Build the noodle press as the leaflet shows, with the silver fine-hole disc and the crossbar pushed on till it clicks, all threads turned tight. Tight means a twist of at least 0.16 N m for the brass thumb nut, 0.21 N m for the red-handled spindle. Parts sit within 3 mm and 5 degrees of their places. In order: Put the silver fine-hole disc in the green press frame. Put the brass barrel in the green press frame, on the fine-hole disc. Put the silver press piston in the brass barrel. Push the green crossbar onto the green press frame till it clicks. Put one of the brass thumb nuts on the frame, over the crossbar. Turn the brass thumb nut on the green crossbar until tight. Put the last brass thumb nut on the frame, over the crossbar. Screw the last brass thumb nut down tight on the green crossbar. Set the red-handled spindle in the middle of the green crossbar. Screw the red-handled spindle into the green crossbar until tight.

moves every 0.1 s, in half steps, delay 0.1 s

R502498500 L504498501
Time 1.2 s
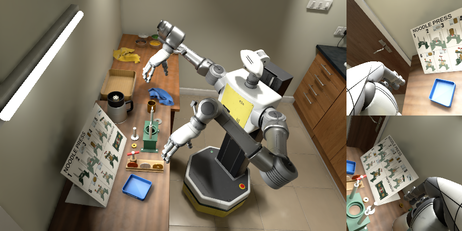C544 R496685513500600500416500446104t509490633i525612635m507613635r489613631e508672604 L523694399500600500584500554104t509510633i525388635m506387635r489387631e616679371

R502494500 L504494501
R504482501e496484497 L502482500e498486502
R504464501e498466498 L502464500e498468500
R504450501e497456495 L504450501e496456501
R504444501e495454491 L504444501e495454503
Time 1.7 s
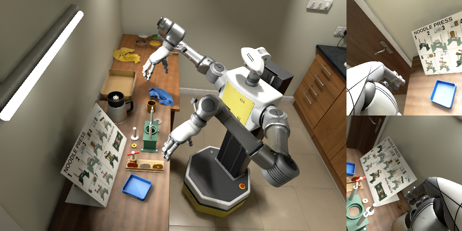C544 R496680513500600500416500446104t509490633i525612635m507613635r489613631e508669604 L523689399500600500584500554104t509510633i525388635m507387635r489387631e616675371

R502446500e495456493 L502446500e495454503
R502452500e497456495 L502452500e496458501
R502456498e498456498 L502456500e498460500
R504458499e498458498 L502458500e498460500
R504460501e498462500 L504462499e498462500
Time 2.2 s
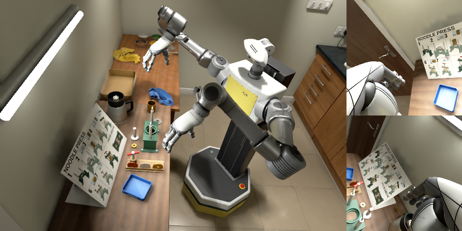C544 R496667512500600500416500446104t509490633i525612635m507613635r489613631e508657603 L523676399500600500584500554104t509510633i525388635m506387635r489387631e615663372

R504470501e498466502 L504472499e500468498
R502486500 L504486501
hold
hold
hold
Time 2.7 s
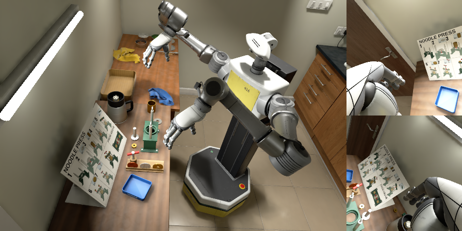C544 R496663513500600500416500446104t509490633i525612635m507613635r489613631e508650604 L523672399500600500584500554104t509510633i525388635m506387635r489387631e616656371

hold
L504496501
Lr500502500
Lr499521500
Li501500500r499555485
Lr500563458
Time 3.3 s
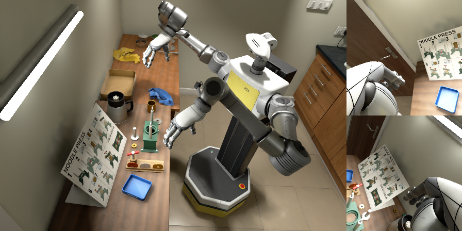C544 R496663513500600500416500446104t509490633i525612635m507613635r489613631e508650604 L523671399500600500584500554104t509510633i525388635m507387635r488392632e616656371

Lr501545444
Lr502517456
hold
hold
R496502511500502500500 L497510504500496500500t501496501i500502501m500502500r500500498
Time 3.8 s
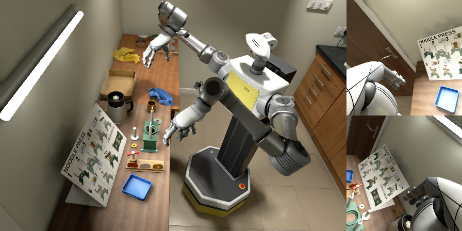C544 R496663513500600500416500446104t509490633i525612635m507613635r489613631e508650604 L523671399500600500584500554104t509510633i526388635m507387635r489457573e616656371

R490508525500504500500 L492524511502488502500t501493501i500506501m500505500
R478518545500508500500 L484544520504480503500t502490500i500509500m500508500
R467526561500510500500 L477562527504472503500t502490500i500509500m500510500
R456532578500512502500 L468580533503464505500t502490500m500511500
R450538589500514502500 L463592538505460507500t502490500i500505499m500511500e439538522
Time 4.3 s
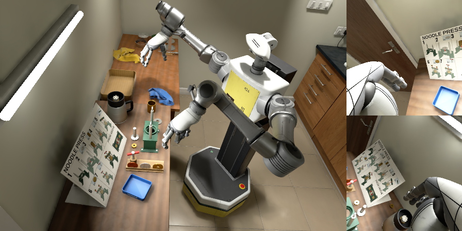C544 R491666521500600500413500450104t509490633i525612635m507613635r489613631e513652613 L519680403499600502576500565087t510500634i526398636m506395635r489457572e611660372

R447540594500516500500 L463596540505458507500t502489500i500507499m500511500e441524526
R449540595500516500500 L465596541505456507500t502489500i500509500m500511500e442510531
R450540593500516502500 L465596539503456507500t502490500i500510500m500511500e437510538
R449540593502516502500 L465596539503458507500t502490500i500511500m500511500e434514543
R448538592502518500500 L463596538503458507500t501491500i500511500m500511500e433516547
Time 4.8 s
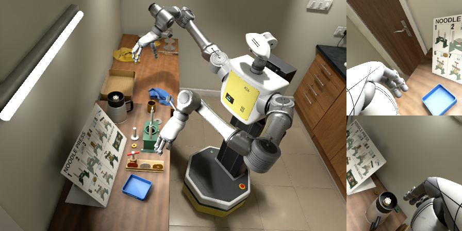C544 R476677545500600500407500463104t509490633i525612635m507613635r489613631e535648632 L508706413492600504546500589057t513484634i526409636m506413635r489457572e595666379

R448538590500516500500 L463596538503458509500t501492500i500511500m500511500e429512557
R453536581500514502500 L465596537503458509500t501492500i500511500m500512500e434528556
R461528570500512502500 L470588533501462508500t501491500i500511500m500505500e440548553
R475520549502510502500 L478578525501472506500i500505500m500505500e454554543
R485512530 L485564518501480504500t500498500i500506500e468544533
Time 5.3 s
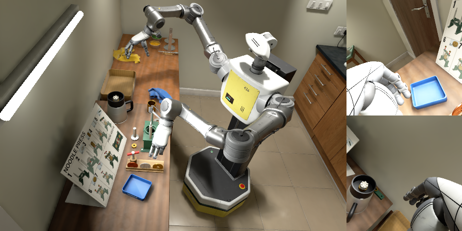C544 R463687568500600500403500475104t509490633i525612635m507613635r489613631e548644637 L498731423485599502511500599027t515471634i526427636m506429635r489457572e579672393

R494504513 L494542509502488502500t500502500i500501500m500501500
R501500504500502500500 L499524504t500492498i499507499m500505498r500500499
L502508500t500500501i500501500m500501500r500499500
Lt500498500i500502500m500501500
Lt501489497i499506498m500505498r500500498
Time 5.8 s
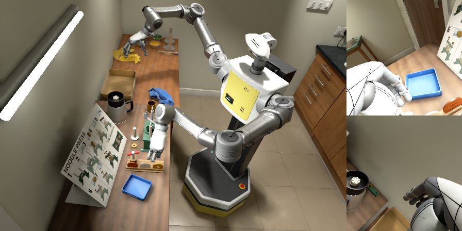C544 R460690572500600500402500478104t509490633i525612635m507613635r489613631e549644637 L495742426483599501501499600015t516465633i525434635m506434634r489457571e574679397

Lt500500501i500499500m500499500r500501500
Lt500502501
Lr500500501
R504496499
R507494497 L506496499
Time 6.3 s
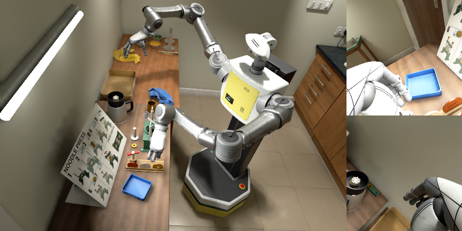C544 R460690572500600500402500478104t509490633i525612635m507613635r489613631e549644637 L495742426483599501501499600017t516465635i525433635m506432635r489457571e574679397

hold
hold
hold
L498508500
L492520499
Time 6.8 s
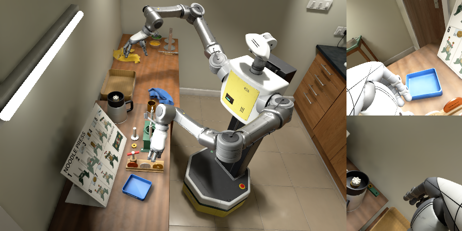C544 R461689572500600500402500478104t509490633i525612635m507613635r489613631e549644637 L496742426483599501501499600018t516466635i525432635m506432635r489457571e574679397

L486534500
L480544499
L482550499500502502500
L488548498
L492540499
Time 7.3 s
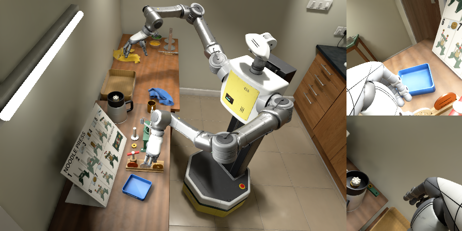C544 R461689572500600500402500478104t509490633i525612635m507613635r489613631e549644637 L491753425483599501501500600018t516466635i525432635m506432635r489457571e572686400

L496534499e491520515
Re494500499 L498522500e494510511
L500512500
L504506501
hold
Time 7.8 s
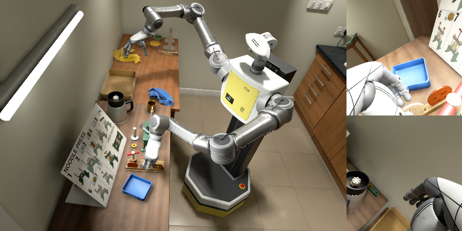C544 R461689572500600500402500478104t509490633i525612635m507613635r489613631e549643637 L489760425483598501502500600018t516466635i525432635m506432635r489457571e571690402

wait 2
Lt501495500i500503500m500503500
Lt501494500i500505500m500504500
Lt501494500m500504500
Lt501495500i500505500m500504500
Lt501495500i500505500m500504500
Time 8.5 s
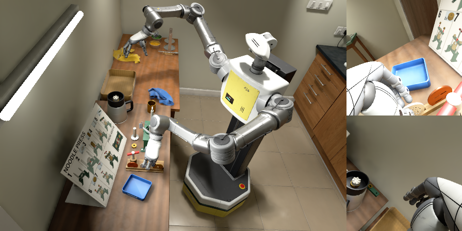C544 R461689572500600500402500478104t509490633i525612635m507613635r489613631e549643637 L489760426483598501502500600009t517461635i525436635m506436635r489457571e571690402

Lt501495500i500505500m500504500
Lt501496500i500506500m500504500
Lt500500499i500500499m500505500
Lt501493498i499504499m500502499
Lt502481493i498508497m500505497r500500498
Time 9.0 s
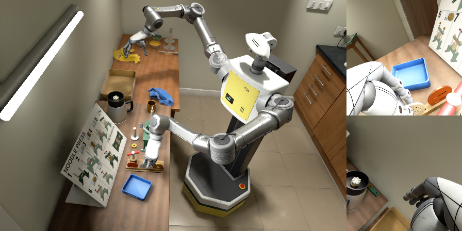C544 R461689572500600500402500478104t509490633i525612635m507613635r489613631e549643637 L490760426482598501502500600001t517458635i526441636m506441636r489457571e571690402

Lt504471488i497513495m500509494r500500497
Lt504470486i497515493m499512493r500500497
Lt503471487i496516493m499513493r500500497
Lt503472487r500500497
Lt503472487r500500497
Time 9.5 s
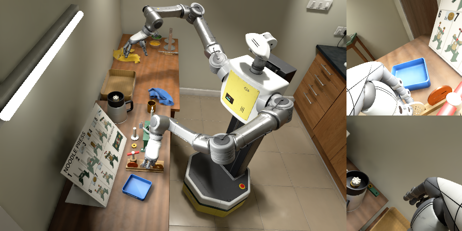C544 R461689572500600500402500478104t509490633i525612635m507613635r489613631e549643637 L489760426483598501502500600000t518455634i526441636m507441635r489457568e571690402

Lt503472487m498512494r500500497
Lt503472487i498516493r500499497
Lt503472487r500499497
Lt503472487
Lt503472487r500499498
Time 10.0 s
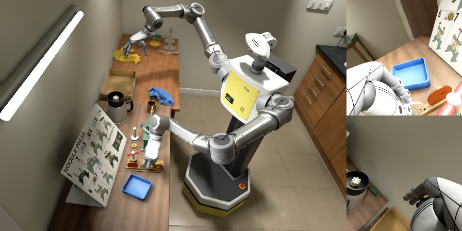C544 R461689572500600500402500478104t509490633i525612635m507613635r489613631e549643637 L489760426483598501502500600000t518455634i525441636m506441635r489456563e571690402

Lt503472487
Lt503472487r500499499
L502496500t503472487r500498499
L502492500t503472487
L502480498t503472487
L502468498t503472487
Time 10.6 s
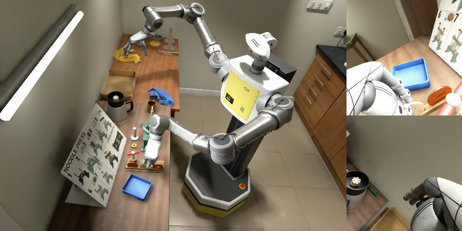C544 R461689572500600500402500478104t509490633i525612635m507613635r489613631e549643637 L489759426483598501502500600000t518455634i526441636m506441635r489453560e571690402

L506458503498504500500t502472487
L511450508496510499500t502472487
L517446517496520499500t502472487
L524448528492532499500t502472487e511458486
L531454542490546498500t502472487e513458484
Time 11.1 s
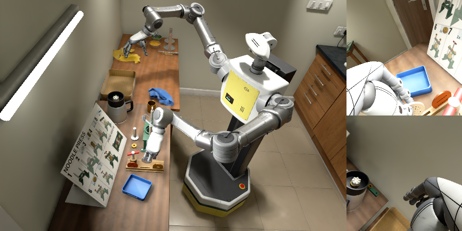C544 R461689572500600500402500478104t509490633i525612635m507613635r489613631e549643637 L491747428483599500512502599000t518455634i526441636m506441635r489453560e572684400

L538460551486558498500t502472487e518458479
L543464556486562498500t502472487e520464477
L545464558486564500500t502472487e520466481
L546466563486564502500t502472487e519464483
L545464567485566504500t502472487e519468485
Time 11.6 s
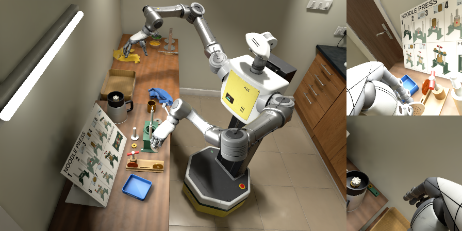C544 R461689572500600500402500478104t509490633i525612635m507613635r489613631e549643637 L501738442483598496561514578000t518455634i526441636m506441635r489453560e577673394

L541466570487566504500t502472487e519474483
L532468571489566506500t502472487e517478487
L524476571490564510500t502472487e515486486
L516482572492566513500t502472487e512500490
L509490568493562515500t502472487e510514488
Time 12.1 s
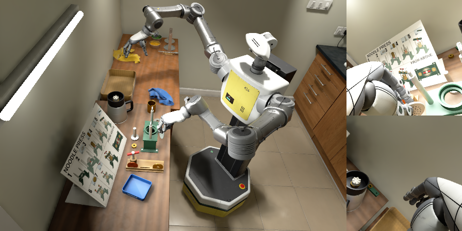C544 R461689572500600500402500478104t509490633i525612635m507613635r489613631e549643637 L509730461473596496592527528000t518455634i526441636m506441635r489453560e581666391

L502496559494554521500t502472487e509534485
L496508546497542532500t502472487e507564485
L493518531500528545500t501472487e507600483
L491528517505516556500t501472487e515632486
L489538506508508562500t501472487e521654496
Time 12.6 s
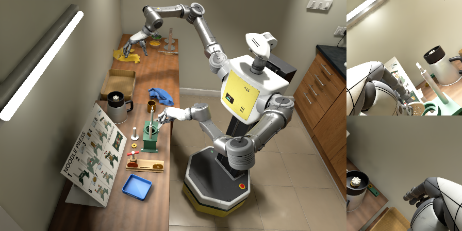C544 R461689572500600500402500478104t509490633i525612635m507613635r489613631e549643637 L508731474448585505584553491000t518455634i526441636m506441635r489453560e583677388

L487542502510502563500t501472487e523650506
L488540500509500556500t501472487e520624516
L491532503506500546500t501472487
L496524501504500533500t501472487
L498514500503500519500t501472487
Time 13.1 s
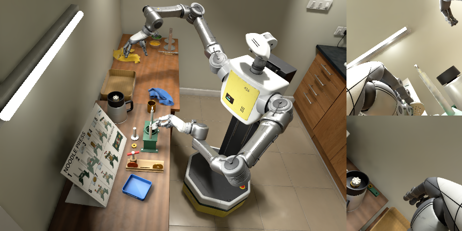C544 R461689572500600500402500478104t509490633i525612635m507613635r489613631e549643637 L503738475415551511551586493000t518455634i526441636m506441635r489453560e588709389

Lt501472487
L502498500502500502500t501472487
L502498498t501473487
Lt501473487
L500500498500502498500t501473487
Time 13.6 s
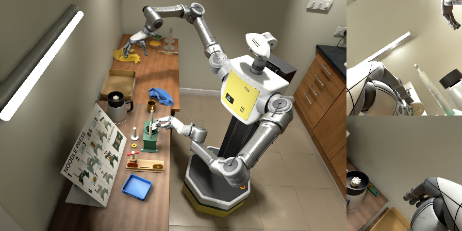C544 R461689572500600500402500478104t509490633i525612635m507613635r489613631e549643637 L502739475412546511545589495000t518455634i526441636m506441635r489453560e589714390

L496502499501504496500t501472488
L490508500503506494500t501472488
L486512502503508492500t501472488
L484514501506508491500t501472487
L486512500503506492500t501472487e491488503
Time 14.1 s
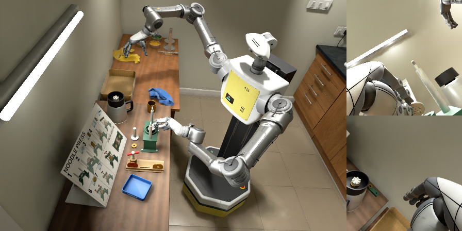C544 R461689572500600500402500478104t509490633i525612635m507613635r489613631e549643637 L500742476415550516550587494000t517456635i526441636m506441635r489453560e589713390

L490510500503504496500t500472487
L494508501t500472487
L496506501t500473487
Lt500473487
L500500500t500473487
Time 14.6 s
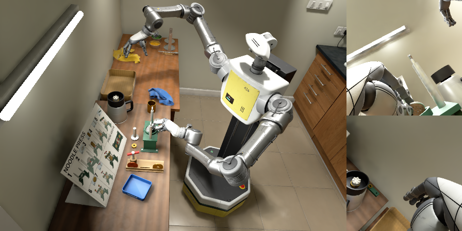C544 R461689572500600500402500478104t509490633i525612635m507613635r489613631e549643637 L497745476417552519552585494000t518456634i526441636m506441635r489453560e588712391

Lt500473488
Lt500473488
Lt500473488
Lt500473488
Lt500486495i498508497m500506497
Lt500499500i500501500m500501500
Lt500501500i500499500m500499500
hold
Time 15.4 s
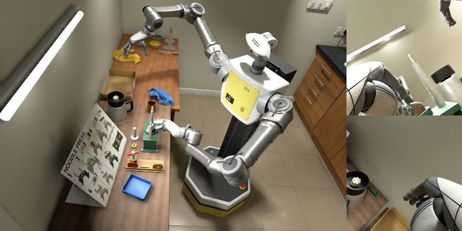C544 R461689572500600500402500478104t509490633i525612635m507613635r489613631e549643637 L497745476417552519552585494000t517457635i526441636m506441635r489453560e588712391

Lt500500499i500499500m500499500
Li500499500m500498500
Lt499504500i500495500m500495500
Lt499507500i500495500m500494500r500502505
hold
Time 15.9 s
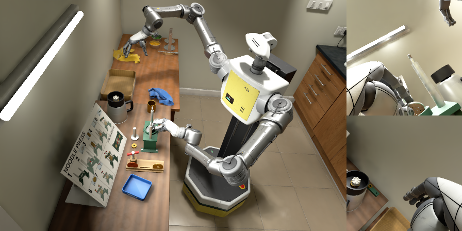C544 R461689572500600500402500478104t509490633i525612635m507613635r489613631e549643637 L496745476417552519552585494005t517459634i526439636m506438635r489453560e587712391

Lt499505499m501499500r500501506
Lr500501506
Lr500501505
Lt499505501r500502504
L502498498r500501502
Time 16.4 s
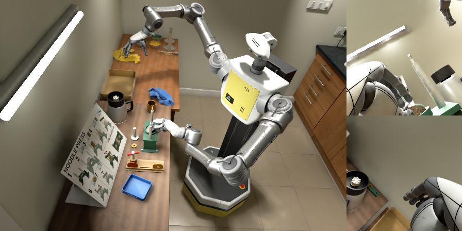C544 R461689572500600500402500478104t509490633i525612635m507613635r489613631e549643637 L496745476417552519552585494012t517463633i526435636m507435635r489456569e587712391

Lt499505502
L502498498t499505502
L504496499t499505502
hold
L502496498498500498500
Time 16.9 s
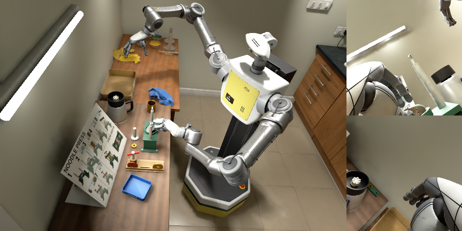C544 R461689572500600500402500478104t509490633i525612635m507613635r489613631e549643637 L496744476417552519552585494014t516465634i526435636m507435635r489457571e587712391

L502496500499500496500
L502494500498500487500
L500494500498500475500t500502500
L500494500495500469500e483444495
L500494500496500467500t500500501
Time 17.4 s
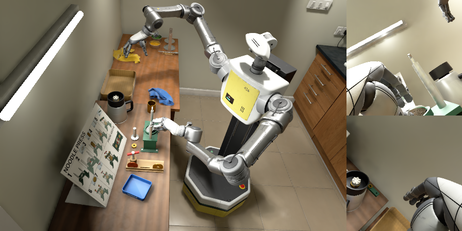C544 R461689572500600500402500478104t509490633i525612635m507613635r489613631e549643637 L496744476422560518560580493016t516467635i526435636m507435635r489457571e587708390

L500494500496500465500t500500501
L500494500496500465500t500499500
L500496500496500465500e474418512
L500496500496500465500t500499499
L502496500495500471500
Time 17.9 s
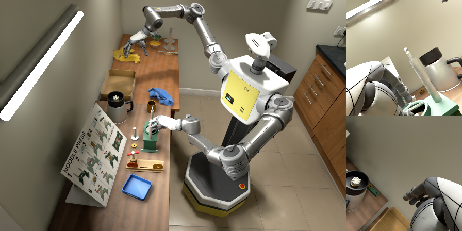C544 R461689572500600500402500478104t509490633i525612635m507613635r489613631e549644637 L496745476445582516582557490015t516466635i526434636m507435635r489457571e581690390

L506496499497500479500t500499499
L513496498498500489500
L515494496499500496500t500499500
L514484498499500496500
L513468498499500494500
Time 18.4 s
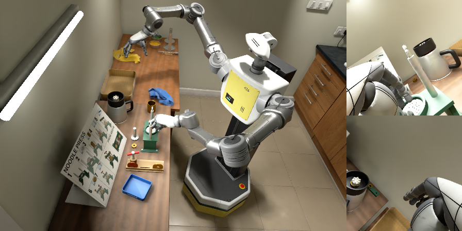C544 R461689572500600500402500478104t509490633i525612635m507613635r489613631e549643637 L498744476460590514590542489014t516464634i526434636m507435635r489457571e579679392

L508456499500500490500
L502454500498500487500e498428512
L502464500498500489500e495436517
L502480500e496470511
Le497496504
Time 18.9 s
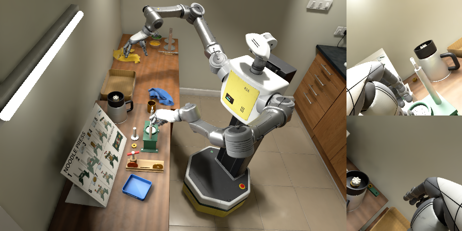C544 R461689572500600500402500478104t509490633i525612635m507613635r489613631e549644637 L500736476467594513593534488013t516464634i526434636m507435635r489457571e579665393

hold
hold
hold
Rr500491501
Rr499460495
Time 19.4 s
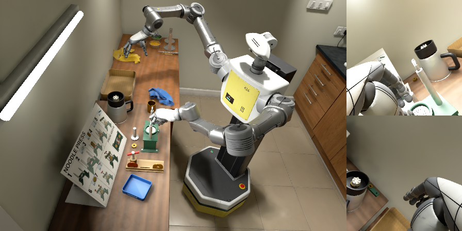C544 R461689572500600500402500478104t509490633i525612635m507613635r489613631e549643637 L500735476468594513594534489013t516464634i526434636m507435635r489457571e579664393

Ri501500500r500434467
Rr500443446
Rr502471451
Rr501494473
Rr501501490
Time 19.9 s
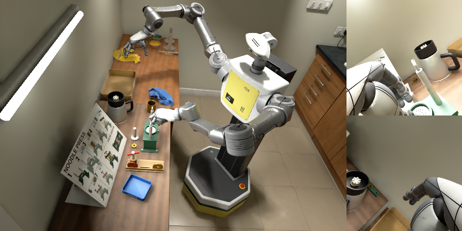C544 R461689572500600500402500478104t509490633i526612635m507613635r489543583e549643637 L500735476468594513593534488013t516464634i526434636m507435635r489457571e579664393

Rr500501495
R507502497500498500500t501505501i500496501m500497500r500501497 L507492497500498498500
R512512492500496500500t501509501i500493501m500493500r500500498 L514484492499498494500
R521528481500494500500t502511500i500490500m500490500 L523468484498496487500
R529544471500490502500t502510500i500490500m500489500 L535450476495494481500e525402510
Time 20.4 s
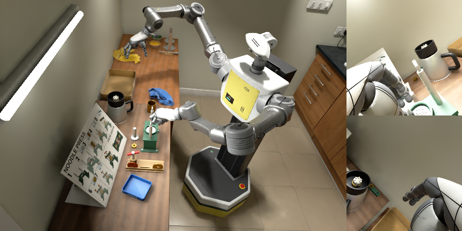C544 R461691571500600500403500477098t509495634i526608636m506610635r489544572e549643637 L501734475470594512594532489013t516464634i526434636m507435635r489457571e580662393

R539558462500486502500t501504500i500491499m500489500 L544432469494492475500e539366519
R546570457500484500500t500514501i500494501m500492500r500500499 L553418462493492468500
R549578452500484500500t500501500i500501500m501500500r500499500 L558412457492490464500
R549582450500482500500t500501500i500499500m500499500r500500501 L558410455490490462500
R550582448498482500500t500511499i499492499m500492499r500500499 L557416451492488464500
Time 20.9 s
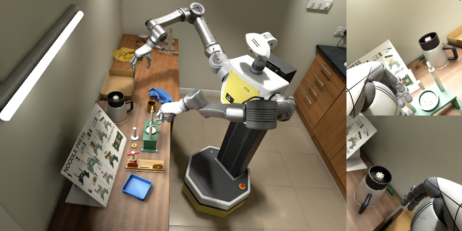C544 R471707561499600501406500466070t512510635i526596636m507596635r489543571e548643637 L513717466492599506600508495013t516464634i526434636m507435635r489457571e592629398

R549582450498482500500t500499500i500501500m500499500r500501500 L556424445495486471500
R547580451500482500500i500501500m500501500 L555440430496486477500e573434523
R545578451500484500500r500500501 L553454416499484484500e572464494
R538572458500486500500 L551468405500482490500e572486472
R527562470500490500500 L550478397501480494500e572502458
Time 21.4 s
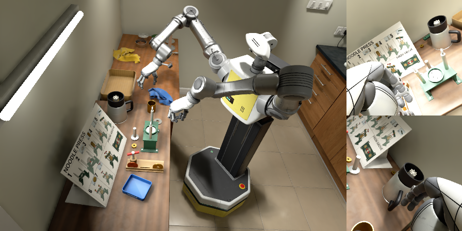C544 R483729548499600500413500451072t511507634i525596636m507595635r489544571e539649635 L528700450515599504599485507013t516464634i526434636m507435635r489457571e613606406

R519546483500494500500 L551482393501480496500e573510454
R512530492 L551484393501480496500e573516456
R506514499 L549484393501478496500e572518460
L549484393500478498500e571522464
R502498500 L549482391500480498500e573536456
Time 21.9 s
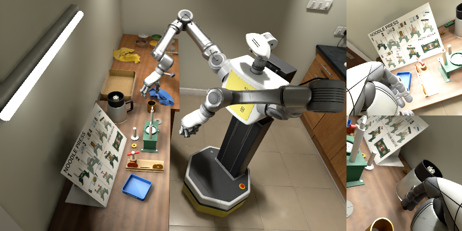C544 R487741544500600500416500446073t511506634i525596636m507596635r489544572e533654633 L540695423517598509595481524013t516464634i526434636m507435635r489457571e634608394

L549484391501480496500e569546453
R502498498 L549484391503480496500e565542463
L549484391503478496500e562538470
L549484393500478498500e558546469
L551486393500478498500
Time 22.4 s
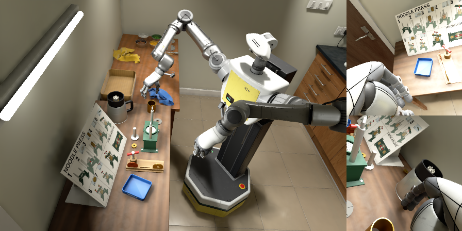C544 R487741543500600500416500446073t511506634i525596636m507596635r489544572e533654633 L552691396516597515589479541013t516464634i526434636m507435635r489457571e654618384

L555488394498478500500
L562490399494476501500
L571494407487472506500
L578498414480468509500
L578502424478466510500
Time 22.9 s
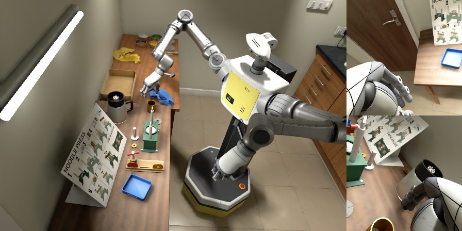C544 R487741543500600500416500446073t511506634i525596636m507596635r489544572e533654633 L566688370511598516578482560013t516464634i526434636m507435635r489457571e671630379

L572506435480468511500
L559506449483476507500
L543504465487484504500
L524500480491490503500
L510500492
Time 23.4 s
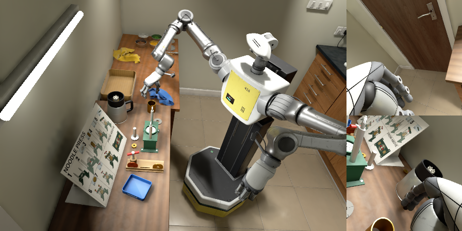C544 R487741543499600500415500447073t511506634i525596636m507596635r489544572e533654633 L582689354500600502563498578013t516464634i526434636m507435635r489457571e688643379

hold
hold
hold
L504498501
hold
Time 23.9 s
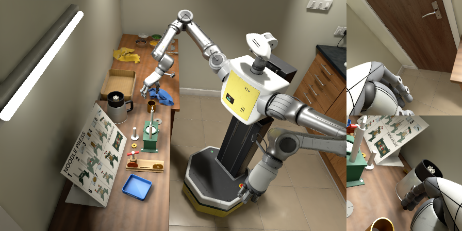C544 R487741543500600500416500447073t511506634i525596636m507596635r489544572e533654633 L583689353500600500561500579013t516464634i526434636m507435635r489457571e689644379

R502500502
R499500504
hold
hold
hold
R505508497
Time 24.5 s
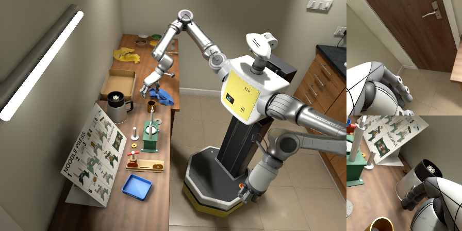C544 R486741544499600500416500447073t511506634i525596636m507596635r489544572e533654633 L583689353500600500561500579013t516464634i526434636m507435635r489457571e689644379

R507520495
R512538492
R512548490
R512552490
R509548495
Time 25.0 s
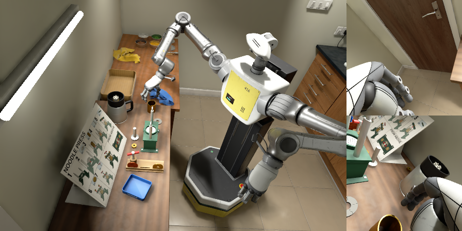C544 R488748542500600500415500447073t511506634i525596636m507596635r489544572e529658631 L583689353500600500561500579013t516464634i526434636m507435635r489457571e689644379

R504542499
R502534500
R502524500
R502514500
hold
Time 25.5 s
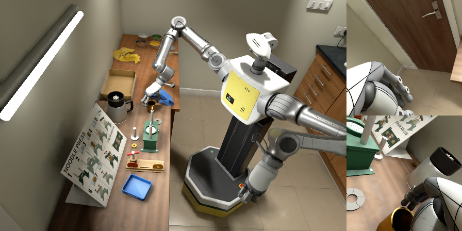C544 R489759541500600500416500446073t511506634i525596636m507596635r489544572e524665629 L583689353500600500561500579013t516464634i526434636m507435635r489457571e689644379

R502500502
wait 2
Ri500499500m500498500
Rt500503500i500496500m500495500
hold
Ri500496500m500495500
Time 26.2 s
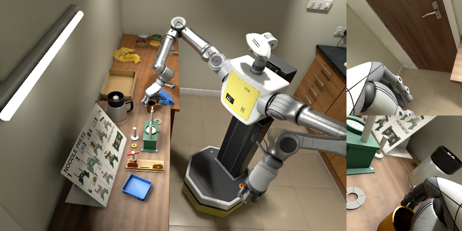C544 R489760541500600500416500447069t511507634i525593636m507593635r489544572e524665629 L583689353500600500561500579013t516464634i526434636m507435635r489457571e689644379

Rt500503500i500496500m500495500
Ri500496500m500495500
Rt500502500i500496500m500495500
Rt501503500i500495500m500495500
Ri500495500m500495500
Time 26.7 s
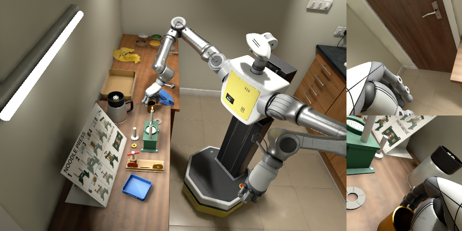C544 R489760541500600500416500447059t512511634i525587636m507585635r489544572e524665629 L583689353500600500561500579013t516464634i526434636m507435635r489457571e689644379

Rt501503500i500495500m501500500
Rt501504500i500495500m500501500
Rt501504500i500495500
Rt501505500i500499500
Rt500505499i500497499m500497499
Rt501515497i499491498m500492498r500500497
Rt502525495i499485497m500487497
Rt502528494i498484497m500487497r500500497
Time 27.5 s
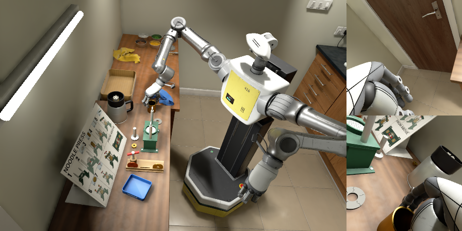C544 R489760541499600500415500447050t513516634i526582635m507583635r489544571e524665629 L583689353500600500561500579013t516464634i526434636m507435635r489457571e689644379

R502498500t502529494i498483497m500487497r500500497
Rt502530494r500500497
Rt502530494r500500497
Rt502530494r500500497
Rt502530493r500501497
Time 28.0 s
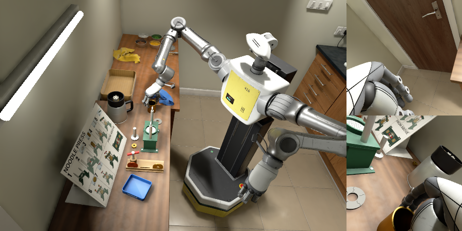C544 R489760541499600500416500447048t513517634i526581635m507581635r489544566e524665629 L583689353500600500561500579013t516464634i526434636m507435635r489457571e689644379

Rt502529493r500501497
Rt502529493r500501497
Rt502529493r500501498
Rt502529493
Rt502529493r500502499
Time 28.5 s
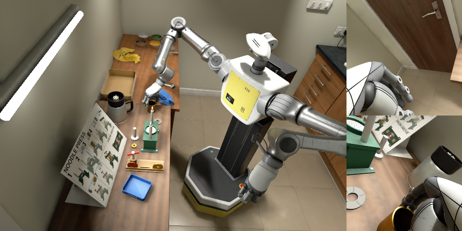C544 R489760541499600500416500447048t513517634i526581636m507582635r489545561e524665629 L583689353500600500561500579013t516464634i526434636m507435635r489457571e689644379

Rt502529493
R502498500t502529493
R502492500t502529493
R502484500t502529493
R501470496t502529493m499487496
R498456489t502529493
R493442472497498504500t502529493
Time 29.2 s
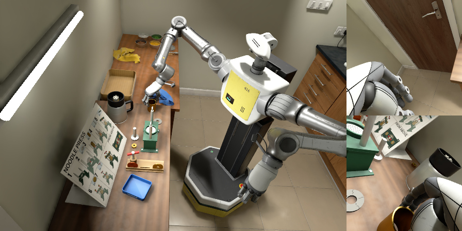C544 R489756541500600500415500447048t513518634i526581636m506582635r489547560e525664629 L583689353500600500561500579013t516464634i526434636m507435635r489457571e689644379

R488436453497496506500t502529493m500487496
R482438430497496508500t502529493e463512469
R476442415497496508500t502529493e445522452
R474442404496496510500t502529493
R472442402496496511500t502529493
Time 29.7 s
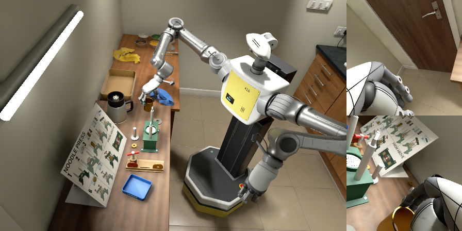C544 R484741524494600498417494444048t513517634i526581636m506582635r489547560e519665624 L583689353500600500561500579013t516464634i526434636m507435635r489457571e689644379

R473442400494496511500t502529493
R473442400494496511500t501529493
R475444400496496511500t501529493
R479446399496496511500t501529493
R492454403501496508500t501529493
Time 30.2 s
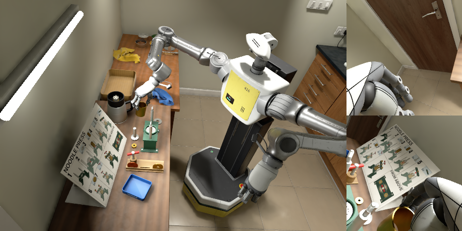C544 R475727497485599494420485442048t513517634i526581636m506582635r489547560e503671605 L583689353500600500561500579013t516464634i526434636m507435635r489457571e689644379

R510466408503498505500t501529493
R536482423507494497500t501529493
R557498443508490491500t501529493
R566514469507486485500t501529493i498483496
R564526491505486481500t501529493
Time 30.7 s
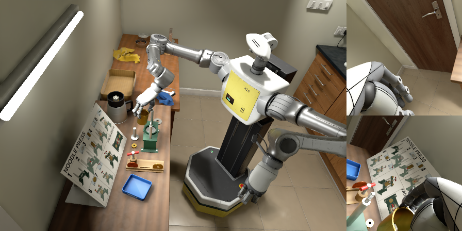C544 R483723477488599498424490436048t513517634i526581636m506582635r489547560e493674582 L583690352500600500561500579013t516464634i526434636m507435635r489457571e689644379

R548532504503486482500t501529493
R531532509500488486500t501529493
R515526509t501529493
R507516505t501529493
R504508503t501529493
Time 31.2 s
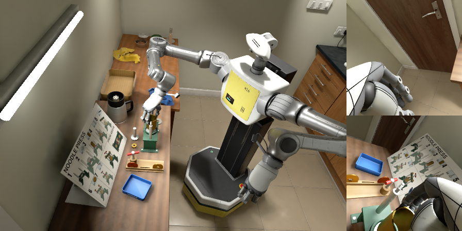C544 R492731477499600500429499429048t513517634i526581635m506582635r489547560e493678581 L583689353500600500561500579013t516464634i526434636m507435635r489457571e689645379

Rt501529493
Rt501529493
Rt501529493
Rt501529493
Rt501529493
R500496502t501529493
Rt501529493
Rt500529493
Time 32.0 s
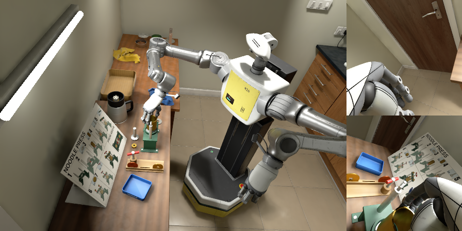C544 R492732477499600500429499429048t513517634i526581635m506582635r489547560e493679581 L583689352500600500561500579013t516464634i526434636m507435635r489457571e689645379

Rt500529493
Rt500529493
Rt500529493
R502498502t500529493
R504502503t500529493
R504506503t500529493
R504510503t500529493
R502512502498500498500t500529493
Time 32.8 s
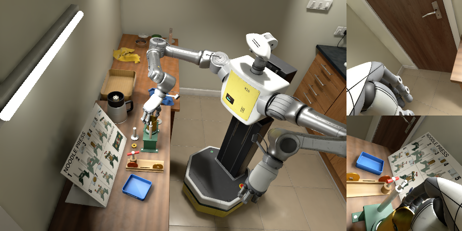C544 R492733477499600500429499429048t513517634i526581635m506582635r489547560e493679581 L583689352500600500561500579013t516464634i526434636m507435635r489457571e689645379

R502514502t500529493
R502510502500500500500t500529493
R502508502t500529493m501487496
R502510502t500528493
Rt500528494
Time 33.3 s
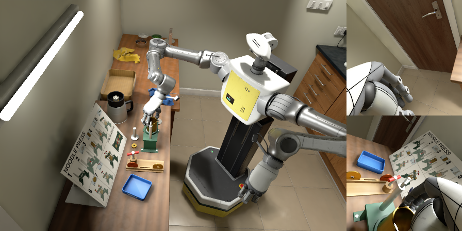C544 R493735477500600499429499429047t513518634i526581635m507582635r489547560e493681581 L583689352500600500561500579013t516464634i526434636m507435635r489457571e689644379

Rt500527494m500486496
Rt500527494i497482496
Rt500527494
R505504505t500527494
R503500505t500527494
R503496505t500527494
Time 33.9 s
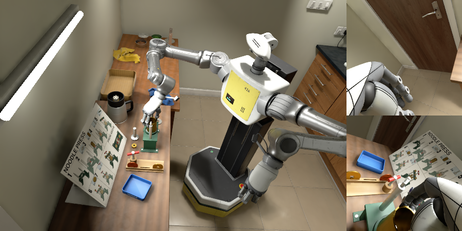C544 R492735477500600499429500429048t513518634i526582635m508582635r489547560e493681581 L583690352500600500561500579013t516464634i526434636m507435635r489457571e689644379

R501492504t500528494
R499494504t500528494
R499502504t500528494
R499508504t500529493
R502508502t500529493
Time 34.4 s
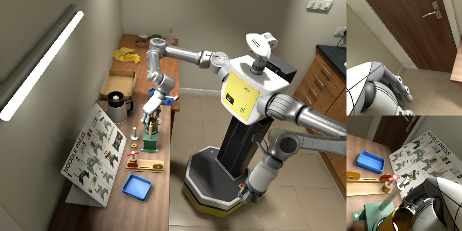C544 R492735477500600499429500429048t513517634i526581635m507582635r489547560e493680582 L583689352500600500561500579013t516464634i526434636m507435635r489457571e689645379

R501508504t500528493
Rt500529494
Rt500529494
Rt500529493
Rt500529493
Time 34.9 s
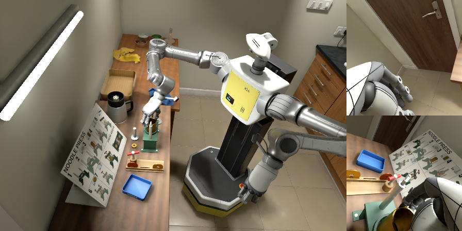C544 R492737477500600499429499429048t513517634i526581635m507582635r489547560e493681582 L583689352500600500561500579013t516464634i526434636m507435635r489457571e689645379

R502500502t500515498i499491499m500493499
Rt500499500i500499500m500499500
Ri500501500m500501500
hold
Rt500499500i499501500m500501500
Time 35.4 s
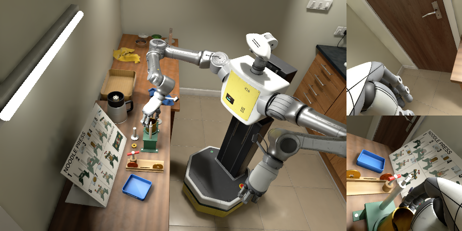C544 R492737477500600499429499429051t513516634i526583636m507583635r489547560e493681582 L583689352500600500561500579013t516464634i526434636m507435635r489457571e689644379

R501498504
Rt499495500i499504500m500504500
Rt499494500i500508500m500509500r500498505
Rt499494500i500510500m500511500
Ri500506500m499505500r500499506
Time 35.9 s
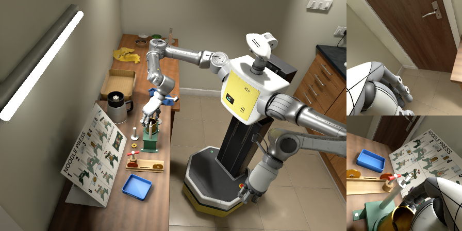C544 R492737477500600500429500429060t512512634i526588636m507588635r489546561e493681582 L583689352500600500561500579013t516464634i526434636m507435635r489457571e689644379

Rt500499500i500501500r500499506
Rr500499505
Rm500499500r500499504
R502494502r500499502
R502488502
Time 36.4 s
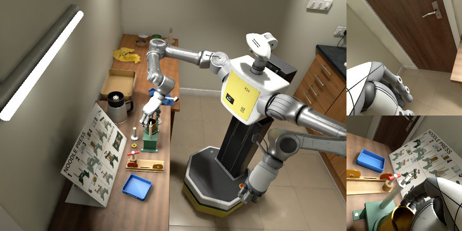C544 R492737477500600500429500429068t512509634i526593636m507593635r489544570e493681582 L583689352500600500561500579013t516464634i526434636m507435635r489457571e689644379

R502478502
R500468500
R496460499498502500500
R485458495498506498500
R469460491498508498500
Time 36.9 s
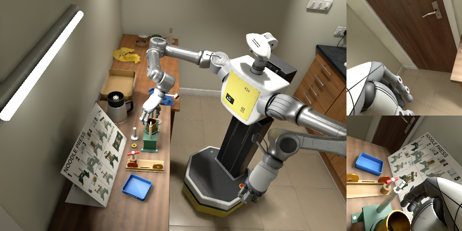C544 R492731477500600499429499430068t512509634i526593636m507593635r489543571e493678582 L583689352500600500561500579013t516464634i526434636m507435635r489457571e689644379

R451472492500506498500
R432490496
R424506507502496500500
R425520522501490504500
R436528528501488504500
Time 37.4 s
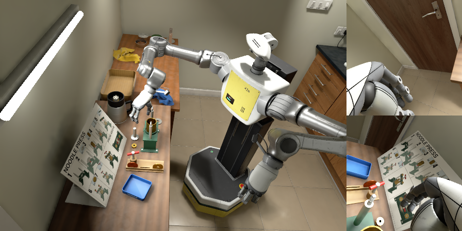C544 R478726475502600500427501432068t512509634i526593636m507593635r489543571e493677581 L583690352500600500561500579013t516464634i526434636m507435635r489457571e689644379

R455534527499490504500
R475530518498494502500
R488522510
R497512504
hold
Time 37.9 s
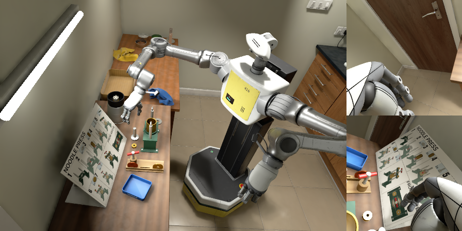C544 R466733480500600500432500427068t512509634i526593636m507593635r489543571e494681586 L583689353500600500561500579013t516464634i526434636m507435635r489457571e689645379

hold
hold
R504510501t501503500i500498500m500497500
R507522497t501507500i500494500m500493500
R511538496t502510500i500491500m500490500
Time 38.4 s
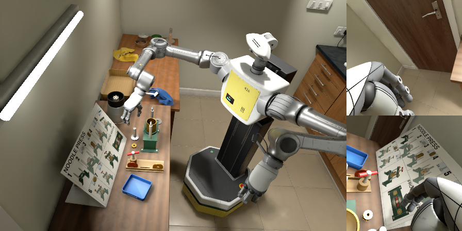C544 R467736480500600500432500427065t512510634i526592636m507592635r489543571e494682586 L583689353500600500561500579013t516464634i526434636m507435635r489457571e689644379

R513548494t502511500i500489500m500489500e497518491
R511552496t502510500i500489500m500489500
R507548497t501509500i500494500m500495500
R504544501t500502500i500494500m500495500
R502534500t500502500i500496500m500496500
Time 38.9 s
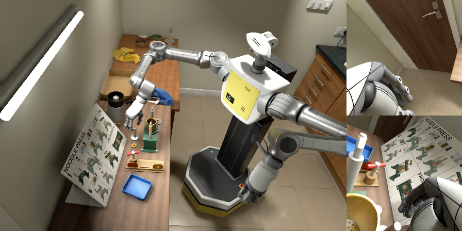C544 R469748478500600500432500427036t514525634i526578636m507577635r489543571e494687584 L583689352500600500561500579013t516464634i526434636m507435635r489457571e689644379

R502524502m500499500
R502514502t501511498i499494498m500495498r500500498
R502504502t500501500i500499500m500499500r499500500
Rt500505499i500497499m500497499r500500499
R502498500t499497501i500502501m500501501r500500501
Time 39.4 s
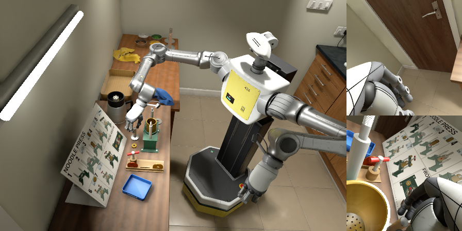C544 R469753479500600500432500427026t515530633i525572635m507573635r489543570e494690584 L583689352500600500561500579013t516464634i526434636m507435635r489457571e689644379

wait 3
Rt501503500i500496500m500497500
Rt501505500i500494500m500495500
Rt501505500i500494500
Rt501504500i500494500m500495500
Rt501504500i500494500m500495500
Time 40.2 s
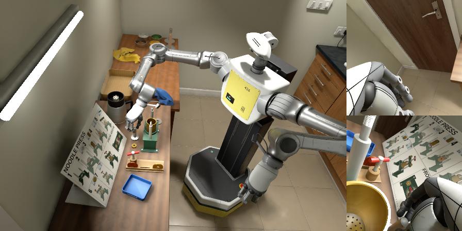C544 R469753478500600500432500427019t516533634i525567636m507569635r489543571e494690584 L583689352500600500561500579013t516464634i526434636m507435635r489457571e689644379

Ri500494500m500495500
Rt501504500i500494499m500495500
Rt500500499i500498499m500499499
Rt501511497i499495498m500495498r500500499
Rt502521492i498491496m500491495r500500497
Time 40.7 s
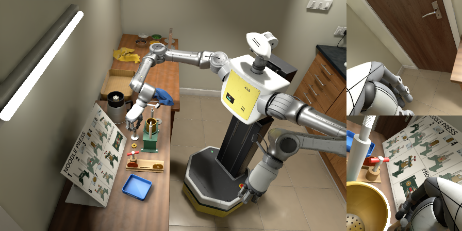C544 R469753478500600500432500427012t516535634i526561636m507565636r489543571e494690584 L583689352500600500561500579013t516464634i526434636m507435635r489457571e689644379

Rt503528489i497487495m499487494
Rt502526490i497486495r500500497
Rt502525490m499486494r500500497
Rt502525490r500500497
Rt502525490m500487494r500500497
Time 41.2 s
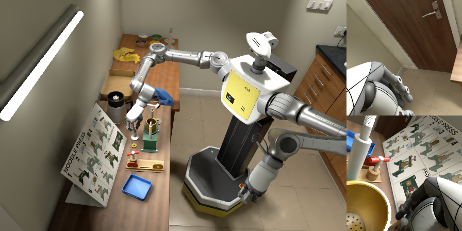C544 R469753478500600500432500427008t516538634i525560635m506564635r489543567e494690584 L583689352500600500561500579013t516464634i526434636m507435635r489457571e689644379

Rt502525489r500501497
Rt502526489r500501497
Rt502526489r500501497
Rt502525490r500501498
Rt502525490r500501498
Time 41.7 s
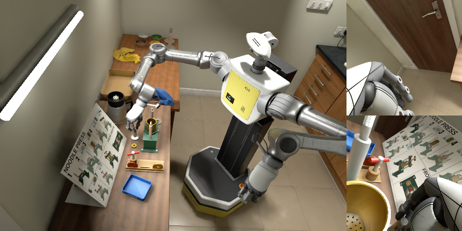C544 R469753478500600500432500427008t517538634i525560636m507564635r489545562e494690584 L583689352500600500561500579013t516464634i526434636m507435635r489457571e689644379

Rt502525490r500501499
Rt502525490r500502499
R502496502t502525490
R502490502t502525490
R502476500t502525490
R502458500t502525489
R504438501t502525489
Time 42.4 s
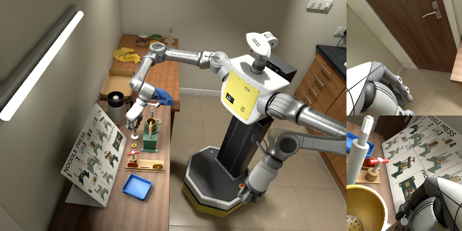C544 R469750478500600500432500427008t517538634i525560636m507564635r489547560e494689584 L583689352500600500561500579013t516464634i526434636m507435635r489457571e689644379

R506416501502502500500t502525489
R510398500502506500500t501525490
R515390496502506500500t501525490m499487493
R519386495502506502500t501525490
R523388496502506502500t501525490
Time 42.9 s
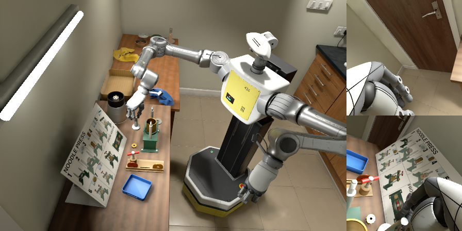C544 R471727478499600501430500429008t517538633i525560636m506564635r489547560e493678583 L583689353500600500561500579013t516464634i526434636m507435635r489457571e689644379

R537398498502506500500t501525490
R557416500500502498500t501525490
R569440500t501525490
R573468500498498498500t501525490
R565492501498496498500t501525490
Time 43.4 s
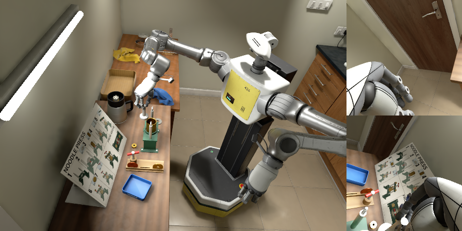C544 R484706477499600501428500431008t517538633i525560636m506564635r489547560e494666581 L583689352500600500561500579013t516464634i526434636m507435635r489457571e689644379

R546506502t501525490
R526512502t501525490
R512514502t501525490
R504512503t501525490
Rt500525490
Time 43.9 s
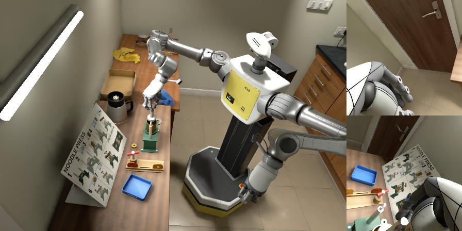C544 R493708477500600500429500430008t517538633i525560636m506564635r489547560e493666580 L583689352500600500561500579013t516464634i526434636m507435635r489457571e689644379

Rt500525490
Rt500525490
Rt500525490
R502498502t500525490
R502502502498498500500t500525490
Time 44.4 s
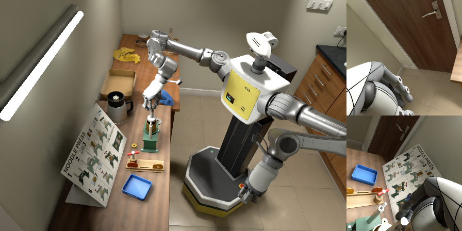C544 R492709477500600500429500430008t517538633i525560636m506564635r489547560e493667580 L583689352500600500561500579013t516464634i526434636m507435635r489457571e689644379

R502506502496498499500t500525490
R501508504494500501500t500525490
R501508504t500525490
R502510502496500499500t500525490
R502508502t500525490
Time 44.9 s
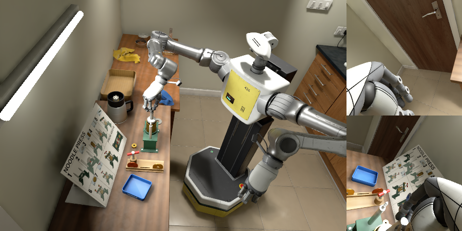C544 R492712477500600497429498429008t517538633i525560636m506564635r489547560e494668582 L583689353500600500561500579013t516464634i526434636m507435635r489457571e689644379

R502506502t500525490
Rt499525490
Rt499525490
Rt499525490
Rt499525490
Rt499525490
R502502502t499525490
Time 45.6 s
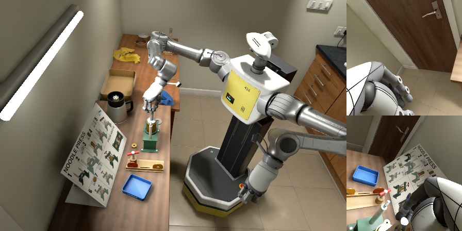C544 R493713477500600496429497429008t517538633i525560636m506564635r489547560e494670583 L583689352500600500561500579013t516464634i526434636m507435635r489457571e689644379

R502510502t499525490
R502522502t499525490
R502536502t499524490
R502544502t499524490
R502546502t499524490
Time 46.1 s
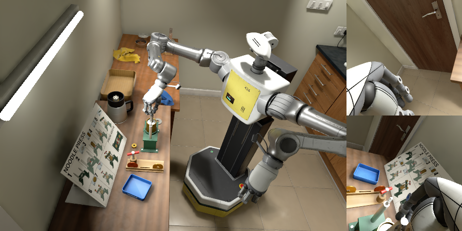C544 R493719477500600496429498429008t517538633i525560636m506564635r489547560e493672583 L583689352500600500561500579013t516464634i526434636m507435635r489457571e689644379

R502540502t499524490
R502532502t498524490
R502522502t498524490
R502510502t498524490
R502502502t498524490
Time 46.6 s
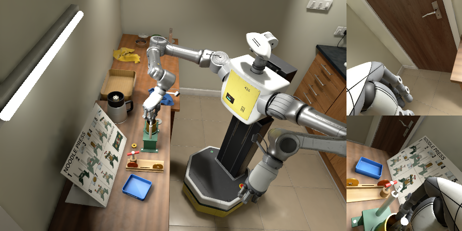C544 R492729477500600496429498429008t517538633i525560636m506564635r489547560e493677583 L583689352500600500561500579013t516464634i526434636m507435635r489457571e689644379

Rt498524490
Rt498524490
Rt498524490
Rt498524490
R502498502t499513496i499493497m500493497
Rt500501500i500499500m500499500
Rt500499500i500501500m500501500
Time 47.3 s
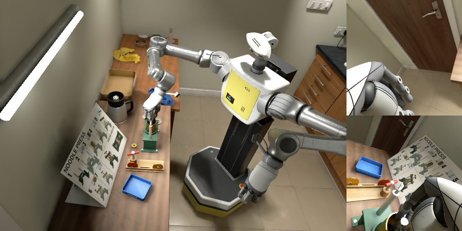C544 R492730477500600496429497429008t516538633i525560636m506564635r489547560e493678583 L583689352500600500561500579013t516464634i526434636m507435635r489457571e689644379

hold
Rt500500499i499501499m500501499
Rt500500499i500501500
Rt499496500i500505500m500505500
Rt499492500i500511500m500508500r500498505
Rt499494500m500506500
Rt500497501i500505500m500502500r500499506
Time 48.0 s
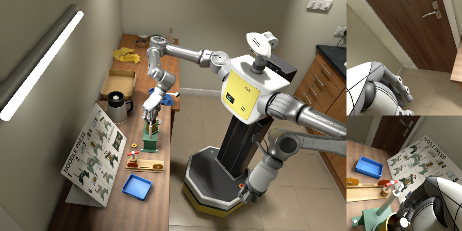C544 R493730477500600496429497429020t516532633i525567636m506570635r489547561e493678583 L583689352500600500561500579013t516464634i526434636m507435635r489457571e689644379

Rr500499506
R502494502t500501501m501499500r500499505
R502486502r500498504
R500476502r500499502
R491466503498498498500
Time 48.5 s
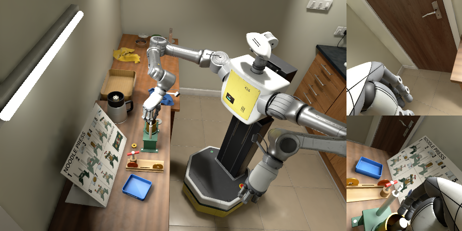C544 R493729477500600496429498429026t515529634i525572636m507572635r489544570e493677583 L583689352500600500561500579013t516464634i526434636m507435635r489457571e689644379

R479458506497492495500
R460458518493492493500
R442464533491494492500
R427476548492500490500
R418488565492510488500
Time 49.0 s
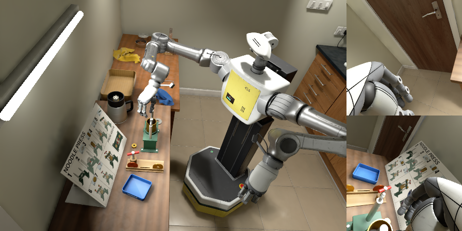C544 R485719480505600493433498426026t515530634i525572636m507572635r489543571e495674590 L583690352500600500561500579013t516464634i526434636m507435635r489457571e689644379

R416496575494520489500
R417502581495526491500
R419502583497528491500
R418504585497528491500
R421504584497528491500
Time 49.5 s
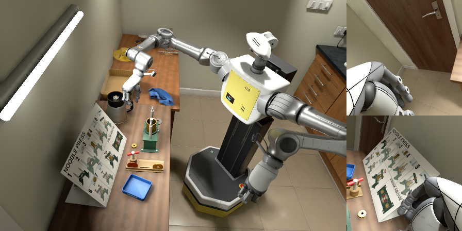C544 R463718499513598486421501439026t515530634i525572636m507572635r489543571e502673605 L583689353500600500561500579013t516464634i526434636m507435635r489457571e689644379

R419502583499530492500
R419502583499530492500
R421502584499530494500
R421504582497528493500e507496507
R421506580497528493500
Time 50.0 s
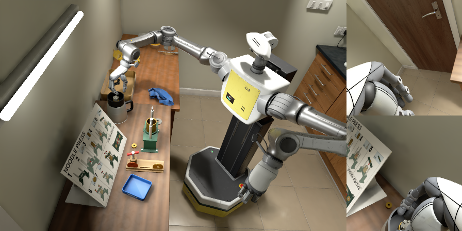C544 R441719520517597480408508462026t515530634i525572636m507572635r489543571e507673611 L583689353500600500561500579013t516464634i526434636m507435635r489457571e689644379

R424516574497530495500
R433532561496528499500
R441554547493528503500
R448576532488528508500
R454590520488526512500
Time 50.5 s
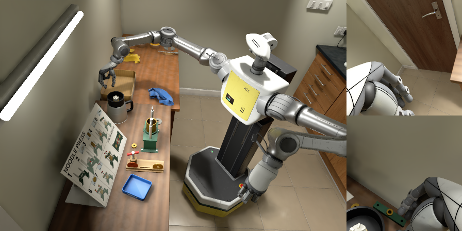C544 R422726538514595472402510485026t515530634i525572636m507572635r489543571e507676612 L583689353500600500561500579013t516464634i526434636m507435635r489457571e689645379

R461598512488524512500
R470592507488520512500
R481580503490516510500
R489558502495510507500
R496538497497504504500
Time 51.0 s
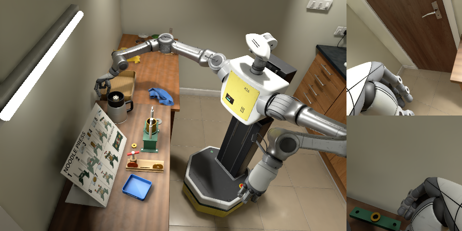C544 R411749541499592460400501505026t515530634i525572636m507572635r489543571e506687611 L583689353500600500561500579013t516464634i526434636m507435635r489457571e689645379

R500518498
R502506498
hold
hold
hold
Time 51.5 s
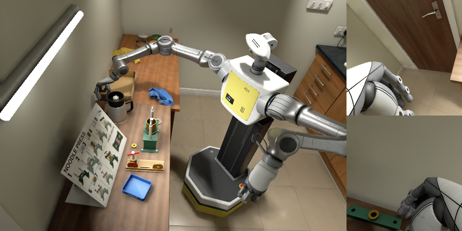C544 R410755541497591459400500506026t515530634i525572636m507572635r489543571e506690610 L583689353500600500561500579013t516464634i526434636m507435635r489457571e689645379

hold
hold
R502496498
hold
R504498499
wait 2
R499504496
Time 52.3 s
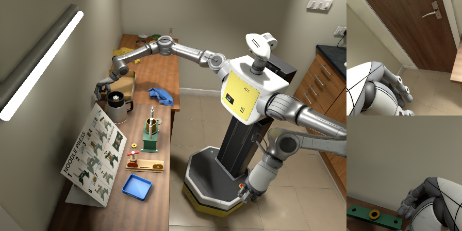C544 R410755541497591459400500506026t515530634i525572636m507572635r489543571e505690610 L583689353500600500561500579013t516464634i526434636m507435635r489457571e689645379

R496514489
R493524483
R492530478
R490532478
R491530482
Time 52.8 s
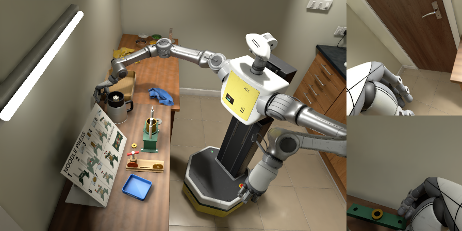C544 R408760537498591459400500506026t515530634i525572636m507572635r489543571e504693606 L583689353500600500561500579013t516464634i526434636m507435635r489457571e689645379

R496524489
R501518494
R502512498
R502512500
R502510500
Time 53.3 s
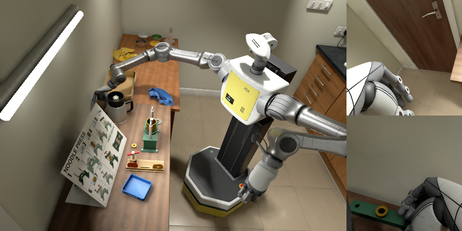C544 R407766534497591459400500506026t515530634i525572636m507572635r489543571e502698602 L583689353500600500561500579013t516464634i526434636m507435635r489457571e689645379

R502506500
R502504500
hold
Rm499501501
hold
Rm499501502
R505504505m500502502
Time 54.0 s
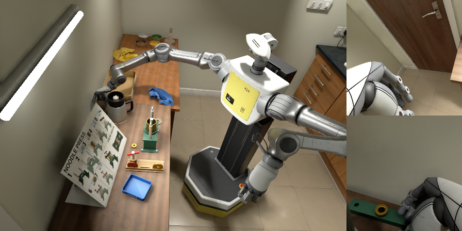C544 R406767534497591459400499506026t515530634i525572636m507571634r489543571e502699602 L583689353500600500561500579013t516464634i526434636m507435635r489457571e689645379

R505504509m500502502
R505504517
R507504530
R509504544m499502501
R509504554
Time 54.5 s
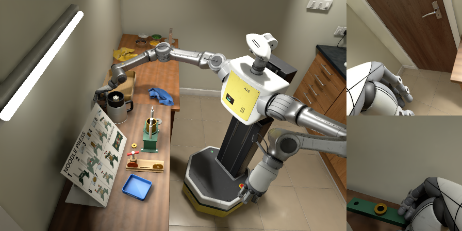C544 R407767538497591459400499506026t515530634i525572636m507572636r489543571e503698604 L583690352500600500561500579013t516464634i526434636m507435635r489457571e689645379

R512504559
R518506558
R531506546
R543506532m499500500
R556506518m498498499
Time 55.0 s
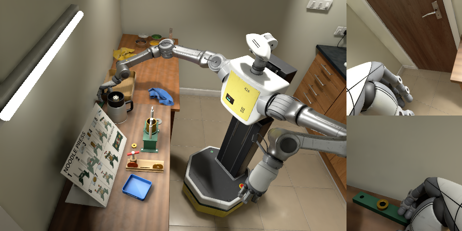C544 R412767549496591459400499506028t515530634i525572636m507576637r489543571e508696613 L583689353500600500561500579013t516464634i526434636m507435635r489457571e689645379

R563508509m498494498
R568508504m498490497
R569508502m499487497
R571508500m499486497
R569508500m499486497
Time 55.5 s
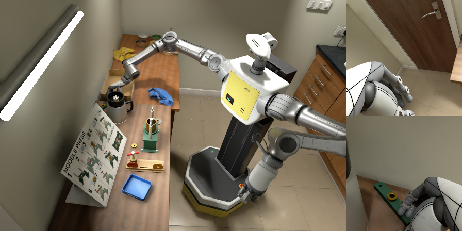C544 R426767551495591459400498507029t515530634i525572636m507578636r489543571e514687621 L583689353500600500561500579013t516464634i526434636m507435635r489457571e689645379

R569508500m499487497
R569506500m499489497
R569506498m500491497
R569506500
R569504500
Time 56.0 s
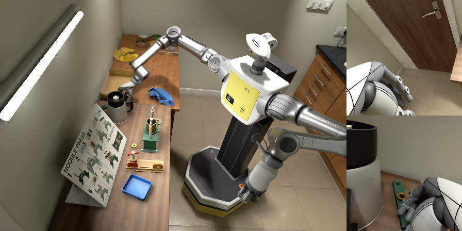C544 R443768550496591459400498507025t515530635i525572636m506569634r489543571e519681627 L583689353500600500561500579013t516464634i526434636m507435635r489457571e689645379

R569504500m500496499
R567502497
R567502499m499498500
R567502499m499498500
R567504499m499498500
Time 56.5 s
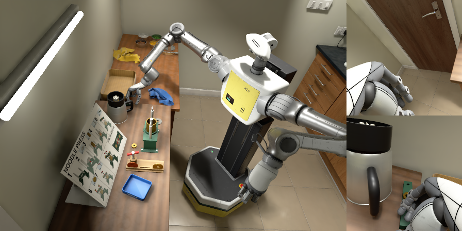C544 R459768550496591459400499506025t515530635i525572636m507570635r489543571e524675631 L583689353500600500561500579013t516464634i526434636m507435635r489457571e689645379

R567504499m500497499
R569506500
R569506498
R569504500
R569506500m499492498
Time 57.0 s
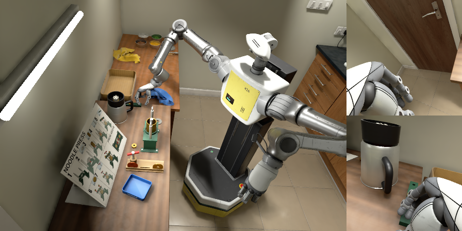C544 R475767550496591459400498506027t515530635i525572636m507574636r489543571e528670633 L583689353500600500561500579013t516464634i526434636m507435635r489457571e689645379

R567506499m499492498
R565504499m499492498
R561504498m499492498
R549504498m499492498
R535504500
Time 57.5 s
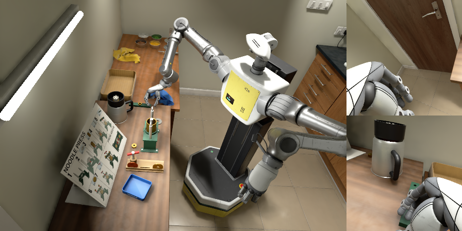C544 R490768549496591459400499506026t515530634i525572636m507572635r489543571e530667635 L583689353500600500561500579013t516464634i526434636m507435635r489457571e689645379

hold
R510504502
hold
Rm500496500
Rm500498501
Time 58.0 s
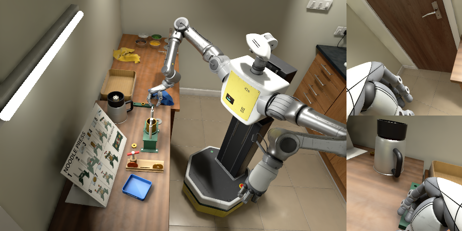C544 R493768549497591459400499506024t515530634i525572636m506567634r489543571e531667635 L583689353500600500561500579013t516464634i526434636m507435635r489457571e689645379

Rm500500501
Rm500502501
Rm500503502
R502500500t500499500i500501500m500506502
R502496500t499495500i500504500m500511502
R500488502500502500500t499492500i500507500m501516502
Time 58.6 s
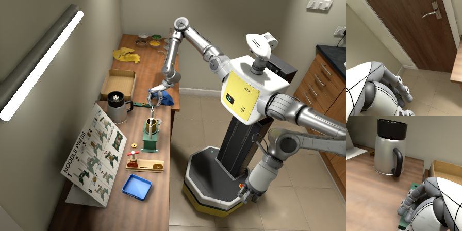C544 R493768549497591459400500506024t515529635i525573636m506567634r489543571e531667635 L583689353500600500561500579013t516464634i526434636m507435635r489457571e689645379

R498474502m501516501
R493462503502506500500i500504500m501512501
R481450503504516499500m500501500
R465444504507528497500m500496500
R455448504509540495500
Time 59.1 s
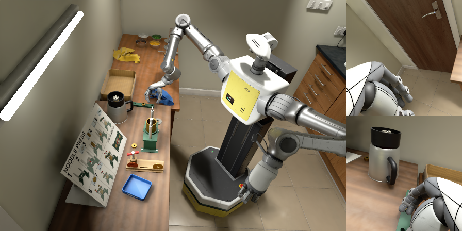C544 R490759550494592462401500515044t514522634i525579636m507584636r489543571e532662634 L583689353500600500561500579013t516464634i526434636m507435635r489457571e689645379

R453458504511550496500
R461470503513558494500e449568477
R471478503514562490500
R484484499514564490500
R494490499512564490500
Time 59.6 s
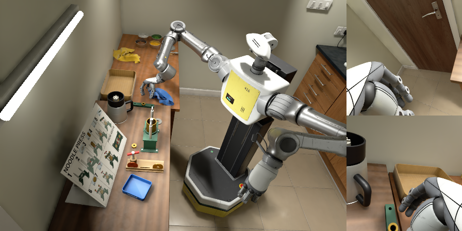C544 R479750552485596477420502560042t514522634i525580636m507580636r489543571e523672630 L583689353500600500561500579013t516464634i526434636m507435635r489457571e689644379

R496492497512564490500e436572434
R494492497512564488500e438540426
R494492497513564486500e442514425
R492494497511562484500e449490432
R494500499507558483500e460478438
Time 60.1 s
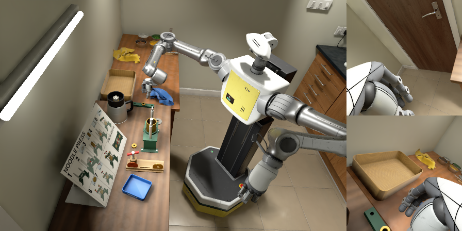C544 R478748552488599494466501594042t514522634i525580636m507580636r489543571e508685614 L583689353500600500561500579013t516464634i526434636m507435635r489457571e689644379

R494504499505550485500e472478452 Le498498500
R498512502502538486500e481486466
R500516502502526490500e488498478
R500516502501514496500e491496482
R500512500
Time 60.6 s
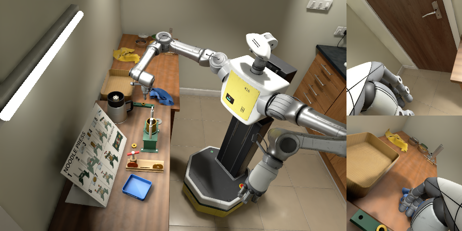C544 R477751551500600500502500600042t514522634i525580636m507580636r489543571e501680604 L583689353500600500561500579013t516464634i526434636m507435635r489457571e689644379

R502506500
R502502502500500500500
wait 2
R502498500
hold
R500506500
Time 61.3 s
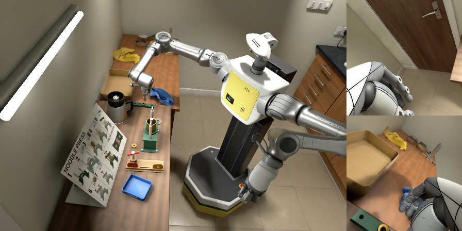C544 R477752551500600500503500600042t514522634i525580636m507580636r489543571e501680603 L583689353500600500561500579013t516464634i526434636m507435635r489457571e689644379

R498518502e495502491
R493534503e493498485
R489546502500502500500e491504482
R489552502e490508478
R494550501498502500500e491512482
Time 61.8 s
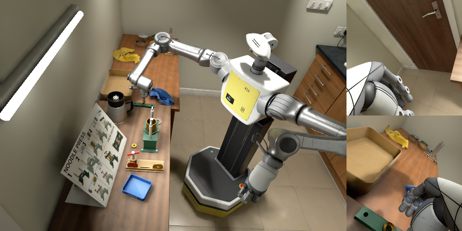C544 R475759552500600500504500600042t514522634i525580636m507580636r489543571e500680600 L583689353500600500561500579013t516464634i526434636m507435635r489457571e689644379

R498544502
R500536502
R502524502
R502516500
hold
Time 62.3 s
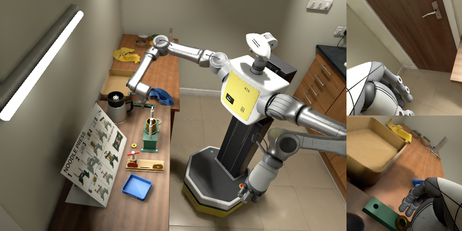C544 R474770552500600500505500600042t514522634i525580636m507580636r489543571e498684598 L583689353500600500561500579013t516464634i526434636m507435635r489457571e689644379

hold
hold
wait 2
R500500502
hold
hold
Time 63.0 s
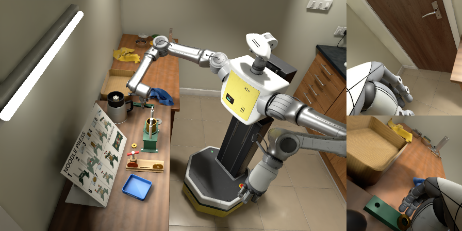C544 R474771552500600500505500600042t514522634i525580636m507580636r489543571e498685597 L583689353500600500561500579013t516464634i526434636m507435635r489457571e689644379

R502498502
hold
Rt500502500i500498500m500498500
Rt501505500i500495500m500494500
Rt501506500i500494500
Rt501506500i500494500m500494500
Rt501505500i500494500m500494500
Rt501505500i500494500m500494500
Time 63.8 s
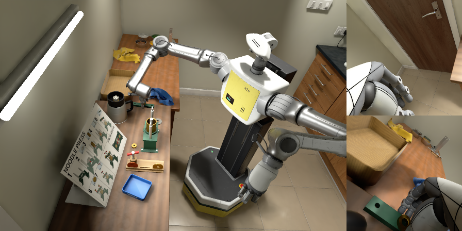C544 R474771552500600500505500600031t515527634i525574636m507574636r489543571e498685598 L583689353500600500561500579013t516464634i526434636m507435635r489457571e689644379

Rt501505500i500494500m500494500
Rt500505498i500497499m499496498
Rt502520493i499490496m499490495r500500498
Rt504534487i498484494m499484492r500500497
Rt505539483i497481493m499482491r500500497
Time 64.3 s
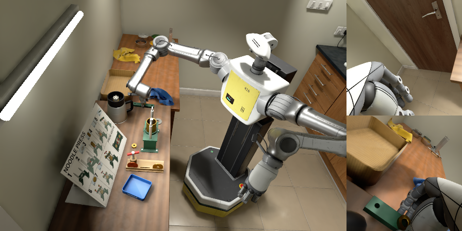C544 R474771552500600500504500600023t515530634i526569635m507569635r489543570e498685598 L583689353500600500561500579013t516464634i526434636m507435635r489457571e689644379

Rt504538483i497481493m499482491r500500497
Rt504538483m499481491r500500497
Rt504538484i497480493r500500497
Rt504537484r500501497
Rt504538484r500501497
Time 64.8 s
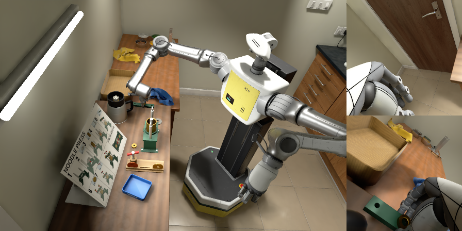C544 R474771552500600500504500600022t515531634i526569635m508569635r489543565e498685598 L583689353500600500561500579013t516464634i526434636m507435635r489457571e689644379

Rt504538484r500501497
Rt504538484r500501497
Rt504538484
Rt504538484r500501498
Rt504538484r500502499
R502492500t504538484
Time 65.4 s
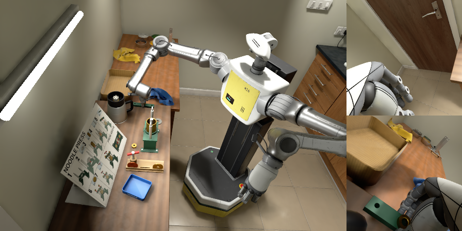C544 R474771552500600500504500600022t515531634i525569635m508569635r489546560e498685598 L583689353500600500561500579013t516464634i526434636m507435635r489457571e689644379

R502484500t504538484
R502470500t504538484
R504454501502498500500t504538484
R509432495502492498500t504538484e500460498
R512412492505486495500t504538484e499438492
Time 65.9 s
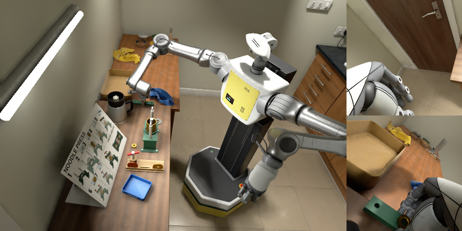C544 R474764552500600500503500600022t515531634i525569635m508569635r489547560e499682598 L583689353500600500561500579013t516464634i526434636m507435635r489457571e689644379

R515398482508480491500t504538484e497422481
R521394475510472490500t504538484e496412465
R523400459510464488500t504538484e494412450
R522406445511456486500t504538484m498481492e494414438
R519412426513448484500t504538484e494414418
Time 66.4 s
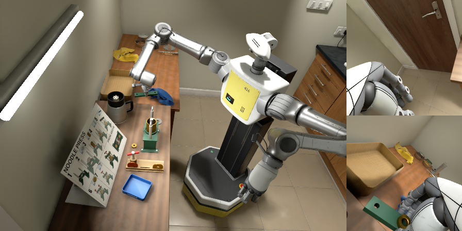C544 R479739545507599508478493597022t515531634i525569635m508569635r489547560e499662593 L583689353500600500561500579013t516464634i526434636m507435635r489457571e689644379

R517420414513444482500t504538484e498412406
R518424406511442482500t504538483m498481491e508408396
R517426403511440482500t504538483e520402396
R519430404509440485500t504538483e524418409
R521436404502442488500t504538484e520446430
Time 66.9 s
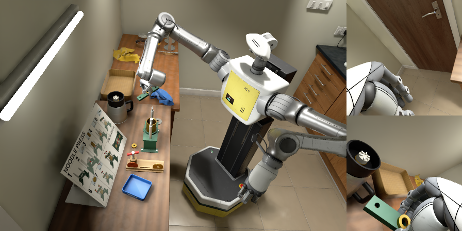C544 R483719522514596526431491572022t515531634i525569635m508569636r489547560e500638570 L583690352500600500561500579013t516464634i526434636m507435635r489457571e689644379

R521446402493444491500t504538484e514466452
R521458400485444495500t504538484e512478466
R524470397476444500500t504538483e510486479
R526480397467448502500t504538484e504496490
R522490406465454504500t504538484e492512501
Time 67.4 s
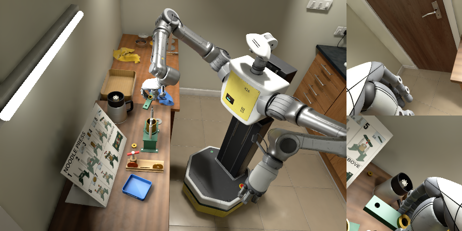C544 R489709494505598521404499529022t515531634i525569635m508569636r489547560e505628557 L583690352500600500561500579013t516464634i526434636m507435635r489457571e689645379

R518502422467460504500t504538484
R511512445475470502500t504538484
R508516465482482501500t504538484
R505516483490492500500t504538484
R503516496t504538484
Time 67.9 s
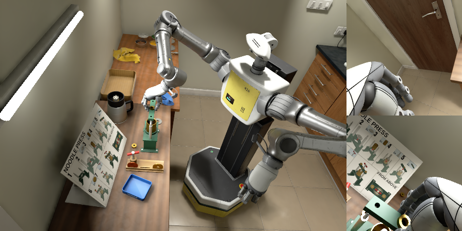C544 R492711477500600501400500501022t515531634i525569635m508569636r489547560e503630557 L583690352500600500561500579013t516464634i526434636m507435635r489457571e689644379

Rt504538484
R499502504498500500500t504538484
Rt504538484
Rt504537484
Rt504537484
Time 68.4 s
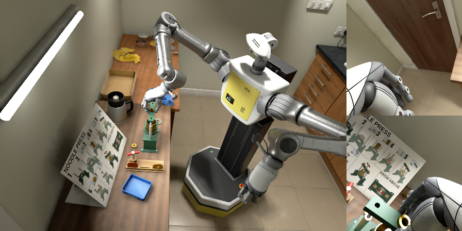C544 R492713476500600500400500500022t515531634i525569635m508569636r489547560e502632556 L583689352500600500561500579013t516464634i526434636m507435635r489457571e689644379

Rt504538484
Rt504538484
R501496504t504537484
Rt504537484
R501496504t504537484
Rt504537484
Rt504537484
Rt504537484
R500500502t503537484
R500506502500500498500t503537484
R499510504t503537484
R499512504498500498500t503537484
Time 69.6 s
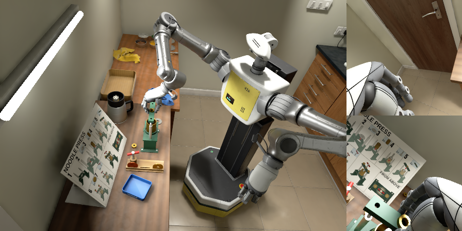C544 R492714476501600500400501500022t515531634i525569635m508569636r489547560e502632556 L583690352500600500561500579013t516464634i526434636m507435635r489457571e689644379

R501512504t503537484
R502508502t503537484
R502504502t503537484
R502502502t503537484
Rt503537484
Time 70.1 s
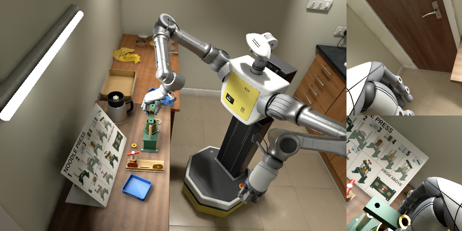C544 R492717476502600500400502500022t515531634i525569635m508569636r489547560e501634556 L583689352500600500561500579013t516464634i526434636m507435635r489457571e689644379

Rt503537484
Rt503537484
Rt503537484
R501498504t505547475i497475489m498476487
R501504504t506550472i496473489m498474486
R502510502t506551471i496473488m497473486
R502516502t507551471
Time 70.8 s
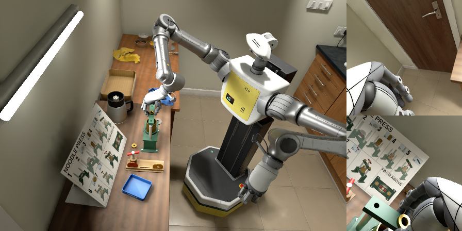C544 R492718477502600500400502500021t515532634i526569635m510569635r489547560e500635556 L583689352500600500561500579013t516464634i526434636m507435635r489457571e689644379

R502518502t506550471i496472488
R502520502t507552470i488476489m502475486
R504528503t507553470m502476487
R501534504502498498500t508552470i490475489m502475486
R501526504t507551471i495472488
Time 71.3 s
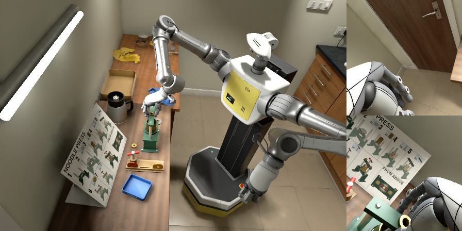C544 R492722476501600500400501500021t516532634i526569635m503569635r489547560e499637554 L584689353500600500561500579013t516464634i526434636m507435635r489457571e689644379

R503524505t507551471i497473489m502475487
R502530502t508552470i493474489
R502534500t508552470i488476490
R504538503t508552470
Rt508552471i495474489
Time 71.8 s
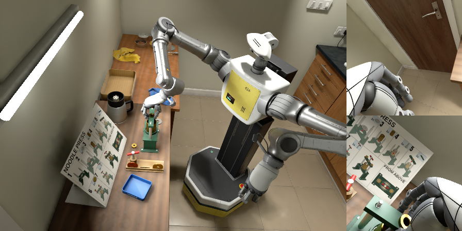C544 R492725476501600500400501500021t515531634i527568635m504568633r489547560e499638553 L584689353500600500561500579013t516464634i526434636m507435635r489457571e689644379

Rt508552470i492475489
R504530503t508552470i490476490
Rt508553470
Rt508552470i495474489
Rt508552471
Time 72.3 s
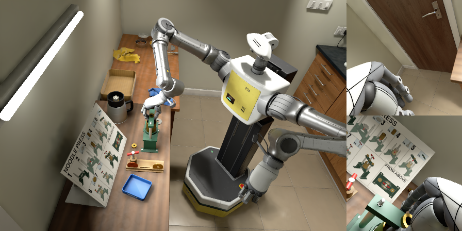C544 R492726476501600500400501500021t515531634i522568635m503568633r489547560e498639553 L584690352500600500561500579013t516464634i526434636m507435635r489457571e689644379

R497498504t506544474i502477490m502483491
R497492506t506544474i504477490
R497484506t505544474m503484492
R497478506t505544474m505487493
R495472503t506544474i499479490m504485492
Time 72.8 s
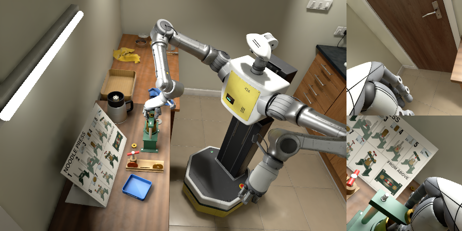C544 R492729476503600501400503499007t517538632i522563634m501559631r489547560e498640553 L583690352500600500561500579013t516464634i526434636m507435635r489457571e689644379

R495476503t506543474m503484490e506486501
Rt507544473i498476489m498482489
R493492503t505540476i501482493m499490496
Rt505540476
Rt505539476i498482492m500492496
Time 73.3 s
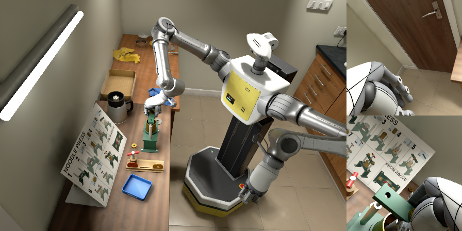C544 R493726476502600501400502500000t518545630i523557631m505549627r489547560e499638553 L583689352500600500561500579013t516464634i526434636m507435635r489457571e689644379

Rt505538477i497480491m500491495
Rt504538476m500491494
R498496502t504538476
Rt504538476
R496494501t504538476
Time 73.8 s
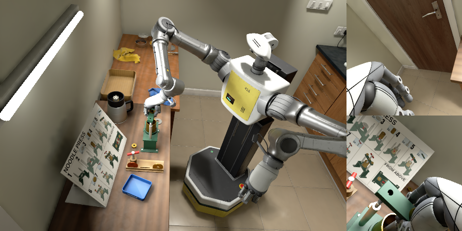C544 R492725477502600501400502501000t518546630i525557632m506548627r489547560e499638553 L583689352500600500561500579013t516464634i526434636m507435635r489457571e689644379

R498492502t504538476
R498490502t504538476
R498490502t504538476
Rt504538476m499491494
Rt504537477
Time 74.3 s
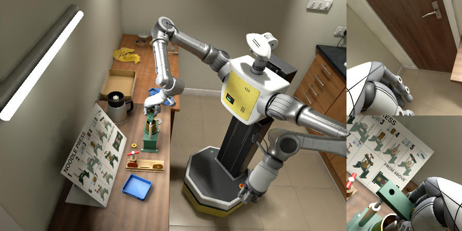C544 R492725477502600500400502501000t518547630i525557632m506548627r489547560e499637553 L583689352500600500561500579013t516464634i526434636m507435635r489457571e689644379

Rt504537477
Rt504538476i495480491m499489494
R496492501t504538477
R498488502t504539476
R498490502t504539476i496479490m499489493
R498496502t505539475m499489492
R499502504t504539476
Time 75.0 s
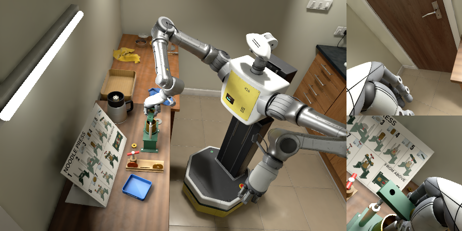C544 R492725476503600500400503500000t518546630i524557633m506548628r489547560e499637554 L583690352500600500561500579013t516464634i526434636m507435635r489457571e689644379

R499508504t504539476i497478489
R499512504t504539476
R499518504t504539476
R501524504t504539476
R501528504t504539476
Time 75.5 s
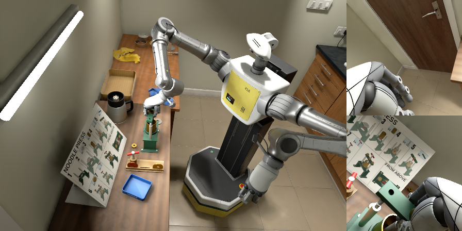C544 R492726476502600502400502500000t518546630i524558633m506547627r489547559e499638553 L583689352500600500561500579013t516464634i526434636m507435635r489457571e689644379

R501528504t506541474m499492496
R501530504t506541474
Rt506541473
Rt506541473m499491494
Rt506541473
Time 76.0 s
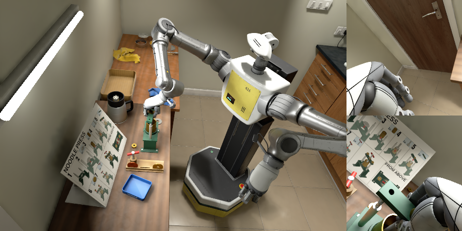C544 R491727476501600502400501500000t518546630i524557632m506547628r489547560e499639552 L584689353500600500561500579013t516464634i526434636m507435635r489457571e689644379

Rt506541473
Rt506541473
R503526505t506541473
R503520505t506541473
R503512505t506541474
R503502505t506541474
R503496505t506540474
R501492504t506540473
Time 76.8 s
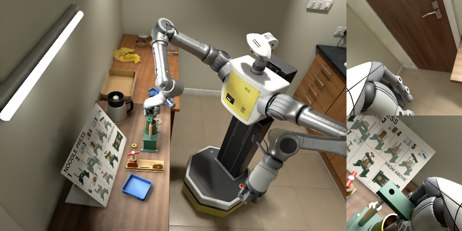C544 R492726476502600503400502500000t518547630i524557633m506547628r489547560e499639552 L583690352500600500561500579013t516464634i526434636m507435635r489457571e689644379

R501492504t506540474
Rt506540474
R501494504t506540474
Rt506540474
Rt506540474
R499494504t506540474
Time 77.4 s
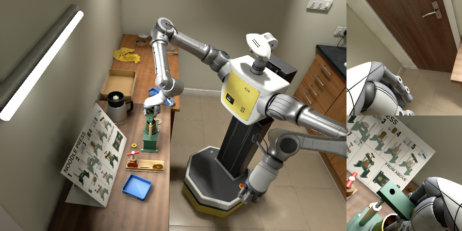C544 R492726476503600501400503500000t518547630i524557633m506547628r489547560e499638553 L583689352500600500561500579013t516464634i526434636m507435635r489457571e689644379

Rt506540474
Rt506540474
R501494504498498498500t506539474
R502494502499496494500t506539474
R504492503500494490500t506540474
R504492503500492490500t506540474
R504492503500492488500t506540474
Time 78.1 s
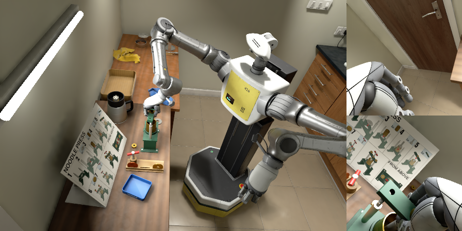C544 R493726476509600502400509497000t518547630i524557633m506547628r489547560e498639555 L583689352500600500561500579013t516464634i526434636m507435635r489457571e689644379

R504492503500494488500t506540474
R504492503498494487500t506540474
R504490503498492487500t506539474
R502492502500494490500t506539474
R502492502499496492500t506540474
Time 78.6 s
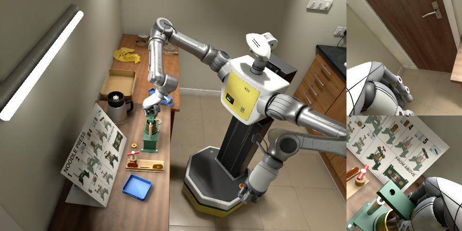C544 R494725476520598503402520491000t518547630i524557633m506547628r489547560e498641559 L583689352500600500561500579013t516464634i526434636m507435635r489457571e689644379

Rt506539474
Rt506539474
Rt506539474
Rt506539474
R500492502500500500500t506539474
R500494502502500498500t506539474i496478489
R502494500507500497500t506539474
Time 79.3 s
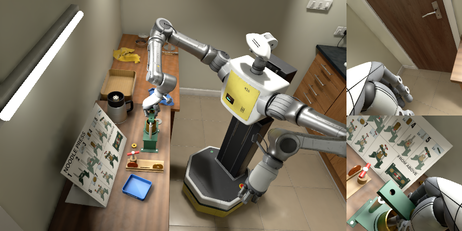C544 R494725477522597504403522490000t518547630i524557633m506547628r489547560e497641559 L583689352500600500561500579013t516464634i526434636m507435635r489457571e689644379

R502494500509500495500t506539474
R500496500509498495500t506539474
R500496500509498495500t506540474i495478489m499490494
R500496500511500496500t506539474
R500498500511500494500t505539475i495477488e502498474
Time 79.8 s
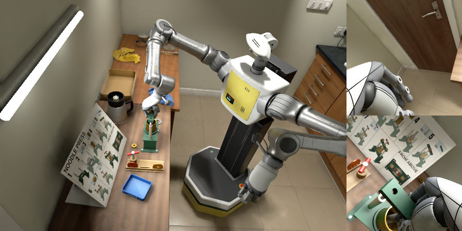C544 R494725477526596512404527492000t519549630i525557633m506547627r489547560e497642556 L583689353500600500561500579013t516464634i526434636m507435635r489457571e689644379

R500498500511500496500t505538474i495476487
R502498500509498497500t505538475m499491495
R502498500507498497500t505538475i495475487
Rt505538475
R502496500t505538475m499491494
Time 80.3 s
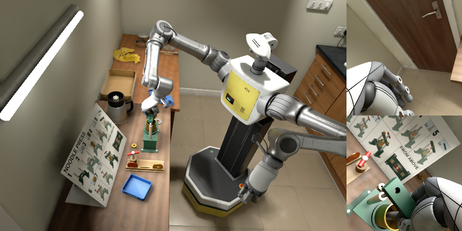C544 R494726477529594519405531495000t519550630i525557634m506546628r489547560e498641552 L583689352500600500561500579013t516464634i526434636m507435635r489457571e689645379

Rt505538475i494474486
Rt505538474
R500496500500500502500t505539475
R500496500497502508500t506539474m499491495
R500496498491504515500t506539474
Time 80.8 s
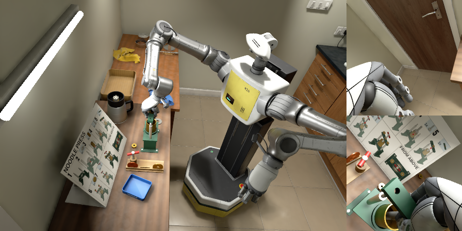C544 R494726477529594519405530495000t519549630i525556634m506546627r489547560e498641551 L583689353500600500561500579013t516464634i526434636m507435635r489457571e689645379

R502496498489504518500t506539474
R502496498486504520500t506539474
R502496500486506522500t506539474
R504496501486506524500t506539474
R506496499484506524500t506539474i493473485
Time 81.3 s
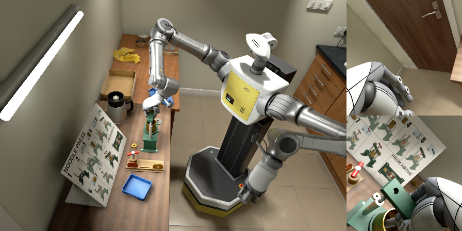C544 R493726477514599510401514497000t519549630i525557634m506546628r489548560e499639552 L583690352500600500561500579013t516464634i526434636m507435635r489457571e689645379

R506496501484506522500t506539474
R506496501485506518500t506540474
R506496501487504514500t506540474
R508496501488504510500t506540474m499490493
Rt506540474
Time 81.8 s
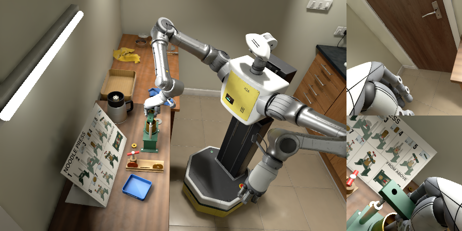C544 R492726476503600504400503499000t519548630i526557634m506546629r489548561e499637551 L583690352500600500561500579013t516464634i526434636m507435635r489457571e689645379

Rt506540474
Rt506540474
R506498503t503526487i496483492m499494496
Rt500505498i499497499m500499499
Rt500499500i499500500m500501500r500500501
Ri498501500r500500501
Ri499500500m500501500r500500499
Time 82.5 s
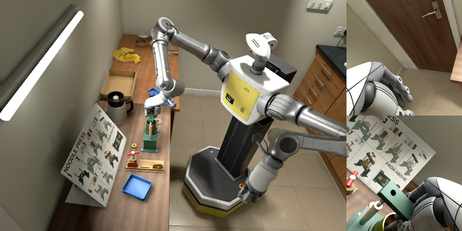C544 R493726476502600503400502499000t518546631i527559634m506547629r489548561e500637552 L583689352500600500561500579013t516464634i526434636m507435635r489457571e689645379

Rt500499500i499500499m500501500r500500499
Rt499497500i499503499m500504500
Rt498488502i500509500m501517504r500497503
Rt496479503i500514501m500528506r501495506
Rt496474502i500514501m500533505r500498507
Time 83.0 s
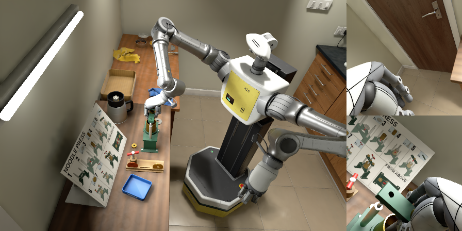C544 R493726476500600500400500500000t517542631i526563634m506553630r489548561e500637552 L583690352500600500561500579013t516464634i526434636m507435635r489457571e689645379

Rt496478501i500514501m499530501r500499506
Rt499492500i499511500m499522499r500499505
Rt500501500i499506500m500501500
Rt501505500i499500500m501490501
Ri500497500m501487501
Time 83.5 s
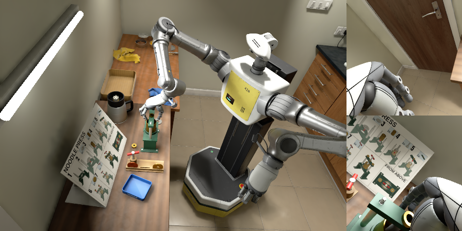C544 R493726476500600500400500500055t513518634i525584635m506594634r489543571e500637552 L583690352500600500561500579013t516464634i526434636m507435635r489457571e689644379

hold
hold
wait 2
R499498504
hold
R497498506
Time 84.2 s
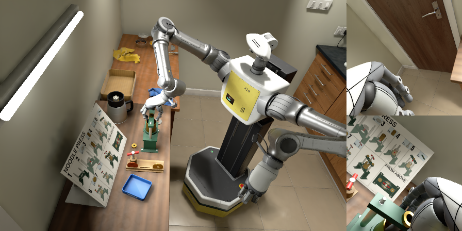C544 R493726476500600500400500500044t514521634i525581635m507581635r489543571e500637552 L583690352500600500561500579013t516464634i526434636m507435635r489457571e689644379

R497498506
R497496506
hold
R497498504
R497498504
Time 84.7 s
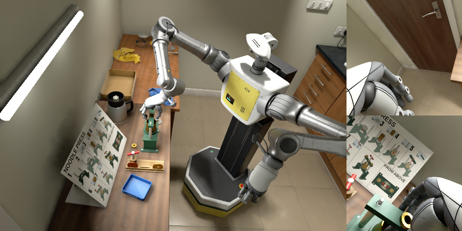C544 R492725476500600500400500500044t514521634i525581635m507581635r489543571e499637553 L583689352500600500561500579013t516464634i526434636m507435635r489457571e689644379

hold
R501494504
R502490502
R502486502
R500482502
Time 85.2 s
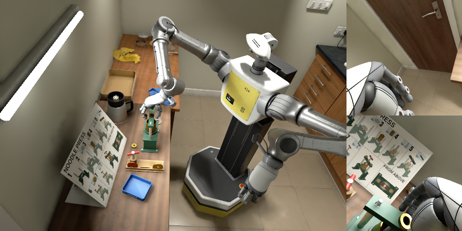C544 R492724477500600500400500500044t514521634i525581635m507581635r489543571e500637553 L583690352500600500561500579013t516464634i526434636m507435635r489457571e689644379

R499480504
R499478504
R502480502
R502482502
R500488502
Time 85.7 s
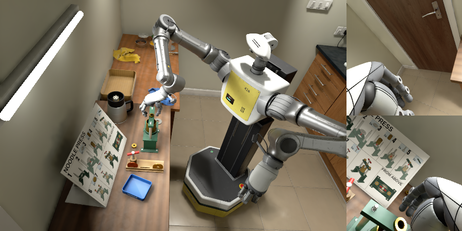C544 R492720477500600500400500500044t514521634i525581635m507581635r489543571e501635555 L583689352500600500561500579013t516464634i526434636m507435635r489457571e689644379

hold
hold
R501496504t500499500
Rt500502500i500497500m500496500
R504494503t500503500i500496500
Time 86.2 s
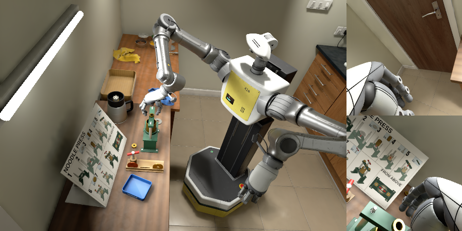C544 R491718477500600500400500500044t514521634i525581635m507581635r489543571e501634556 L583690352500600500561500579013t516464634i526434636m507435635r489457571e689644379

Rm500496500
R504494503t501503500i500496500m500496500
Rt500503500i500496500m500496500
R502494502t500503500m500496500
Rt500503500i500496500m500496500
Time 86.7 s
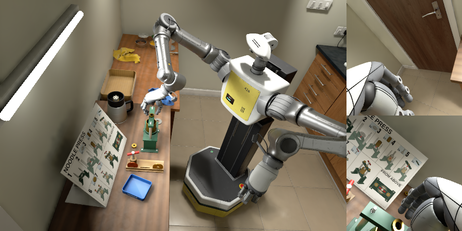C544 R492717477500600500400500500033t514525634i525574635m507574635r489543571e501633556 L583690352500600500561500579013t516464634i526434636m507435635r489457571e689644379

Rt500503500i500496500m500496500
R501498504t500503500m500496500
Rt500503500i500496500m500496500
Rt501503500i500496500m500496500
Rt501503500m500496500
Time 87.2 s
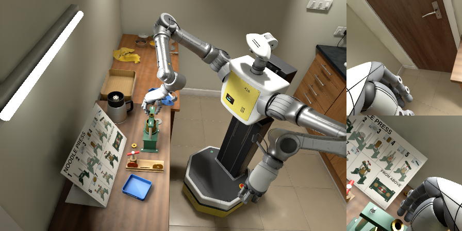C544 R492717477500600500400500500023t515529634i525569635m507568635r489543571e501633556 L583690352500600500561500579013t516464634i526434636m507435635r489457571e689644379

Rt501503500i500496500m500496500
Rt501503500i500496500m500496500
Rt501503500i500496500m500496500
Rt501503500i500496500m500496500
Rt501503500i500496500m500496500
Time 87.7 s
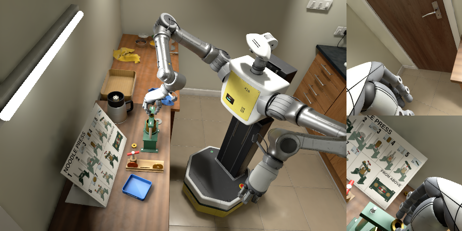C544 R492717477500600500400500500013t516533634i525563635m506562635r489543571e501633556 L583690352500600500561500579013t516464634i526434636m507435635r489457571e689644379

R502502502t501503500i500496500m500496500
R502504502t501503500i500496500m500496500
R501508504t501503500i500495500m500496500
R501512504t500503501e499500492
R502514502t500503501e498502489
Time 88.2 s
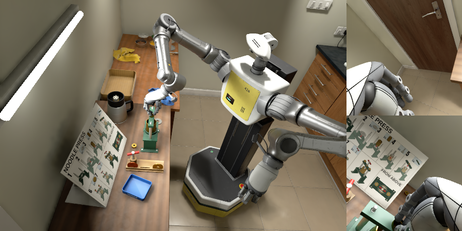C544 R492718477500600500400500500002t516538634i525556635m506556635r489543571e501634556 L583690352500600500561500579013t516464634i526434636m507435635r489457571e689644379

R502518502t501504500
R502526502t501506500
R504532503t501504500
R504538503t502521492i498492497m499492496r500500499
R504540503t505540478i495482491m498483489r500500497
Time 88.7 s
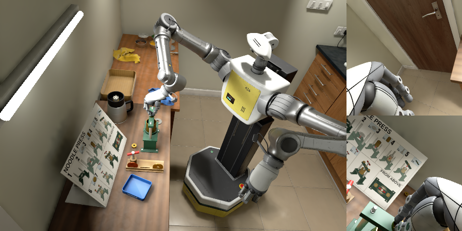C544 R492718477498600499400498501000t517540635i525555635m506554635r489543571e501633555 L584689353500600500561500579013t516464634i526434636m507435635r489457571e689644379

R504542503t509552464i493475486m498477484
Rt509552464i493475485m498483487r500500497
R498540502t508550466i493480488m499487491r500500497
Rt508549466m499495496r500500497
Rt508549466m500499500r500500497
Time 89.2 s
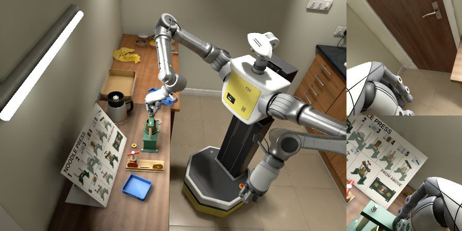C544 R492719477498600498400498501000t517543634i525550633m505534622r489543567e501634555 L584689353500600500561500579013t516464634i526434636m507435635r489457571e688644379

Rt508549466r500501497
R500538502t507548467i494481488m500500499
R498528502t505537479i497490494m501509504r500500501
R498516502t500508495i500510500m502526510r500499505
R496504501t497483501i500520502m503538512r500499506
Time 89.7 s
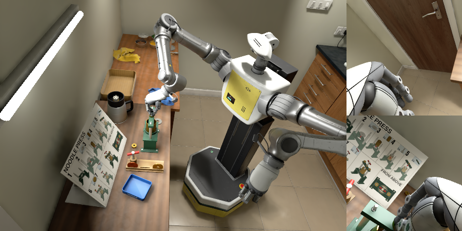C544 R493719477499600499400499501000t518544633i526550632m505538624r489544564e501634555 L584689353500600500561500579013t516464634i526434636m507435635r489457571e689644379

R494492501t496478501i500527503m502532510r500500506
R496486501i501528503m500523504
R501486504i499518501m500511501
Rt500497500i499504501m500505501
Ri499497500
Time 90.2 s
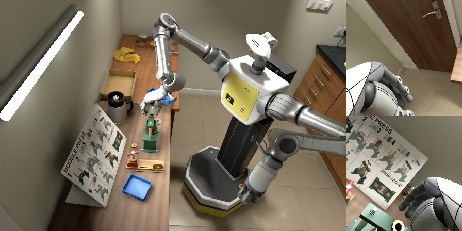C544 R491717476500600500400500500041t514523634i526582635m507578635r489543571e501633556 L583689352500600500561500579013t516464634i526434636m507435635r489457571e689644379

Rt500501500
R500500502
hold
hold
hold
hold
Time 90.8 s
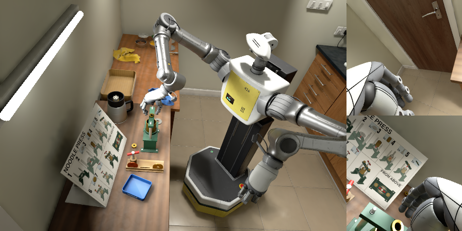C544 R492717477500600500400500500038t514524634i525578635m507578636r489543571e501633556 L583689352500600500561500579013t516464634i526434636m507435635r489457571e689644379

R500504502
R500508502
R501514504
R501518504
R502518502
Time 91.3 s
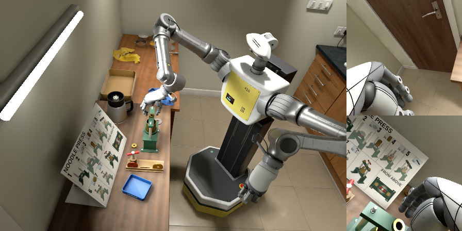C544 R492719477500600500400500500038t514524634i525578635m507578636r489543571e501634555 L583689352500600500561500579013t516464634i526434636m507435635r489457571e689644379

R502518502
R502516502
R500512502
hold
hold
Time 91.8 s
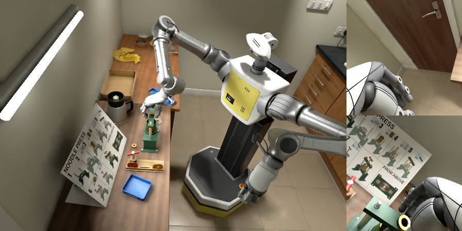C544 R492723476500600500400500500038t514524634i525578635m507578636r489543571e500636554 L583689352500600500561500579013t516464634i526434636m507435635r489457571e689644379

hold
Rt500503500i500498501m500496500
Rt501505500i500496500m500494499
Rm500494500
Rt501504500i500494500m500495500
Rt501504500m500495500
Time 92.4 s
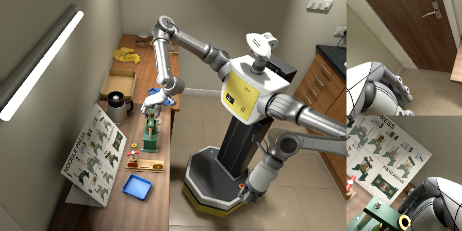C544 R492723476500600500400500500030t515528634i525575635m507573635r489543571e500636554 L583689352500600500561500579013t516464634i526434636m507435635r489457571e689644379

Ri500496500m500494500
Rt500499500i500495500m500500499
Ri500494500
Rt501507498i500498499m499495498
Rt502521494i499492497m499488496r500500497
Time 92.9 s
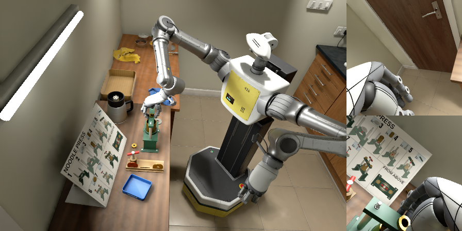C544 R492723476500600500400500500026t515528634i526569636m507571635r489543571e500636554 L583689352500600500561500579013t516464634i526434636m507435635r489457571e689644379

Rt504532489i498486495m499483494
Rt504535486i498483494m499481492r500500497
Rt504534487r500500497
Rt503534487r500500497
Rt503534487r500500497
Rt503534486r500500497
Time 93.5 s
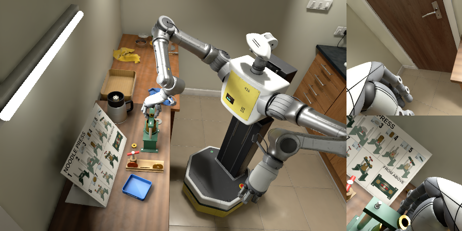C544 R492723476500600500400500500022t515531634i526569635m506569635r489543567e500636554 L583689352500600500561500579013t516464634i526434636m507435635r489457571e689644379

Rt503534486r500501497
Rt503534486r500501497
Rt503534487
R502496502t503534487r500501498
Rt503534487
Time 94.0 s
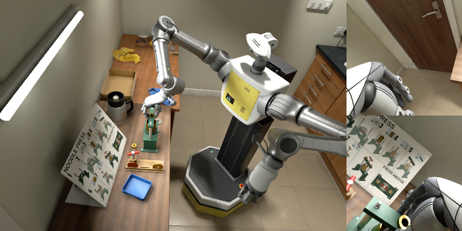C544 R492723476500600500400500500022t515531634i526569635m506569635r489545562e500636554 L583689352500600500561500579013t516464634i526434636m507435635r489457571e689644379

R502494502t503534486r500501499
Rt503534486r500502499
R502492502t503534486
Rt503534486
Rt503534486
Rt503534486
Rt503534486
Rt502534486
Rt502534486m499481491
Rt502534486
Rt501518495i498492498m500490496
Rt500501500i500500501m501500500
R501494504t500499500i500501500
Rm500501500
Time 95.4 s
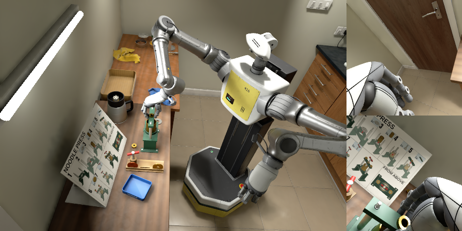C544 R492723476500600500400500500025t515529634i526570636m507570636r489547560e500636554 L583689352500600500561500579013t516464634i526434636m507435635r489457571e689644379

Rt500500499i500501499
Rt500500499m499501499
Rt499496499i500505499m500505499
Rt499492500i500508500m500509499r500498505
Rt499494500i500507500m500507500
Ri500503500m500503500r500499506
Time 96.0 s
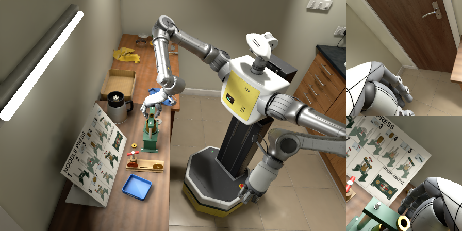C544 R492722476500600500400500500034t514525633i526575635m506576635r489547561e500636554 L583690352500600500561500579013t516464634i526434636m507435635r489457571e689644379

Rt500500501r500499506
R502500502r500499505
Rr500498504
Rr500499502
R499496504
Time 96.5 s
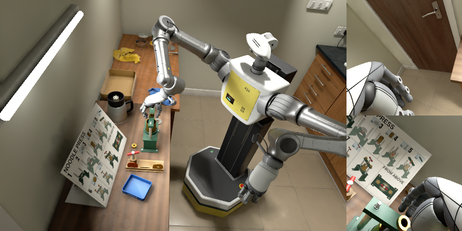C544 R492723476500600500400500500040t514522634i526578635m506579635r489544570e500636554 L583690352500600500561500579013t516464634i526434636m507435635r489457571e689644379

R499490504
R502480502
R502468502
R496460501500506500500
R486458500502514500500e512480490
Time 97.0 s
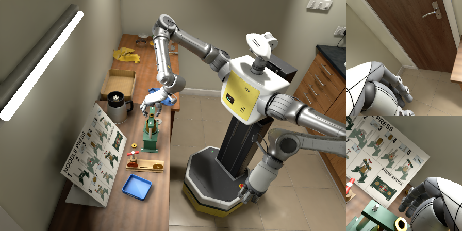C544 R492719476500600500400500500040t514523635i526578635m506579635r489543571e501634555 L583690352500600500561500579013t516464634i526434636m507435635r489457571e689644379

R474468496502526500500
R463480492504540501500
R451498488504550501500
R446518485504558501500
R447540481502562500500
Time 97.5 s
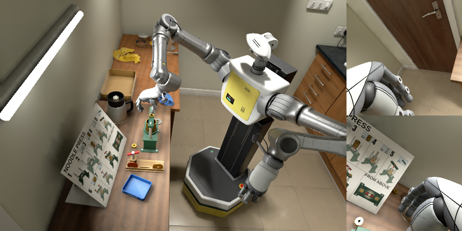C544 R484712474500600502404500528040t514523635i526578635m506579635r489543571e502632548 L583689352500600500561500579013t516464634i526434636m507435635r489457571e689644379

R455560476500562502500
R468574474499562504500
R480586474499562504500
R488592476497560504500
R494594479495556503500
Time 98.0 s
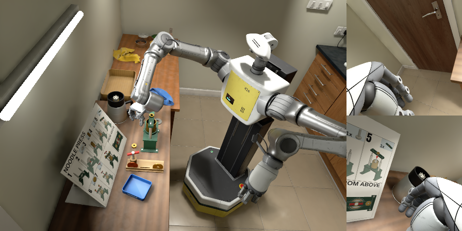C544 R473729467501600503435499576040t514523635i526578635m506579635r489543571e500648526 L583690352500600500561500579013t516464634i526434636m507435635r489457571e689644379

R496584485496548501500
R500570490498536502500
R499552494498522502500
R500534498498510502500
R502516502
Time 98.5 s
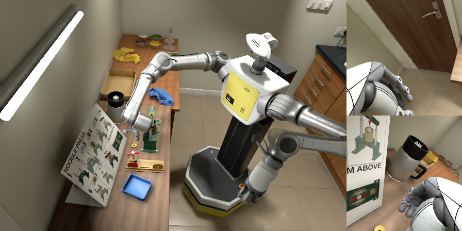C544 R472750463500600500469500595040t514523635i526578635m506579635r489543571e500667514 L583690352500600500561500579013t516464634i526434636m507435635r489457571e689644379

R501504504
hold
hold
R498508502
R496520501
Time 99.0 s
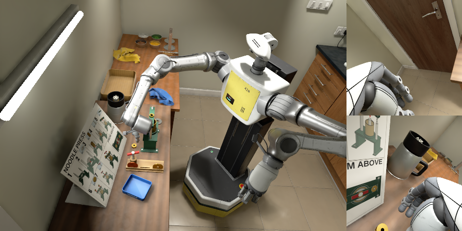C544 R472752462500600500470500595040t514523635i526578635m506579635r489543571e500669514 L583689352500600500561500579013t516464634i526434636m507435635r489457571e689644379

R492538501
R490548500
R490552500
R492550501
R498544502
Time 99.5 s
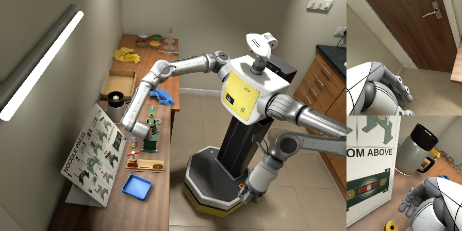C544 R470762462500600500470500595040t514523635i526578635m506579635r489543571e501676511 L583690352500600500561500579013t516464634i526434636m507435635r489457571e689644379

R499534504
R501522504
R502514502
hold
hold
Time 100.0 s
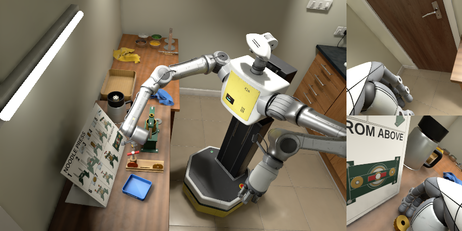C544 R469771462500600500470500595040t514523635i526578635m506579635r489543571e502682510 L583689352500600500561500579013t516464634i526434636m507435635r489457571e689644379

hold
Rt501503499m500499500
Rt501506499i500496500m500495500
Rt501506500
Rm500495500
Rt500503500i500497500m500495500
Rt501504500i500497500m500495500
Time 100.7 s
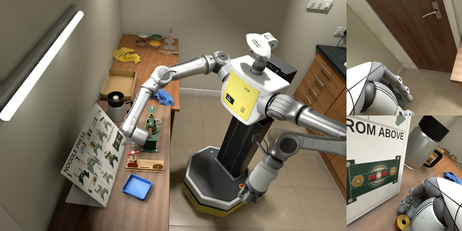C544 R469771462500600500470500595030t515528634i526575635m506574635r489543571e502682510 L583690352500600500561500579013t516464634i526434636m507435635r489457571e689644379

Rt501504500i500497500m500495500
Ri500497500m500495500
Rt500499500i500497501m501500500
Ri500497501
Ri500496500m500501499
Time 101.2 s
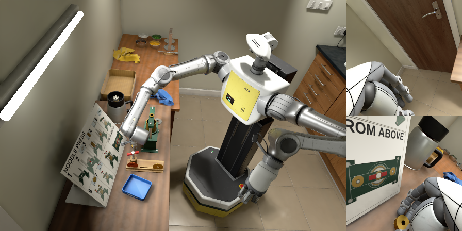C544 R469771462500600500470500595023t515530635i526570635m507570636r489543571e502682510 L583689352500600500561500579013t516464634i526434636m507435635r489457571e689644379

Ri500494500
Ri500494500
Rt501507498i499497499m500497499
Rt502517496i498495498m500493498r500501497
Rt502523493i498492496m500491497r500500497
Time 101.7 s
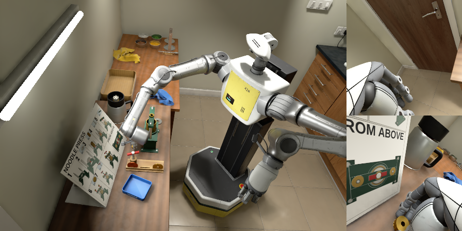C544 R469771462500600500470500595023t515529634i526565636m507570635r489543571e502682510 L583689352500600500561500579013t516464634i526434636m507435635r489457571e689644379

Rt502522493i498489496m500491497r500500497
Rt502523492i498487495m499489496r500500497
Rt502523492r500500497
Rt502523492r500500497
Rt502523493r500501497
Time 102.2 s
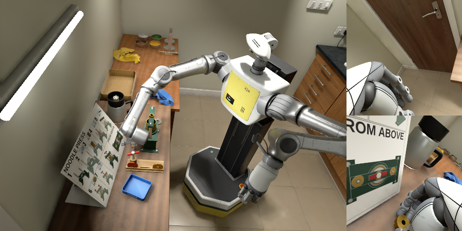C544 R469771462500600500470500595019t516533634i526567635m506568635r489544566e502682510 L583690352500600500561500579013t516464634i526434636m507435635r489457571e689644379

Rt502523493r500501497
Rt502523492r500501497
Rt502523492
Rt501523492r500501498
Rt501523492
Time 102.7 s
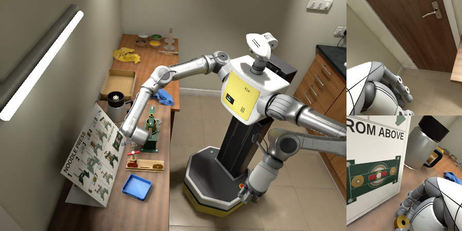C544 R469771462500600500470500595019t516532634i526566635m506568635r489545561e502682510 L583690352500600500561500579013t516464634i526434636m507435635r489457571e689644379

Rt501523492r499501499
R501492504t501523492
R499484504t501523492
R500470502500498500500t501523492r500501500
R498458502502492500500t501523492
R492444499502482498500t501523492
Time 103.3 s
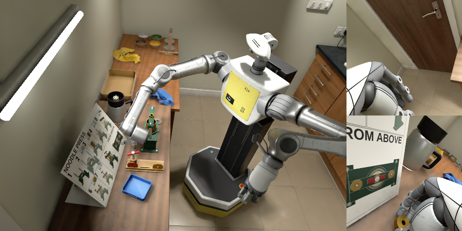C544 R469768462500600500469500595019t516532634i526566635m506568635r488546560e501680510 L583690352500600500561500579013t516464634i526434636m507435635r489457571e689644379

R486436498503470496500t501523492
R480436497505456497500t501525491m500489495
R475438494507444497500t501528489i497485494m500488494
R471438493507438497500t502531488i497484494m500486494e502442513
R471438493507434497500t502532486i497483493m500485493
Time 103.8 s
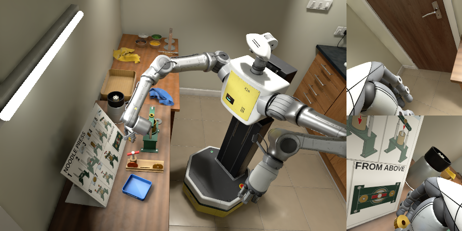C544 R465753460502600504441498580018t516533634i526566635m506568634r489547560e501667514 L583689352500600500561500579013t516464634i526434636m507435635r489457571e689644379

R478438496507434497500t502532487
R487440502505434497500t502532487
R499444508502434498500t502532487
R508444514500434500500t502532487
R518444515498434500500t502532487
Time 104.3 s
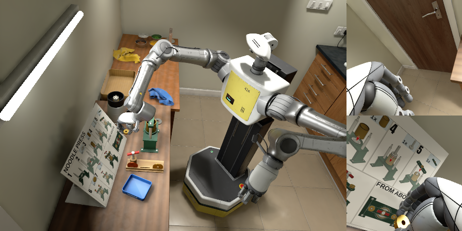C544 R460738460500599510405496532018t516533634i526566635m507568634r489547560e500651525 L583690352500600500561500579013t516464634i526434636m507435635r489457571e689644379

R528446515496436497500t501532487
R540448515496436497500t501532487
R549446512497434495500t501532487i497484494
R559446508495434493500t501532487
R568448506495434493500t501532487
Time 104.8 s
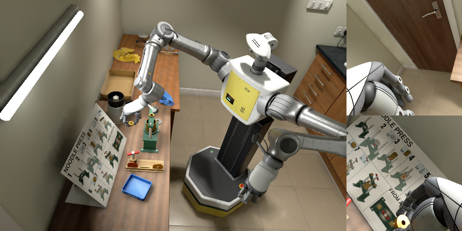C544 R468724462495600507404497472018t516533634i526566635m507568634r489547560e499639547 L583690352500600500561500579013t516464634i526434636m507435635r489457571e689644379

R575450503495436493500t501532487e506486570
R575452503495436493500t501532487
R567460501495442493500t501532487
R554476503497452493500t501532487
R538494503497468493500t501532487
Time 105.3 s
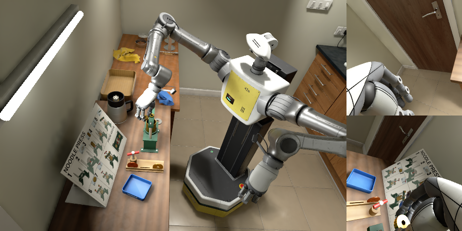C544 R486711463497600501435499424018t516533634i527566635m507568634r489547560e500636565 L583689352500600500561500579013t516464634i526434636m507435635r489457571e689644379

R524506502499480494500t501532487
R514514500499490496500t501532487
R506514501t501532487
R502510502t501532487
Rt500529488i497485494m499487494
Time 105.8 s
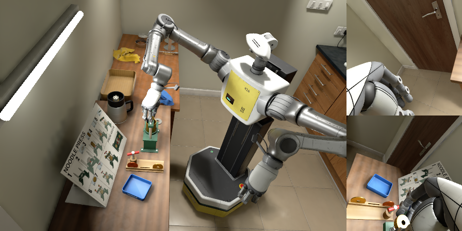C544 R492713462499600500450500414018t516533634i527566635m507568634r489547560e499640569 L583690352500600500561500579013t516464634i526434636m507435635r489457571e689644379

Rt499523492i497489496m500490496
Rt499522492
Rt499523492
R502502502t499523492
R502508502500500498500t499523492
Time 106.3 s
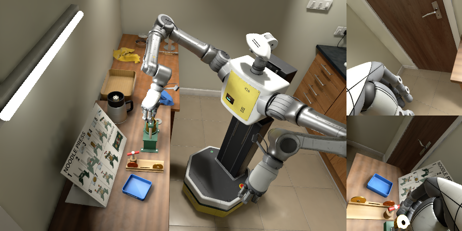C544 R492713462500600500450500414019t516532634i526566635m507568634r489547560e499640569 L583689352500600500561500579013t516464634i526434636m507435635r489457571e689644379

R501512504t499523492
R501514504t499523492
R502516502502500500500t499523492
R502516502t499523492
R502512502500500500500t499523492
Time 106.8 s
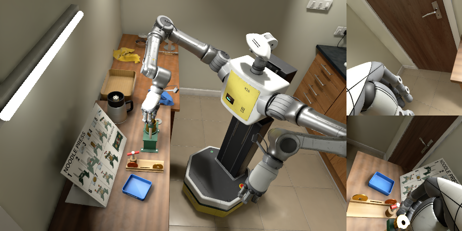C544 R492717462501600501450501414019t516532634i526567635m507568634r489547560e498641568 L583689352500600500561500579013t516464634i526434636m507435635r489457571e689644379

R501508504t499523492
R501504504t499523492
Rt499522492
Rt499522492
Rt499524492i498487496m499489495
R502498502500506500500t500529489i497485495m499486494
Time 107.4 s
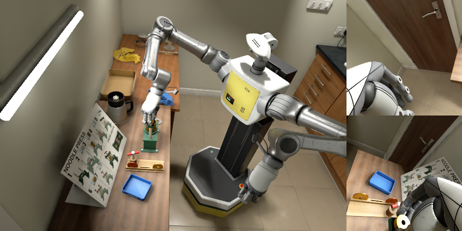C544 R492719462501600500450501414019t516532634i526567635m507568634r489547560e498642567 L583689352500600500561500579013t516464634i526434636m507435635r489457571e689644379

R504500503500534500500t500532487i497483494m499485493e507476471
R504502503500568500500t499525491i497487495m499488495r500500499
R502502502502596500500t499524492i498487496m499489496
R502502500502614500500t499527490i497486495m499487495e519464390
R502502500502622500500t500530488i497484494m500486494
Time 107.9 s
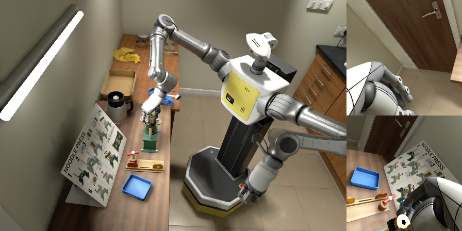C544 R492719462502600500418501442018t516533634i526567635m506568634r489547560e500636558 L583689352500600500561500579013t516464634i526434636m507435635r489457571e689644379

R502502502502622502500t500532487i497483493m500485493r500500501
R502502502502624500500t500532487e520506382
R502502502502624500500t500532487i497483494
R502502502502622500500t500532487i497484494
R502502502502622500500t500532487
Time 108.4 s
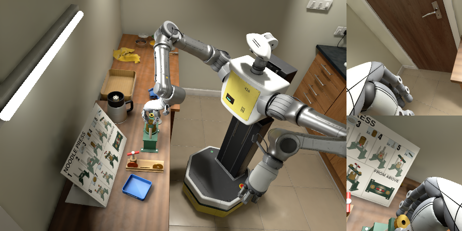C544 R492719462501600498412502547018t516533634i526566635m507568634r489547560e505634530 L583689352500600500561500579013t516464634i526434636m507435635r489457571e689644379

R502502502502622500500t500532487e514534429
R500502502500622500500t500532487
R500500502500622500500t500532487e496548467
R500502502498622498500t499531487
R500502502498622500500t500532487
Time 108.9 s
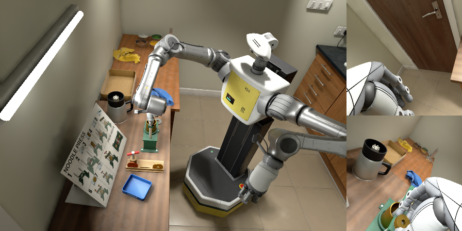C544 R492719462499600499503501600018t516533634i527566635m507568634r489547560e506644516 L583690352500600500561500579013t516464634i526434636m507435635r489457571e689644379

R500502502498622500500t499531487
R500502502498622500500t499531487e470534546
R499502504498624498500t499531487
R501502504498624498500t499531487i496483494
R501502504498624500500t499531487
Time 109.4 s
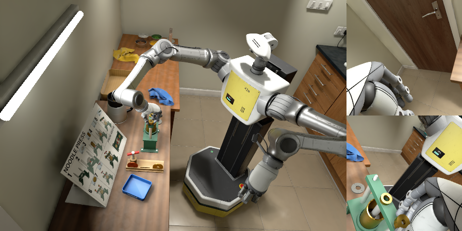C544 R492719462498600501590502543018t516533634i527566635m507568634r489547560e499653525 L583689352500600500561500579013t516464634i526434636m507435635r489457571e689645379

R501500504498624500500t499531487m499486494
R502500502496624499500t499532487
R502502502496624499500t499532487
R502500502496622499500t499532487
R502500502496608499500t499532487
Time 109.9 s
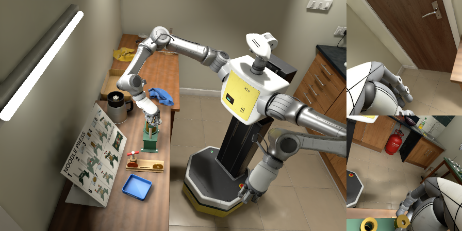C544 R492719463499600502578502438018t516533634i527566635m506568634r489547560e495648553 L583689353500600500561500579013t516464634i526434636m507435635r489457571e689645379

R502502502496588499500t499532487
R502500502498552500500t499532487
R502500502498520500500t499532487
Rt499532487
R501500504500500502500t499532487
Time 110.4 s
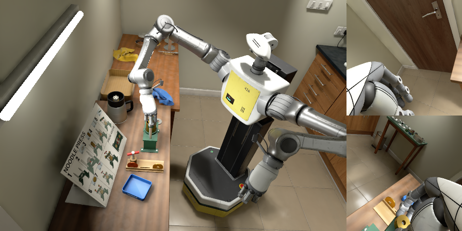C544 R492719463501600501526501403018t516533634i526566635m506568634r489547560e499639564 L583689352500600500561500579013t516464634i526434636m507435635r489457571e689644379

Rt499532487
Rt499532487
Rt498524491i497487495m500489496
R500498502498500500500t499509498i499496499m500496499
R500494502t500499500i500501500m500501500
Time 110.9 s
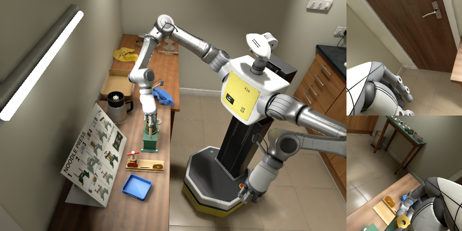C544 R492719463500600501526501403018t516533634i526566635m506568634r489547560e499638565 L583689352500600500561500579013t516464634i526434636m507435635r489457571e689644379

R499494504
R499496504500494502500i500501500
R500496502500466502500t500500499m500500499
R500498502500434500500t500497500i500502500m500502500e479544468
R498500502500408498500t499494500i500507499m500507500r500499503
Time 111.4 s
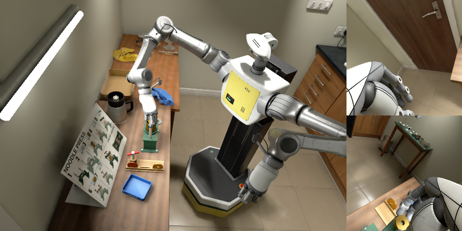C544 R492719463499600500541501409023t515530634i527569636m506570634r489547560e498641564 L583689352500600500561500579013t516464634i526434636m507435635r489457571e689644379

R498500502500392500500i499508499m501508501r500497506
R500500500500384500500t500497501i499505500m501505501r501497507
R502498500500384498500m501501501r501498507
R504498501502384500500t500501500i500499500m500498500
R504498501502384500500m500498500r500500503e523514380
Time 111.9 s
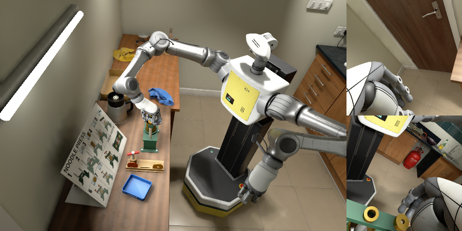C544 R491719462500600499599500485035t514525634i526576635m507577635r490544569e494653544 L583690352500600500561500579013t516464634i526434636m507435635r489457571e689645379

R502498500502384500500i500499500
R502498500502382502500
R502498500502382502500r500500501e537486417
R504498503503384505500e544456433
R504498503503384505500
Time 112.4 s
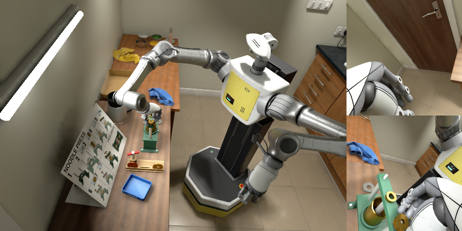C544 R492719462501600498561500579033t515526634i526575635m507576635r490544571e501653520 L583690352500600500561500579013t516464634i526434636m507435635r489457571e689644379

R503496505502382502500
R501498504502382502500e525448494
R499498504500384502500
R499496504500384502500
R499496504500382502500
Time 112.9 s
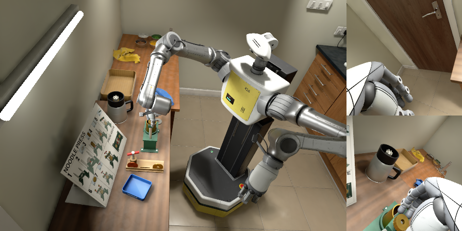C544 R492719462501600500461500592033t515526634i526575635m507576635r490544571e508639516 L583690352500600500561500579013t516464634i526434636m507435635r489457571e689644379

R501498504500382502500
R504498503498384502500
R502496502498384500500
R501496504498384500500
R501498506498382500500
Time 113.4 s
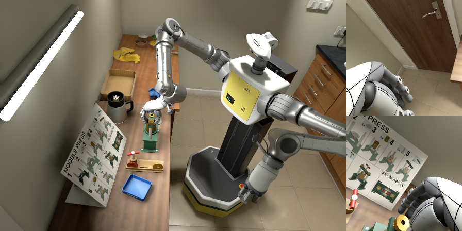C544 R492719462500600501401500511033t515526634i526575635m507576635r490544571e506630534 L583689352500600500561500579013t516464634i526434636m507435635r489457571e689644379

R501498504498384500500
R501498504498388500500e479530608
R501500504496392497500
R499498504496402497500
R497496504496414497500
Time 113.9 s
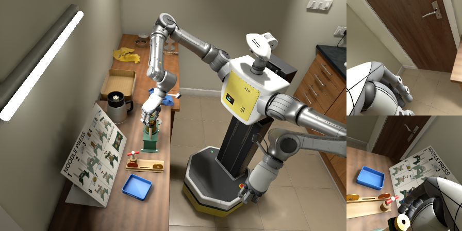C544 R492719463499600502438501421033t515526634i526575635m507576635r490544571e500635561 L583689352500600500561500579013t516464634i526434636m507435635r489457571e689645379

R497496504496444499500
R498498502494476499500
hold
hold
R502498502
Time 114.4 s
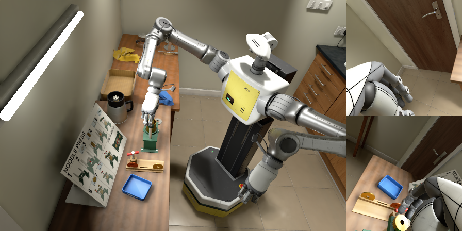C544 R492718463499600500468499405033t515526634i526575635m507576635r490544571e497645570 L583689352500600500561500579013t516464634i526434636m507435635r489457571e689645379

hold
Rt500502500i500497500m500498500
Rt501504500i500495500m500495500
Ri500495500
R504498503500502500500t501504500i500495500m500495500
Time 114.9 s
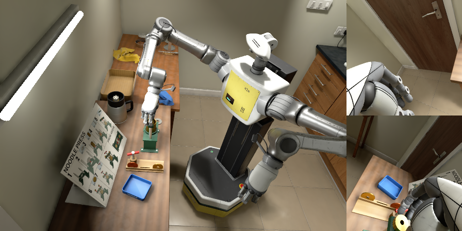C544 R492719463500600499468499405027t515529634i526572635m507572635r490544571e497645570 L583689352500600500561500579013t516464634i526434636m507435635r489457571e689645379

Rm500496500
R502500502t500503500
R502500502500512500500t501513497i499493498m500494498r500500499
R501500504502544498500t503531488i497484494m499486493r500500497e514458468
R503500505502574498500t505539482i497480492m499481491
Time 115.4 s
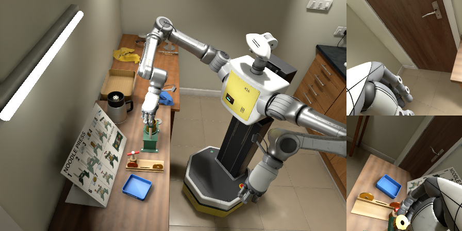C544 R492719463500600500461500408020t516532634i526568635m507569635r490544571e498644570 L583689352500600500561500579013t516464634i526434636m507435635r489457571e689645379

R504498501502594500500t503532486i497482493m499484492r500500497e517452428
R502498500500604502500t503529488i497482494m500484493r500500497
R500498500500612502500t502526491i497485495m500486495r500500497
R500498500502618502500t502522492i497487496m500489496r500500497e521476376
R502498500504622503500t501518494i497490497m499491497r500500497
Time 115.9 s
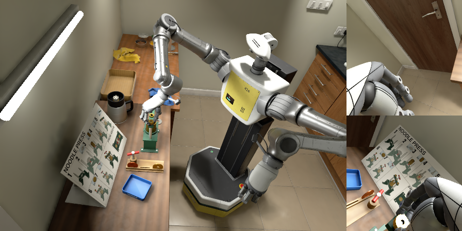C544 R492719462501600499404501473018t516533634i527567635m507568635r490544566e502632552 L583689352500600500561500579013t516464634i526434636m507435635r489457571e689645379

R502498500504622503500t501514496i498493498m500494498r500501497
R500498502502622500500t500510497i499494498m500495498r500501497
R500500502502622500500t500509497e516534407
R502500502502622500500t500509498i499495499m500496498r500501498
R502498500502620498500t500513497i499495499m500495498e507544434
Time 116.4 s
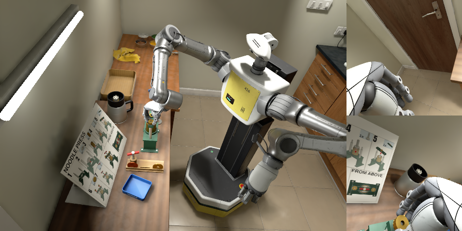C544 R492719462499600500433500574020t515531634i526567635m507568635r490545562e507634524 L583690352500600500561500579013t516464634i526434636m507435635r489457571e689644379

R502500502500622498500t501519495i498491498m500492497r499502499e505540448
R500500502500622500500t501520493i498489496m500490496e501540462
R500498502500622500500t501518494
R500500502498622500500t501515495i498491497m499492497e477550506
R499498504498620498500t500514496
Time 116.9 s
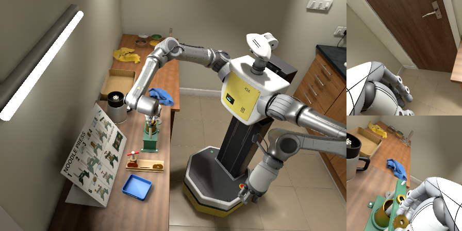C544 R492719462499600501536500593019t516533634i527568635m507569635r489547561e507644514 L583690352500600500561500579013t516464634i526434636m507435635r489457571e689644379

R499498504498620498500t500514496
R499500504496622499500t501516495
R501498504496622499500t500516495
R499498504496622499500t500516495
R499498504496624497500t500516495i498490497m500492497
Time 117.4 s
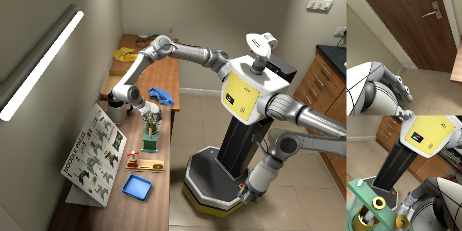C544 R492719462498600501599501511019t516533634i526568635m506568635r489547561e498650529 L583689352500600500561500579013t516464634i526434636m507435635r489457571e689645379

R501498504496622499500t500516495e489478614
R502498502496620499500t500516495
R502498502496608499500t500516495e511462589
R499498504496588499500t500517495
R499498504496554499500t500517495
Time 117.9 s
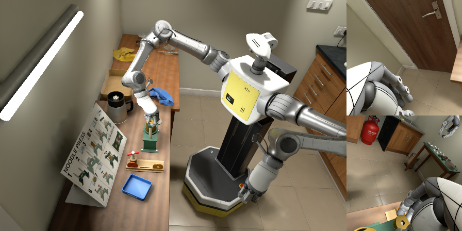C544 R492719463500600501561501421019t516532634i526567635m506568635r489547561e497643556 L583689353500600500561500579013t516464634i526434636m507435635r489457571e689645379

Rt500517495
R500498502t500517495
Rt500517495
Rt500513497i499493498m500494498
Rt500504499i500498499m500498499
Rt500499500i500501500m500501500
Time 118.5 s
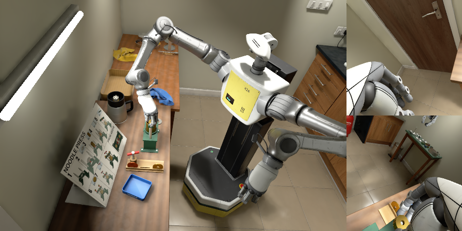C544 R492719462500600500548500412020t516532634i526567635m506568635r489547561e498640561 L583689352500600500561500579013t516464634i526434636m507435635r489457571e689645379

hold
R501498504500494500500t500499500i499501500m500501500
R501498504500466500500m500501500
R500500502500432500500t500497500i500503500m500503500
R500500500500404500500t499496500i500506500m500505500r500499503
R500500500500388500500i500506500m500505500r500499505e492540393
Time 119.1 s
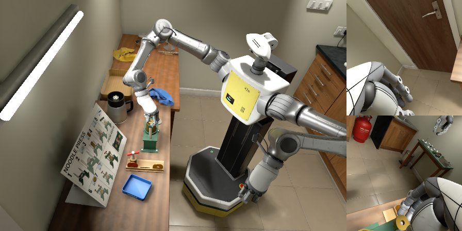C544 R492719463500600500567500426025t515530634i526570636m506571635r489547561e497643557 L583689353500600500561500579013t516464634i526434636m507435635r489457571e689645379

R502500500502380500500i500503500r500499506
R504498501502378500500m501501500r500499506
R504498501502378500500r501499505
R502498500502378500500r501498504e531512390
R502498500502378502500
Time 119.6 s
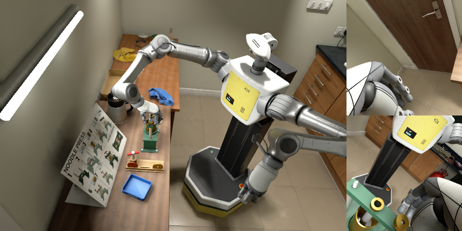C544 R491719462500600499597500523033t515526634i526576636m507576635r489545569e497652530 L583690352500600500561500579013t516464634i526434636m507435635r489457571e689645379

R504496503502378502500
R504496503502380502500e538466444
R504496503502380502500
R504498503502378502500
R503498505502378502500
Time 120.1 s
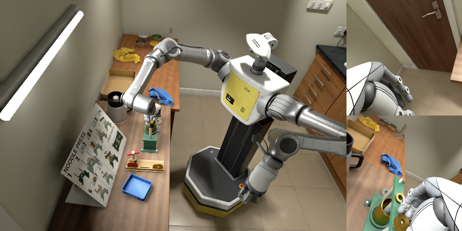C544 R492719462501600499524501597033t515526634i526575636m507576635r490543571e506645515 L583690352500600500561500579013t516464634i526434636m507435635r489457571e689644379

R501496504502378502500
R501496504500380502500e510448536
R502498502500378502500
R501496504500378502500
R501496504498380500500
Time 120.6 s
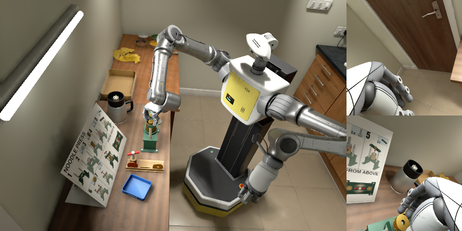C544 R492719462500600500424500565033t515526634i526575636m507576635r490543571e509632523 L583690352500600500561500579013t516464634i526434636m507435635r489457571e689644379

R501498504498380500500e481484598
R501498504498380500500
R503496505498380500500
R503498505498384500500e474530613
R501500506498390498500
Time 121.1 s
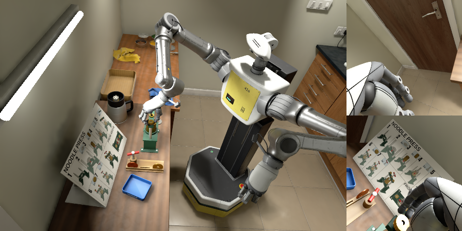C544 R492719462500600501407500462033t515526634i526575636m507576635r490543571e504630549 L583689352500600500561500579013t516464634i526434636m507435635r489457571e689644379

R499498504496400497500
R497498504496412497500
R498498502496440497500
R498496502496474497500
R502496502496494497500
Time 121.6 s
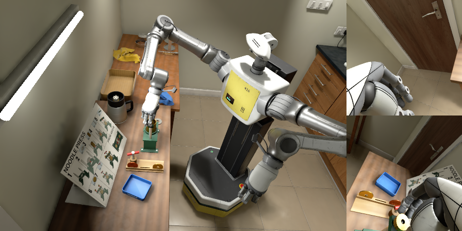C544 R492719463499600502465501406033t515526634i526575636m507576635r490543571e498642568 L583689352500600500561500579013t516464634i526434636m507435635r489457571e689644379

R504498503
Ri500499500m500499500
Rt501503500i500495500m500496500
Rt501504500i500494500m500495500
Ri500494500m500495500
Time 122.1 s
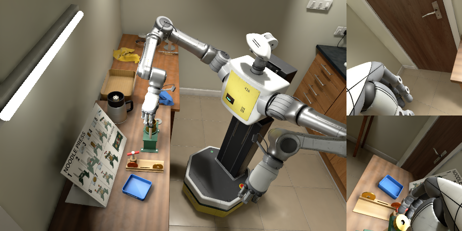C544 R492719463500600500468500405031t515527634i526574636m507574635r490543571e498643570 L583689352500600500561500579013t516464634i526434636m507435635r489457571e689644379

Rt501503500i500496500m500495500
R502498502t500503501i500499500
R502498502500502500500t500502500i499497499m500498499
R504500503500524500500t501516495i498490497m499492496r500500499
R503500505500556500500t503529488i497483494m499485493r500500497
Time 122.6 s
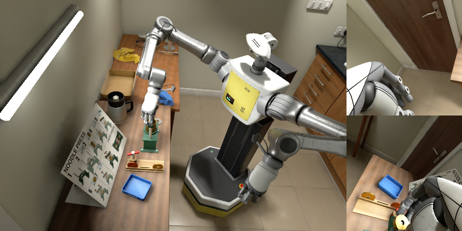C544 R492719462500600500467500405023t515530635i526569636m507570636r490543571e498643570 L583690352500600500561500579013t516464634i526434636m507435635r489457571e689644379

R504498503500584500500t502527490i498484495m499486494
R502498500502598502500t502525491r500500497
R502498500502606502500t502524492r500500497
R502498500502614502500t501522492i497486495m500488495r500500497
R502498500502620502500t501518494i497488497m500490497r500500497
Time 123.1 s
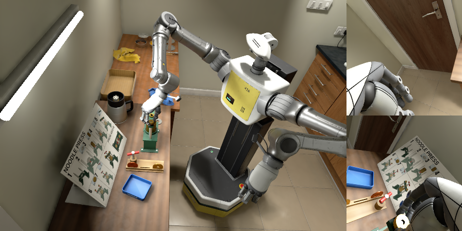C544 R492719462501600500413501451019t516533634i527568635m507568635r490543567e503631554 L583689352500600500561500579013t516464634i526434636m507435635r489457571e689644379

R502498500502622502500t501516495i498490497m500492497r500501497e525496377
R502498502502622500500t500514496i498491498m499493498r500501497
R502498502502622500500t500511497i499493498m499494498r500501497
R502498502502622500500t500510497i499494498m500495498
R502498502502620500500t500508498m500496499r499501498e507546426
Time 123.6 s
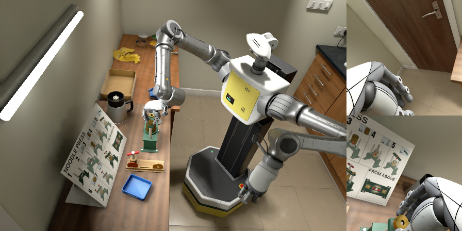C544 R492719462500600499416501554020t516532634i526568636m506568635r490545562e508631527 L583690352500600500561500579013t516464634i526434636m507435635r489457571e689644379

R502498502502620500500t499508498i499495498
R502498500500620500500t500511497i499494498m500495498r500502499
R500500500500620500500t500512497i498493498
R500498502498620500500t500513496m500494497r500501500
R500498502498620500500t500514496i498491497m500493497e476548512
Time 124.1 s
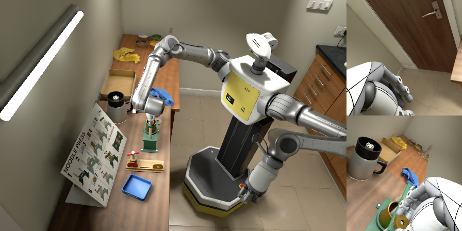C544 R492719462499600500510500599020t516532634i526568636m507569635r489547560e506644515 L583689352500600500561500579013t516464634i526434636m507435635r489457571e689644379

R499498504498620498500t500514496i498490497m500492497
R499498504498620500500t500515496
R499498504498620500500t500515495i498489497
R499498504498620500500t500515495
R499498504498620500500t500515496i498490497m499492497
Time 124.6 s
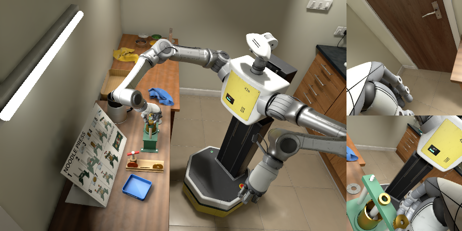C544 R492719462499600501593501537020t516533634i526568636m507569635r489547560e498653526 L583689352500600500561500579013t516464634i526434636m507435635r489457571e689644379

R501498504496620499500t500514496
R501498504496622499500t500514496
R501498504496614499500t500514496i498491497m500493498e504466606
R501498504496600499500t500514496m500494498
R501498504496574501500t499514496
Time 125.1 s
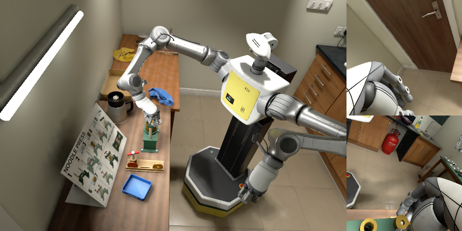C544 R492719462500600501577501436020t516532634i526567636m507568635r489547560e495648554 L583689353500600500561500579013t516464634i526434636m507435635r489457571e689644379

R501498504498538502500t499514496
Rt499514496
Rt499514496i499492498
Rt499511497i499493498m500495498
Rt499506498i499496499m500497499
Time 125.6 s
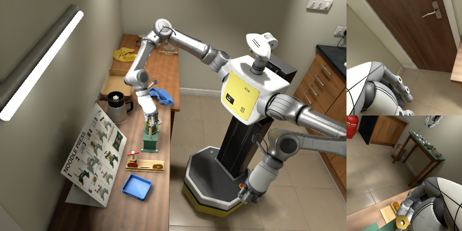C544 R492719462500600501551500414020t516532634i526568636m507568635r489547560e497643562 L583690352500600500561500579013t516464634i526434636m507435635r489457571e689644379

Rt500501500i500499500m500499500
R500498502t500499500i499500500m500501500
Ri500501500
R499498504500484500500t500499500m500501500
R499498504500452500500i500501500m500501500
R500500502500422500500t499496500i500504500m500504500
R500500500500398500500i499506499m500506499r500498505
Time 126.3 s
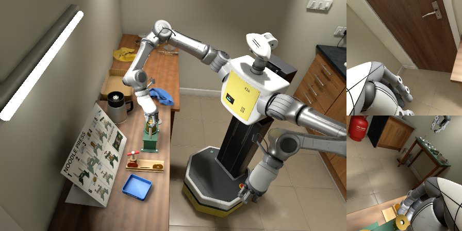C544 R492719463500600500564500423024t515530634i526571636m507571636r489547560e496645559 L583689353500600500561500579013t516464634i526434636m507435635r489457571e689644379

R502500500500384500500i499506499r500497507
R502500500502380500500i500502499m500502500r500498508e509530376
R504498501502380500500r500499506
R504498501502380500500i500499500
R504498501502380500500r500500502
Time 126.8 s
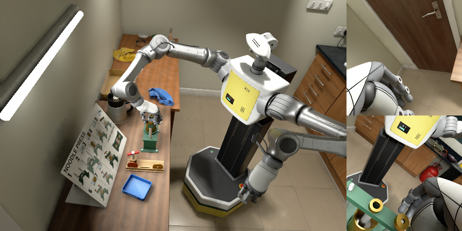C544 R491719462500600499599500513033t515526634i526576635m507576635r489544569e496654533 L583689352500600500561500579013t516464634i526434636m507435635r489457571e689644379

R502498500502380502500r500500501e539484413
R502498502502380502500e542462430
R504496503501380504500r500500501e543444449
R504496503501380504500
R503496505502380502500
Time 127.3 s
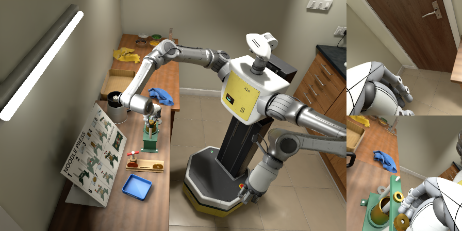C544 R492719462501600499534501594033t515526634i525576635m507576635r489544571e505647515 L583690352500600500561500579013t516464634i526434636m507435635r489457571e689644379

R501498504502378502500e520446512
R499498504500378502500
R501496504500380502500
R503496505500380502500
R501496504498380502500
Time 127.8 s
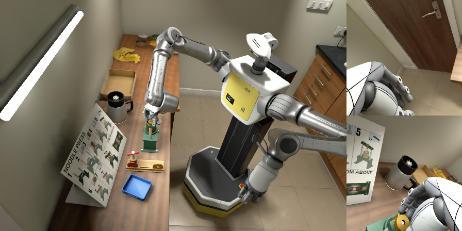C544 R492719462500600500432500573033t515526634i525576635m507576635r489544571e509633521 L583690352500600500561500579013t516464634i526434636m507435635r489457571e689644379

R501498504498380500500
R501498504498380500500
R501498504498380500500
R501498504498384500500
R501498504498390500500e478534606
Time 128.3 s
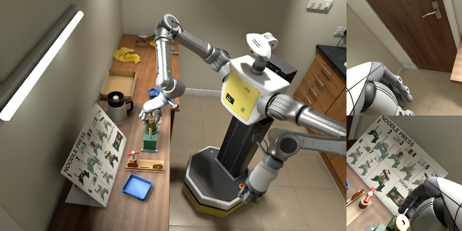C544 R492719462500600501404500473033t515526634i525575635m507576635r489544571e504630546 L583689352500600500561500579013t516464634i526434636m507435635r489457571e689644379

R501498504498394498500
R501498504496404497500
R497498504496420497500
R497498504496454497500
R500498502496484497500
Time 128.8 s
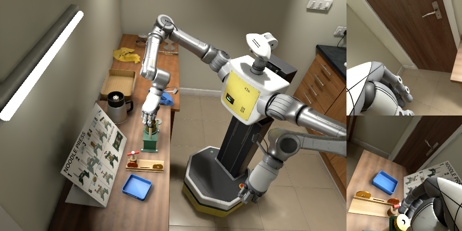C544 R492719463499600502461501408033t515526634i525575635m507576635r489544571e498641568 L583689352500600500561500579013t516464634i526434636m507435635r489457571e689644379

hold
R502498500
Rt500501500i500499500m500498500
Rt501504500i500496500m500495500
Rm500495500
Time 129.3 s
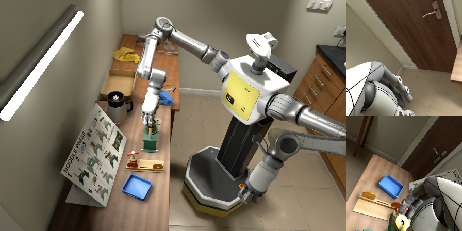C544 R492719462500600500468500405033t515526634i525575635m507575635r489544571e497644570 L583689352500600500561500579013t516464634i526434636m507435635r489457571e689644379

Rt501504500i500496500m500495500
Rt501503500i500496500m500496500
Rt500501500i500496500
R502498502500508500500t501518495i499492498m500491496r500500498
R504500503500538500500t504534487i498485495m499484492r500500497
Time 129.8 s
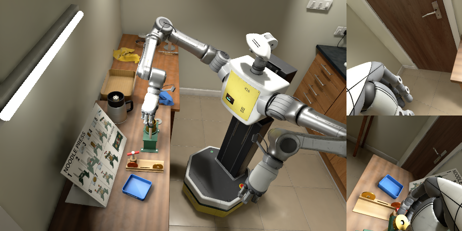C544 R492719462500600500468500405023t515530634i525570635m507569636r489544571e497644570 L583689352500600500561500579013t516464634i526434636m507435635r489457571e689644379

R504500503500568500500t504537484i498484494m499483491r500500497
R504498503500588502500t504535485i498483494m499482492r500500497
R502498500502600502500t503533486r500500497
R502498498502608502500t503530488i497484494m500484493r500500497
R502498498502616502500t502526490i497487496m500487495r500501497
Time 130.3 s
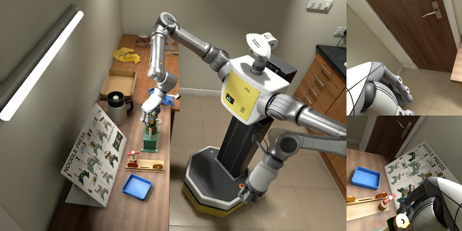C544 R492719463501600500420500440018t516534633i527569635m506567635r489544567e501633558 L583689352500600500561500579013t516464634i526434636m507435635r489457571e689644379

R500498500502620502500t501521493i497490497m500489496r500501497
R500498500502620502500t501518494i498492497m500492497r500501497e524502382
R500498500502620502500t501515496i499493498m500493498r500501497
R500498500502620500500t500513497i499494499m500494498
R500498500502620500500t500513496i499494498r500501498
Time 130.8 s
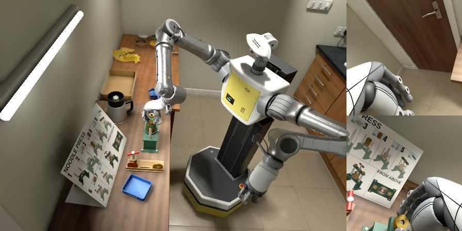C544 R492719462500600499409500541019t516532634i526569635m506568635r489545562e507631530 L583690352500600500561500579013t516464634i526434636m507435635r489457571e689645379

R500498500500620500500t500513496
R500500502500618500500t500512496i499495498r500501499e501546445
R498500502500618500500t500513496i499494498
R500498502500618500500t501519494i498492497m500491496e490548476
R498498502500620500500t501523492i498489497m500488495
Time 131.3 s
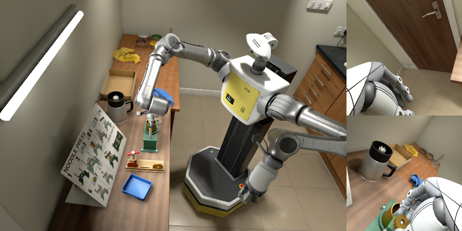C544 R492719462499600500493500600020t516532634i526569635m506568635r489547560e507642515 L583689352500600500561500579013t516464634i526434636m507435635r489457571e689644379

R497498504500620500500t501524492i498488497
R499498504498620500500t501524491i498487496m500487494
R499498504498620500500t501523492m500487495
R499498506498620498500t501521493i498488496m500488495e467516573
R499498506498620498500t501520494i498489497m499489496
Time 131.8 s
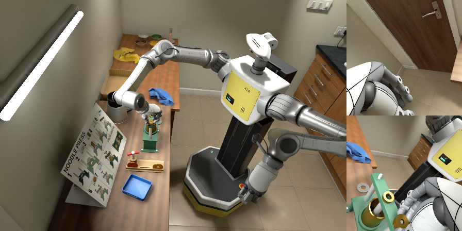C544 R492720462499600501585501553019t516533634i526569635m507568635r489547560e500652522 L583690352500600500561500579013t516464634i526434636m507435635r489457571e689644379

R499498506498620500500t501519494i498491497m499490496
R501498506498620500500t500517494m500491496e485478611
R501498504496618499500t500516495i499492498m500492497
R501498504496608499500t500516495
R501498504496592499500t501520494i499491498m500491497
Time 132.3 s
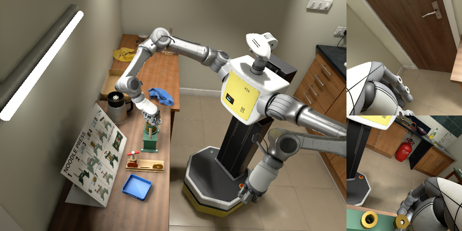C544 R492720462499600501587501451020t516532634i525568635m507567635r489547560e495647549 L583689352500600500561500579013t516464634i526434636m507435635r489457571e689644379

R501498504496560499500t500519494i498491497
R501498504498526500500t500519494i498492497
Rt500517495m500492497
R502498502t500516495
Rt500512497i499495499m500494498
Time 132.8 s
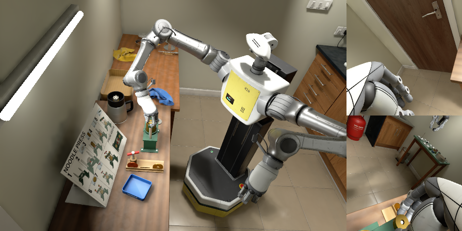C544 R492720462500600500557500418019t516532634i526569635m507568635r489547560e497643560 L583690352500600500561500579013t516464634i526434636m507435635r489457571e689644379

Rt500505499i500498500m500497499
Rt500499500i500501500m499500500
Rm500501500
R501498504500498500500
R501498504500474500500t500500499i500501500m501501500
R502498502500442500500t500498500i500502500m500502500
R500500502500414500500t499495500i500505500m500506499r500499502e489536423
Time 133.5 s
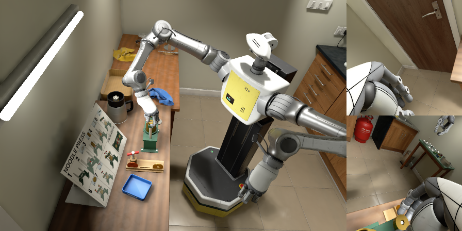C544 R492719463500600500567500426024t515530634i526571635m507570636r489547560e496644559 L583689353500600500561500579013t516464634i526434636m507435635r489457571e689644379

R500500500500398500500t499495500m500506499r500498506
R500500500500390500500t500497500i500502500m500504499r500497507
R502498500502386500500m500501500r500498507
R502498502502386500500m500499500r500499505e524516384
R504498501502386500500r500500504
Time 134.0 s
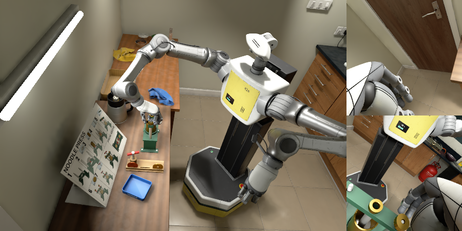C544 R491720462500600499599500511033t514526634i526575635m507576635r489544568e496652536 L583690352500600500561500579013t516464634i526434636m507435635r489457571e689644379

R504498501502388502500i500501500
R502498502502386502500
R501496504502386502500
R502496502502386502500e533462459
R502498502502386502500
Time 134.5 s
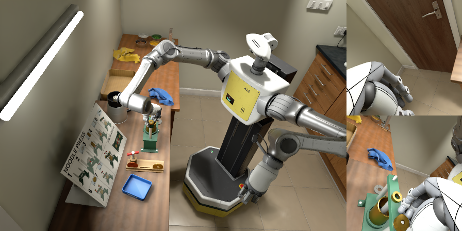C544 R492720462501600499542501591033t515526634i526575635m507575635r489544571e503650517 L583690352500600500561500579013t516464634i526434636m507435635r489457571e689645379

R502498502502386502500
R501498504502388502500
R501496504500388502500e512448524
R501496504500386502500
R501496504500386500500
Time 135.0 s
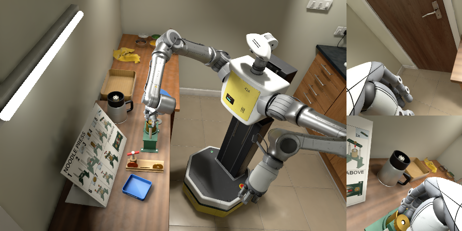C544 R492720462500600500444500583033t515526634i526575635m507575635r489544571e508637518 L583689352500600500561500579013t516464634i526434636m507435635r489457571e689644379

R501498504500388500500
R501498504498388500500e488476579
R501498504498388500500
R501496504498386500500
R501496504498388500500
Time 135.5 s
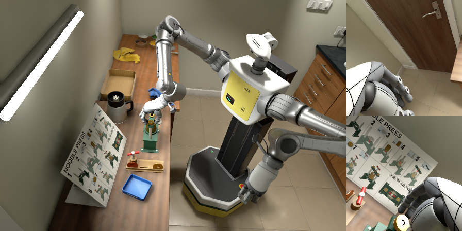C544 R492720462500600501400500494033t515526634i526575635m507575635r489544571e506629538 L583690352500600500561500579013t516464634i526434636m507435635r489457571e689644379

R501500506498390500500e477526608
R501498504498400498500
R499498504496414497500
R498496502496446499500
R497498504496478499500
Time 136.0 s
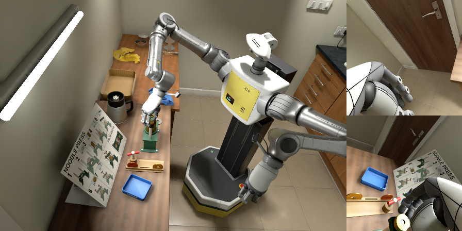C544 R492720463499600501442500419033t515526634i526575635m507575635r489544571e500635562 L583689352500600500561500579013t516464634i526434636m507435635r489457571e689644379

hold
hold
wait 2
Rt500502500i500498500m500498500
Rt501504500i500496500m500496500
Ri500496500m500496500
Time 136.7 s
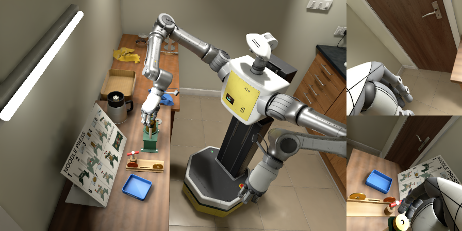C544 R492719463499600500446499416033t515526634i526575635m507575635r489544571e500638565 L583689352500600500561500579013t516464634i526434636m507435635r489457571e689644379

Rt500503500i500496500m500496500
Rt500503500i500496500m500496500
R502500502500506500500
R502500502500532498500t500503500i499500500m499500500
R502500502500562498500t500507499i499496499m500496499e514466444
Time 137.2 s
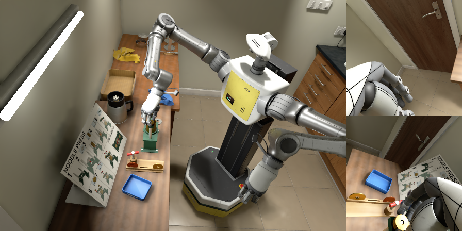C544 R492720463499600500444499417023t515531634i526570635m507569635r489544571e500637565 L583689352500600500561500579013t516464634i526434636m507435635r489457571e689644379

R502498500502590500500t502524492i498487496m499488495r500500497
R502498500502608502500t504538483i497479492m499480490
R502498500502614502500t504537483m499481491r500500497
R500496500502616502500t503534485i497481493m500483492r500500497e525490380
R500496500502614502500t503531487i497482494m500485494r500500497
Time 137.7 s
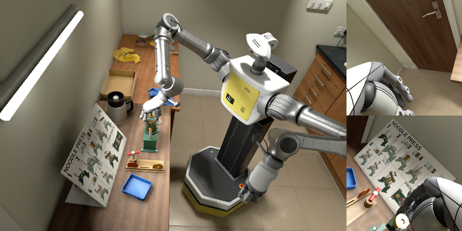C544 R492720463501600499402501482018t516533633i526569635m506567634r489544568e504630545 L583689352500600500561500579013t516464634i526434636m507435635r489457571e689644379

R500496500502616502500t502528489i497485495m500488495r500500497
R500498500502616502500t501523492i498487496m500490496r500501497
R498498500502614500500t501518494i498490497m500492497r500501497e509540422
R498498502500614500500t500514496i499492498m500494498r500501497
R498498502500614500500t500511497i498493498m500495498r500501497
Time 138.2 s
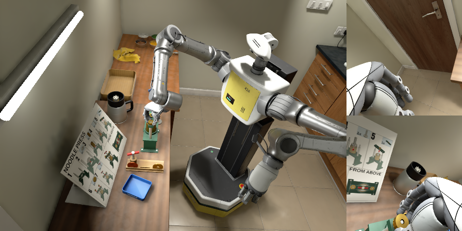C544 R492720462500600500434500576019t516533634i526569635m506567635r489545564e508634521 L583690352500600500561500579013t516464634i526434636m507435635r489457571e689644379

R498498502500616500500t500510497i499494498
R498498502500614500500t500510497m500495498r500501499e488554478
R497498504500614500500t500513496i499492498m500493497r500501499
R497498504500612500500t500518494i498489497m500491496
R497498504500602500500t501522492i498487496m500489495
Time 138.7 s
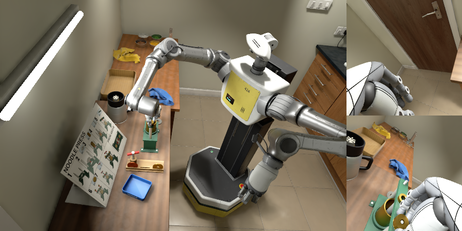C544 R492720462499600500531500595020t516532634i526569635m506568635r489546560e505647515 L583690352500600500561500579013t516464634i526434636m507435635r489457571e689644379

R497498504500584500500t501522493
R497496506498550500500t501522493
R499496506498520498500t501522493i497487496
Rt501521493
Rt500520493i497489496m500490496
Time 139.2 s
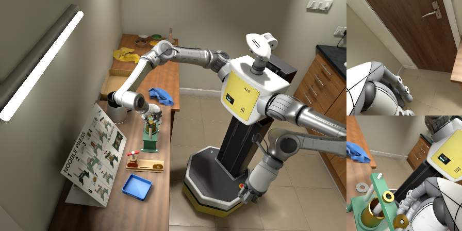C544 R492720462500600500579500561019t516533634i527569635m507568635r489546560e500653521 L583689352500600500561500579013t516464634i526434636m507435635r489457571e689645379

Rt501524492i497487496m499489496r500500501
Rt504539482i496479492m499481491
R499498504500506502500t506548473i496473488m498476487
R499498506500528502500t506547474m499477488
R497498508498554500500t505547475e487502530
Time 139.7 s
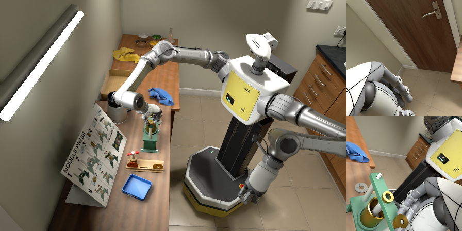C544 R492720462500600500580500560018t516533633i527568635m508567635r489546561e500653521 L583690352500600500561500579013t516464634i526434636m507435635r489457571e689645379

R496496510498576500500t505544477i489480492m496478489r500500499
R498496512500590500500t504538482i488483493m500484492
R500496512498596500500t503531487i489484494m502490496
R502498511498598500500t502526490i493483494m502492497
R503498509498598500500t501523492i495485495m502492497
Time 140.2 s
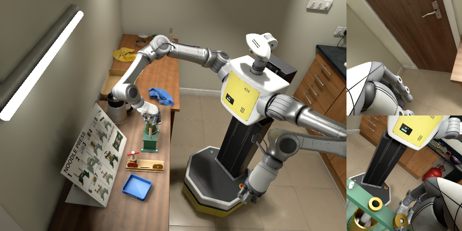C544 R491720462499600501600501497016t516534633i528568636m505564634r489546560e496652536 L583690352500600500561500579013t516464634i526434636m507435635r489457571e689644379

R501498508498598498500t501521493i495487496m501492497e497478587
R501498508498586500500t501520493i497488496m500494497e505472576
R499498506498572500500t501520493m500491496e508474558
R499500504498544500500t502526491i498487496m499486495
Rt503533487i497484494m499480492
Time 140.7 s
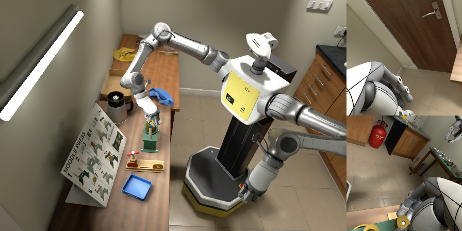C544 R492720463500600501569501428019t516533634i525566635m507570636r489546560e496645557 L583689353500600500561500579013t516464634i526434636m507435635r489457571e689645379

Rt504539482i497482492m498477489
Rt504539482
Rt502530488i497487495m499483493
Rt501510497i499496499m501494498
Rt500499500i500501500m501500500
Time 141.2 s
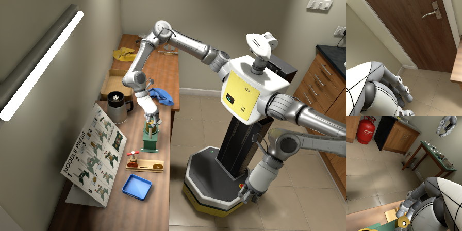C544 R492720463500600500564500423017t516533634i526564635m506570636r489546560e496644558 L583689353500600500561500579013t516464634i526434636m507435635r489457571e689644379

Ri500501500m500501500
Rt500499500i499501500
Ri499501500m500501500
Rt500498500i499502500m500503500
R498498502t499494500i499508500m500506500r500499503
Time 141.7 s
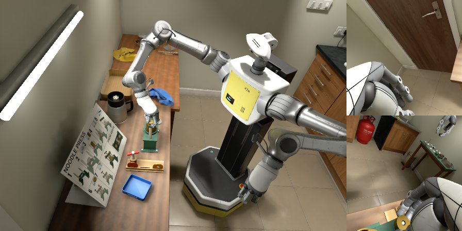C544 R492720463500600500564500423023t515531634i526568636m507572636r489546560e496644558 L583690352500600500561500579013t516464634i526434636m507435635r489457571e689644379

Rt498490499i499512499m500507499r500499506
Rt499493500r500499507
Rt500497500i500504500r500499506
Rr500499505
Rr500498504
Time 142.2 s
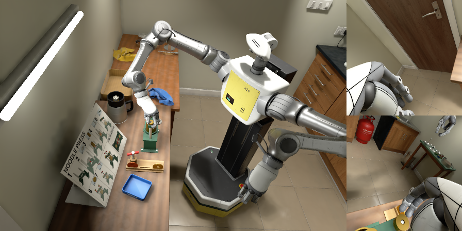C544 R492720463500600500564500423041t514522634i525580635m507579635r489545567e496644558 L583689352500600500561500579013t516464634i526434636m507435635r489457571e689645379

Rm500499500
hold
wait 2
R502496502
R502490502
R501478504
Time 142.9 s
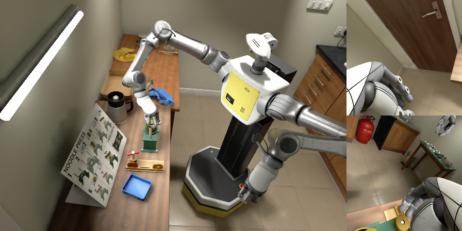C544 R492720463500600500564500423040t514522634i525579635m507578635r489543571e496644558 L583689352500600500561500579013t516464634i526434636m507435635r489457571e689645379

R501468504
R499460504500492500500
R497460504500482500500
R495468505500468500500
R491478507500456500500
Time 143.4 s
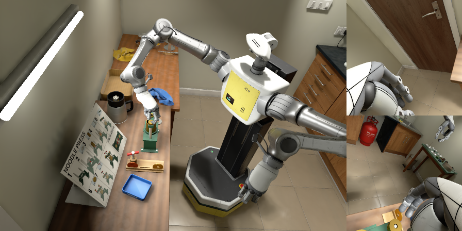C544 R491712463500600500568500427040t514522634i525579635m507578635r489543571e498641558 L583689352500600500561500579013t516464634i526434636m507435635r489457571e689645379

R488490508500444500500
R486500510500436498500
R486502510502432498500
R488504510502432500500
R488502508502432500500e507518424
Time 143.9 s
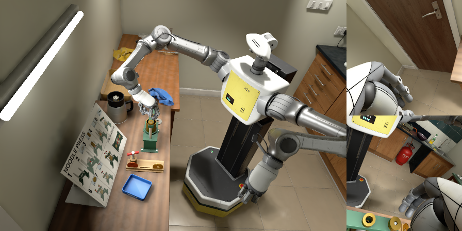C544 R488709465501600500595499469040t514523634i525579635m507578635r489543571e496647546 L583690352500600500561500579013t516464634i526434636m507435635r489457571e689645379

R488504510502432500500
R486504510502432500500
R484506511502432500500
R479508515502430500500
R475512516502430502500
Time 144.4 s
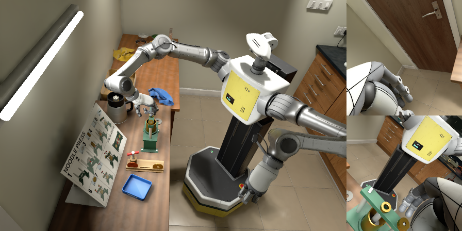C544 R484710466501600500595499530040t514523634i525579635m507578635r489543571e498651530 L583690352500600500561500579013t516464634i526434636m507435635r489457571e689644379

R473516518502432502500
R468518521502432502500
R464520522502432502500
R464520522500430502500e512490478
R464518522500430502500e510484488
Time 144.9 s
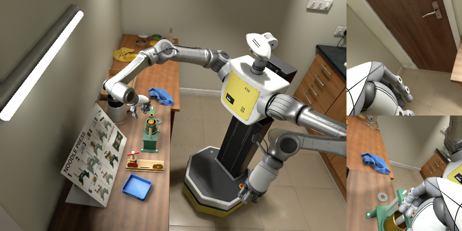C544 R476715471500600501560499580040t514523634i525579635m507578635r489543571e501652521 L583690352500600500561500579013t516464634i526434636m507435635r489457571e689644379

R464518522502430502500e509482495
R459520523502432502500
R455522525500432502500
R449526526500430502500
R443532527500430502500
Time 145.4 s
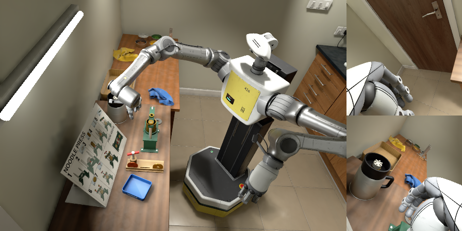C544 R466720475500600501502499600040t514523634i525579635m507578635r489543571e502647522 L583690352500600500561500579013t516464634i526434636m507435635r489457571e689644379

R436536530500430502500
R430538531500432502500
R427540532500432502500
R426540532498430500500
R426540532498430500500
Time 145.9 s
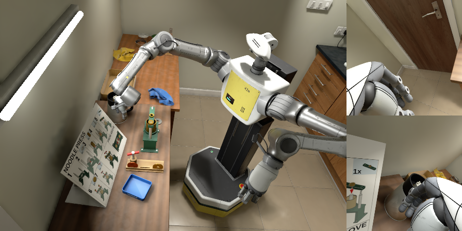C544 R448730482500600501444499583040t514523634i525579635m507578635r489543571e499646532 L583689352500600500561500579013t516464634i526434636m507435635r489457571e689644379

R426540532498430502500e485516554
R426540532498430502500
R428540530498432502500
R432542531498436502500
R436544528498440502500
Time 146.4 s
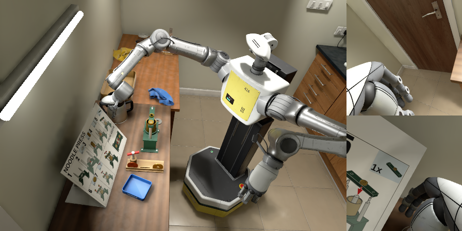C544 R429740489501600501406501534040t514523634i525579635m507578635r489543571e494651547 L583689352500600500561500579013t516464634i526434636m507435635r489457571e689645379

R450542522498452502500
R463538516498464502500
R480528511497480504500
R493520505497490504500
R500510502498496502500
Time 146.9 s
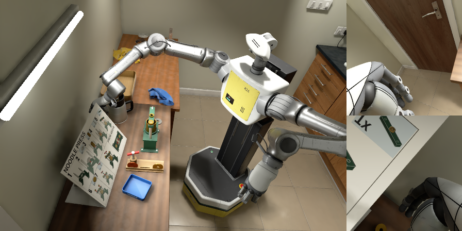C544 R417751494500600501400500497040t514523634i525579635m507578635r489543571e491661556 L583689353500600500561500579013t516464634i526434636m507435635r489457571e689645379

hold
hold
hold
R502508498
R503520496
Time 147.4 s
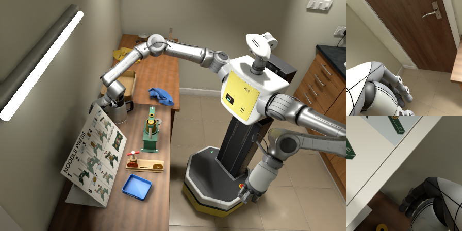C544 R416752494500600500400500495040t514523634i525579635m507578635r489543571e491662557 L583689353500600500561500579013t516464634i526434636m507435635r489457571e689645379

R501538492
R502548490
R502552490
R501548492
R503542496
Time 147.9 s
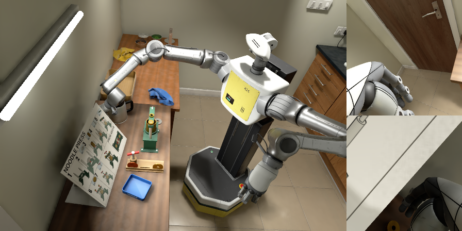C544 R416764491500600500400500495040t514523634i525579635m507578635r489543571e490669553 L583689352500600500561500579013t516464634i526434636m507435635r489457571e689645379

R502534500
R502524502
R502514502
hold
hold
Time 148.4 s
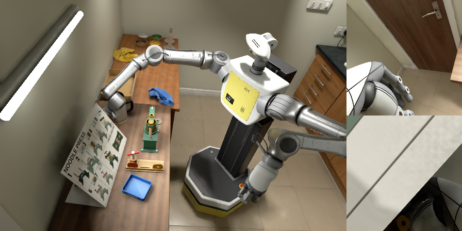C544 R416771491500600500400500495040t514523634i525579635m507578635r489543571e490675550 L583689352500600500561500579013t516464634i526434636m507435635r489457571e689645379

hold
Rt500503500i500497500m500497500
Rt501504500i500495500m500495500
hold
Rt501503500i500495500m500495500
Rt500503500i500495500m500496500
Rt500503500i500495500m500495500
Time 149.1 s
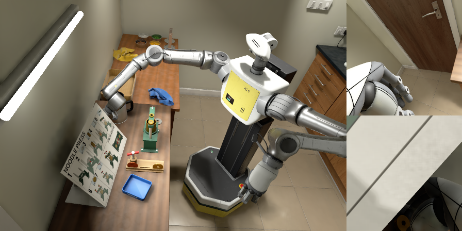C544 R416771491500600500400500495031t515526634i525574635m507573635r489543571e490675550 L583689352500600500561500579013t516464634i526434636m507435635r489457571e689645379

Rt500503500i500495500m500495500
Rt501503500i500495500m500495500
Rt500501500i500495500m499500500
Rt500499500i500495500
Rt500506499i500497499m499496499
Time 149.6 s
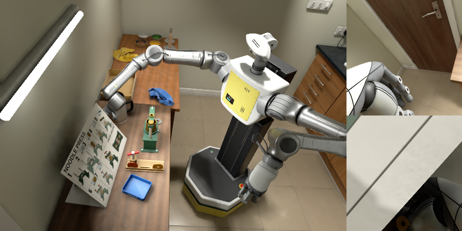C544 R416771491500600500400500495023t515528634i525567636m507568636r489543571e490675550 L583689352500600500561500579013t516464634i526434636m507435635r489457571e689645379

Rt502520495i499492497m500490497r500501498
Rt502522494m500489496r500500497
Rt502519495m500492497
Rt502521494i498491497m499490496r500500497
Rt502524492i498489496m499489495r500500497
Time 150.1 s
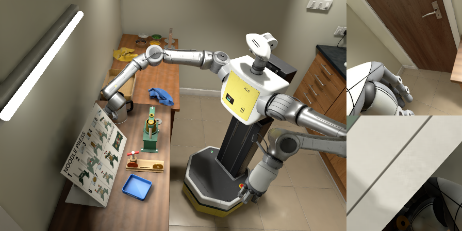C544 R416771491500600500400500495019t515530634i526565635m507566635r489543568e490675550 L583689352500600500561500579013t516464634i526434636m507435635r489457571e689645379

Rt502524492r500500497
Rt502524492r500501497
Rt502523492r500501497
Rt502523492r500501497
Rt502523492r500501497
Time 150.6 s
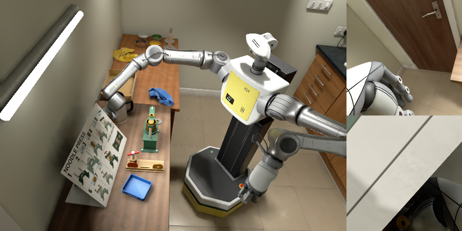C544 R416771491500600500400500495019t515531634i526565635m506566635r489544564e490675550 L583689352500600500561500579013t516464634i526434636m507435635r489457571e689645379

Rt502523493
Rt502523493r500501498
Rt502523493r500502499
R502494502t502523492
R502488502t502523492
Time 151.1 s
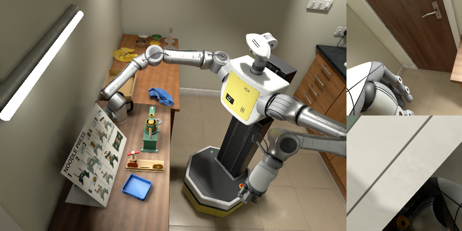C544 R416771491500600500400500495019t515531634i526565635m506566635r489546560e490675550 L583689352500600500561500579013t516464634i526434636m507435635r489457571e689645379

R504476501t502523492
R508462501500498500500t502523492
R518442503500494500500t502523493i497488496e502458513
R530424505500490500500t502523493m500488495
R544412504502484498500t502524491i498487495m500488494
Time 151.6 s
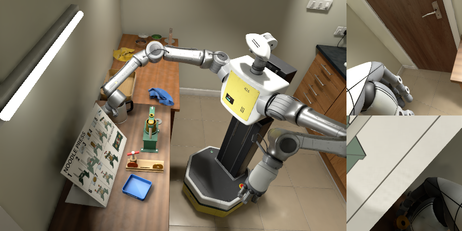C544 R418764491500600500400500494019t515531634i526565635m506566635r489547560e490669553 L583689352500600500561500579013t516464634i526434636m507435635r489457571e689645379

R560406506502480498500t502528489i498485494m500486493
R568402508502476498500t503531488i498484494m500485493
R574402507504472499500t503533487i497484494m500484493
R580408506504470499500t503533487
R587414503502468498500t503533487
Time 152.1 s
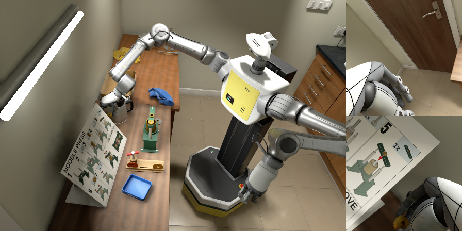C544 R433740492499600502403500475018t515531634i526565635m507566635r489547560e495649567 L583689353500600500561500579013t516464634i526434636m507435635r489457571e689644379

R595424502502462500500t503533487m499484492e529456554
R604436500502458500500t503532487
R610444499500456500500t503532487
R612448497498456500500t503533487
R614452499498456498500t503532487
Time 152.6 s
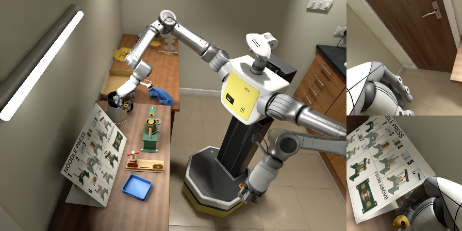C544 R458721492496600503417498444018t515531634i527565635m507566635r489547560e503638583 L583689352500600500561500579013t516464634i526434636m507435635r489457571e689644379

R614454499499456494500t503532487i496484493
R606460500499460494500t503532487e520494538
R591472500499466494500t503532487e515494529
R573486498499474494500t503533487
R551502501499482494500t503533487
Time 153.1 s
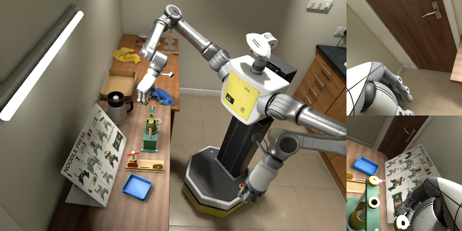C544 R485711492497600501442499418018t515531634i525565635m507566635r489547560e509636595 L583689353500600500561500579013t516464634i526434636m507435635r489457571e689644379

R528512501499488496500t503533487
R512516502t503533487
R504510501t503533487i497484494
Rt503533487
Rt503533487
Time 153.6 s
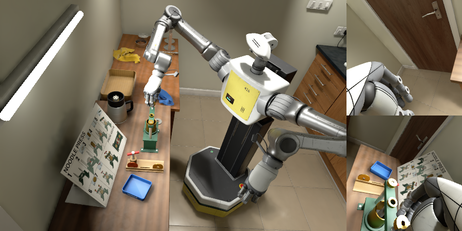C544 R492713491500600500450500413018t515531634i525565635m507566635r489547560e509637596 L583689353500600500561500579013t516464634i526434636m507435635r489457571e689644379

R502498502t503532487
Rt503532487
R502502502t503532487
R502506502t503532487
R500510502t503532487
R500512502t503532487
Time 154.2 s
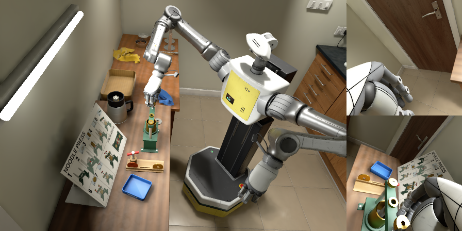C544 R492714491500600500450500413018t515531634i525565635m507566635r489547560e509637596 L583689353500600500561500579013t516464634i526434636m507435635r489457571e689644379

R502514502t503532487m498483492
R502516502t503532487
R502514502t503532487
R502512502t503532487
R502506502t503532487
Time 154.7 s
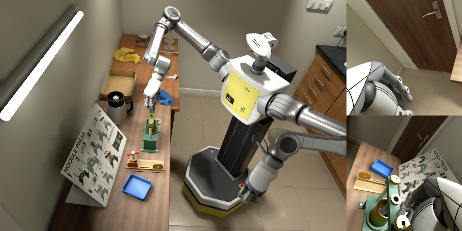C544 R492718491500600500450500413018t516532634i525566635m505566635r489547560e508639595 L583689352500600500561500579013t516464634i526434636m507435635r489457571e689644379

Rt503532487
Rt503532487m501484492
Rt503532487
Rt503532487
R503500505500518500500t503532487
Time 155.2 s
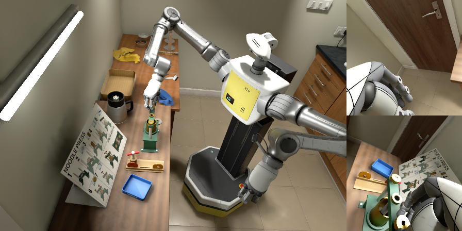C544 R492719491500600500450500413018t515532634i525566635m506566635r489547560e508639595 L583689352500600500561500579013t516464634i526434636m507435635r489457571e689644379

R503502505500552500500t502532488e499470461
R504504503502584500500t502531488
R504502503502608500500t502531488
R502502500500620500500t502531488m499482492
R502502500500624500500t502531488
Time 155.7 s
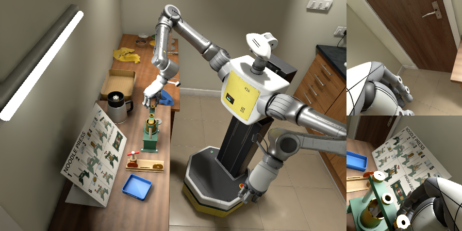C544 R492719491501600500413500451018t516532633i525566635m507567635r489547560e506632584 L583689352500600500561500579013t516464634i526434636m507435635r489457571e689644379

R504502503502624500500t502531488
R504502503504622501500t502531488e490500370
R504502501504622501500t502531488
R504502501502622500500t502531488m499483492e492520403
R504502503502624500500t502531488
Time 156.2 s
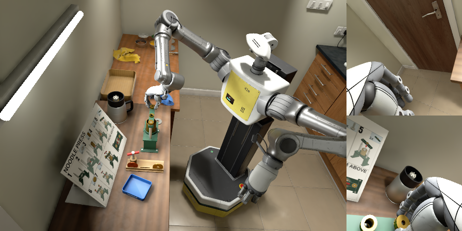C544 R492719491500600499417500556018t516532634i525566635m507567635r489547560e503630553 L583690352500600500561500579013t516464634i526434636m507435635r489457571e689644379

R502502502502624498500t502531488
R502502502500622498500t502531488e486540465
R504502501500622500500t502531488i498482493
R504502501500622500500t502531488
R502502500498624500500t502531488e480538521
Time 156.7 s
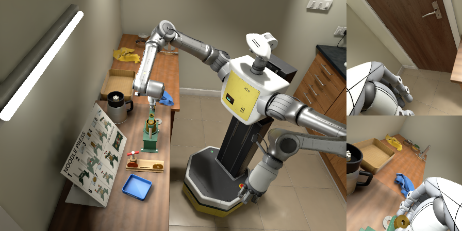C544 R492719491499600500513500599018t516532634i526566635m506566635r489547560e500638542 L583690352500600500561500579013t516464634i526434636m507435635r489457571e689645379

R502502502498624500500t501531488
R502502502498622500500t501531488
R500502502498622498500t502531487
R500502502498624500500t502531487
R502502502498624500500t502531487
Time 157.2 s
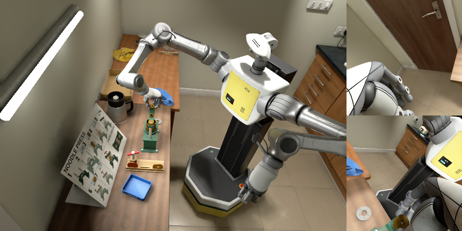C544 R492719491499600501594500533018t516532634i527565635m506566635r489547560e496645555 L583689352500600500561500579013t516464634i526434636m507435635r489457571e689645379

R502502502498624500500t502531487
R502502502498624500500t502532488i495484494e524486608
R502500502498624500500t502532488
R502502502496616499500t502532488
R500502502496602499500t502532487e532486573
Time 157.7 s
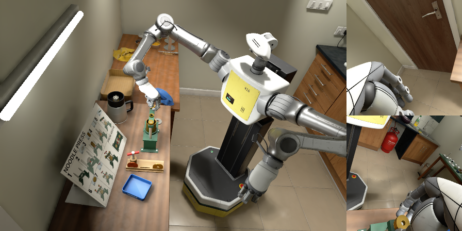C544 R492719491500600502571501430018t515531634i525565635m506566634r489547560e501642581 L583689353500600500561500579013t516464634i526434636m507435635r489457571e689644379

R500500502496572499500t502532487
R502500502498536500500t502532487
Rt502532487
Rt501532487
Rt501532487
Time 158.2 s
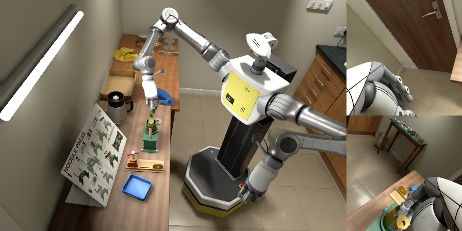C544 R492719491500600500526500403018t515531634i525566635m505566634r489547560e506639591 L583689352500600500561500579013t516464634i526434636m507435635r489457571e689644379

R501500504t500517495i499491497m501492497
R501496504t500499500i500499500m500499500
R501496504i500501500m500500499
R501496504500498502500t500499500m499500500
R501496504500482502500i499500500
R501498504500450500500t500499500i499500500m500500499
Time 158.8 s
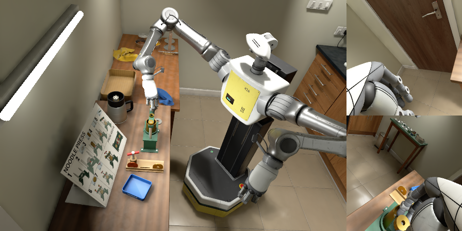C544 R492719492500600500528500404023t515530634i525568636m505568635r489547560e506639592 L583689352500600500561500579013t516464634i526434636m507435635r489457571e689644379

R500500502500420500500t499496500i499504499m500504499
R498500502500398500500i500507499m501507499r500498505
R500498500500388500500i501507499m502507500r500499505
R502498500502384500500i501504500m502504500r500499506
R502498498502384500500i501500501m501500501r500499506
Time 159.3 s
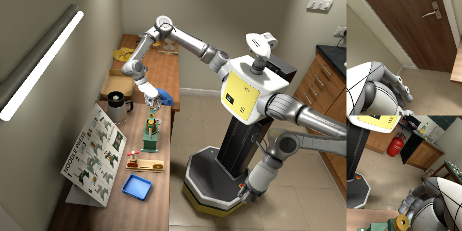C544 R492719492500600499589500455034t515526634i525576635m506576635r489546565e499646579 L583689353500600500561500579013t516464634i526434636m507435635r489457571e689644379

R502498498502384500500e485506386
R502500500502384500500i500499500r500498504
R502498500502384502500
R502498500502384502500e507486414
R502498500504384503500
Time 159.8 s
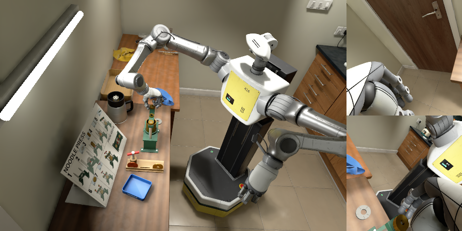C544 R492719491501600498583500556033t514525634i526575635m507575636r489543571e495648554 L583690352500600500561500579013t516464634i526434636m507435635r489457571e689645379

R502498500501382504500t500501500e523458439
R502498502501382504500e528450458
R501496504502384502500
R501496504502384502500e519462497
R499498504500384502500
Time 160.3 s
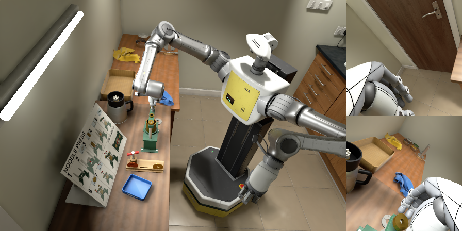C544 R492719491501600500492500600032t515526634i526575635m507575636r489543571e500638543 L583690352500600500561500579013t516464634i526434636m507435635r489457571e689645379

R500498502498382502500
R502498502498382502500e509472554
R501496504500382502500
R503496505500382502500
R501498504498384502500
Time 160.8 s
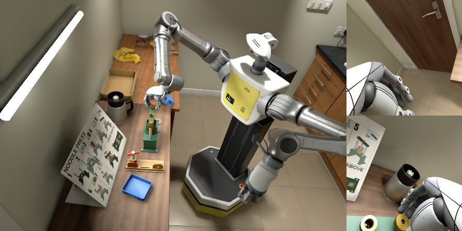C544 R492719491500600501409500541032t515526634i526575635m507575636r489543571e503631554 L583689352500600500561500579013t516464634i526434636m507435635r489457571e689644379

R501498504496384499500
R501498504498382500500
R501498504498386500500
R501498504496394499500
R501498504496402497500e516536582
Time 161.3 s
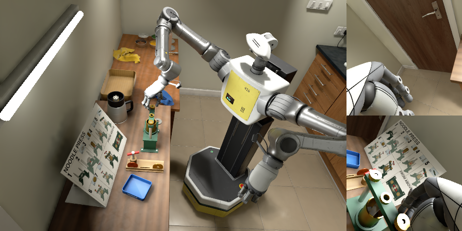C544 R492719492500600502419501442032t515526634i526575635m507575636r489543571e505636584 L583689353500600500561500579013t516464634i526434636m507435635r489457571e689644379

R500498502496410497500
R498496500494422499500
R496496501494454499500
R498496502
hold
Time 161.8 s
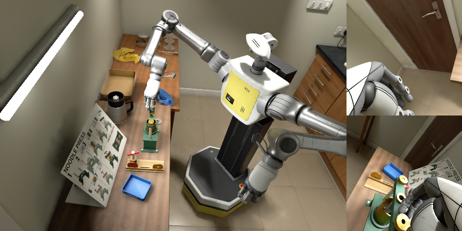C544 R492719492499600501469501405032t515526634i526575635m507575636r489543571e507645598 L583689353500600500561500579013t516464634i526434636m507435635r489457571e689645379

hold
hold
Rt500499500m500499499
Rt500502500i500497500m500496499
Rt500503500i500496500m500495500
R502496500i500496500
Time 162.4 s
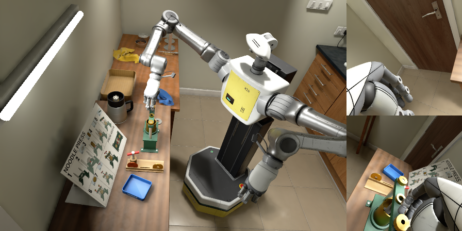C544 R492719492500600500468500405030t515527634i526574635m507573635r489543571e507645599 L583689353500600500561500579013t516464634i526434636m507435635r489457571e689645379

Rt500503500i500496500m500496500
Rt500503501i500496500m500501500
R502500502500506500500
R504500503502534500500t500501500i500501500
R504500503502566500500t501515495i499493498m500491497r500500499
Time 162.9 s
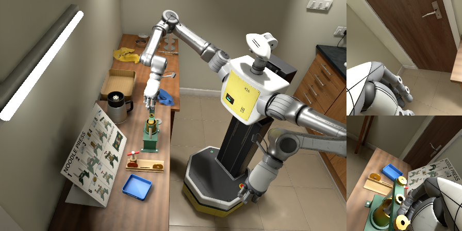C544 R492719492500600500464500407024t515530635i526570636m507572635r489543571e507645598 L583689353500600500561500579013t516464634i526434636m507435635r489457571e689645379

R502498500500586500500t502526490i498486495m499485494r500500497
R500496500500594502500t503530488i497483494m499482493e483472434
R500496500502602502500t503531487i497483494m499482492r500500497
R500496500502612502500t503532486i497483494r500500497
R500496500502618502500t503530487i498484494m500484493r500500497e482474367
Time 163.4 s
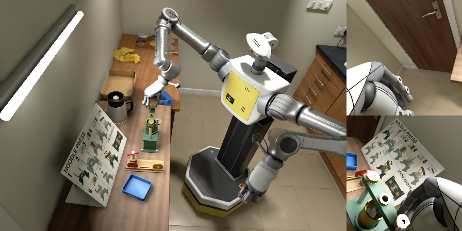C544 R492719491501600500407501463018t516534633i526568635m506569635r489543567e504637585 L583689352500600500561500579013t516464634i526434636m507435635r489457571e689644379

R502496500502622502500t502527489i498486495m500486494r500501497
R502496502504622501500t502524491i498488496m499488495r500501497e496486369
R502496502504620501500t501521493i497490497m499489496r500501497
R502496502504622501500t501518494i498492497m499490496r500501497e496512404
R502498502502622500500t501516495i498492498m500491497
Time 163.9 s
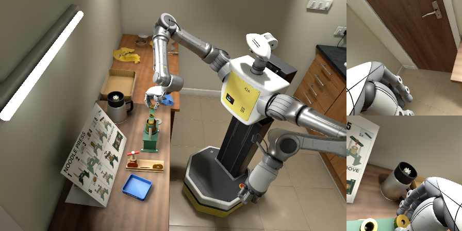C544 R492719491500600500424500565019t516534633i526568635m506569635r489544563e502633554 L583690352500600500561500579013t516464634i526434636m507435635r489457571e689644379

R502496502500622500500t500514496m500492497r500501498
R501496504500620500500t500514496i498492498r500502499
R501498504500620500500t500515495i498491497m500491496
R502498502500620500500t501516495i498492497
R502498502500620500500t501515495
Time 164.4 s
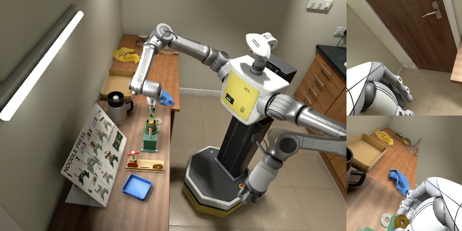C544 R492719491500600500525500597020t516533634i526568635m507569635r489547560e498642543 L583690352500600500561500579013t516464634i526434636m507435635r489457571e689644379

R502496502500618500500t501518494i498491497m499491496
R501496504498618500500t501520493i498489497m499489496e488520557
R504498503498620500500t501523492i498488496m499488495
R504496503498620500500t501524491i498487496m500487495
R504496503498620500500t502525491i498486496m500487495
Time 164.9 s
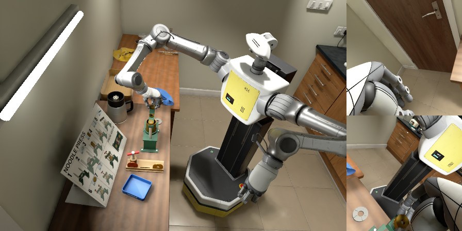C544 R491719491500600501598500522019t516533633i526568635m506568635r489547560e495648556 L583689353500600500561500579013t516464634i526434636m507435635r489457571e689644379

R504496503498620500500t501524492i498487496e517490602
R504496503500620500500t501523492m500488495
R504496503498612500500t501520493i498490496m500490496
R502496500498600502500t500517495i498492497m500492497
R502496500498570502500t500514496i498493498m500493498
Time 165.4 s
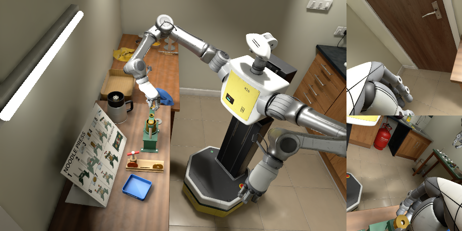C544 R492719492500600501567501425019t516533634i526567635m507568635r489547560e500646582 L583689353500600500561500579013t516464634i526434636m507435635r489457571e689645379

R502496500498534500500t500513496i498494498
Rt500511497i499495499m500495498
Rt499508498i499496499m500496498
Rt500511497m500495498
Rt500506499i499498499m500497499
R502498502500498502500t500501500i500499500m500499500
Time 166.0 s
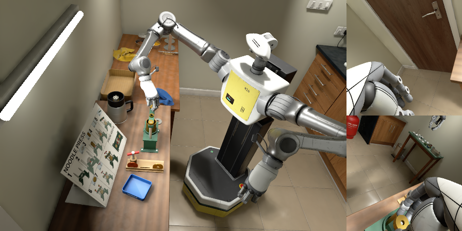C544 R492719492501600500547500412020t515532634i526568635m507569635r489547560e503644589 L583689353500600500561500579013t516464634i526434636m507435635r489457571e689644379

Rt500499500i500501500m500501500
hold
R502498502500480500500t500499500i500501500m500501500
R502498502500448500500i500501500m500501500
R502500502500418500500t499495500i500505500m500505500e469518430
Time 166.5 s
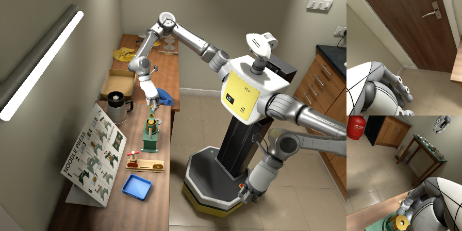C544 R492719492500600500557500418024t515530634i526570636m507571636r489547560e502644589 L583689353500600500561500579013t516464634i526434636m507435635r489457571e689644379

R500500500500396500500m500506500r500498505
R500500498500382500500t499497500m500504500r500499505
R502498498502378500500r500499506
R504498501502378500500m500499499r500499506e487504384
R504498501502378500500
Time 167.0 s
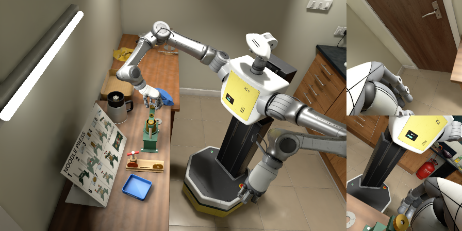C544 R492719491500600499600500502033t514526634i526575636m507576636r489545566e495649567 L583690352500600500561500579013t516464634i526434636m507435635r489457571e689644379

R502498500502378500500r500498504
R502498500504380501500e508488418
R502498502504380503500e518464430
R504498503502378502500e526448446
R504498503502378502500
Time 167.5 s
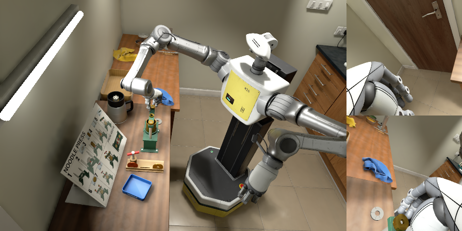C544 R492719491501600499544500590033t514526634i526575636m507575635r489543571e497645546 L583690352500600500561500579013t516464634i526434636m507435635r489457571e689644379

R502496502500378502500e520460489
R499498504500378502500
R501498504500378502500
R501498504500378500500e513468545
R501496504500378500500
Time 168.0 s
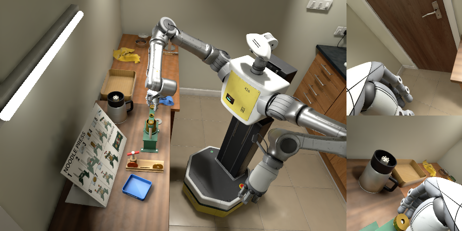C544 R492719491501600500440501580033t514526634i526575636m507575635r489543571e501635546 L583690352500600500561500579013t516464634i526434636m507435635r489457571e689644379

R503496505500380502500e500496591
R501498504498380502500
R499500506498380500500
R501498506498380500500e514522630
R503498505498384500500
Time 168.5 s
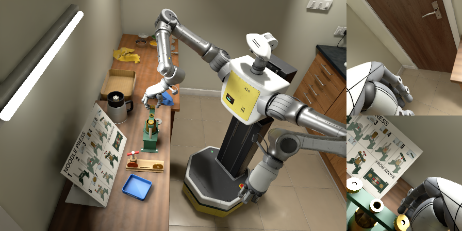C544 R492719491500600502402500482033t514526634i526575636m507575635r489543571e503633571 L583689352500600500561500579013t516464634i526434636m507435635r489457571e689644379

R501498504496392497500
R499498504496402497500e514538584
R499498504496410497500
R498498502496420497500
R496498501494450499500
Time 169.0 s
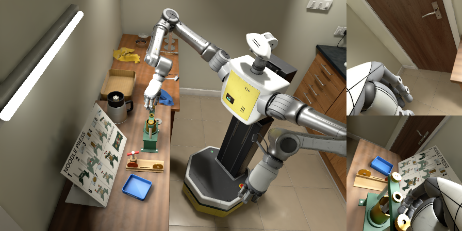C544 R493719492500600502455502411033t514526634i526575636m507575635r489543571e506641595 L583689353500600500561500579013t516464634i526434636m507435635r489457571e689644379

R498498502494482499500
hold
hold
R502500502500500498500
hold
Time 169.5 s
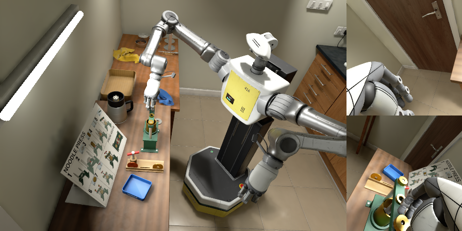C544 R492719492500600500468500405033t514526634i526575636m507575635r489543571e506646599 L583689353500600500561500579013t516464634i526434636m507435635r489457571e689644379

Rt501504500i499496500m500497500
Rt501506500i499494500m500496500
Rm500496500
Rt501505500i500496500m500496500
Rt500506498i500496498m500498499
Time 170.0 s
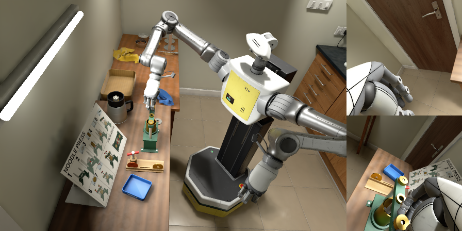C544 R492719492500600500469500405024t515531634i525570636m507571635r489543571e506646599 L583689352500600500561500579013t516464634i526434636m507435635r489457571e689644379

Rt502520493i499489496m499492496r500501497
R504498503500516500500t503531487i498484494m499486494r500500497
R504498503500548500500t503532487i497483495m499486494r500500497
R504498501502574500500t503533486i497482494m500484494r500500497
R502498500502588502500t503534485i496481493m500483493r500500497e485478445
R500498500502596502500t503532486r500500497
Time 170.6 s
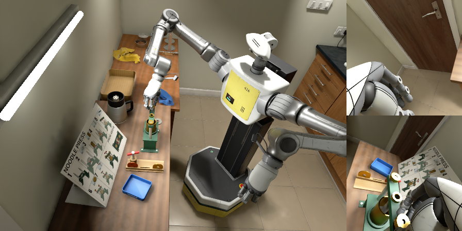C544 R492719492501600500442501419019t516535633i526569635m506570634r489543568e506641595 L583689353500600500561500579013t516464634i526434636m507435635r489457571e689644379

R500498500502606502500t502528488i497484494m499485493r500501497
R500498500502616502500t502525490i498486495m499487495r500501497
R502498500502620502500t501523492i498488496m499489496r500501497
R502498502502620500500t501521492i497489496m500490496r500501497e491480366
R502498502504622501500t501520493i497490497m500491496
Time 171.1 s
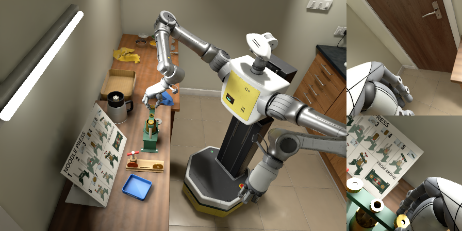C544 R492719491501600499400501502019t516534633i526568635m507570634r489545563e501637571 L583690352500600500561500579013t516464634i526434636m507435635r489457571e689644379

R502498502504622501500t501519494i498490497m500491497r500501499
R502498502502620500500t501520494r500501499e499512413
R501498504502620498500t501521493i498488496m499490496e511494425
R501498504502620500500t501521493
R502498502500620500500t501521493e491526468
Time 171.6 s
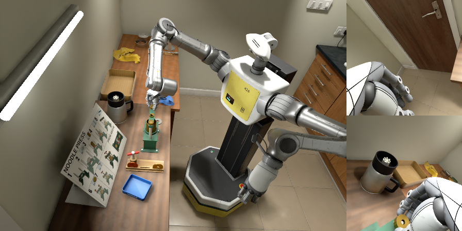C544 R492719491500600500457500590020t516533634i526569635m507569635r489546560e501636546 L583690352500600500561500579013t516464634i526434636m507435635r489457571e689645379

R501498504500618500500t501520493i498489496
R501498504500618500500t501521493i498487496
R501498504500618500500t501522492e483534526
R503498505498618500500t501522492
R503498505498620500500t501522492
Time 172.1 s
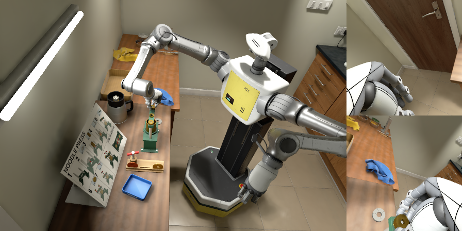C544 R492719491500600501560500580019t516534634i527569635m506569634r489546560e498643545 L583690352500600500561500579013t516464634i526434636m507435635r489457571e689645379

R503498505498620500500t501522492i497488496
R503498505498620500500t501521492m501492497
R504498503498618500500t501521492
R504498503498620500500t501522492
R504498503498618502500t501523492
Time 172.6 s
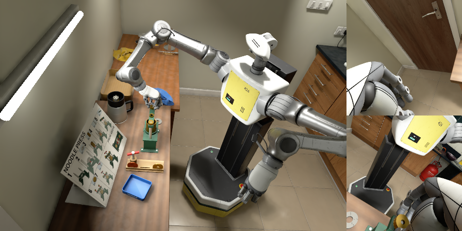C544 R491719491500600501599500484019t516533633i526568635m507569634r489546560e496646566 L583689353500600500561500579013t516464634i526434636m507435635r489457571e689645379

R504496503498608502500t501525491i497487495m499491496e531480593
R504496503498590502500t501525491
R504498501496554501500t501524491
R504496501496520501500t501525491
Rt501526490m500490496
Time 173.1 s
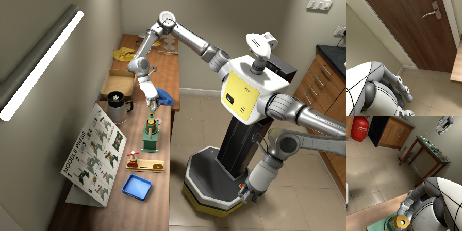C544 R492719492501600501553501415019t516533633i526568635m506568634r489546560e503642587 L583689353500600500561500579013t516464634i526434636m507435635r489457571e689644379

Rt501528489i498486495
Rt501522492i498489496m500492497
Rt500509498i499496499m500497499
Rt500499500i499500500m500501500
Ri500501500
R502498502500496500500t500499500m500501500
R502498502500470500500i500501500m500501500
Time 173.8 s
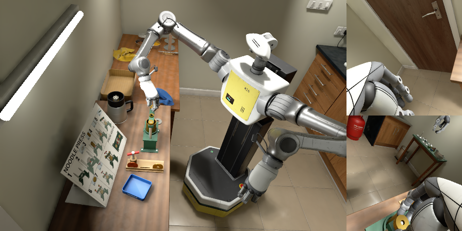C544 R492719492500600500552500415023t515531634i526569635m506570634r489546560e503642588 L583689353500600500561500579013t516464634i526434636m507435635r489457571e689644379

R502500502500436500500t500499500i500503500m500503500
R500502500500408500500t500498500i500504500m500504500e468518417
R500500500500390500500t500497499i500502500m500503500
R502498498500382500500t500497500i500502500m500501500r500499504
R502500500502378500500r500499506
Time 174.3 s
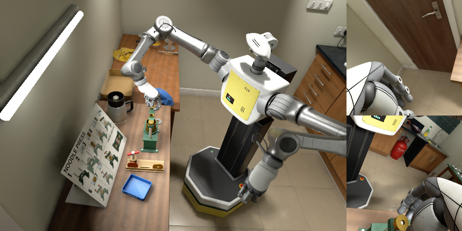C544 R492719492500600499592500460029t515528634i526573635m506574634r489546560e497646574 L583689353500600500561500579013t516464634i526434636m507435635r489457571e689644379

R502498500502378502500m501501501r500499506e493502387
R502498500502378502500i500501500r500499506
R504498501502380500500r500499505
R504498501504380501500r500499504e513482427
R502500502502380502500e520464441
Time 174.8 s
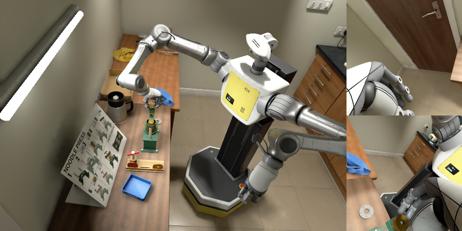C544 R492719491501600499578500563032t515526634i526574635m507575635r489544569e496646550 L583690352500600500561500579013t516464634i526434636m507435635r489457571e689645379

R502498502502378502500e528448454
R501498504502378502500r500500501
R501496504502378502500e521456497
R501498504500380502500
R501498504500380500500
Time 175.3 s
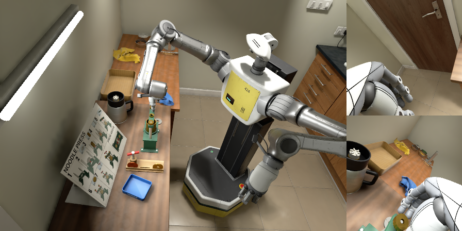C544 R492719491501600500480500598032t515526634i526575635m507575635r489544571e501635543 L583690352500600500561500579013t516464634i526434636m507435635r489457571e689645379

R501498504500380500500
R501498504500380502500
R501498504498380502500
R501498504498380500500
R501498504498378500500
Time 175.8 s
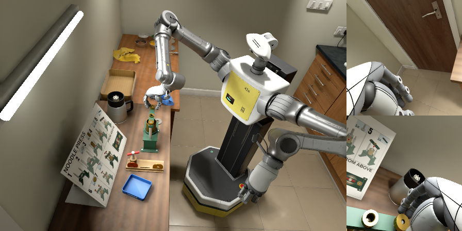C544 R492719491500600501404500527032t515526634i526575635m507575635r489544571e503630560 L583690352500600500561500579013t516464634i526434636m507435635r489457571e689644379

R501498504498380500500e514526628
R501498506498388500500
R501498504496398499500
R500498502496406497500
R500498502496412497500
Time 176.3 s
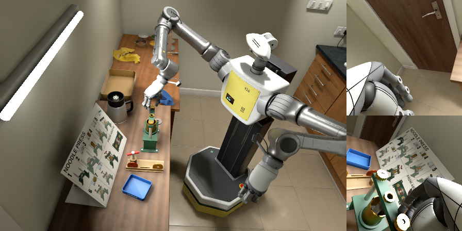C544 R493719492500600502427501431032t515526634i526575635m507575635r489544571e506637590 L583689353500600500561500579013t516464634i526434636m507435635r489457571e689644379

R498498502496430499500
R498498502494462499500
R500498502
hold
hold
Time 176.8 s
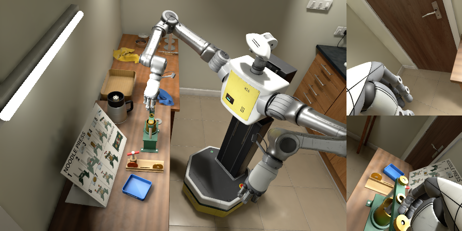C544 R492719492500600500469500405032t515526634i526575635m507575635r489544571e506645598 L583689353500600500561500579013t516464634i526434636m507435635r489457571e689644379

hold
Rm500499500
Rt501504500i500497500m500496500
Ri500496500m500495500
Rm500495500
Rt500503500i500496500m500496500
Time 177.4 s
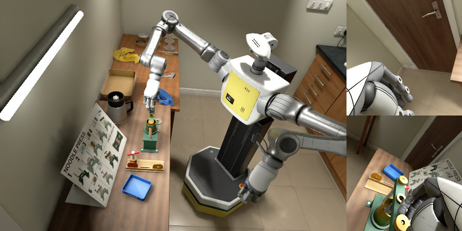C544 R492719492500600500468500405027t515529634i526572635m507572635r489544571e506645599 L583689353500600500561500579013t516464634i526434636m507435635r489457571e689644379

R502498502500506500500t500503501m499500500
R504500503502534500500t500500501i500497500m500501499
R504500503502564500500t501518495i498492498m500490496r500500498
R504498501502584500500t504533486i497484494m499482492r500500497e492466452
R502498500500592502500t504536483i497482493m499479491r500500497
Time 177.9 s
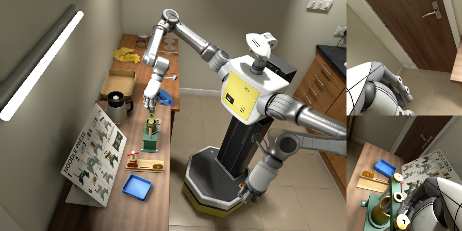C544 R492719492501600500448501415021t516533634i526569635m507571635r489544571e507641596 L583689353500600500561500579013t516464634i526434636m507435635r489457571e689644379

R500498500502600502500t503530486i498484494m499482492r500500497
R500496500502612502500t502527488i498486495m500484493r500500497
R500496500502618502500t502524490i497488496m500485494r500500497
R500496500502620502500t501523491i497489496m500487495r500501497
R502496502504620501500t501521493i498490497m500488496r500501497e492488371
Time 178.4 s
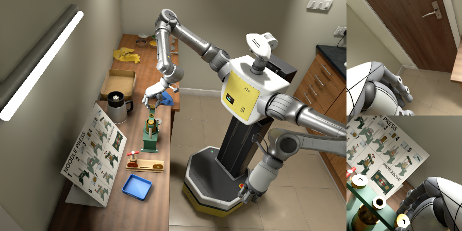C544 R492720491501600499400501492018t516534633i526568635m506569635r489544566e502635573 L583690352500600500561500579013t516464634i526434636m507435635r489457571e689644379

R502496502504618501500t501521493i498491497m499489496r500501497
R502496502504618501500t501520493r500501497e496510404
R502498502502618500500t501519494i498492498
R501496504502620500500t501518494m500490496r500501498e484546449
R501496504502618500500t501518494i498491497m500489495
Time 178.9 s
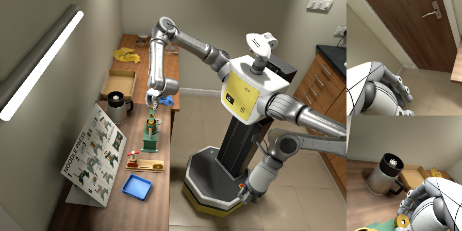C544 R492720491500600500446500584019t516534633i526569635m506569635r489546562e500636547 L583690352500600500561500579013t516464634i526434636m507435635r489457571e689644379

R501498504500616500500t500518494r500501499
R503498505500618502500t500518494m500490496e486534500
R503496505500618500500t500519493m500489495
R504496503500618500500t501522492i499490497m500488495
R504498503498616500500t501523492
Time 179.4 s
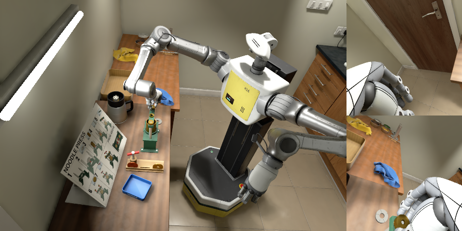C544 R492720491500600501550499587019t516533633i525568635m506569635r489547560e496646545 L583689352500600500561500579013t516464634i526434636m507435635r489457571e689644379

R504496503498618500500t501525491i498489496m500487495e493514566
R504496503498618500500t501524491
R504496503498618502500t501524491
R504496503498618502500t500520493i498492498m500490496
R504496503498618500500t500521492i498491497m499489495e521490603
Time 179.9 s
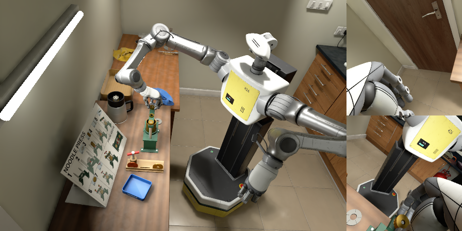C544 R492720491499600501600501498019t516533634i526568634m507568635r489547560e495650565 L583689353500600500561500579013t516464634i526434636m507435635r489457571e689645379

R502496502498610500500t500522492
R502496502498596500500t500521492
R502496500498568500500t500522492
R502496500498532500500t500522492
Rt500520494i499492498m501490496
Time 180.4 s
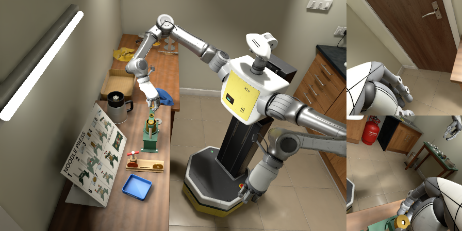C544 R492720492500600501560500420019t516533633i525568635m506568635r489547560e501646587 L583689353500600500561500579013t516464634i526434636m507435635r489457571e689645379

Rt499518494i499493498m501491496
Rt499520494i499492498m500490496
Rt500510497i499496499m499495498
Rt500501500i499500500m499500500
Rt500499500i500501500
Rm500501500
R502498502500484500500i500501500
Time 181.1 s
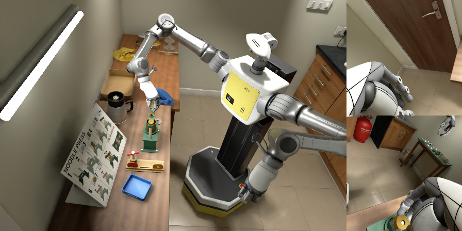C544 R492720492500600500558500418022t515531634i525569635m506570635r489547560e501646588 L583689353500600500561500579013t516464634i526434636m507435635r489457571e689645379

R502498502500454500500t500500499i500501500m500501500
R500500500500422500500t500497499i500504499m500504499
R500500500500400500500t499496499m500504499e471512408
R502500498500390500500i500503500r500500501
R504498499502388500500t500498501m501502501r500498505
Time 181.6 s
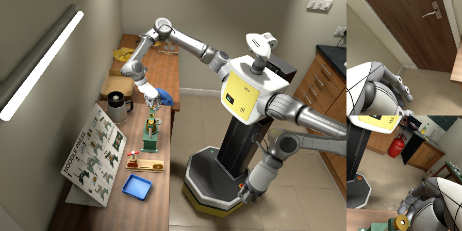C544 R491720492500600499590500456028t515528633i526573634m506573634r489547560e497649576 L583689353500600500561500579013t516464634i526434636m507435635r489457571e689644379

R504500501502388500500i500501501r500497507
R502498502502386500500r500497507
R502498502502386500500r500499506e503492409
R502500500502386502500i500501500
R504500501502386502500r500500503e518464432
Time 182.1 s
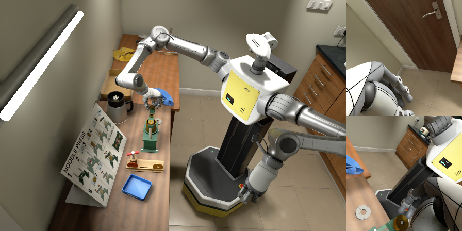C544 R492720491501600499584500554032t515526634i526574635m507575635r489543568e494650553 L583690352500600500561500579013t516464634i526434636m507435635r489457571e689645379

R504498503502386502500e528442444
R502496502502386502500e532436455
R501498504502386502500
R501498504502386500500e520460499
R501498504500386500500
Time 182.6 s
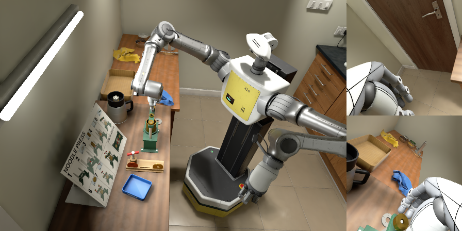C544 R492720491500600500498500600033t515526634i526575635m507575635r489543571e500637542 L583690352500600500561500579013t516464634i526434636m507435635r489457571e689644379

R501498504500386502500
R501498504500386502500e510472550
R503498505500388500500e502488571
R503498505500388500500
R501500504498388500500
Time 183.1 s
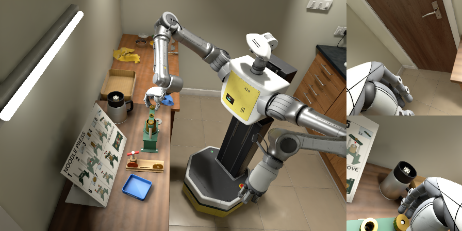C544 R492719491500600501413500549033t515526634i526575635m507575635r489543571e503630554 L583689352500600500561500579013t516464634i526434636m507435635r489457571e689644379

R499498504498386500500
R501498506498386500500e511522624
R501498506498388500500
R501498504496396497500
R499498504496408497500
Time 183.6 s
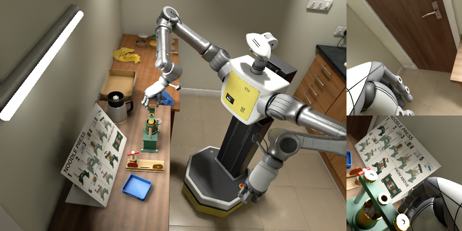C544 R492720492500600502413501451033t515526634i526575635m507575635r489543571e505634583 L583689353500600500561500579013t516464634i526434636m507435635r489457571e689644379

R497498504496434499500
R498500502496470499500
R502500500496492497500
R502498500e502496498
Re501494496
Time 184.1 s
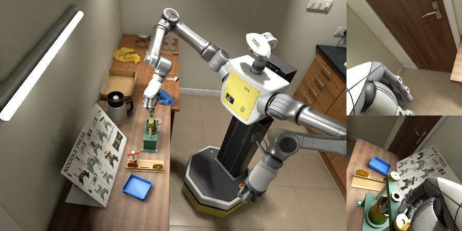C544 R492720492500600501446500416033t515526634i526575635m507575635r489543571e507641595 L583689353500600500561500579013t516464634i526434636m507435635r489457571e689644379

hold
hold
Rt500503500i500497500m500496500
Rt501504500i500496500m500495500
Ri500496500m500495500
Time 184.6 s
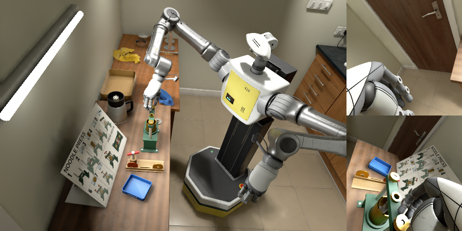C544 R492720492500600500446500416032t515527634i526575635m507575635r489543571e507640595 L583689353500600500561500579013t516464634i526434636m507435635r489457571e689644379

R502498502500502500500t501503500i500495500m500496500
Rt500503500i500496500m500497500
R502498502500506500500m500500499
R504500503500532500500t501516495i499492497m500491496r500500499
R504500503500562500500t503533487i497484494m499483492r500500497
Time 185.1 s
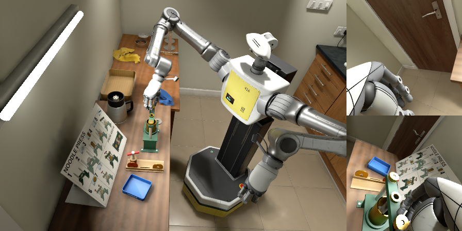C544 R492719492500600500444500417023t515531634i526570636m507570636r489543571e507640595 L583689352500600500561500579013t516464634i526434636m507435635r489457571e689644379

R504498501502590500500t504538482i497480492m499479490
R502498500502606500500t504534484i497481493m499481491r500500497e484462392
R502498498502614502500t503533486m499481492r500500497
R502498498502616502500t503530487i496483494m499483493r500500497
R500498500504614503500t502527489i496485495m499485494r500500497e490490372
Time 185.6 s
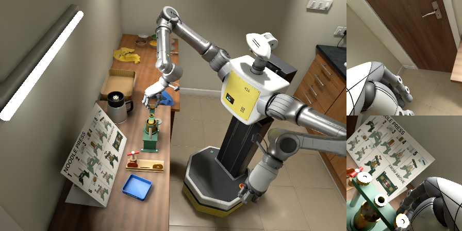C544 R492720492501600499402501481018t516534633i527568635m507569635r489543567e504632575 L583689352500600500561500579013t516464634i526434636m507435635r489457571e689644379

R500498500504614501500t502523492i497488497m500488496r500501497
R502498502502616500500t501519493i498491497m500490496r500501497
R502498502502616500500t501517495i499492498m500491497r500501497e492520415
R500500502502616500500t500513496i499493498m500492497r500501497
R502498502502614500500t500512497m500493497r500501498
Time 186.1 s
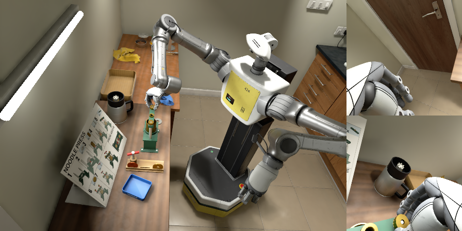C544 R492720491500600499434501575019t516533633i526569635m507568635r489544563e502633549 L583690352500600500561500579013t516464634i526434636m507435635r489457571e689644379

R502498502502614500500t500512497r500501499e487536467
R500500502500612500500t500515496i498492498m499492497r500502499
R500498502500614500500t501517495
R501498504500612500500t501516495i498491497m499491496e485532518
R501500504500600500500t500516495m500491497
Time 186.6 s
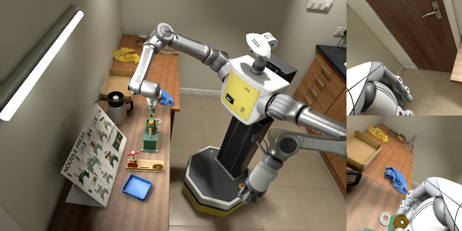C544 R492720491500600501532500595020t516533634i526569636m506569635r489547560e498642543 L583690352500600500561500579013t516464634i526434636m507435635r489457571e689644379

R501498504498580500500t500515495m500492497
R501498504498548500500t500516495
Rt500517494m500491496
R502498502500502500500t500519494
Rt501520493i499491497
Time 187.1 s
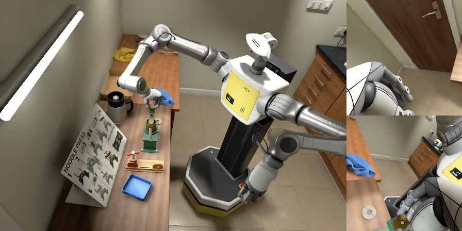C544 R492720491500600500579500561019t516532634i525568635m506568635r489547560e496645549 L583689353500600500561500579013t516464634i526434636m507435635r489457571e689645379

Rt501526491i498487496m500487495r500499501
Rt504542480i497479492m499480490
R502498502500504500500t506549472i496474489m499475487
R502498502500528500500t506550471i495474488m499474486
R501498504500554500500t506548473i493476489m500475487
R501498508500576500500t505543477i489480491m502482491r500501499e497504550
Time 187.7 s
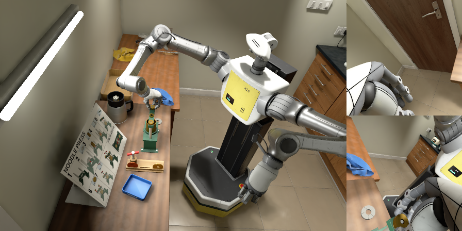C544 R492720491500600501584500555013t516535633i533564634m504564634r489546561e496646550 L583690352500600500561500579013t516464634i526434636m507435635r489457571e689645379

R500498510498590502500t503537482i490481492m501485493e499500565
R500498510500596502500t503534485i498479493m500488495e503500576
R500498512500596500500t502530488i496482494m498490496e508498585
R502500511498596500500t501527490i496485495m500492497e514494586
R504500511498596500500t501524491i497486495m501493497e520490585
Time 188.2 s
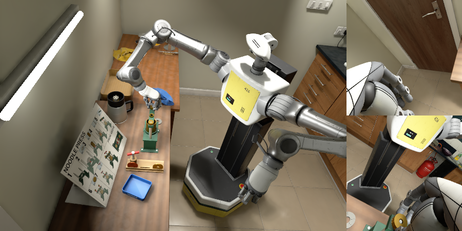C544 R491720491499600501598501480017t516533634i527569635m506564635r489547560e497645567 L583690352500600500561500579013t516464634i526434636m507435635r489457571e689645379

R505498509498586500500t501522492i497487496m501494497
R503498507498572500500t501523492m500490496
R501500504498544500500t502530489i497486495m499485494
Rt502530489m499483493
R498500500t503535484i497484493m499479490
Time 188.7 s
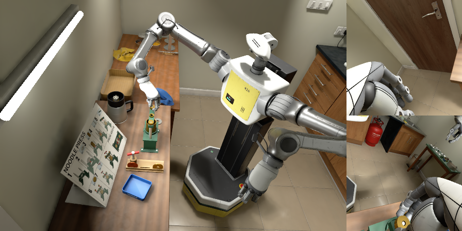C544 R492720492500600500565500424018t516533634i526566635m506570636r489547560e502643584 L583689353500600500561500579013t516464634i526434636m507435635r489457571e689645379

Rt503537483i497483493m500478490
Rt502528489i497487495m500483493
Rt500510498i498496499m501494499
Rt500499500i499501500m499500500
Rm500501500
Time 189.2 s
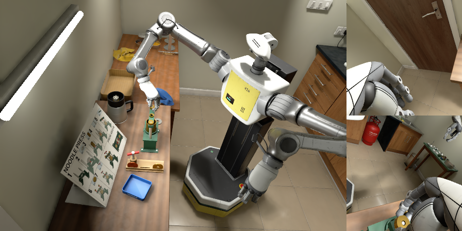C544 R492720492500600500564500423019t516533634i527566635m506570636r489547560e502643585 L583689353500600500561500579013t516464634i526434636m507435635r489457571e689644379

Rt500500499i500501500
Rt500500499m500501500
Rt500498500i500502500m500503500
Rt499495500i499507499m500506499r500498503
R502498502500494500500t499494500i499508499m500504499r500499505
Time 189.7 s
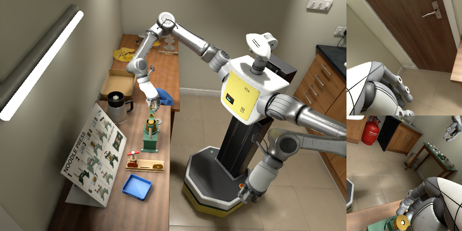C544 R492720492500600500564500423025t515530634i527569635m506573636r489547560e502643585 L583689352500600500561500579013t516464634i526434636m507435635r489457571e689645379

R502498502500470500500t499497500i499506500r500499506
R502498500500442500500i500501501r500499506
R500500500500418500500i500499501r500499505
R500500500502402500500r500498504e476512405
R502500498502396500500r500499503
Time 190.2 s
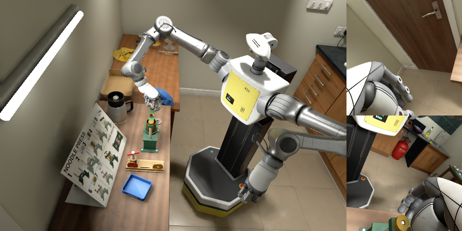C544 R492720492500600499592500460033t515526634i526575635m506576635r489545569e498645576 L583689353500600500561500579013t516464634i526434636m507435635r489457571e689645379

R502498498502394500500
R502498500502394500500e494504404
R502498502502398500500
R504498503502408500500
R502498500502422500500
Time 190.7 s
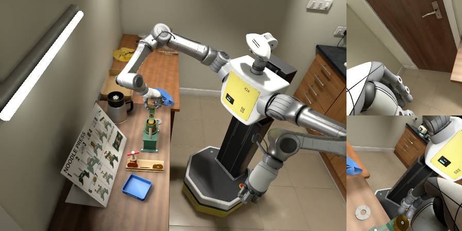C544 R492720491500600500587500550033t515526634i526575636m506576635r489544571e496646554 L583690352500600500561500579013t516464634i526434636m507435635r489457571e689645379

R502498502502454500500e506492465
hold
hold
hold
Ri500498500m500498500
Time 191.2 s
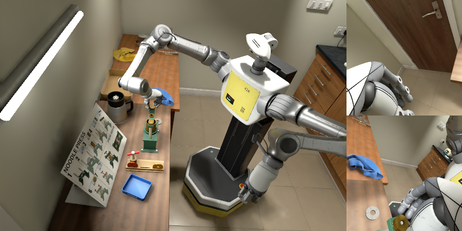C544 R492720491500600500570500572033t515526634i526575636m506576635r489544571e497645547 L583689352500600500561500579013t516464634i526434636m507435635r489457571e689645379

Rt501504501i500495500m500495500
Rt501507501i500495500m500492500
Rt502510500i500494500m500495500
Rt501505500i500494500m500495500
Rt501510497i499495498m500496498
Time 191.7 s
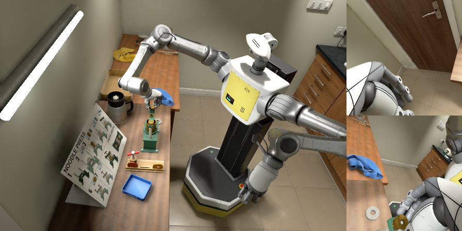C544 R492720491500600501570500572022t515531635i526570636m506569636r489544571e497645547 L583690352500600500561500579013t516464634i526434636m507435635r489457571e689645379

Rt503530489i497486495m500486494r500500498
R500500502500504500500t506546476i496478490m499479488r500500497
R499498504500526500500t507548474i496476490m499478489r500500497
R501498504500552500500t506547474i496475489m499478488r500500497
R501498506498576500500t506546474i496474489m500479489r500500497
R501498506498590502500t506544476i496475490m501479490r500500497e496506560
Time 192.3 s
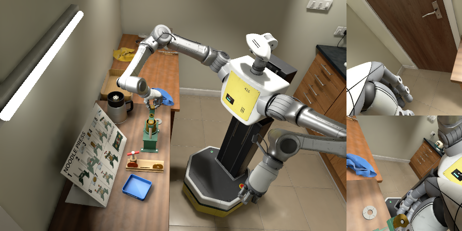C544 R492720491500600501582499558017t516534634i526568635m505567634r489544568e496646549 L583690352500600500561500579013t516464634i526434636m507435635r489457571e689645379

R503498507500596500500t505541479i496477491m502483492r500501497
R503498509500598500500t504538482i494480492m500485493r500501497
R500498512498600500500t504534485i496483494m497487494r500501497
R501498516498598500500t503529489i495485495m500494497r500501497e515490590
R505498519498588498500t502523491i497487496m501504502
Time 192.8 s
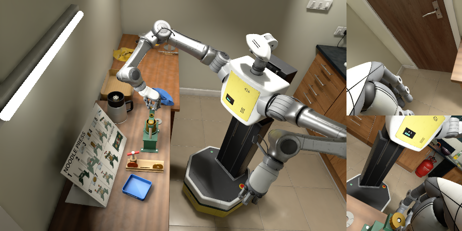C544 R491720489499600500598501479011t516534634i527569635m506554629r489545563e496646567 L583690352500600500561500579013t516464634i526434636m507435635r489457571e690645379

R507498517500572498500t502520493i497487496m500504502r500501498
R509500516500544498500t502519493i497488496r500501499
Rt502521493i497487496m500499500
Rt503526491i497485495m501496499
Rt503531488i497482494m501493498
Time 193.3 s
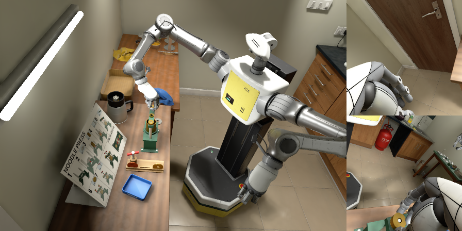C544 R490720490500600500574500433015t516534634i526570636m505561631r489546560e500644581 L583690352500600500561500579013t516464634i526434636m507435635r489457571e690645379

Rt503525491i497486496m500494498
Rt501508498i499495499m500498500
Rt500499500i500501500m499500500
Rm500501500
Rt500499500i500501500m500502500
Rt500500499i500501500
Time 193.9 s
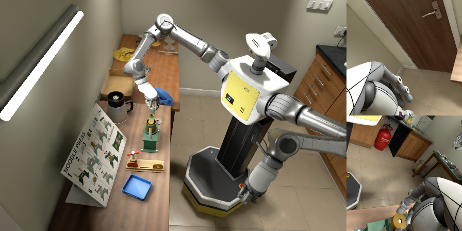C544 R491719491500600500574500433018t515532634i527572636m504561631r489546560e500644581 L583690352500600500561500579013t516464634i526434636m507435635r489457571e690645379

Rt500498500i500503500m501504501
Rt499493499i499506499m501511502r500499503
Rt499493500i499504500m501516504r500499506
Rt499496500i499501500m502518505
Rm503519506r500499506
Rm502503501r500499505
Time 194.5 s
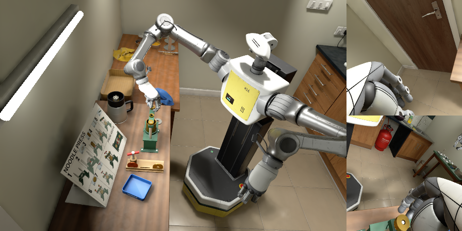C544 R492720492500600500574500433036t514525634i526576636m506578635r489545566e500644582 L583689353500600500561500579013t516464634i526434636m507435635r489457571e689645379

Rm501496500r500498505
Rm500494499 L498500500
R500498500
R502494502
R504488503
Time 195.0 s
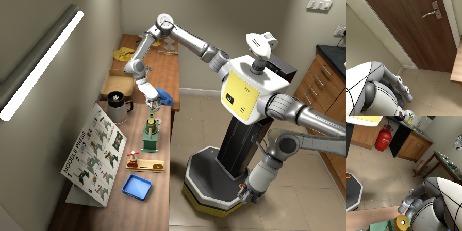C544 R492720492501600500574500433034t514525634i526576636m507576635r489543571e500644581 L583690352500600500561500579013t516464634i526434636m507435635r489457571e689644379

R502480502
R500470500
R494460489500504502500
R488456476500510502500
R477462455500516502500
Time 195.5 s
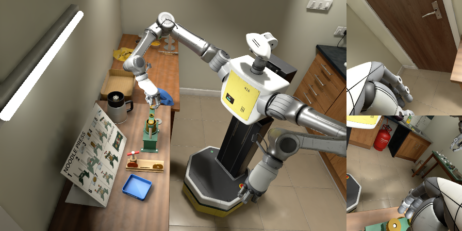C544 R491713490500600500573500432034t514525634i526576636m507576635r489543571e501642581 L583689353500600500561500579013t516464634i526434636m507435635r489457571e689644379

R468474436498520502500
R462492416497524504500e488496429
R458510403497524504500
R458526399497522504500
R462540400498518502500
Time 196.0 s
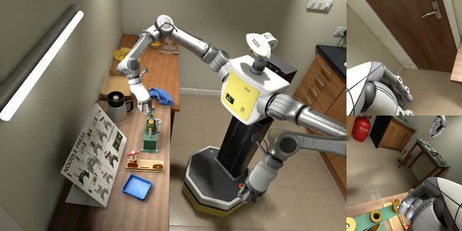C544 R481710469498600499559500419034t514525634i526576636m507576635r489543571e499640567 L583689352500600500561500579013t516464634i526434636m507435635r489457571e689644379

R466550403498516502500
R468558405498516502500
R471562410500520500500
R475562419500524500500
R481556436500522500500
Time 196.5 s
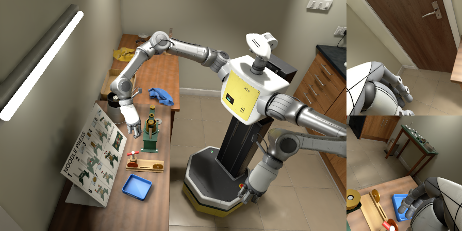C544 R472724444499600500545501411034t514525634i526576636m507576635r489543571e495651542 L583690352500600500561500579013t516464634i526434636m507435635r489457571e689644379

R485548457500518500500
R492536478498512500500
R497524493
R500512500
R502504502
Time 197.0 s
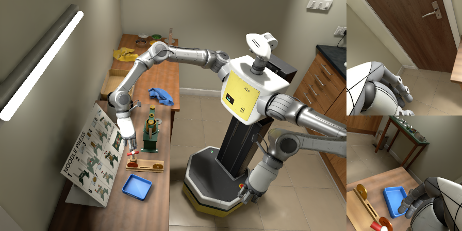C544 R469734435500600500535500406034t514525634i526576636m507576635r489543571e495660532 L583689352500600500561500579013t516464634i526434636m507435635r489457571e689644379

hold
R501498504500502500500
hold
R501498504500500500500
R502500502
R504508503
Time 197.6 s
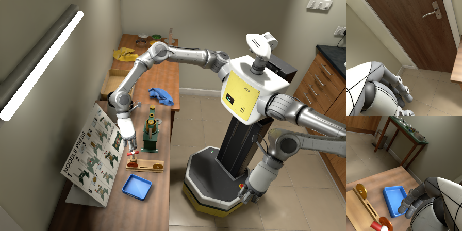C544 R469734435500600500534500406034t514525634i526576636m507576635r489543571e495660532 L583689352500600500561500579013t516464634i526434636m507435635r489457571e689644379

R505520505
R509534508
R511546508
R511552508
R507550505498502500500
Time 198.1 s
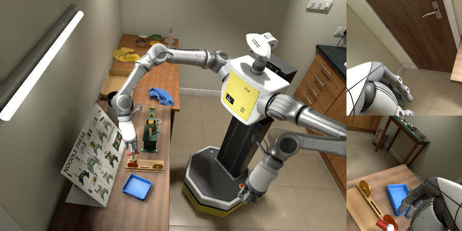C544 R471741436500600500534500406034t514525634i526576636m507576635r489543571e494663532 L583689352500600500561500579013t516464634i526434636m507435635r489457571e689644379

R505542505
R504532503
R502522502
R500512502
R499504504
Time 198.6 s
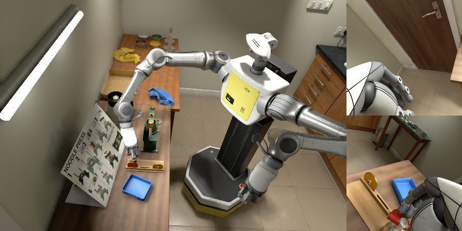C544 R472752436501600500533500406034t514525634i526576636m507576635r489543571e493670532 L583689352500600500561500579013t516464634i526434636m507435635r489457571e689644379

R501500504
hold
R502498502
Rt500501500i500497499m500498500
Rt501504500i500493499m500495500
Ri500494500
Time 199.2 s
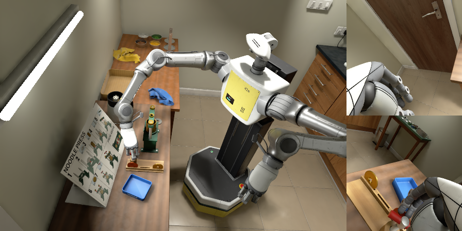C544 R472753436500600500533500406034t514526634i526575636m507575635r489543571e493671532 L583689352500600500561500579013t516464634i526434636m507435635r489457571e689644379

Rt501504500m500495500
Rt501503500i500496500m500495500
Rt500503500i500495500m500495500
Rt501503500i500494500m500495500
Rt501503500i500495500m500495500
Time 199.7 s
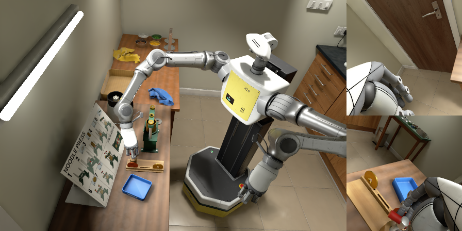C544 R472753436500600500533500406020t515531634i526567635m507567635r489543571e493671532 L583689352500600500561500579013t516464634i526434636m507435635r489457571e689644379

Rt501504500i500494500m500495500
Ri500494500m500495500
Rt500499500i500498500m500499500
Rt501510497i498495497m499495497r500500499
Rt502521493i497492496m499491495r500500497
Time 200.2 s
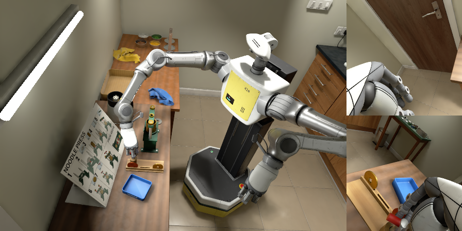C544 R472753436500600500533500406013t516533634i526560636m507562636r489543571e493671532 L583689352500600500561500579013t516464634i526434636m507435635r489457571e689644379

Rt503529489i497488495m499488494
Rt503527489i498488495r500500497
Rt502527490i498487495m499487494r500500497
Rt502526490r500500497
Rt502526490r500501497
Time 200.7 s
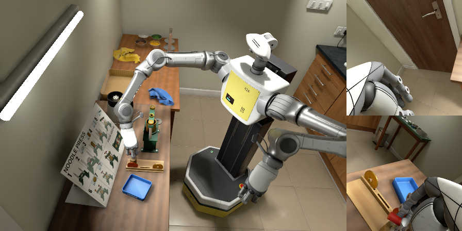C544 R472753436500600500533500406009t516536633i525560635m506562635r489543567e493671532 L583690352500600500561500579013t516464634i526434636m507435635r489457571e689644379

Rt502526490r500501497
Rt502526490r500501497
Rt502526490r500501497
Rt502526490
Rt502526490r500501498
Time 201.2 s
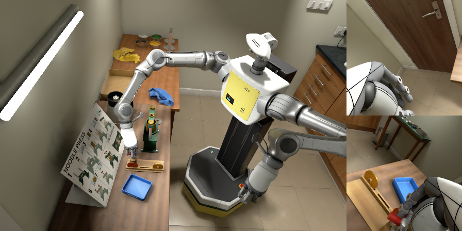C544 R472753436500600500533500406009t516536634i525560635m506561635r489545562e493671532 L583689352500600500561500579013t516464634i526434636m507435635r489457571e689644379

Rt501526490r500501499
Rt501526490r500502499
Rt501526490
R502496502t501526490
R502490502t501526490
R502484502t501526490
R501472504t501526490
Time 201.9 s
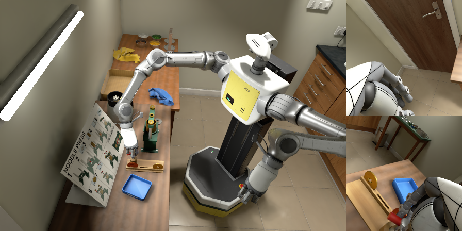C544 R472752436500600500533500406009t516536634i525560635m506561635r489547560e493670532 L583690352500600500561500579013t516464634i526434636m507435635r489457571e689644379

R501460504t501526490
R501446504500498500500t500526490
R503436507500496500500t500526490e507460495
R506426513500488502500t500526490e508454501
R512418524499478504500t500526490e506456511
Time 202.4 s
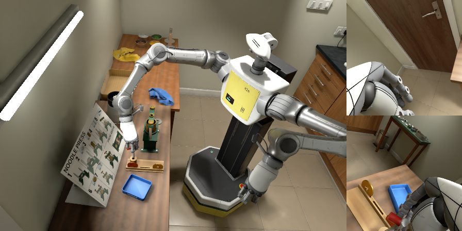C544 R472740437500600500535500406009t516535634i525560635m506561635r489547560e494663533 L583690352500600500561500579013t516464634i526434636m507435635r489457571e689644379

R518410540501464504500t500526490
R524404551501452504500t500526490
R527400557499442504500t500526490
R530398564500438502500t500526490
R531400566500436500500t500526490
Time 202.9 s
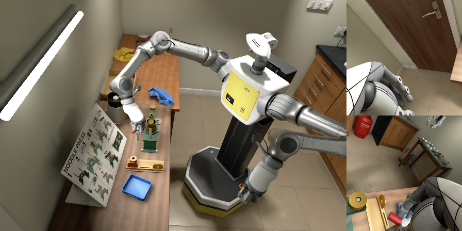C544 R477716448495600498569502427009t516535634i525560635m506561635r489547560e496650540 L583689352500600500561500579013t516464634i526434636m507435635r489457571e689644379

R532404571502434498500t499526490
R535418577505434497500t499526490
R537434581505436497500t499526490
R537462581505442495500t499526490
R534484575507452495500t499526490e506486515
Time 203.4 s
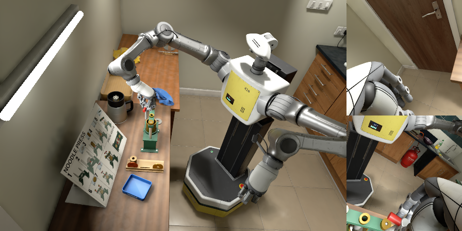C544 R486695466497600497597502477009t516535634i525560635m506561635r489547560e499640546 L583690352500600500561500579013t516464634i526434636m507435635r489457571e689644379

R527504557507464495500t499526490e502494511
R518514538505478497500t499526490e499502506
R509520520502488498500t499526490
R505516509t498526490
R503508505t498526490
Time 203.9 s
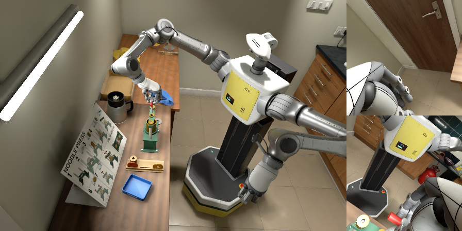C544 R491697477500600500600500500009t516535634i525560635m506561635r489547560e499638550 L583690352500600500561500579013t516464634i526434636m507435635r489457571e689644379

Rt498526490
Rt498526490
Rt498526490
Rt498526490
R499500504500504500500t498526490
R501502504500508500500t498526490
R501504504500512502500t497526490
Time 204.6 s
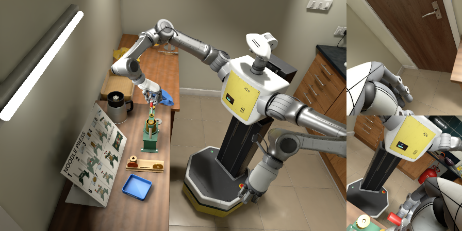C544 R491698477500600500600500499009t516535634i525560635m506561635r489547560e499639550 L583689352500600500561500579013t516464634i526434636m507435635r489457571e689644379

R501504504499514504500t497526490
R503506507499516504500t497526490
R503508507500514502500t497526490
R501510504500508500500t497526490
R500512502500504500500t497526490
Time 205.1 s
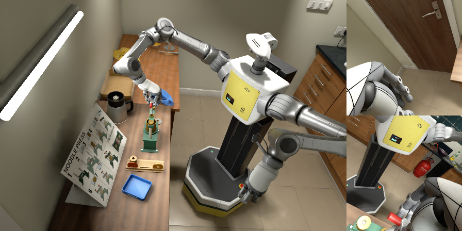C544 R492700478498600500599502487009t516535634i525560635m506561635r489547560e499639554 L583689352500600500561500579013t516464634i526434636m507435635r489457571e689644379

R502514502t497526490m500488494
R501514504t496526490
R501512504t496526490
R501508504t496526490
Rt496526490
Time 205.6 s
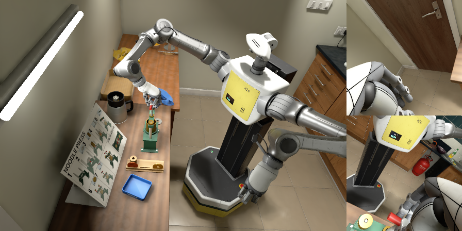C544 R491704477498600501599502485009t516535634i525560635m506561635r489547560e498640555 L583690352500600500561500579013t516464634i526434636m507435635r489457571e689644379

Rt496526490
Rt496526490
Rt496526489
R502498502500504500500t496526489
R502498502500522500500t496526490
R502498502500546500500t495526490
R501498504500568500500t495526490
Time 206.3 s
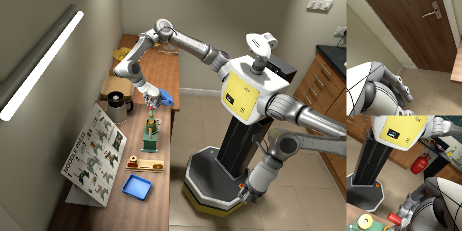C544 R492705477498600501598502479009t516536633i525560635m506561635r489547560e498640556 L583690352500600500561500579013t516464634i526434636m507435635r489457571e689644379

R501498504500580500500t495526490e513480565
R501498504500586502500t495526490
R502498502498584502500t495526490
R502498502498576500500t495526490
R502498502498562500500t495526490
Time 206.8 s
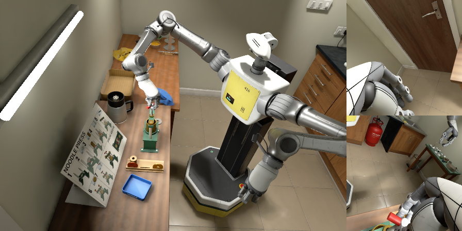C544 R492705477498600503562503422009t516535633i525560635m506561635r489547560e502635572 L583689352500600500561500579013t516464634i526434636m507435635r489457571e689644379

R502498502498536500500t495526490
R502498502t495526490
Rt495526490
Rt494526490
Rt495520493i498490496m500491496
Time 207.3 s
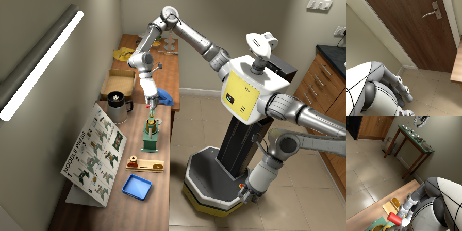C544 R492705477499600502537502407009t516535633i525560635m506561635r489547560e505632577 L583689352500600500561500579013t516464634i526434636m507435635r489457571e689644379

Rt498507498i499497499m500497499
Rt500499500i500501500m500501500
hold
R502500502i500501500m500501500
Rt500500499i500501500
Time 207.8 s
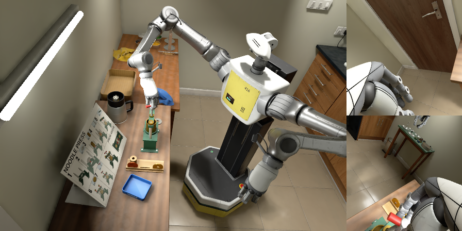C544 R492705477499600502537502407013t516533634i526562635m506563635r489547560e505632578 L583689352500600500561500579013t516464634i526434636m507435635r489457571e689644379

Rt500498500i500503500m500503500
Rt499494500i500508499m500507499r500499503
Rt498491501i500514499m500512499r500497507
Rt498489501i500514500m500513500r500497507
Rt498489500i500512500m500511500r500498507
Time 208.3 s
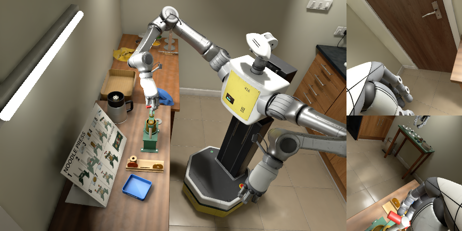C544 R492705477499600502537502407030t515527634i526573635m506573635r489545565e505632577 L583689352500600500561500579013t516464634i526434636m507435635r489457571e689644379

Rt498489500i500510500m500510500
Rt498489500i500510500m500510500r500500503
Ri500508500m500508500
Rt499496500
Rt500499500r500500501
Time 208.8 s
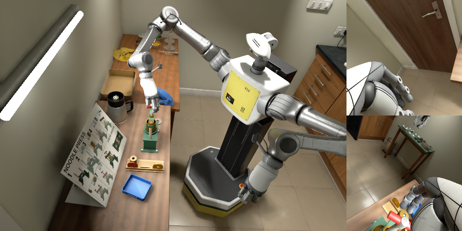C544 R492705477499600502537502407061t512512634i526589635m506589635r489544571e505632577 L583689352500600500561500579013t516464634i526434636m507435635r489457571e689644379

hold
Rt500501500
R502498502500498500500
R499496506500484500500
R497492508498470500500
R507494509498470498500
R520498512498476498500
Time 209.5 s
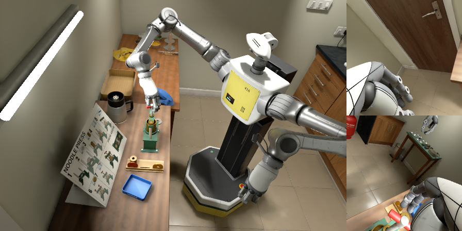C544 R492704478499600501550502413061t512512634i526590635m506590635r489544571e503634577 L583689352500600500561500579013t516464634i526434636m507435635r489457571e689644379

R533498508498480500500e499500492
R541498499498480500500
R545498487498480500500
R541500477500480498500
R527500462500480498500
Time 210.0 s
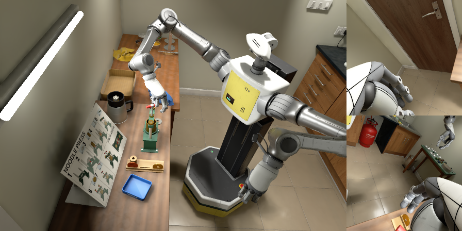C544 R501704477500600500565500424061t512512634i526590635m506590635r489544571e503634575 L583689353500600500561500579013t516464634i526434636m507435635r489457571e689644379

R514502454500480500500
R496500453498480500500
R475500459498478502500
R457504478500476500500
R453502504500478500500
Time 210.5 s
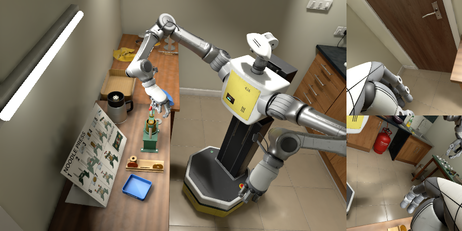C544 R501704467500600500578500438058t513516634i526590635m506590635r489544571e500636561 L583689352500600500561500579013t516464634i526434636m507435635r489457571e689644379

R464500534498480500500t499495499
R480498555498480500500
R501500563500480500500t499494499
R520500558500480500500t499494500
R539500543500478500500e506490521
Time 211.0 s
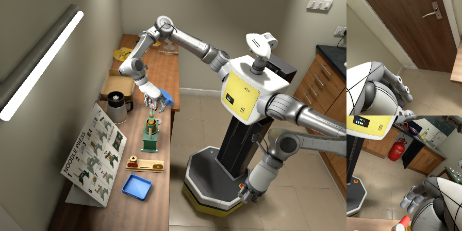C544 R495705476500600500589499454062t512511633i526590635m506590635r489544571e498640563 L583689353500600500561500579013t516464634i526434636m507435635r489457571e689644379

R552500527502480500500
R554500503502480500500
R548500482500480500500t501504501
R531498463500480500500t501506501
R510500453500480498500t501507501
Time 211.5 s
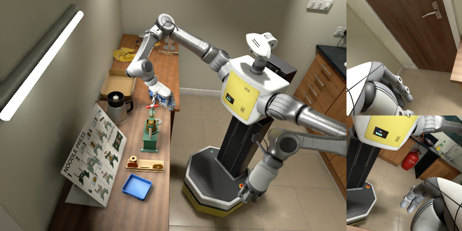C544 R507705478500600500596500471067t511506634i526590635m506590635r489544571e500637564 L583689353500600500561500579013t516464634i526434636m507435635r489457571e689644379

R483500457500480498500t501507500
R463500467500478500500t501503500
R451500492500478500500
R446502517500480502500t500497500
R456502541500480502500t499495500
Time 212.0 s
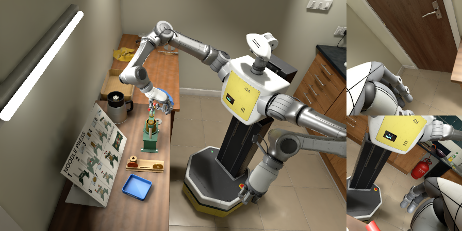C544 R500706471501600500599499490055t513518634i526590635m506590635r489544571e498641550 L583690352500600500561500579013t516464634i526434636m507435635r489457571e689644379

R472500558500482500500t499494500
R498500560500488500500t499494500
R521500554t499496500e505488543
R542500538e506484534
R554498517
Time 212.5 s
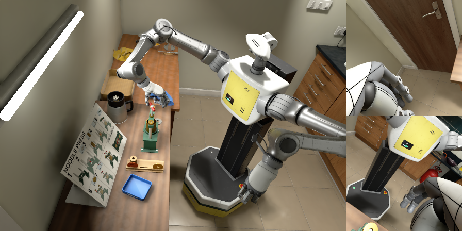C544 R498706483500600500600500501065t512509634i526590635m506590635r489544571e498641557 L583689352500600500561500579013t516464634i526434636m507435635r489457571e689644379

R552498493t500503500
R544500471t501505500
R526500454t501506500
R505500446t501506500
R480500452t501503500
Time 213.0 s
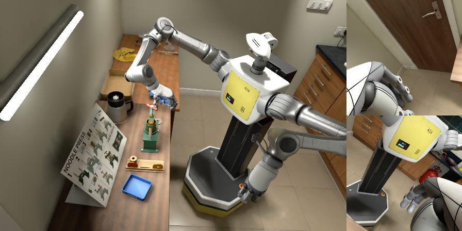C544 R507706478500600500600500500061t512513634i526590635m506590635r489544571e498639556 L583689353500600500561500579013t516464634i526434636m507435635r489457571e689644379

R461500467
R449500491
R447502515t499496500
R459502540t499494500
R477502553t499493500e500496533
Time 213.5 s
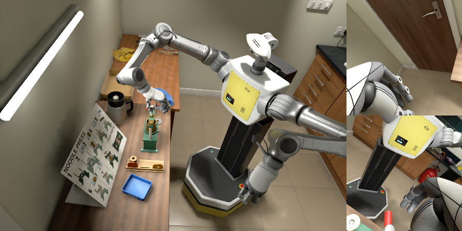C544 R497707473501600500600499500057t513517634i526590635m506590635r489544571e497643548 L583690352500600500561500579013t516464634i526434636m507435635r489457571e689644379

R500500557t499494500
R524498551t499497500
R545498536
R554498515
R553500489t501504500
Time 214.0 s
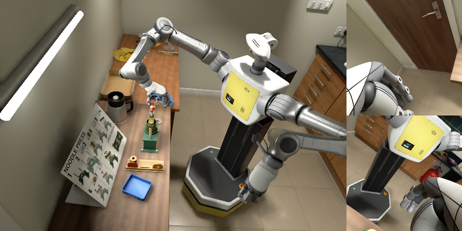C544 R501707484500600500600500500067t511507634i526590635m506590635r489544571e498640559 L583689353500600500561500579013t516464634i526434636m507435635r489457571e689645379

R542500469t501506500
R522500453t501507500
R501500445
R478500454t500503500
R459500469t500500501
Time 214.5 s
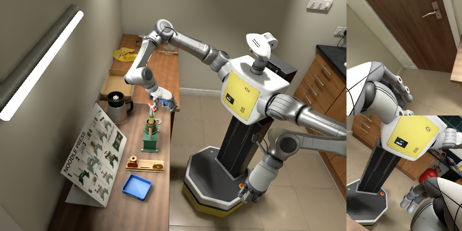C544 R507707474500600500600500500058t513515634i526590635m506590635r489544571e498640553 L583689352500600500561500579013t516464634i526434636m507435635r489457571e689644379

R448500495t500498501
R449502516t499495501
R468502519t499493500e498502498
R488500510t499493500
Rt499494499
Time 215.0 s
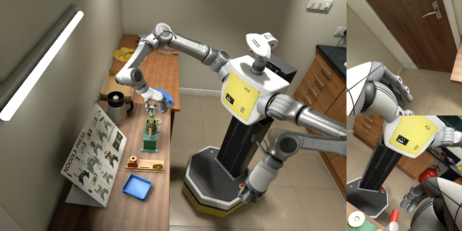C544 R496708473501600500600499500059t513514634i526590635m506590635r489544571e497643548 L583689352500600500561500579013t516464634i526434636m507435635r489457571e689644379

hold
R501498506t500497500
R495500517t500500501
R491500529t500502500
R494500537
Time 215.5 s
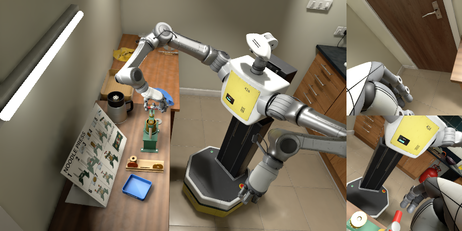C544 R495708475500600500600500501063t512510634i526590635m506590635r489544571e497642549 L583690352500600500561500579013t516464634i526434636m507435635r489457571e689644379

R501500539
R505498529t500501500
R505498517
R508498514
R510500514t500503500
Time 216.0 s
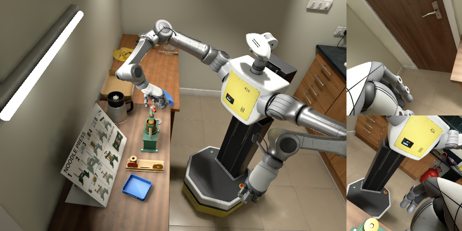C544 R495708481500600500600500501063t512511634i526590635m506590635r489544571e497642555 L583689352500600500561500579013t516464634i526434636m507435635r489457571e689644379

R512498514
R514498515
R514498513t501504500
R514500511
R515498509
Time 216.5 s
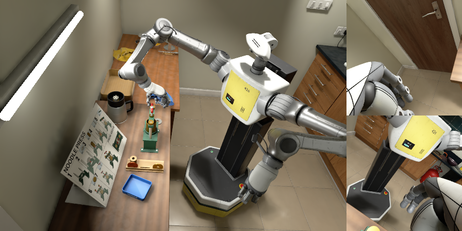C544 R498708484500600500600500500063t512511634i526590635m506590635r489544571e498641559 L583689352500600500561500579013t516464634i526434636m507435635r489457571e689644379

R515498507t501504500
hold
Rt501505500
R504498503
hold
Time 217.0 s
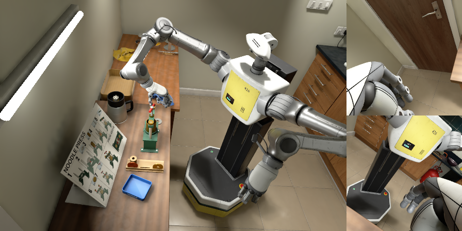C544 R500708485500600500600500500062t512512634i526590635m506590635r489544571e498641560 L583689352500600500561500579013t516464634i526434636m507435635r489457571e689644379

hold
hold
R506498503
R508500503
R508498503
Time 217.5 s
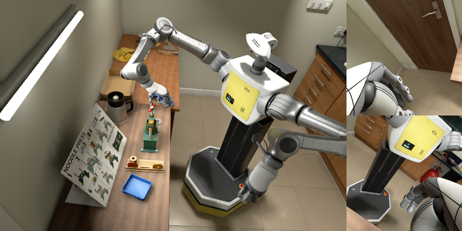C544 R501708485500600500600500500061t512512634i526590635m506590635r489544571e498641560 L583689352500600500561500579013t516464634i526434636m507435635r489457571e689644379

R506498503
hold
hold
R506498503
R510498502
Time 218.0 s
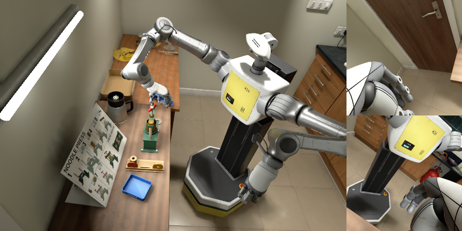C544 R502708485500600500600500500061t512512634i526590635m506590635r489544571e498641560 L583689352500600500561500579013t516464634i526434636m507435635r489457571e689644379

R510498502
Rt501503499
hold
hold
R506498501t501504500
R510496500
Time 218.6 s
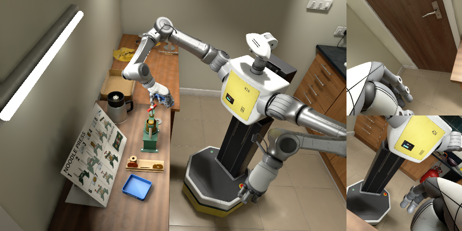C544 R503708485500600500600500500062t512512633i526590635m506590635r489544571e498640561 L583689352500600500561500579013t516464634i526434636m507435635r489457571e689644379

hold
hold
hold
R508498499
R511498498t501507501
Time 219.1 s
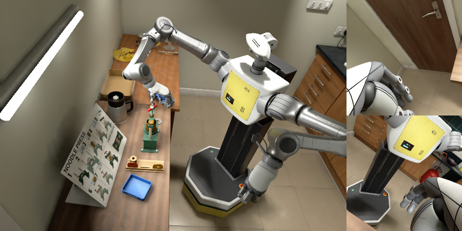C544 R503708485500600500600500500063t512510633i526590635m506590635r489544571e498640561 L583689353500600500561500579013t516464634i526434636m507435635r489457571e689644379

R511498498
Rt501509501
hold
Rt502511500
hold
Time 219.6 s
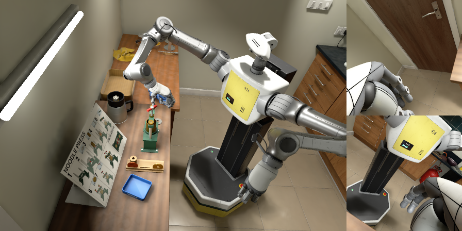C544 R504708484500600500600500500065t512509634i526590635m506590635r489544571e498640561 L583689353500600500561500579013t516464634i526434636m507435635r489457571e689644379

Rt502511499
R506498499t502512499
R509498497
R511498496t502512499
R511498496
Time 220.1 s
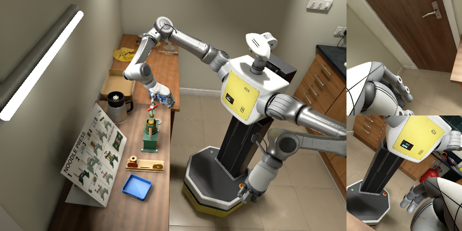C544 R504708484500600500600500500064t512510634i526590635m506590635r489544571e498640561 L583689353500600500561500579013t516464634i526434636m507435635r489457571e689644379

R511498496t502513499
hold
Rt502514499
hold
Rt502515499
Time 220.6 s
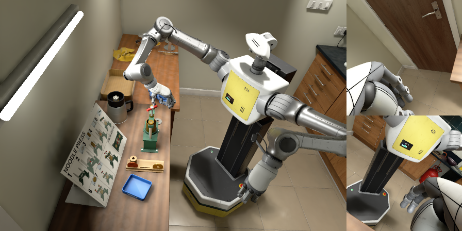C544 R505708484500600500600500499064t512510634i526590635m506590635r489544571e498640560 L583689353500600500561500579013t516464634i526434636m507435635r489457571e689644379

hold
R511496496t503516499
hold
Rt503516500
R511498496t503517500
hold
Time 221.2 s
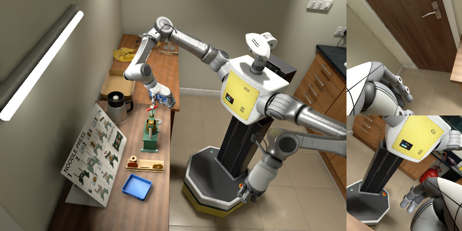C544 R505708484500600500600500499063t512510634i526590635m506590635r489544571e498640560 L583689353500600500561500579013t516464634i526434636m507435635r489457571e689644379

hold
R509498495t503518499
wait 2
R509498497t503518498
R506496501t503519498
R502488502
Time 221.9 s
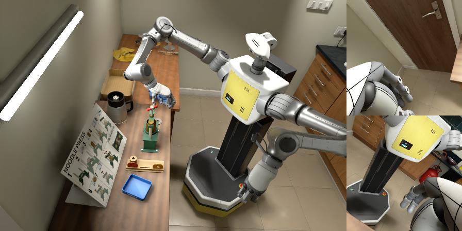C544 R505708484500600500600500499062t512512634i526590635m506590635r489544571e498640560 L583689353500600500561500579013t516464634i526434636m507435635r489457571e689644379

R501476506
R502458513t502513498
R504446523t501506499e513476517
R509438540t498491501
R514432559t497485501
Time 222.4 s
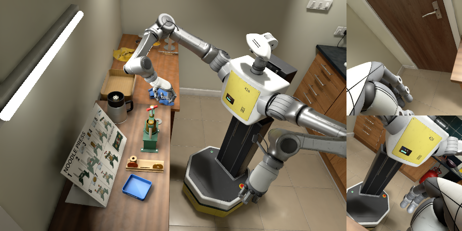C544 R505699487500600500600500500045t515528632i526590635m506590635r489544571e500637563 L583690352500600500561500579013t516464634i526434636m507435635r489457571e689644379

R521432579t498486501
R527438590
R527446588t499496500
R524454575
R517466554
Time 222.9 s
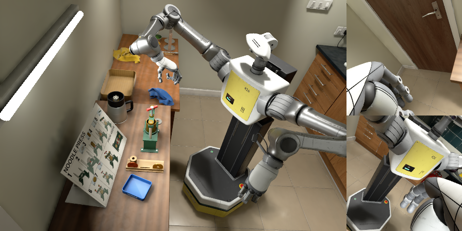C544 R511683507500600499600500500061t512513634i526590635m506590635r489544571e507631583 L583689353500600500561500579013t516464634i526434636m507435635r489457571e689645379

R512478535e514492525
R507490517
hold
R501500504
hold
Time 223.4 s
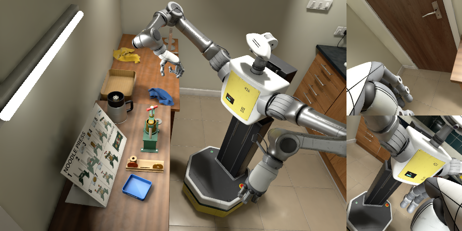C544 R513679513500600500600500500062t512512634i526590635m506590635r489544571e510630590 L583689352500600500561500579013t516464634i526434636m507435635r489457571e689644379

hold
hold
hold
hold
hold
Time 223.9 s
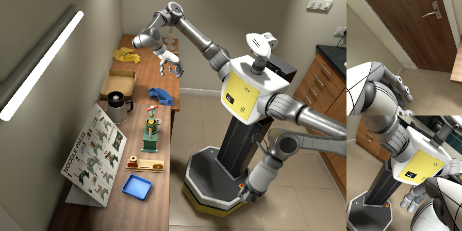C544 R513679514500600500600500500062t512512634i526590635m506590635r489544571e510630591 L583689352500600500561500579013t516464634i526434636m507435635r489457571e689644379

hold
hold
hold
hold
hold
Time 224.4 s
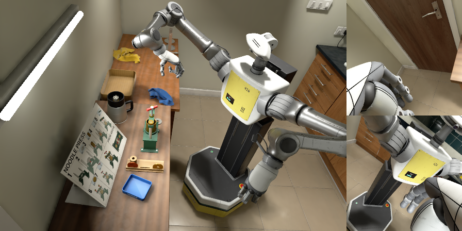C544 R513679514500600500600500500062t512512634i526590635m506590635r489544571e510630591 L583689352500600500561500579013t516464634i526434636m507435635r489457571e689644379

done
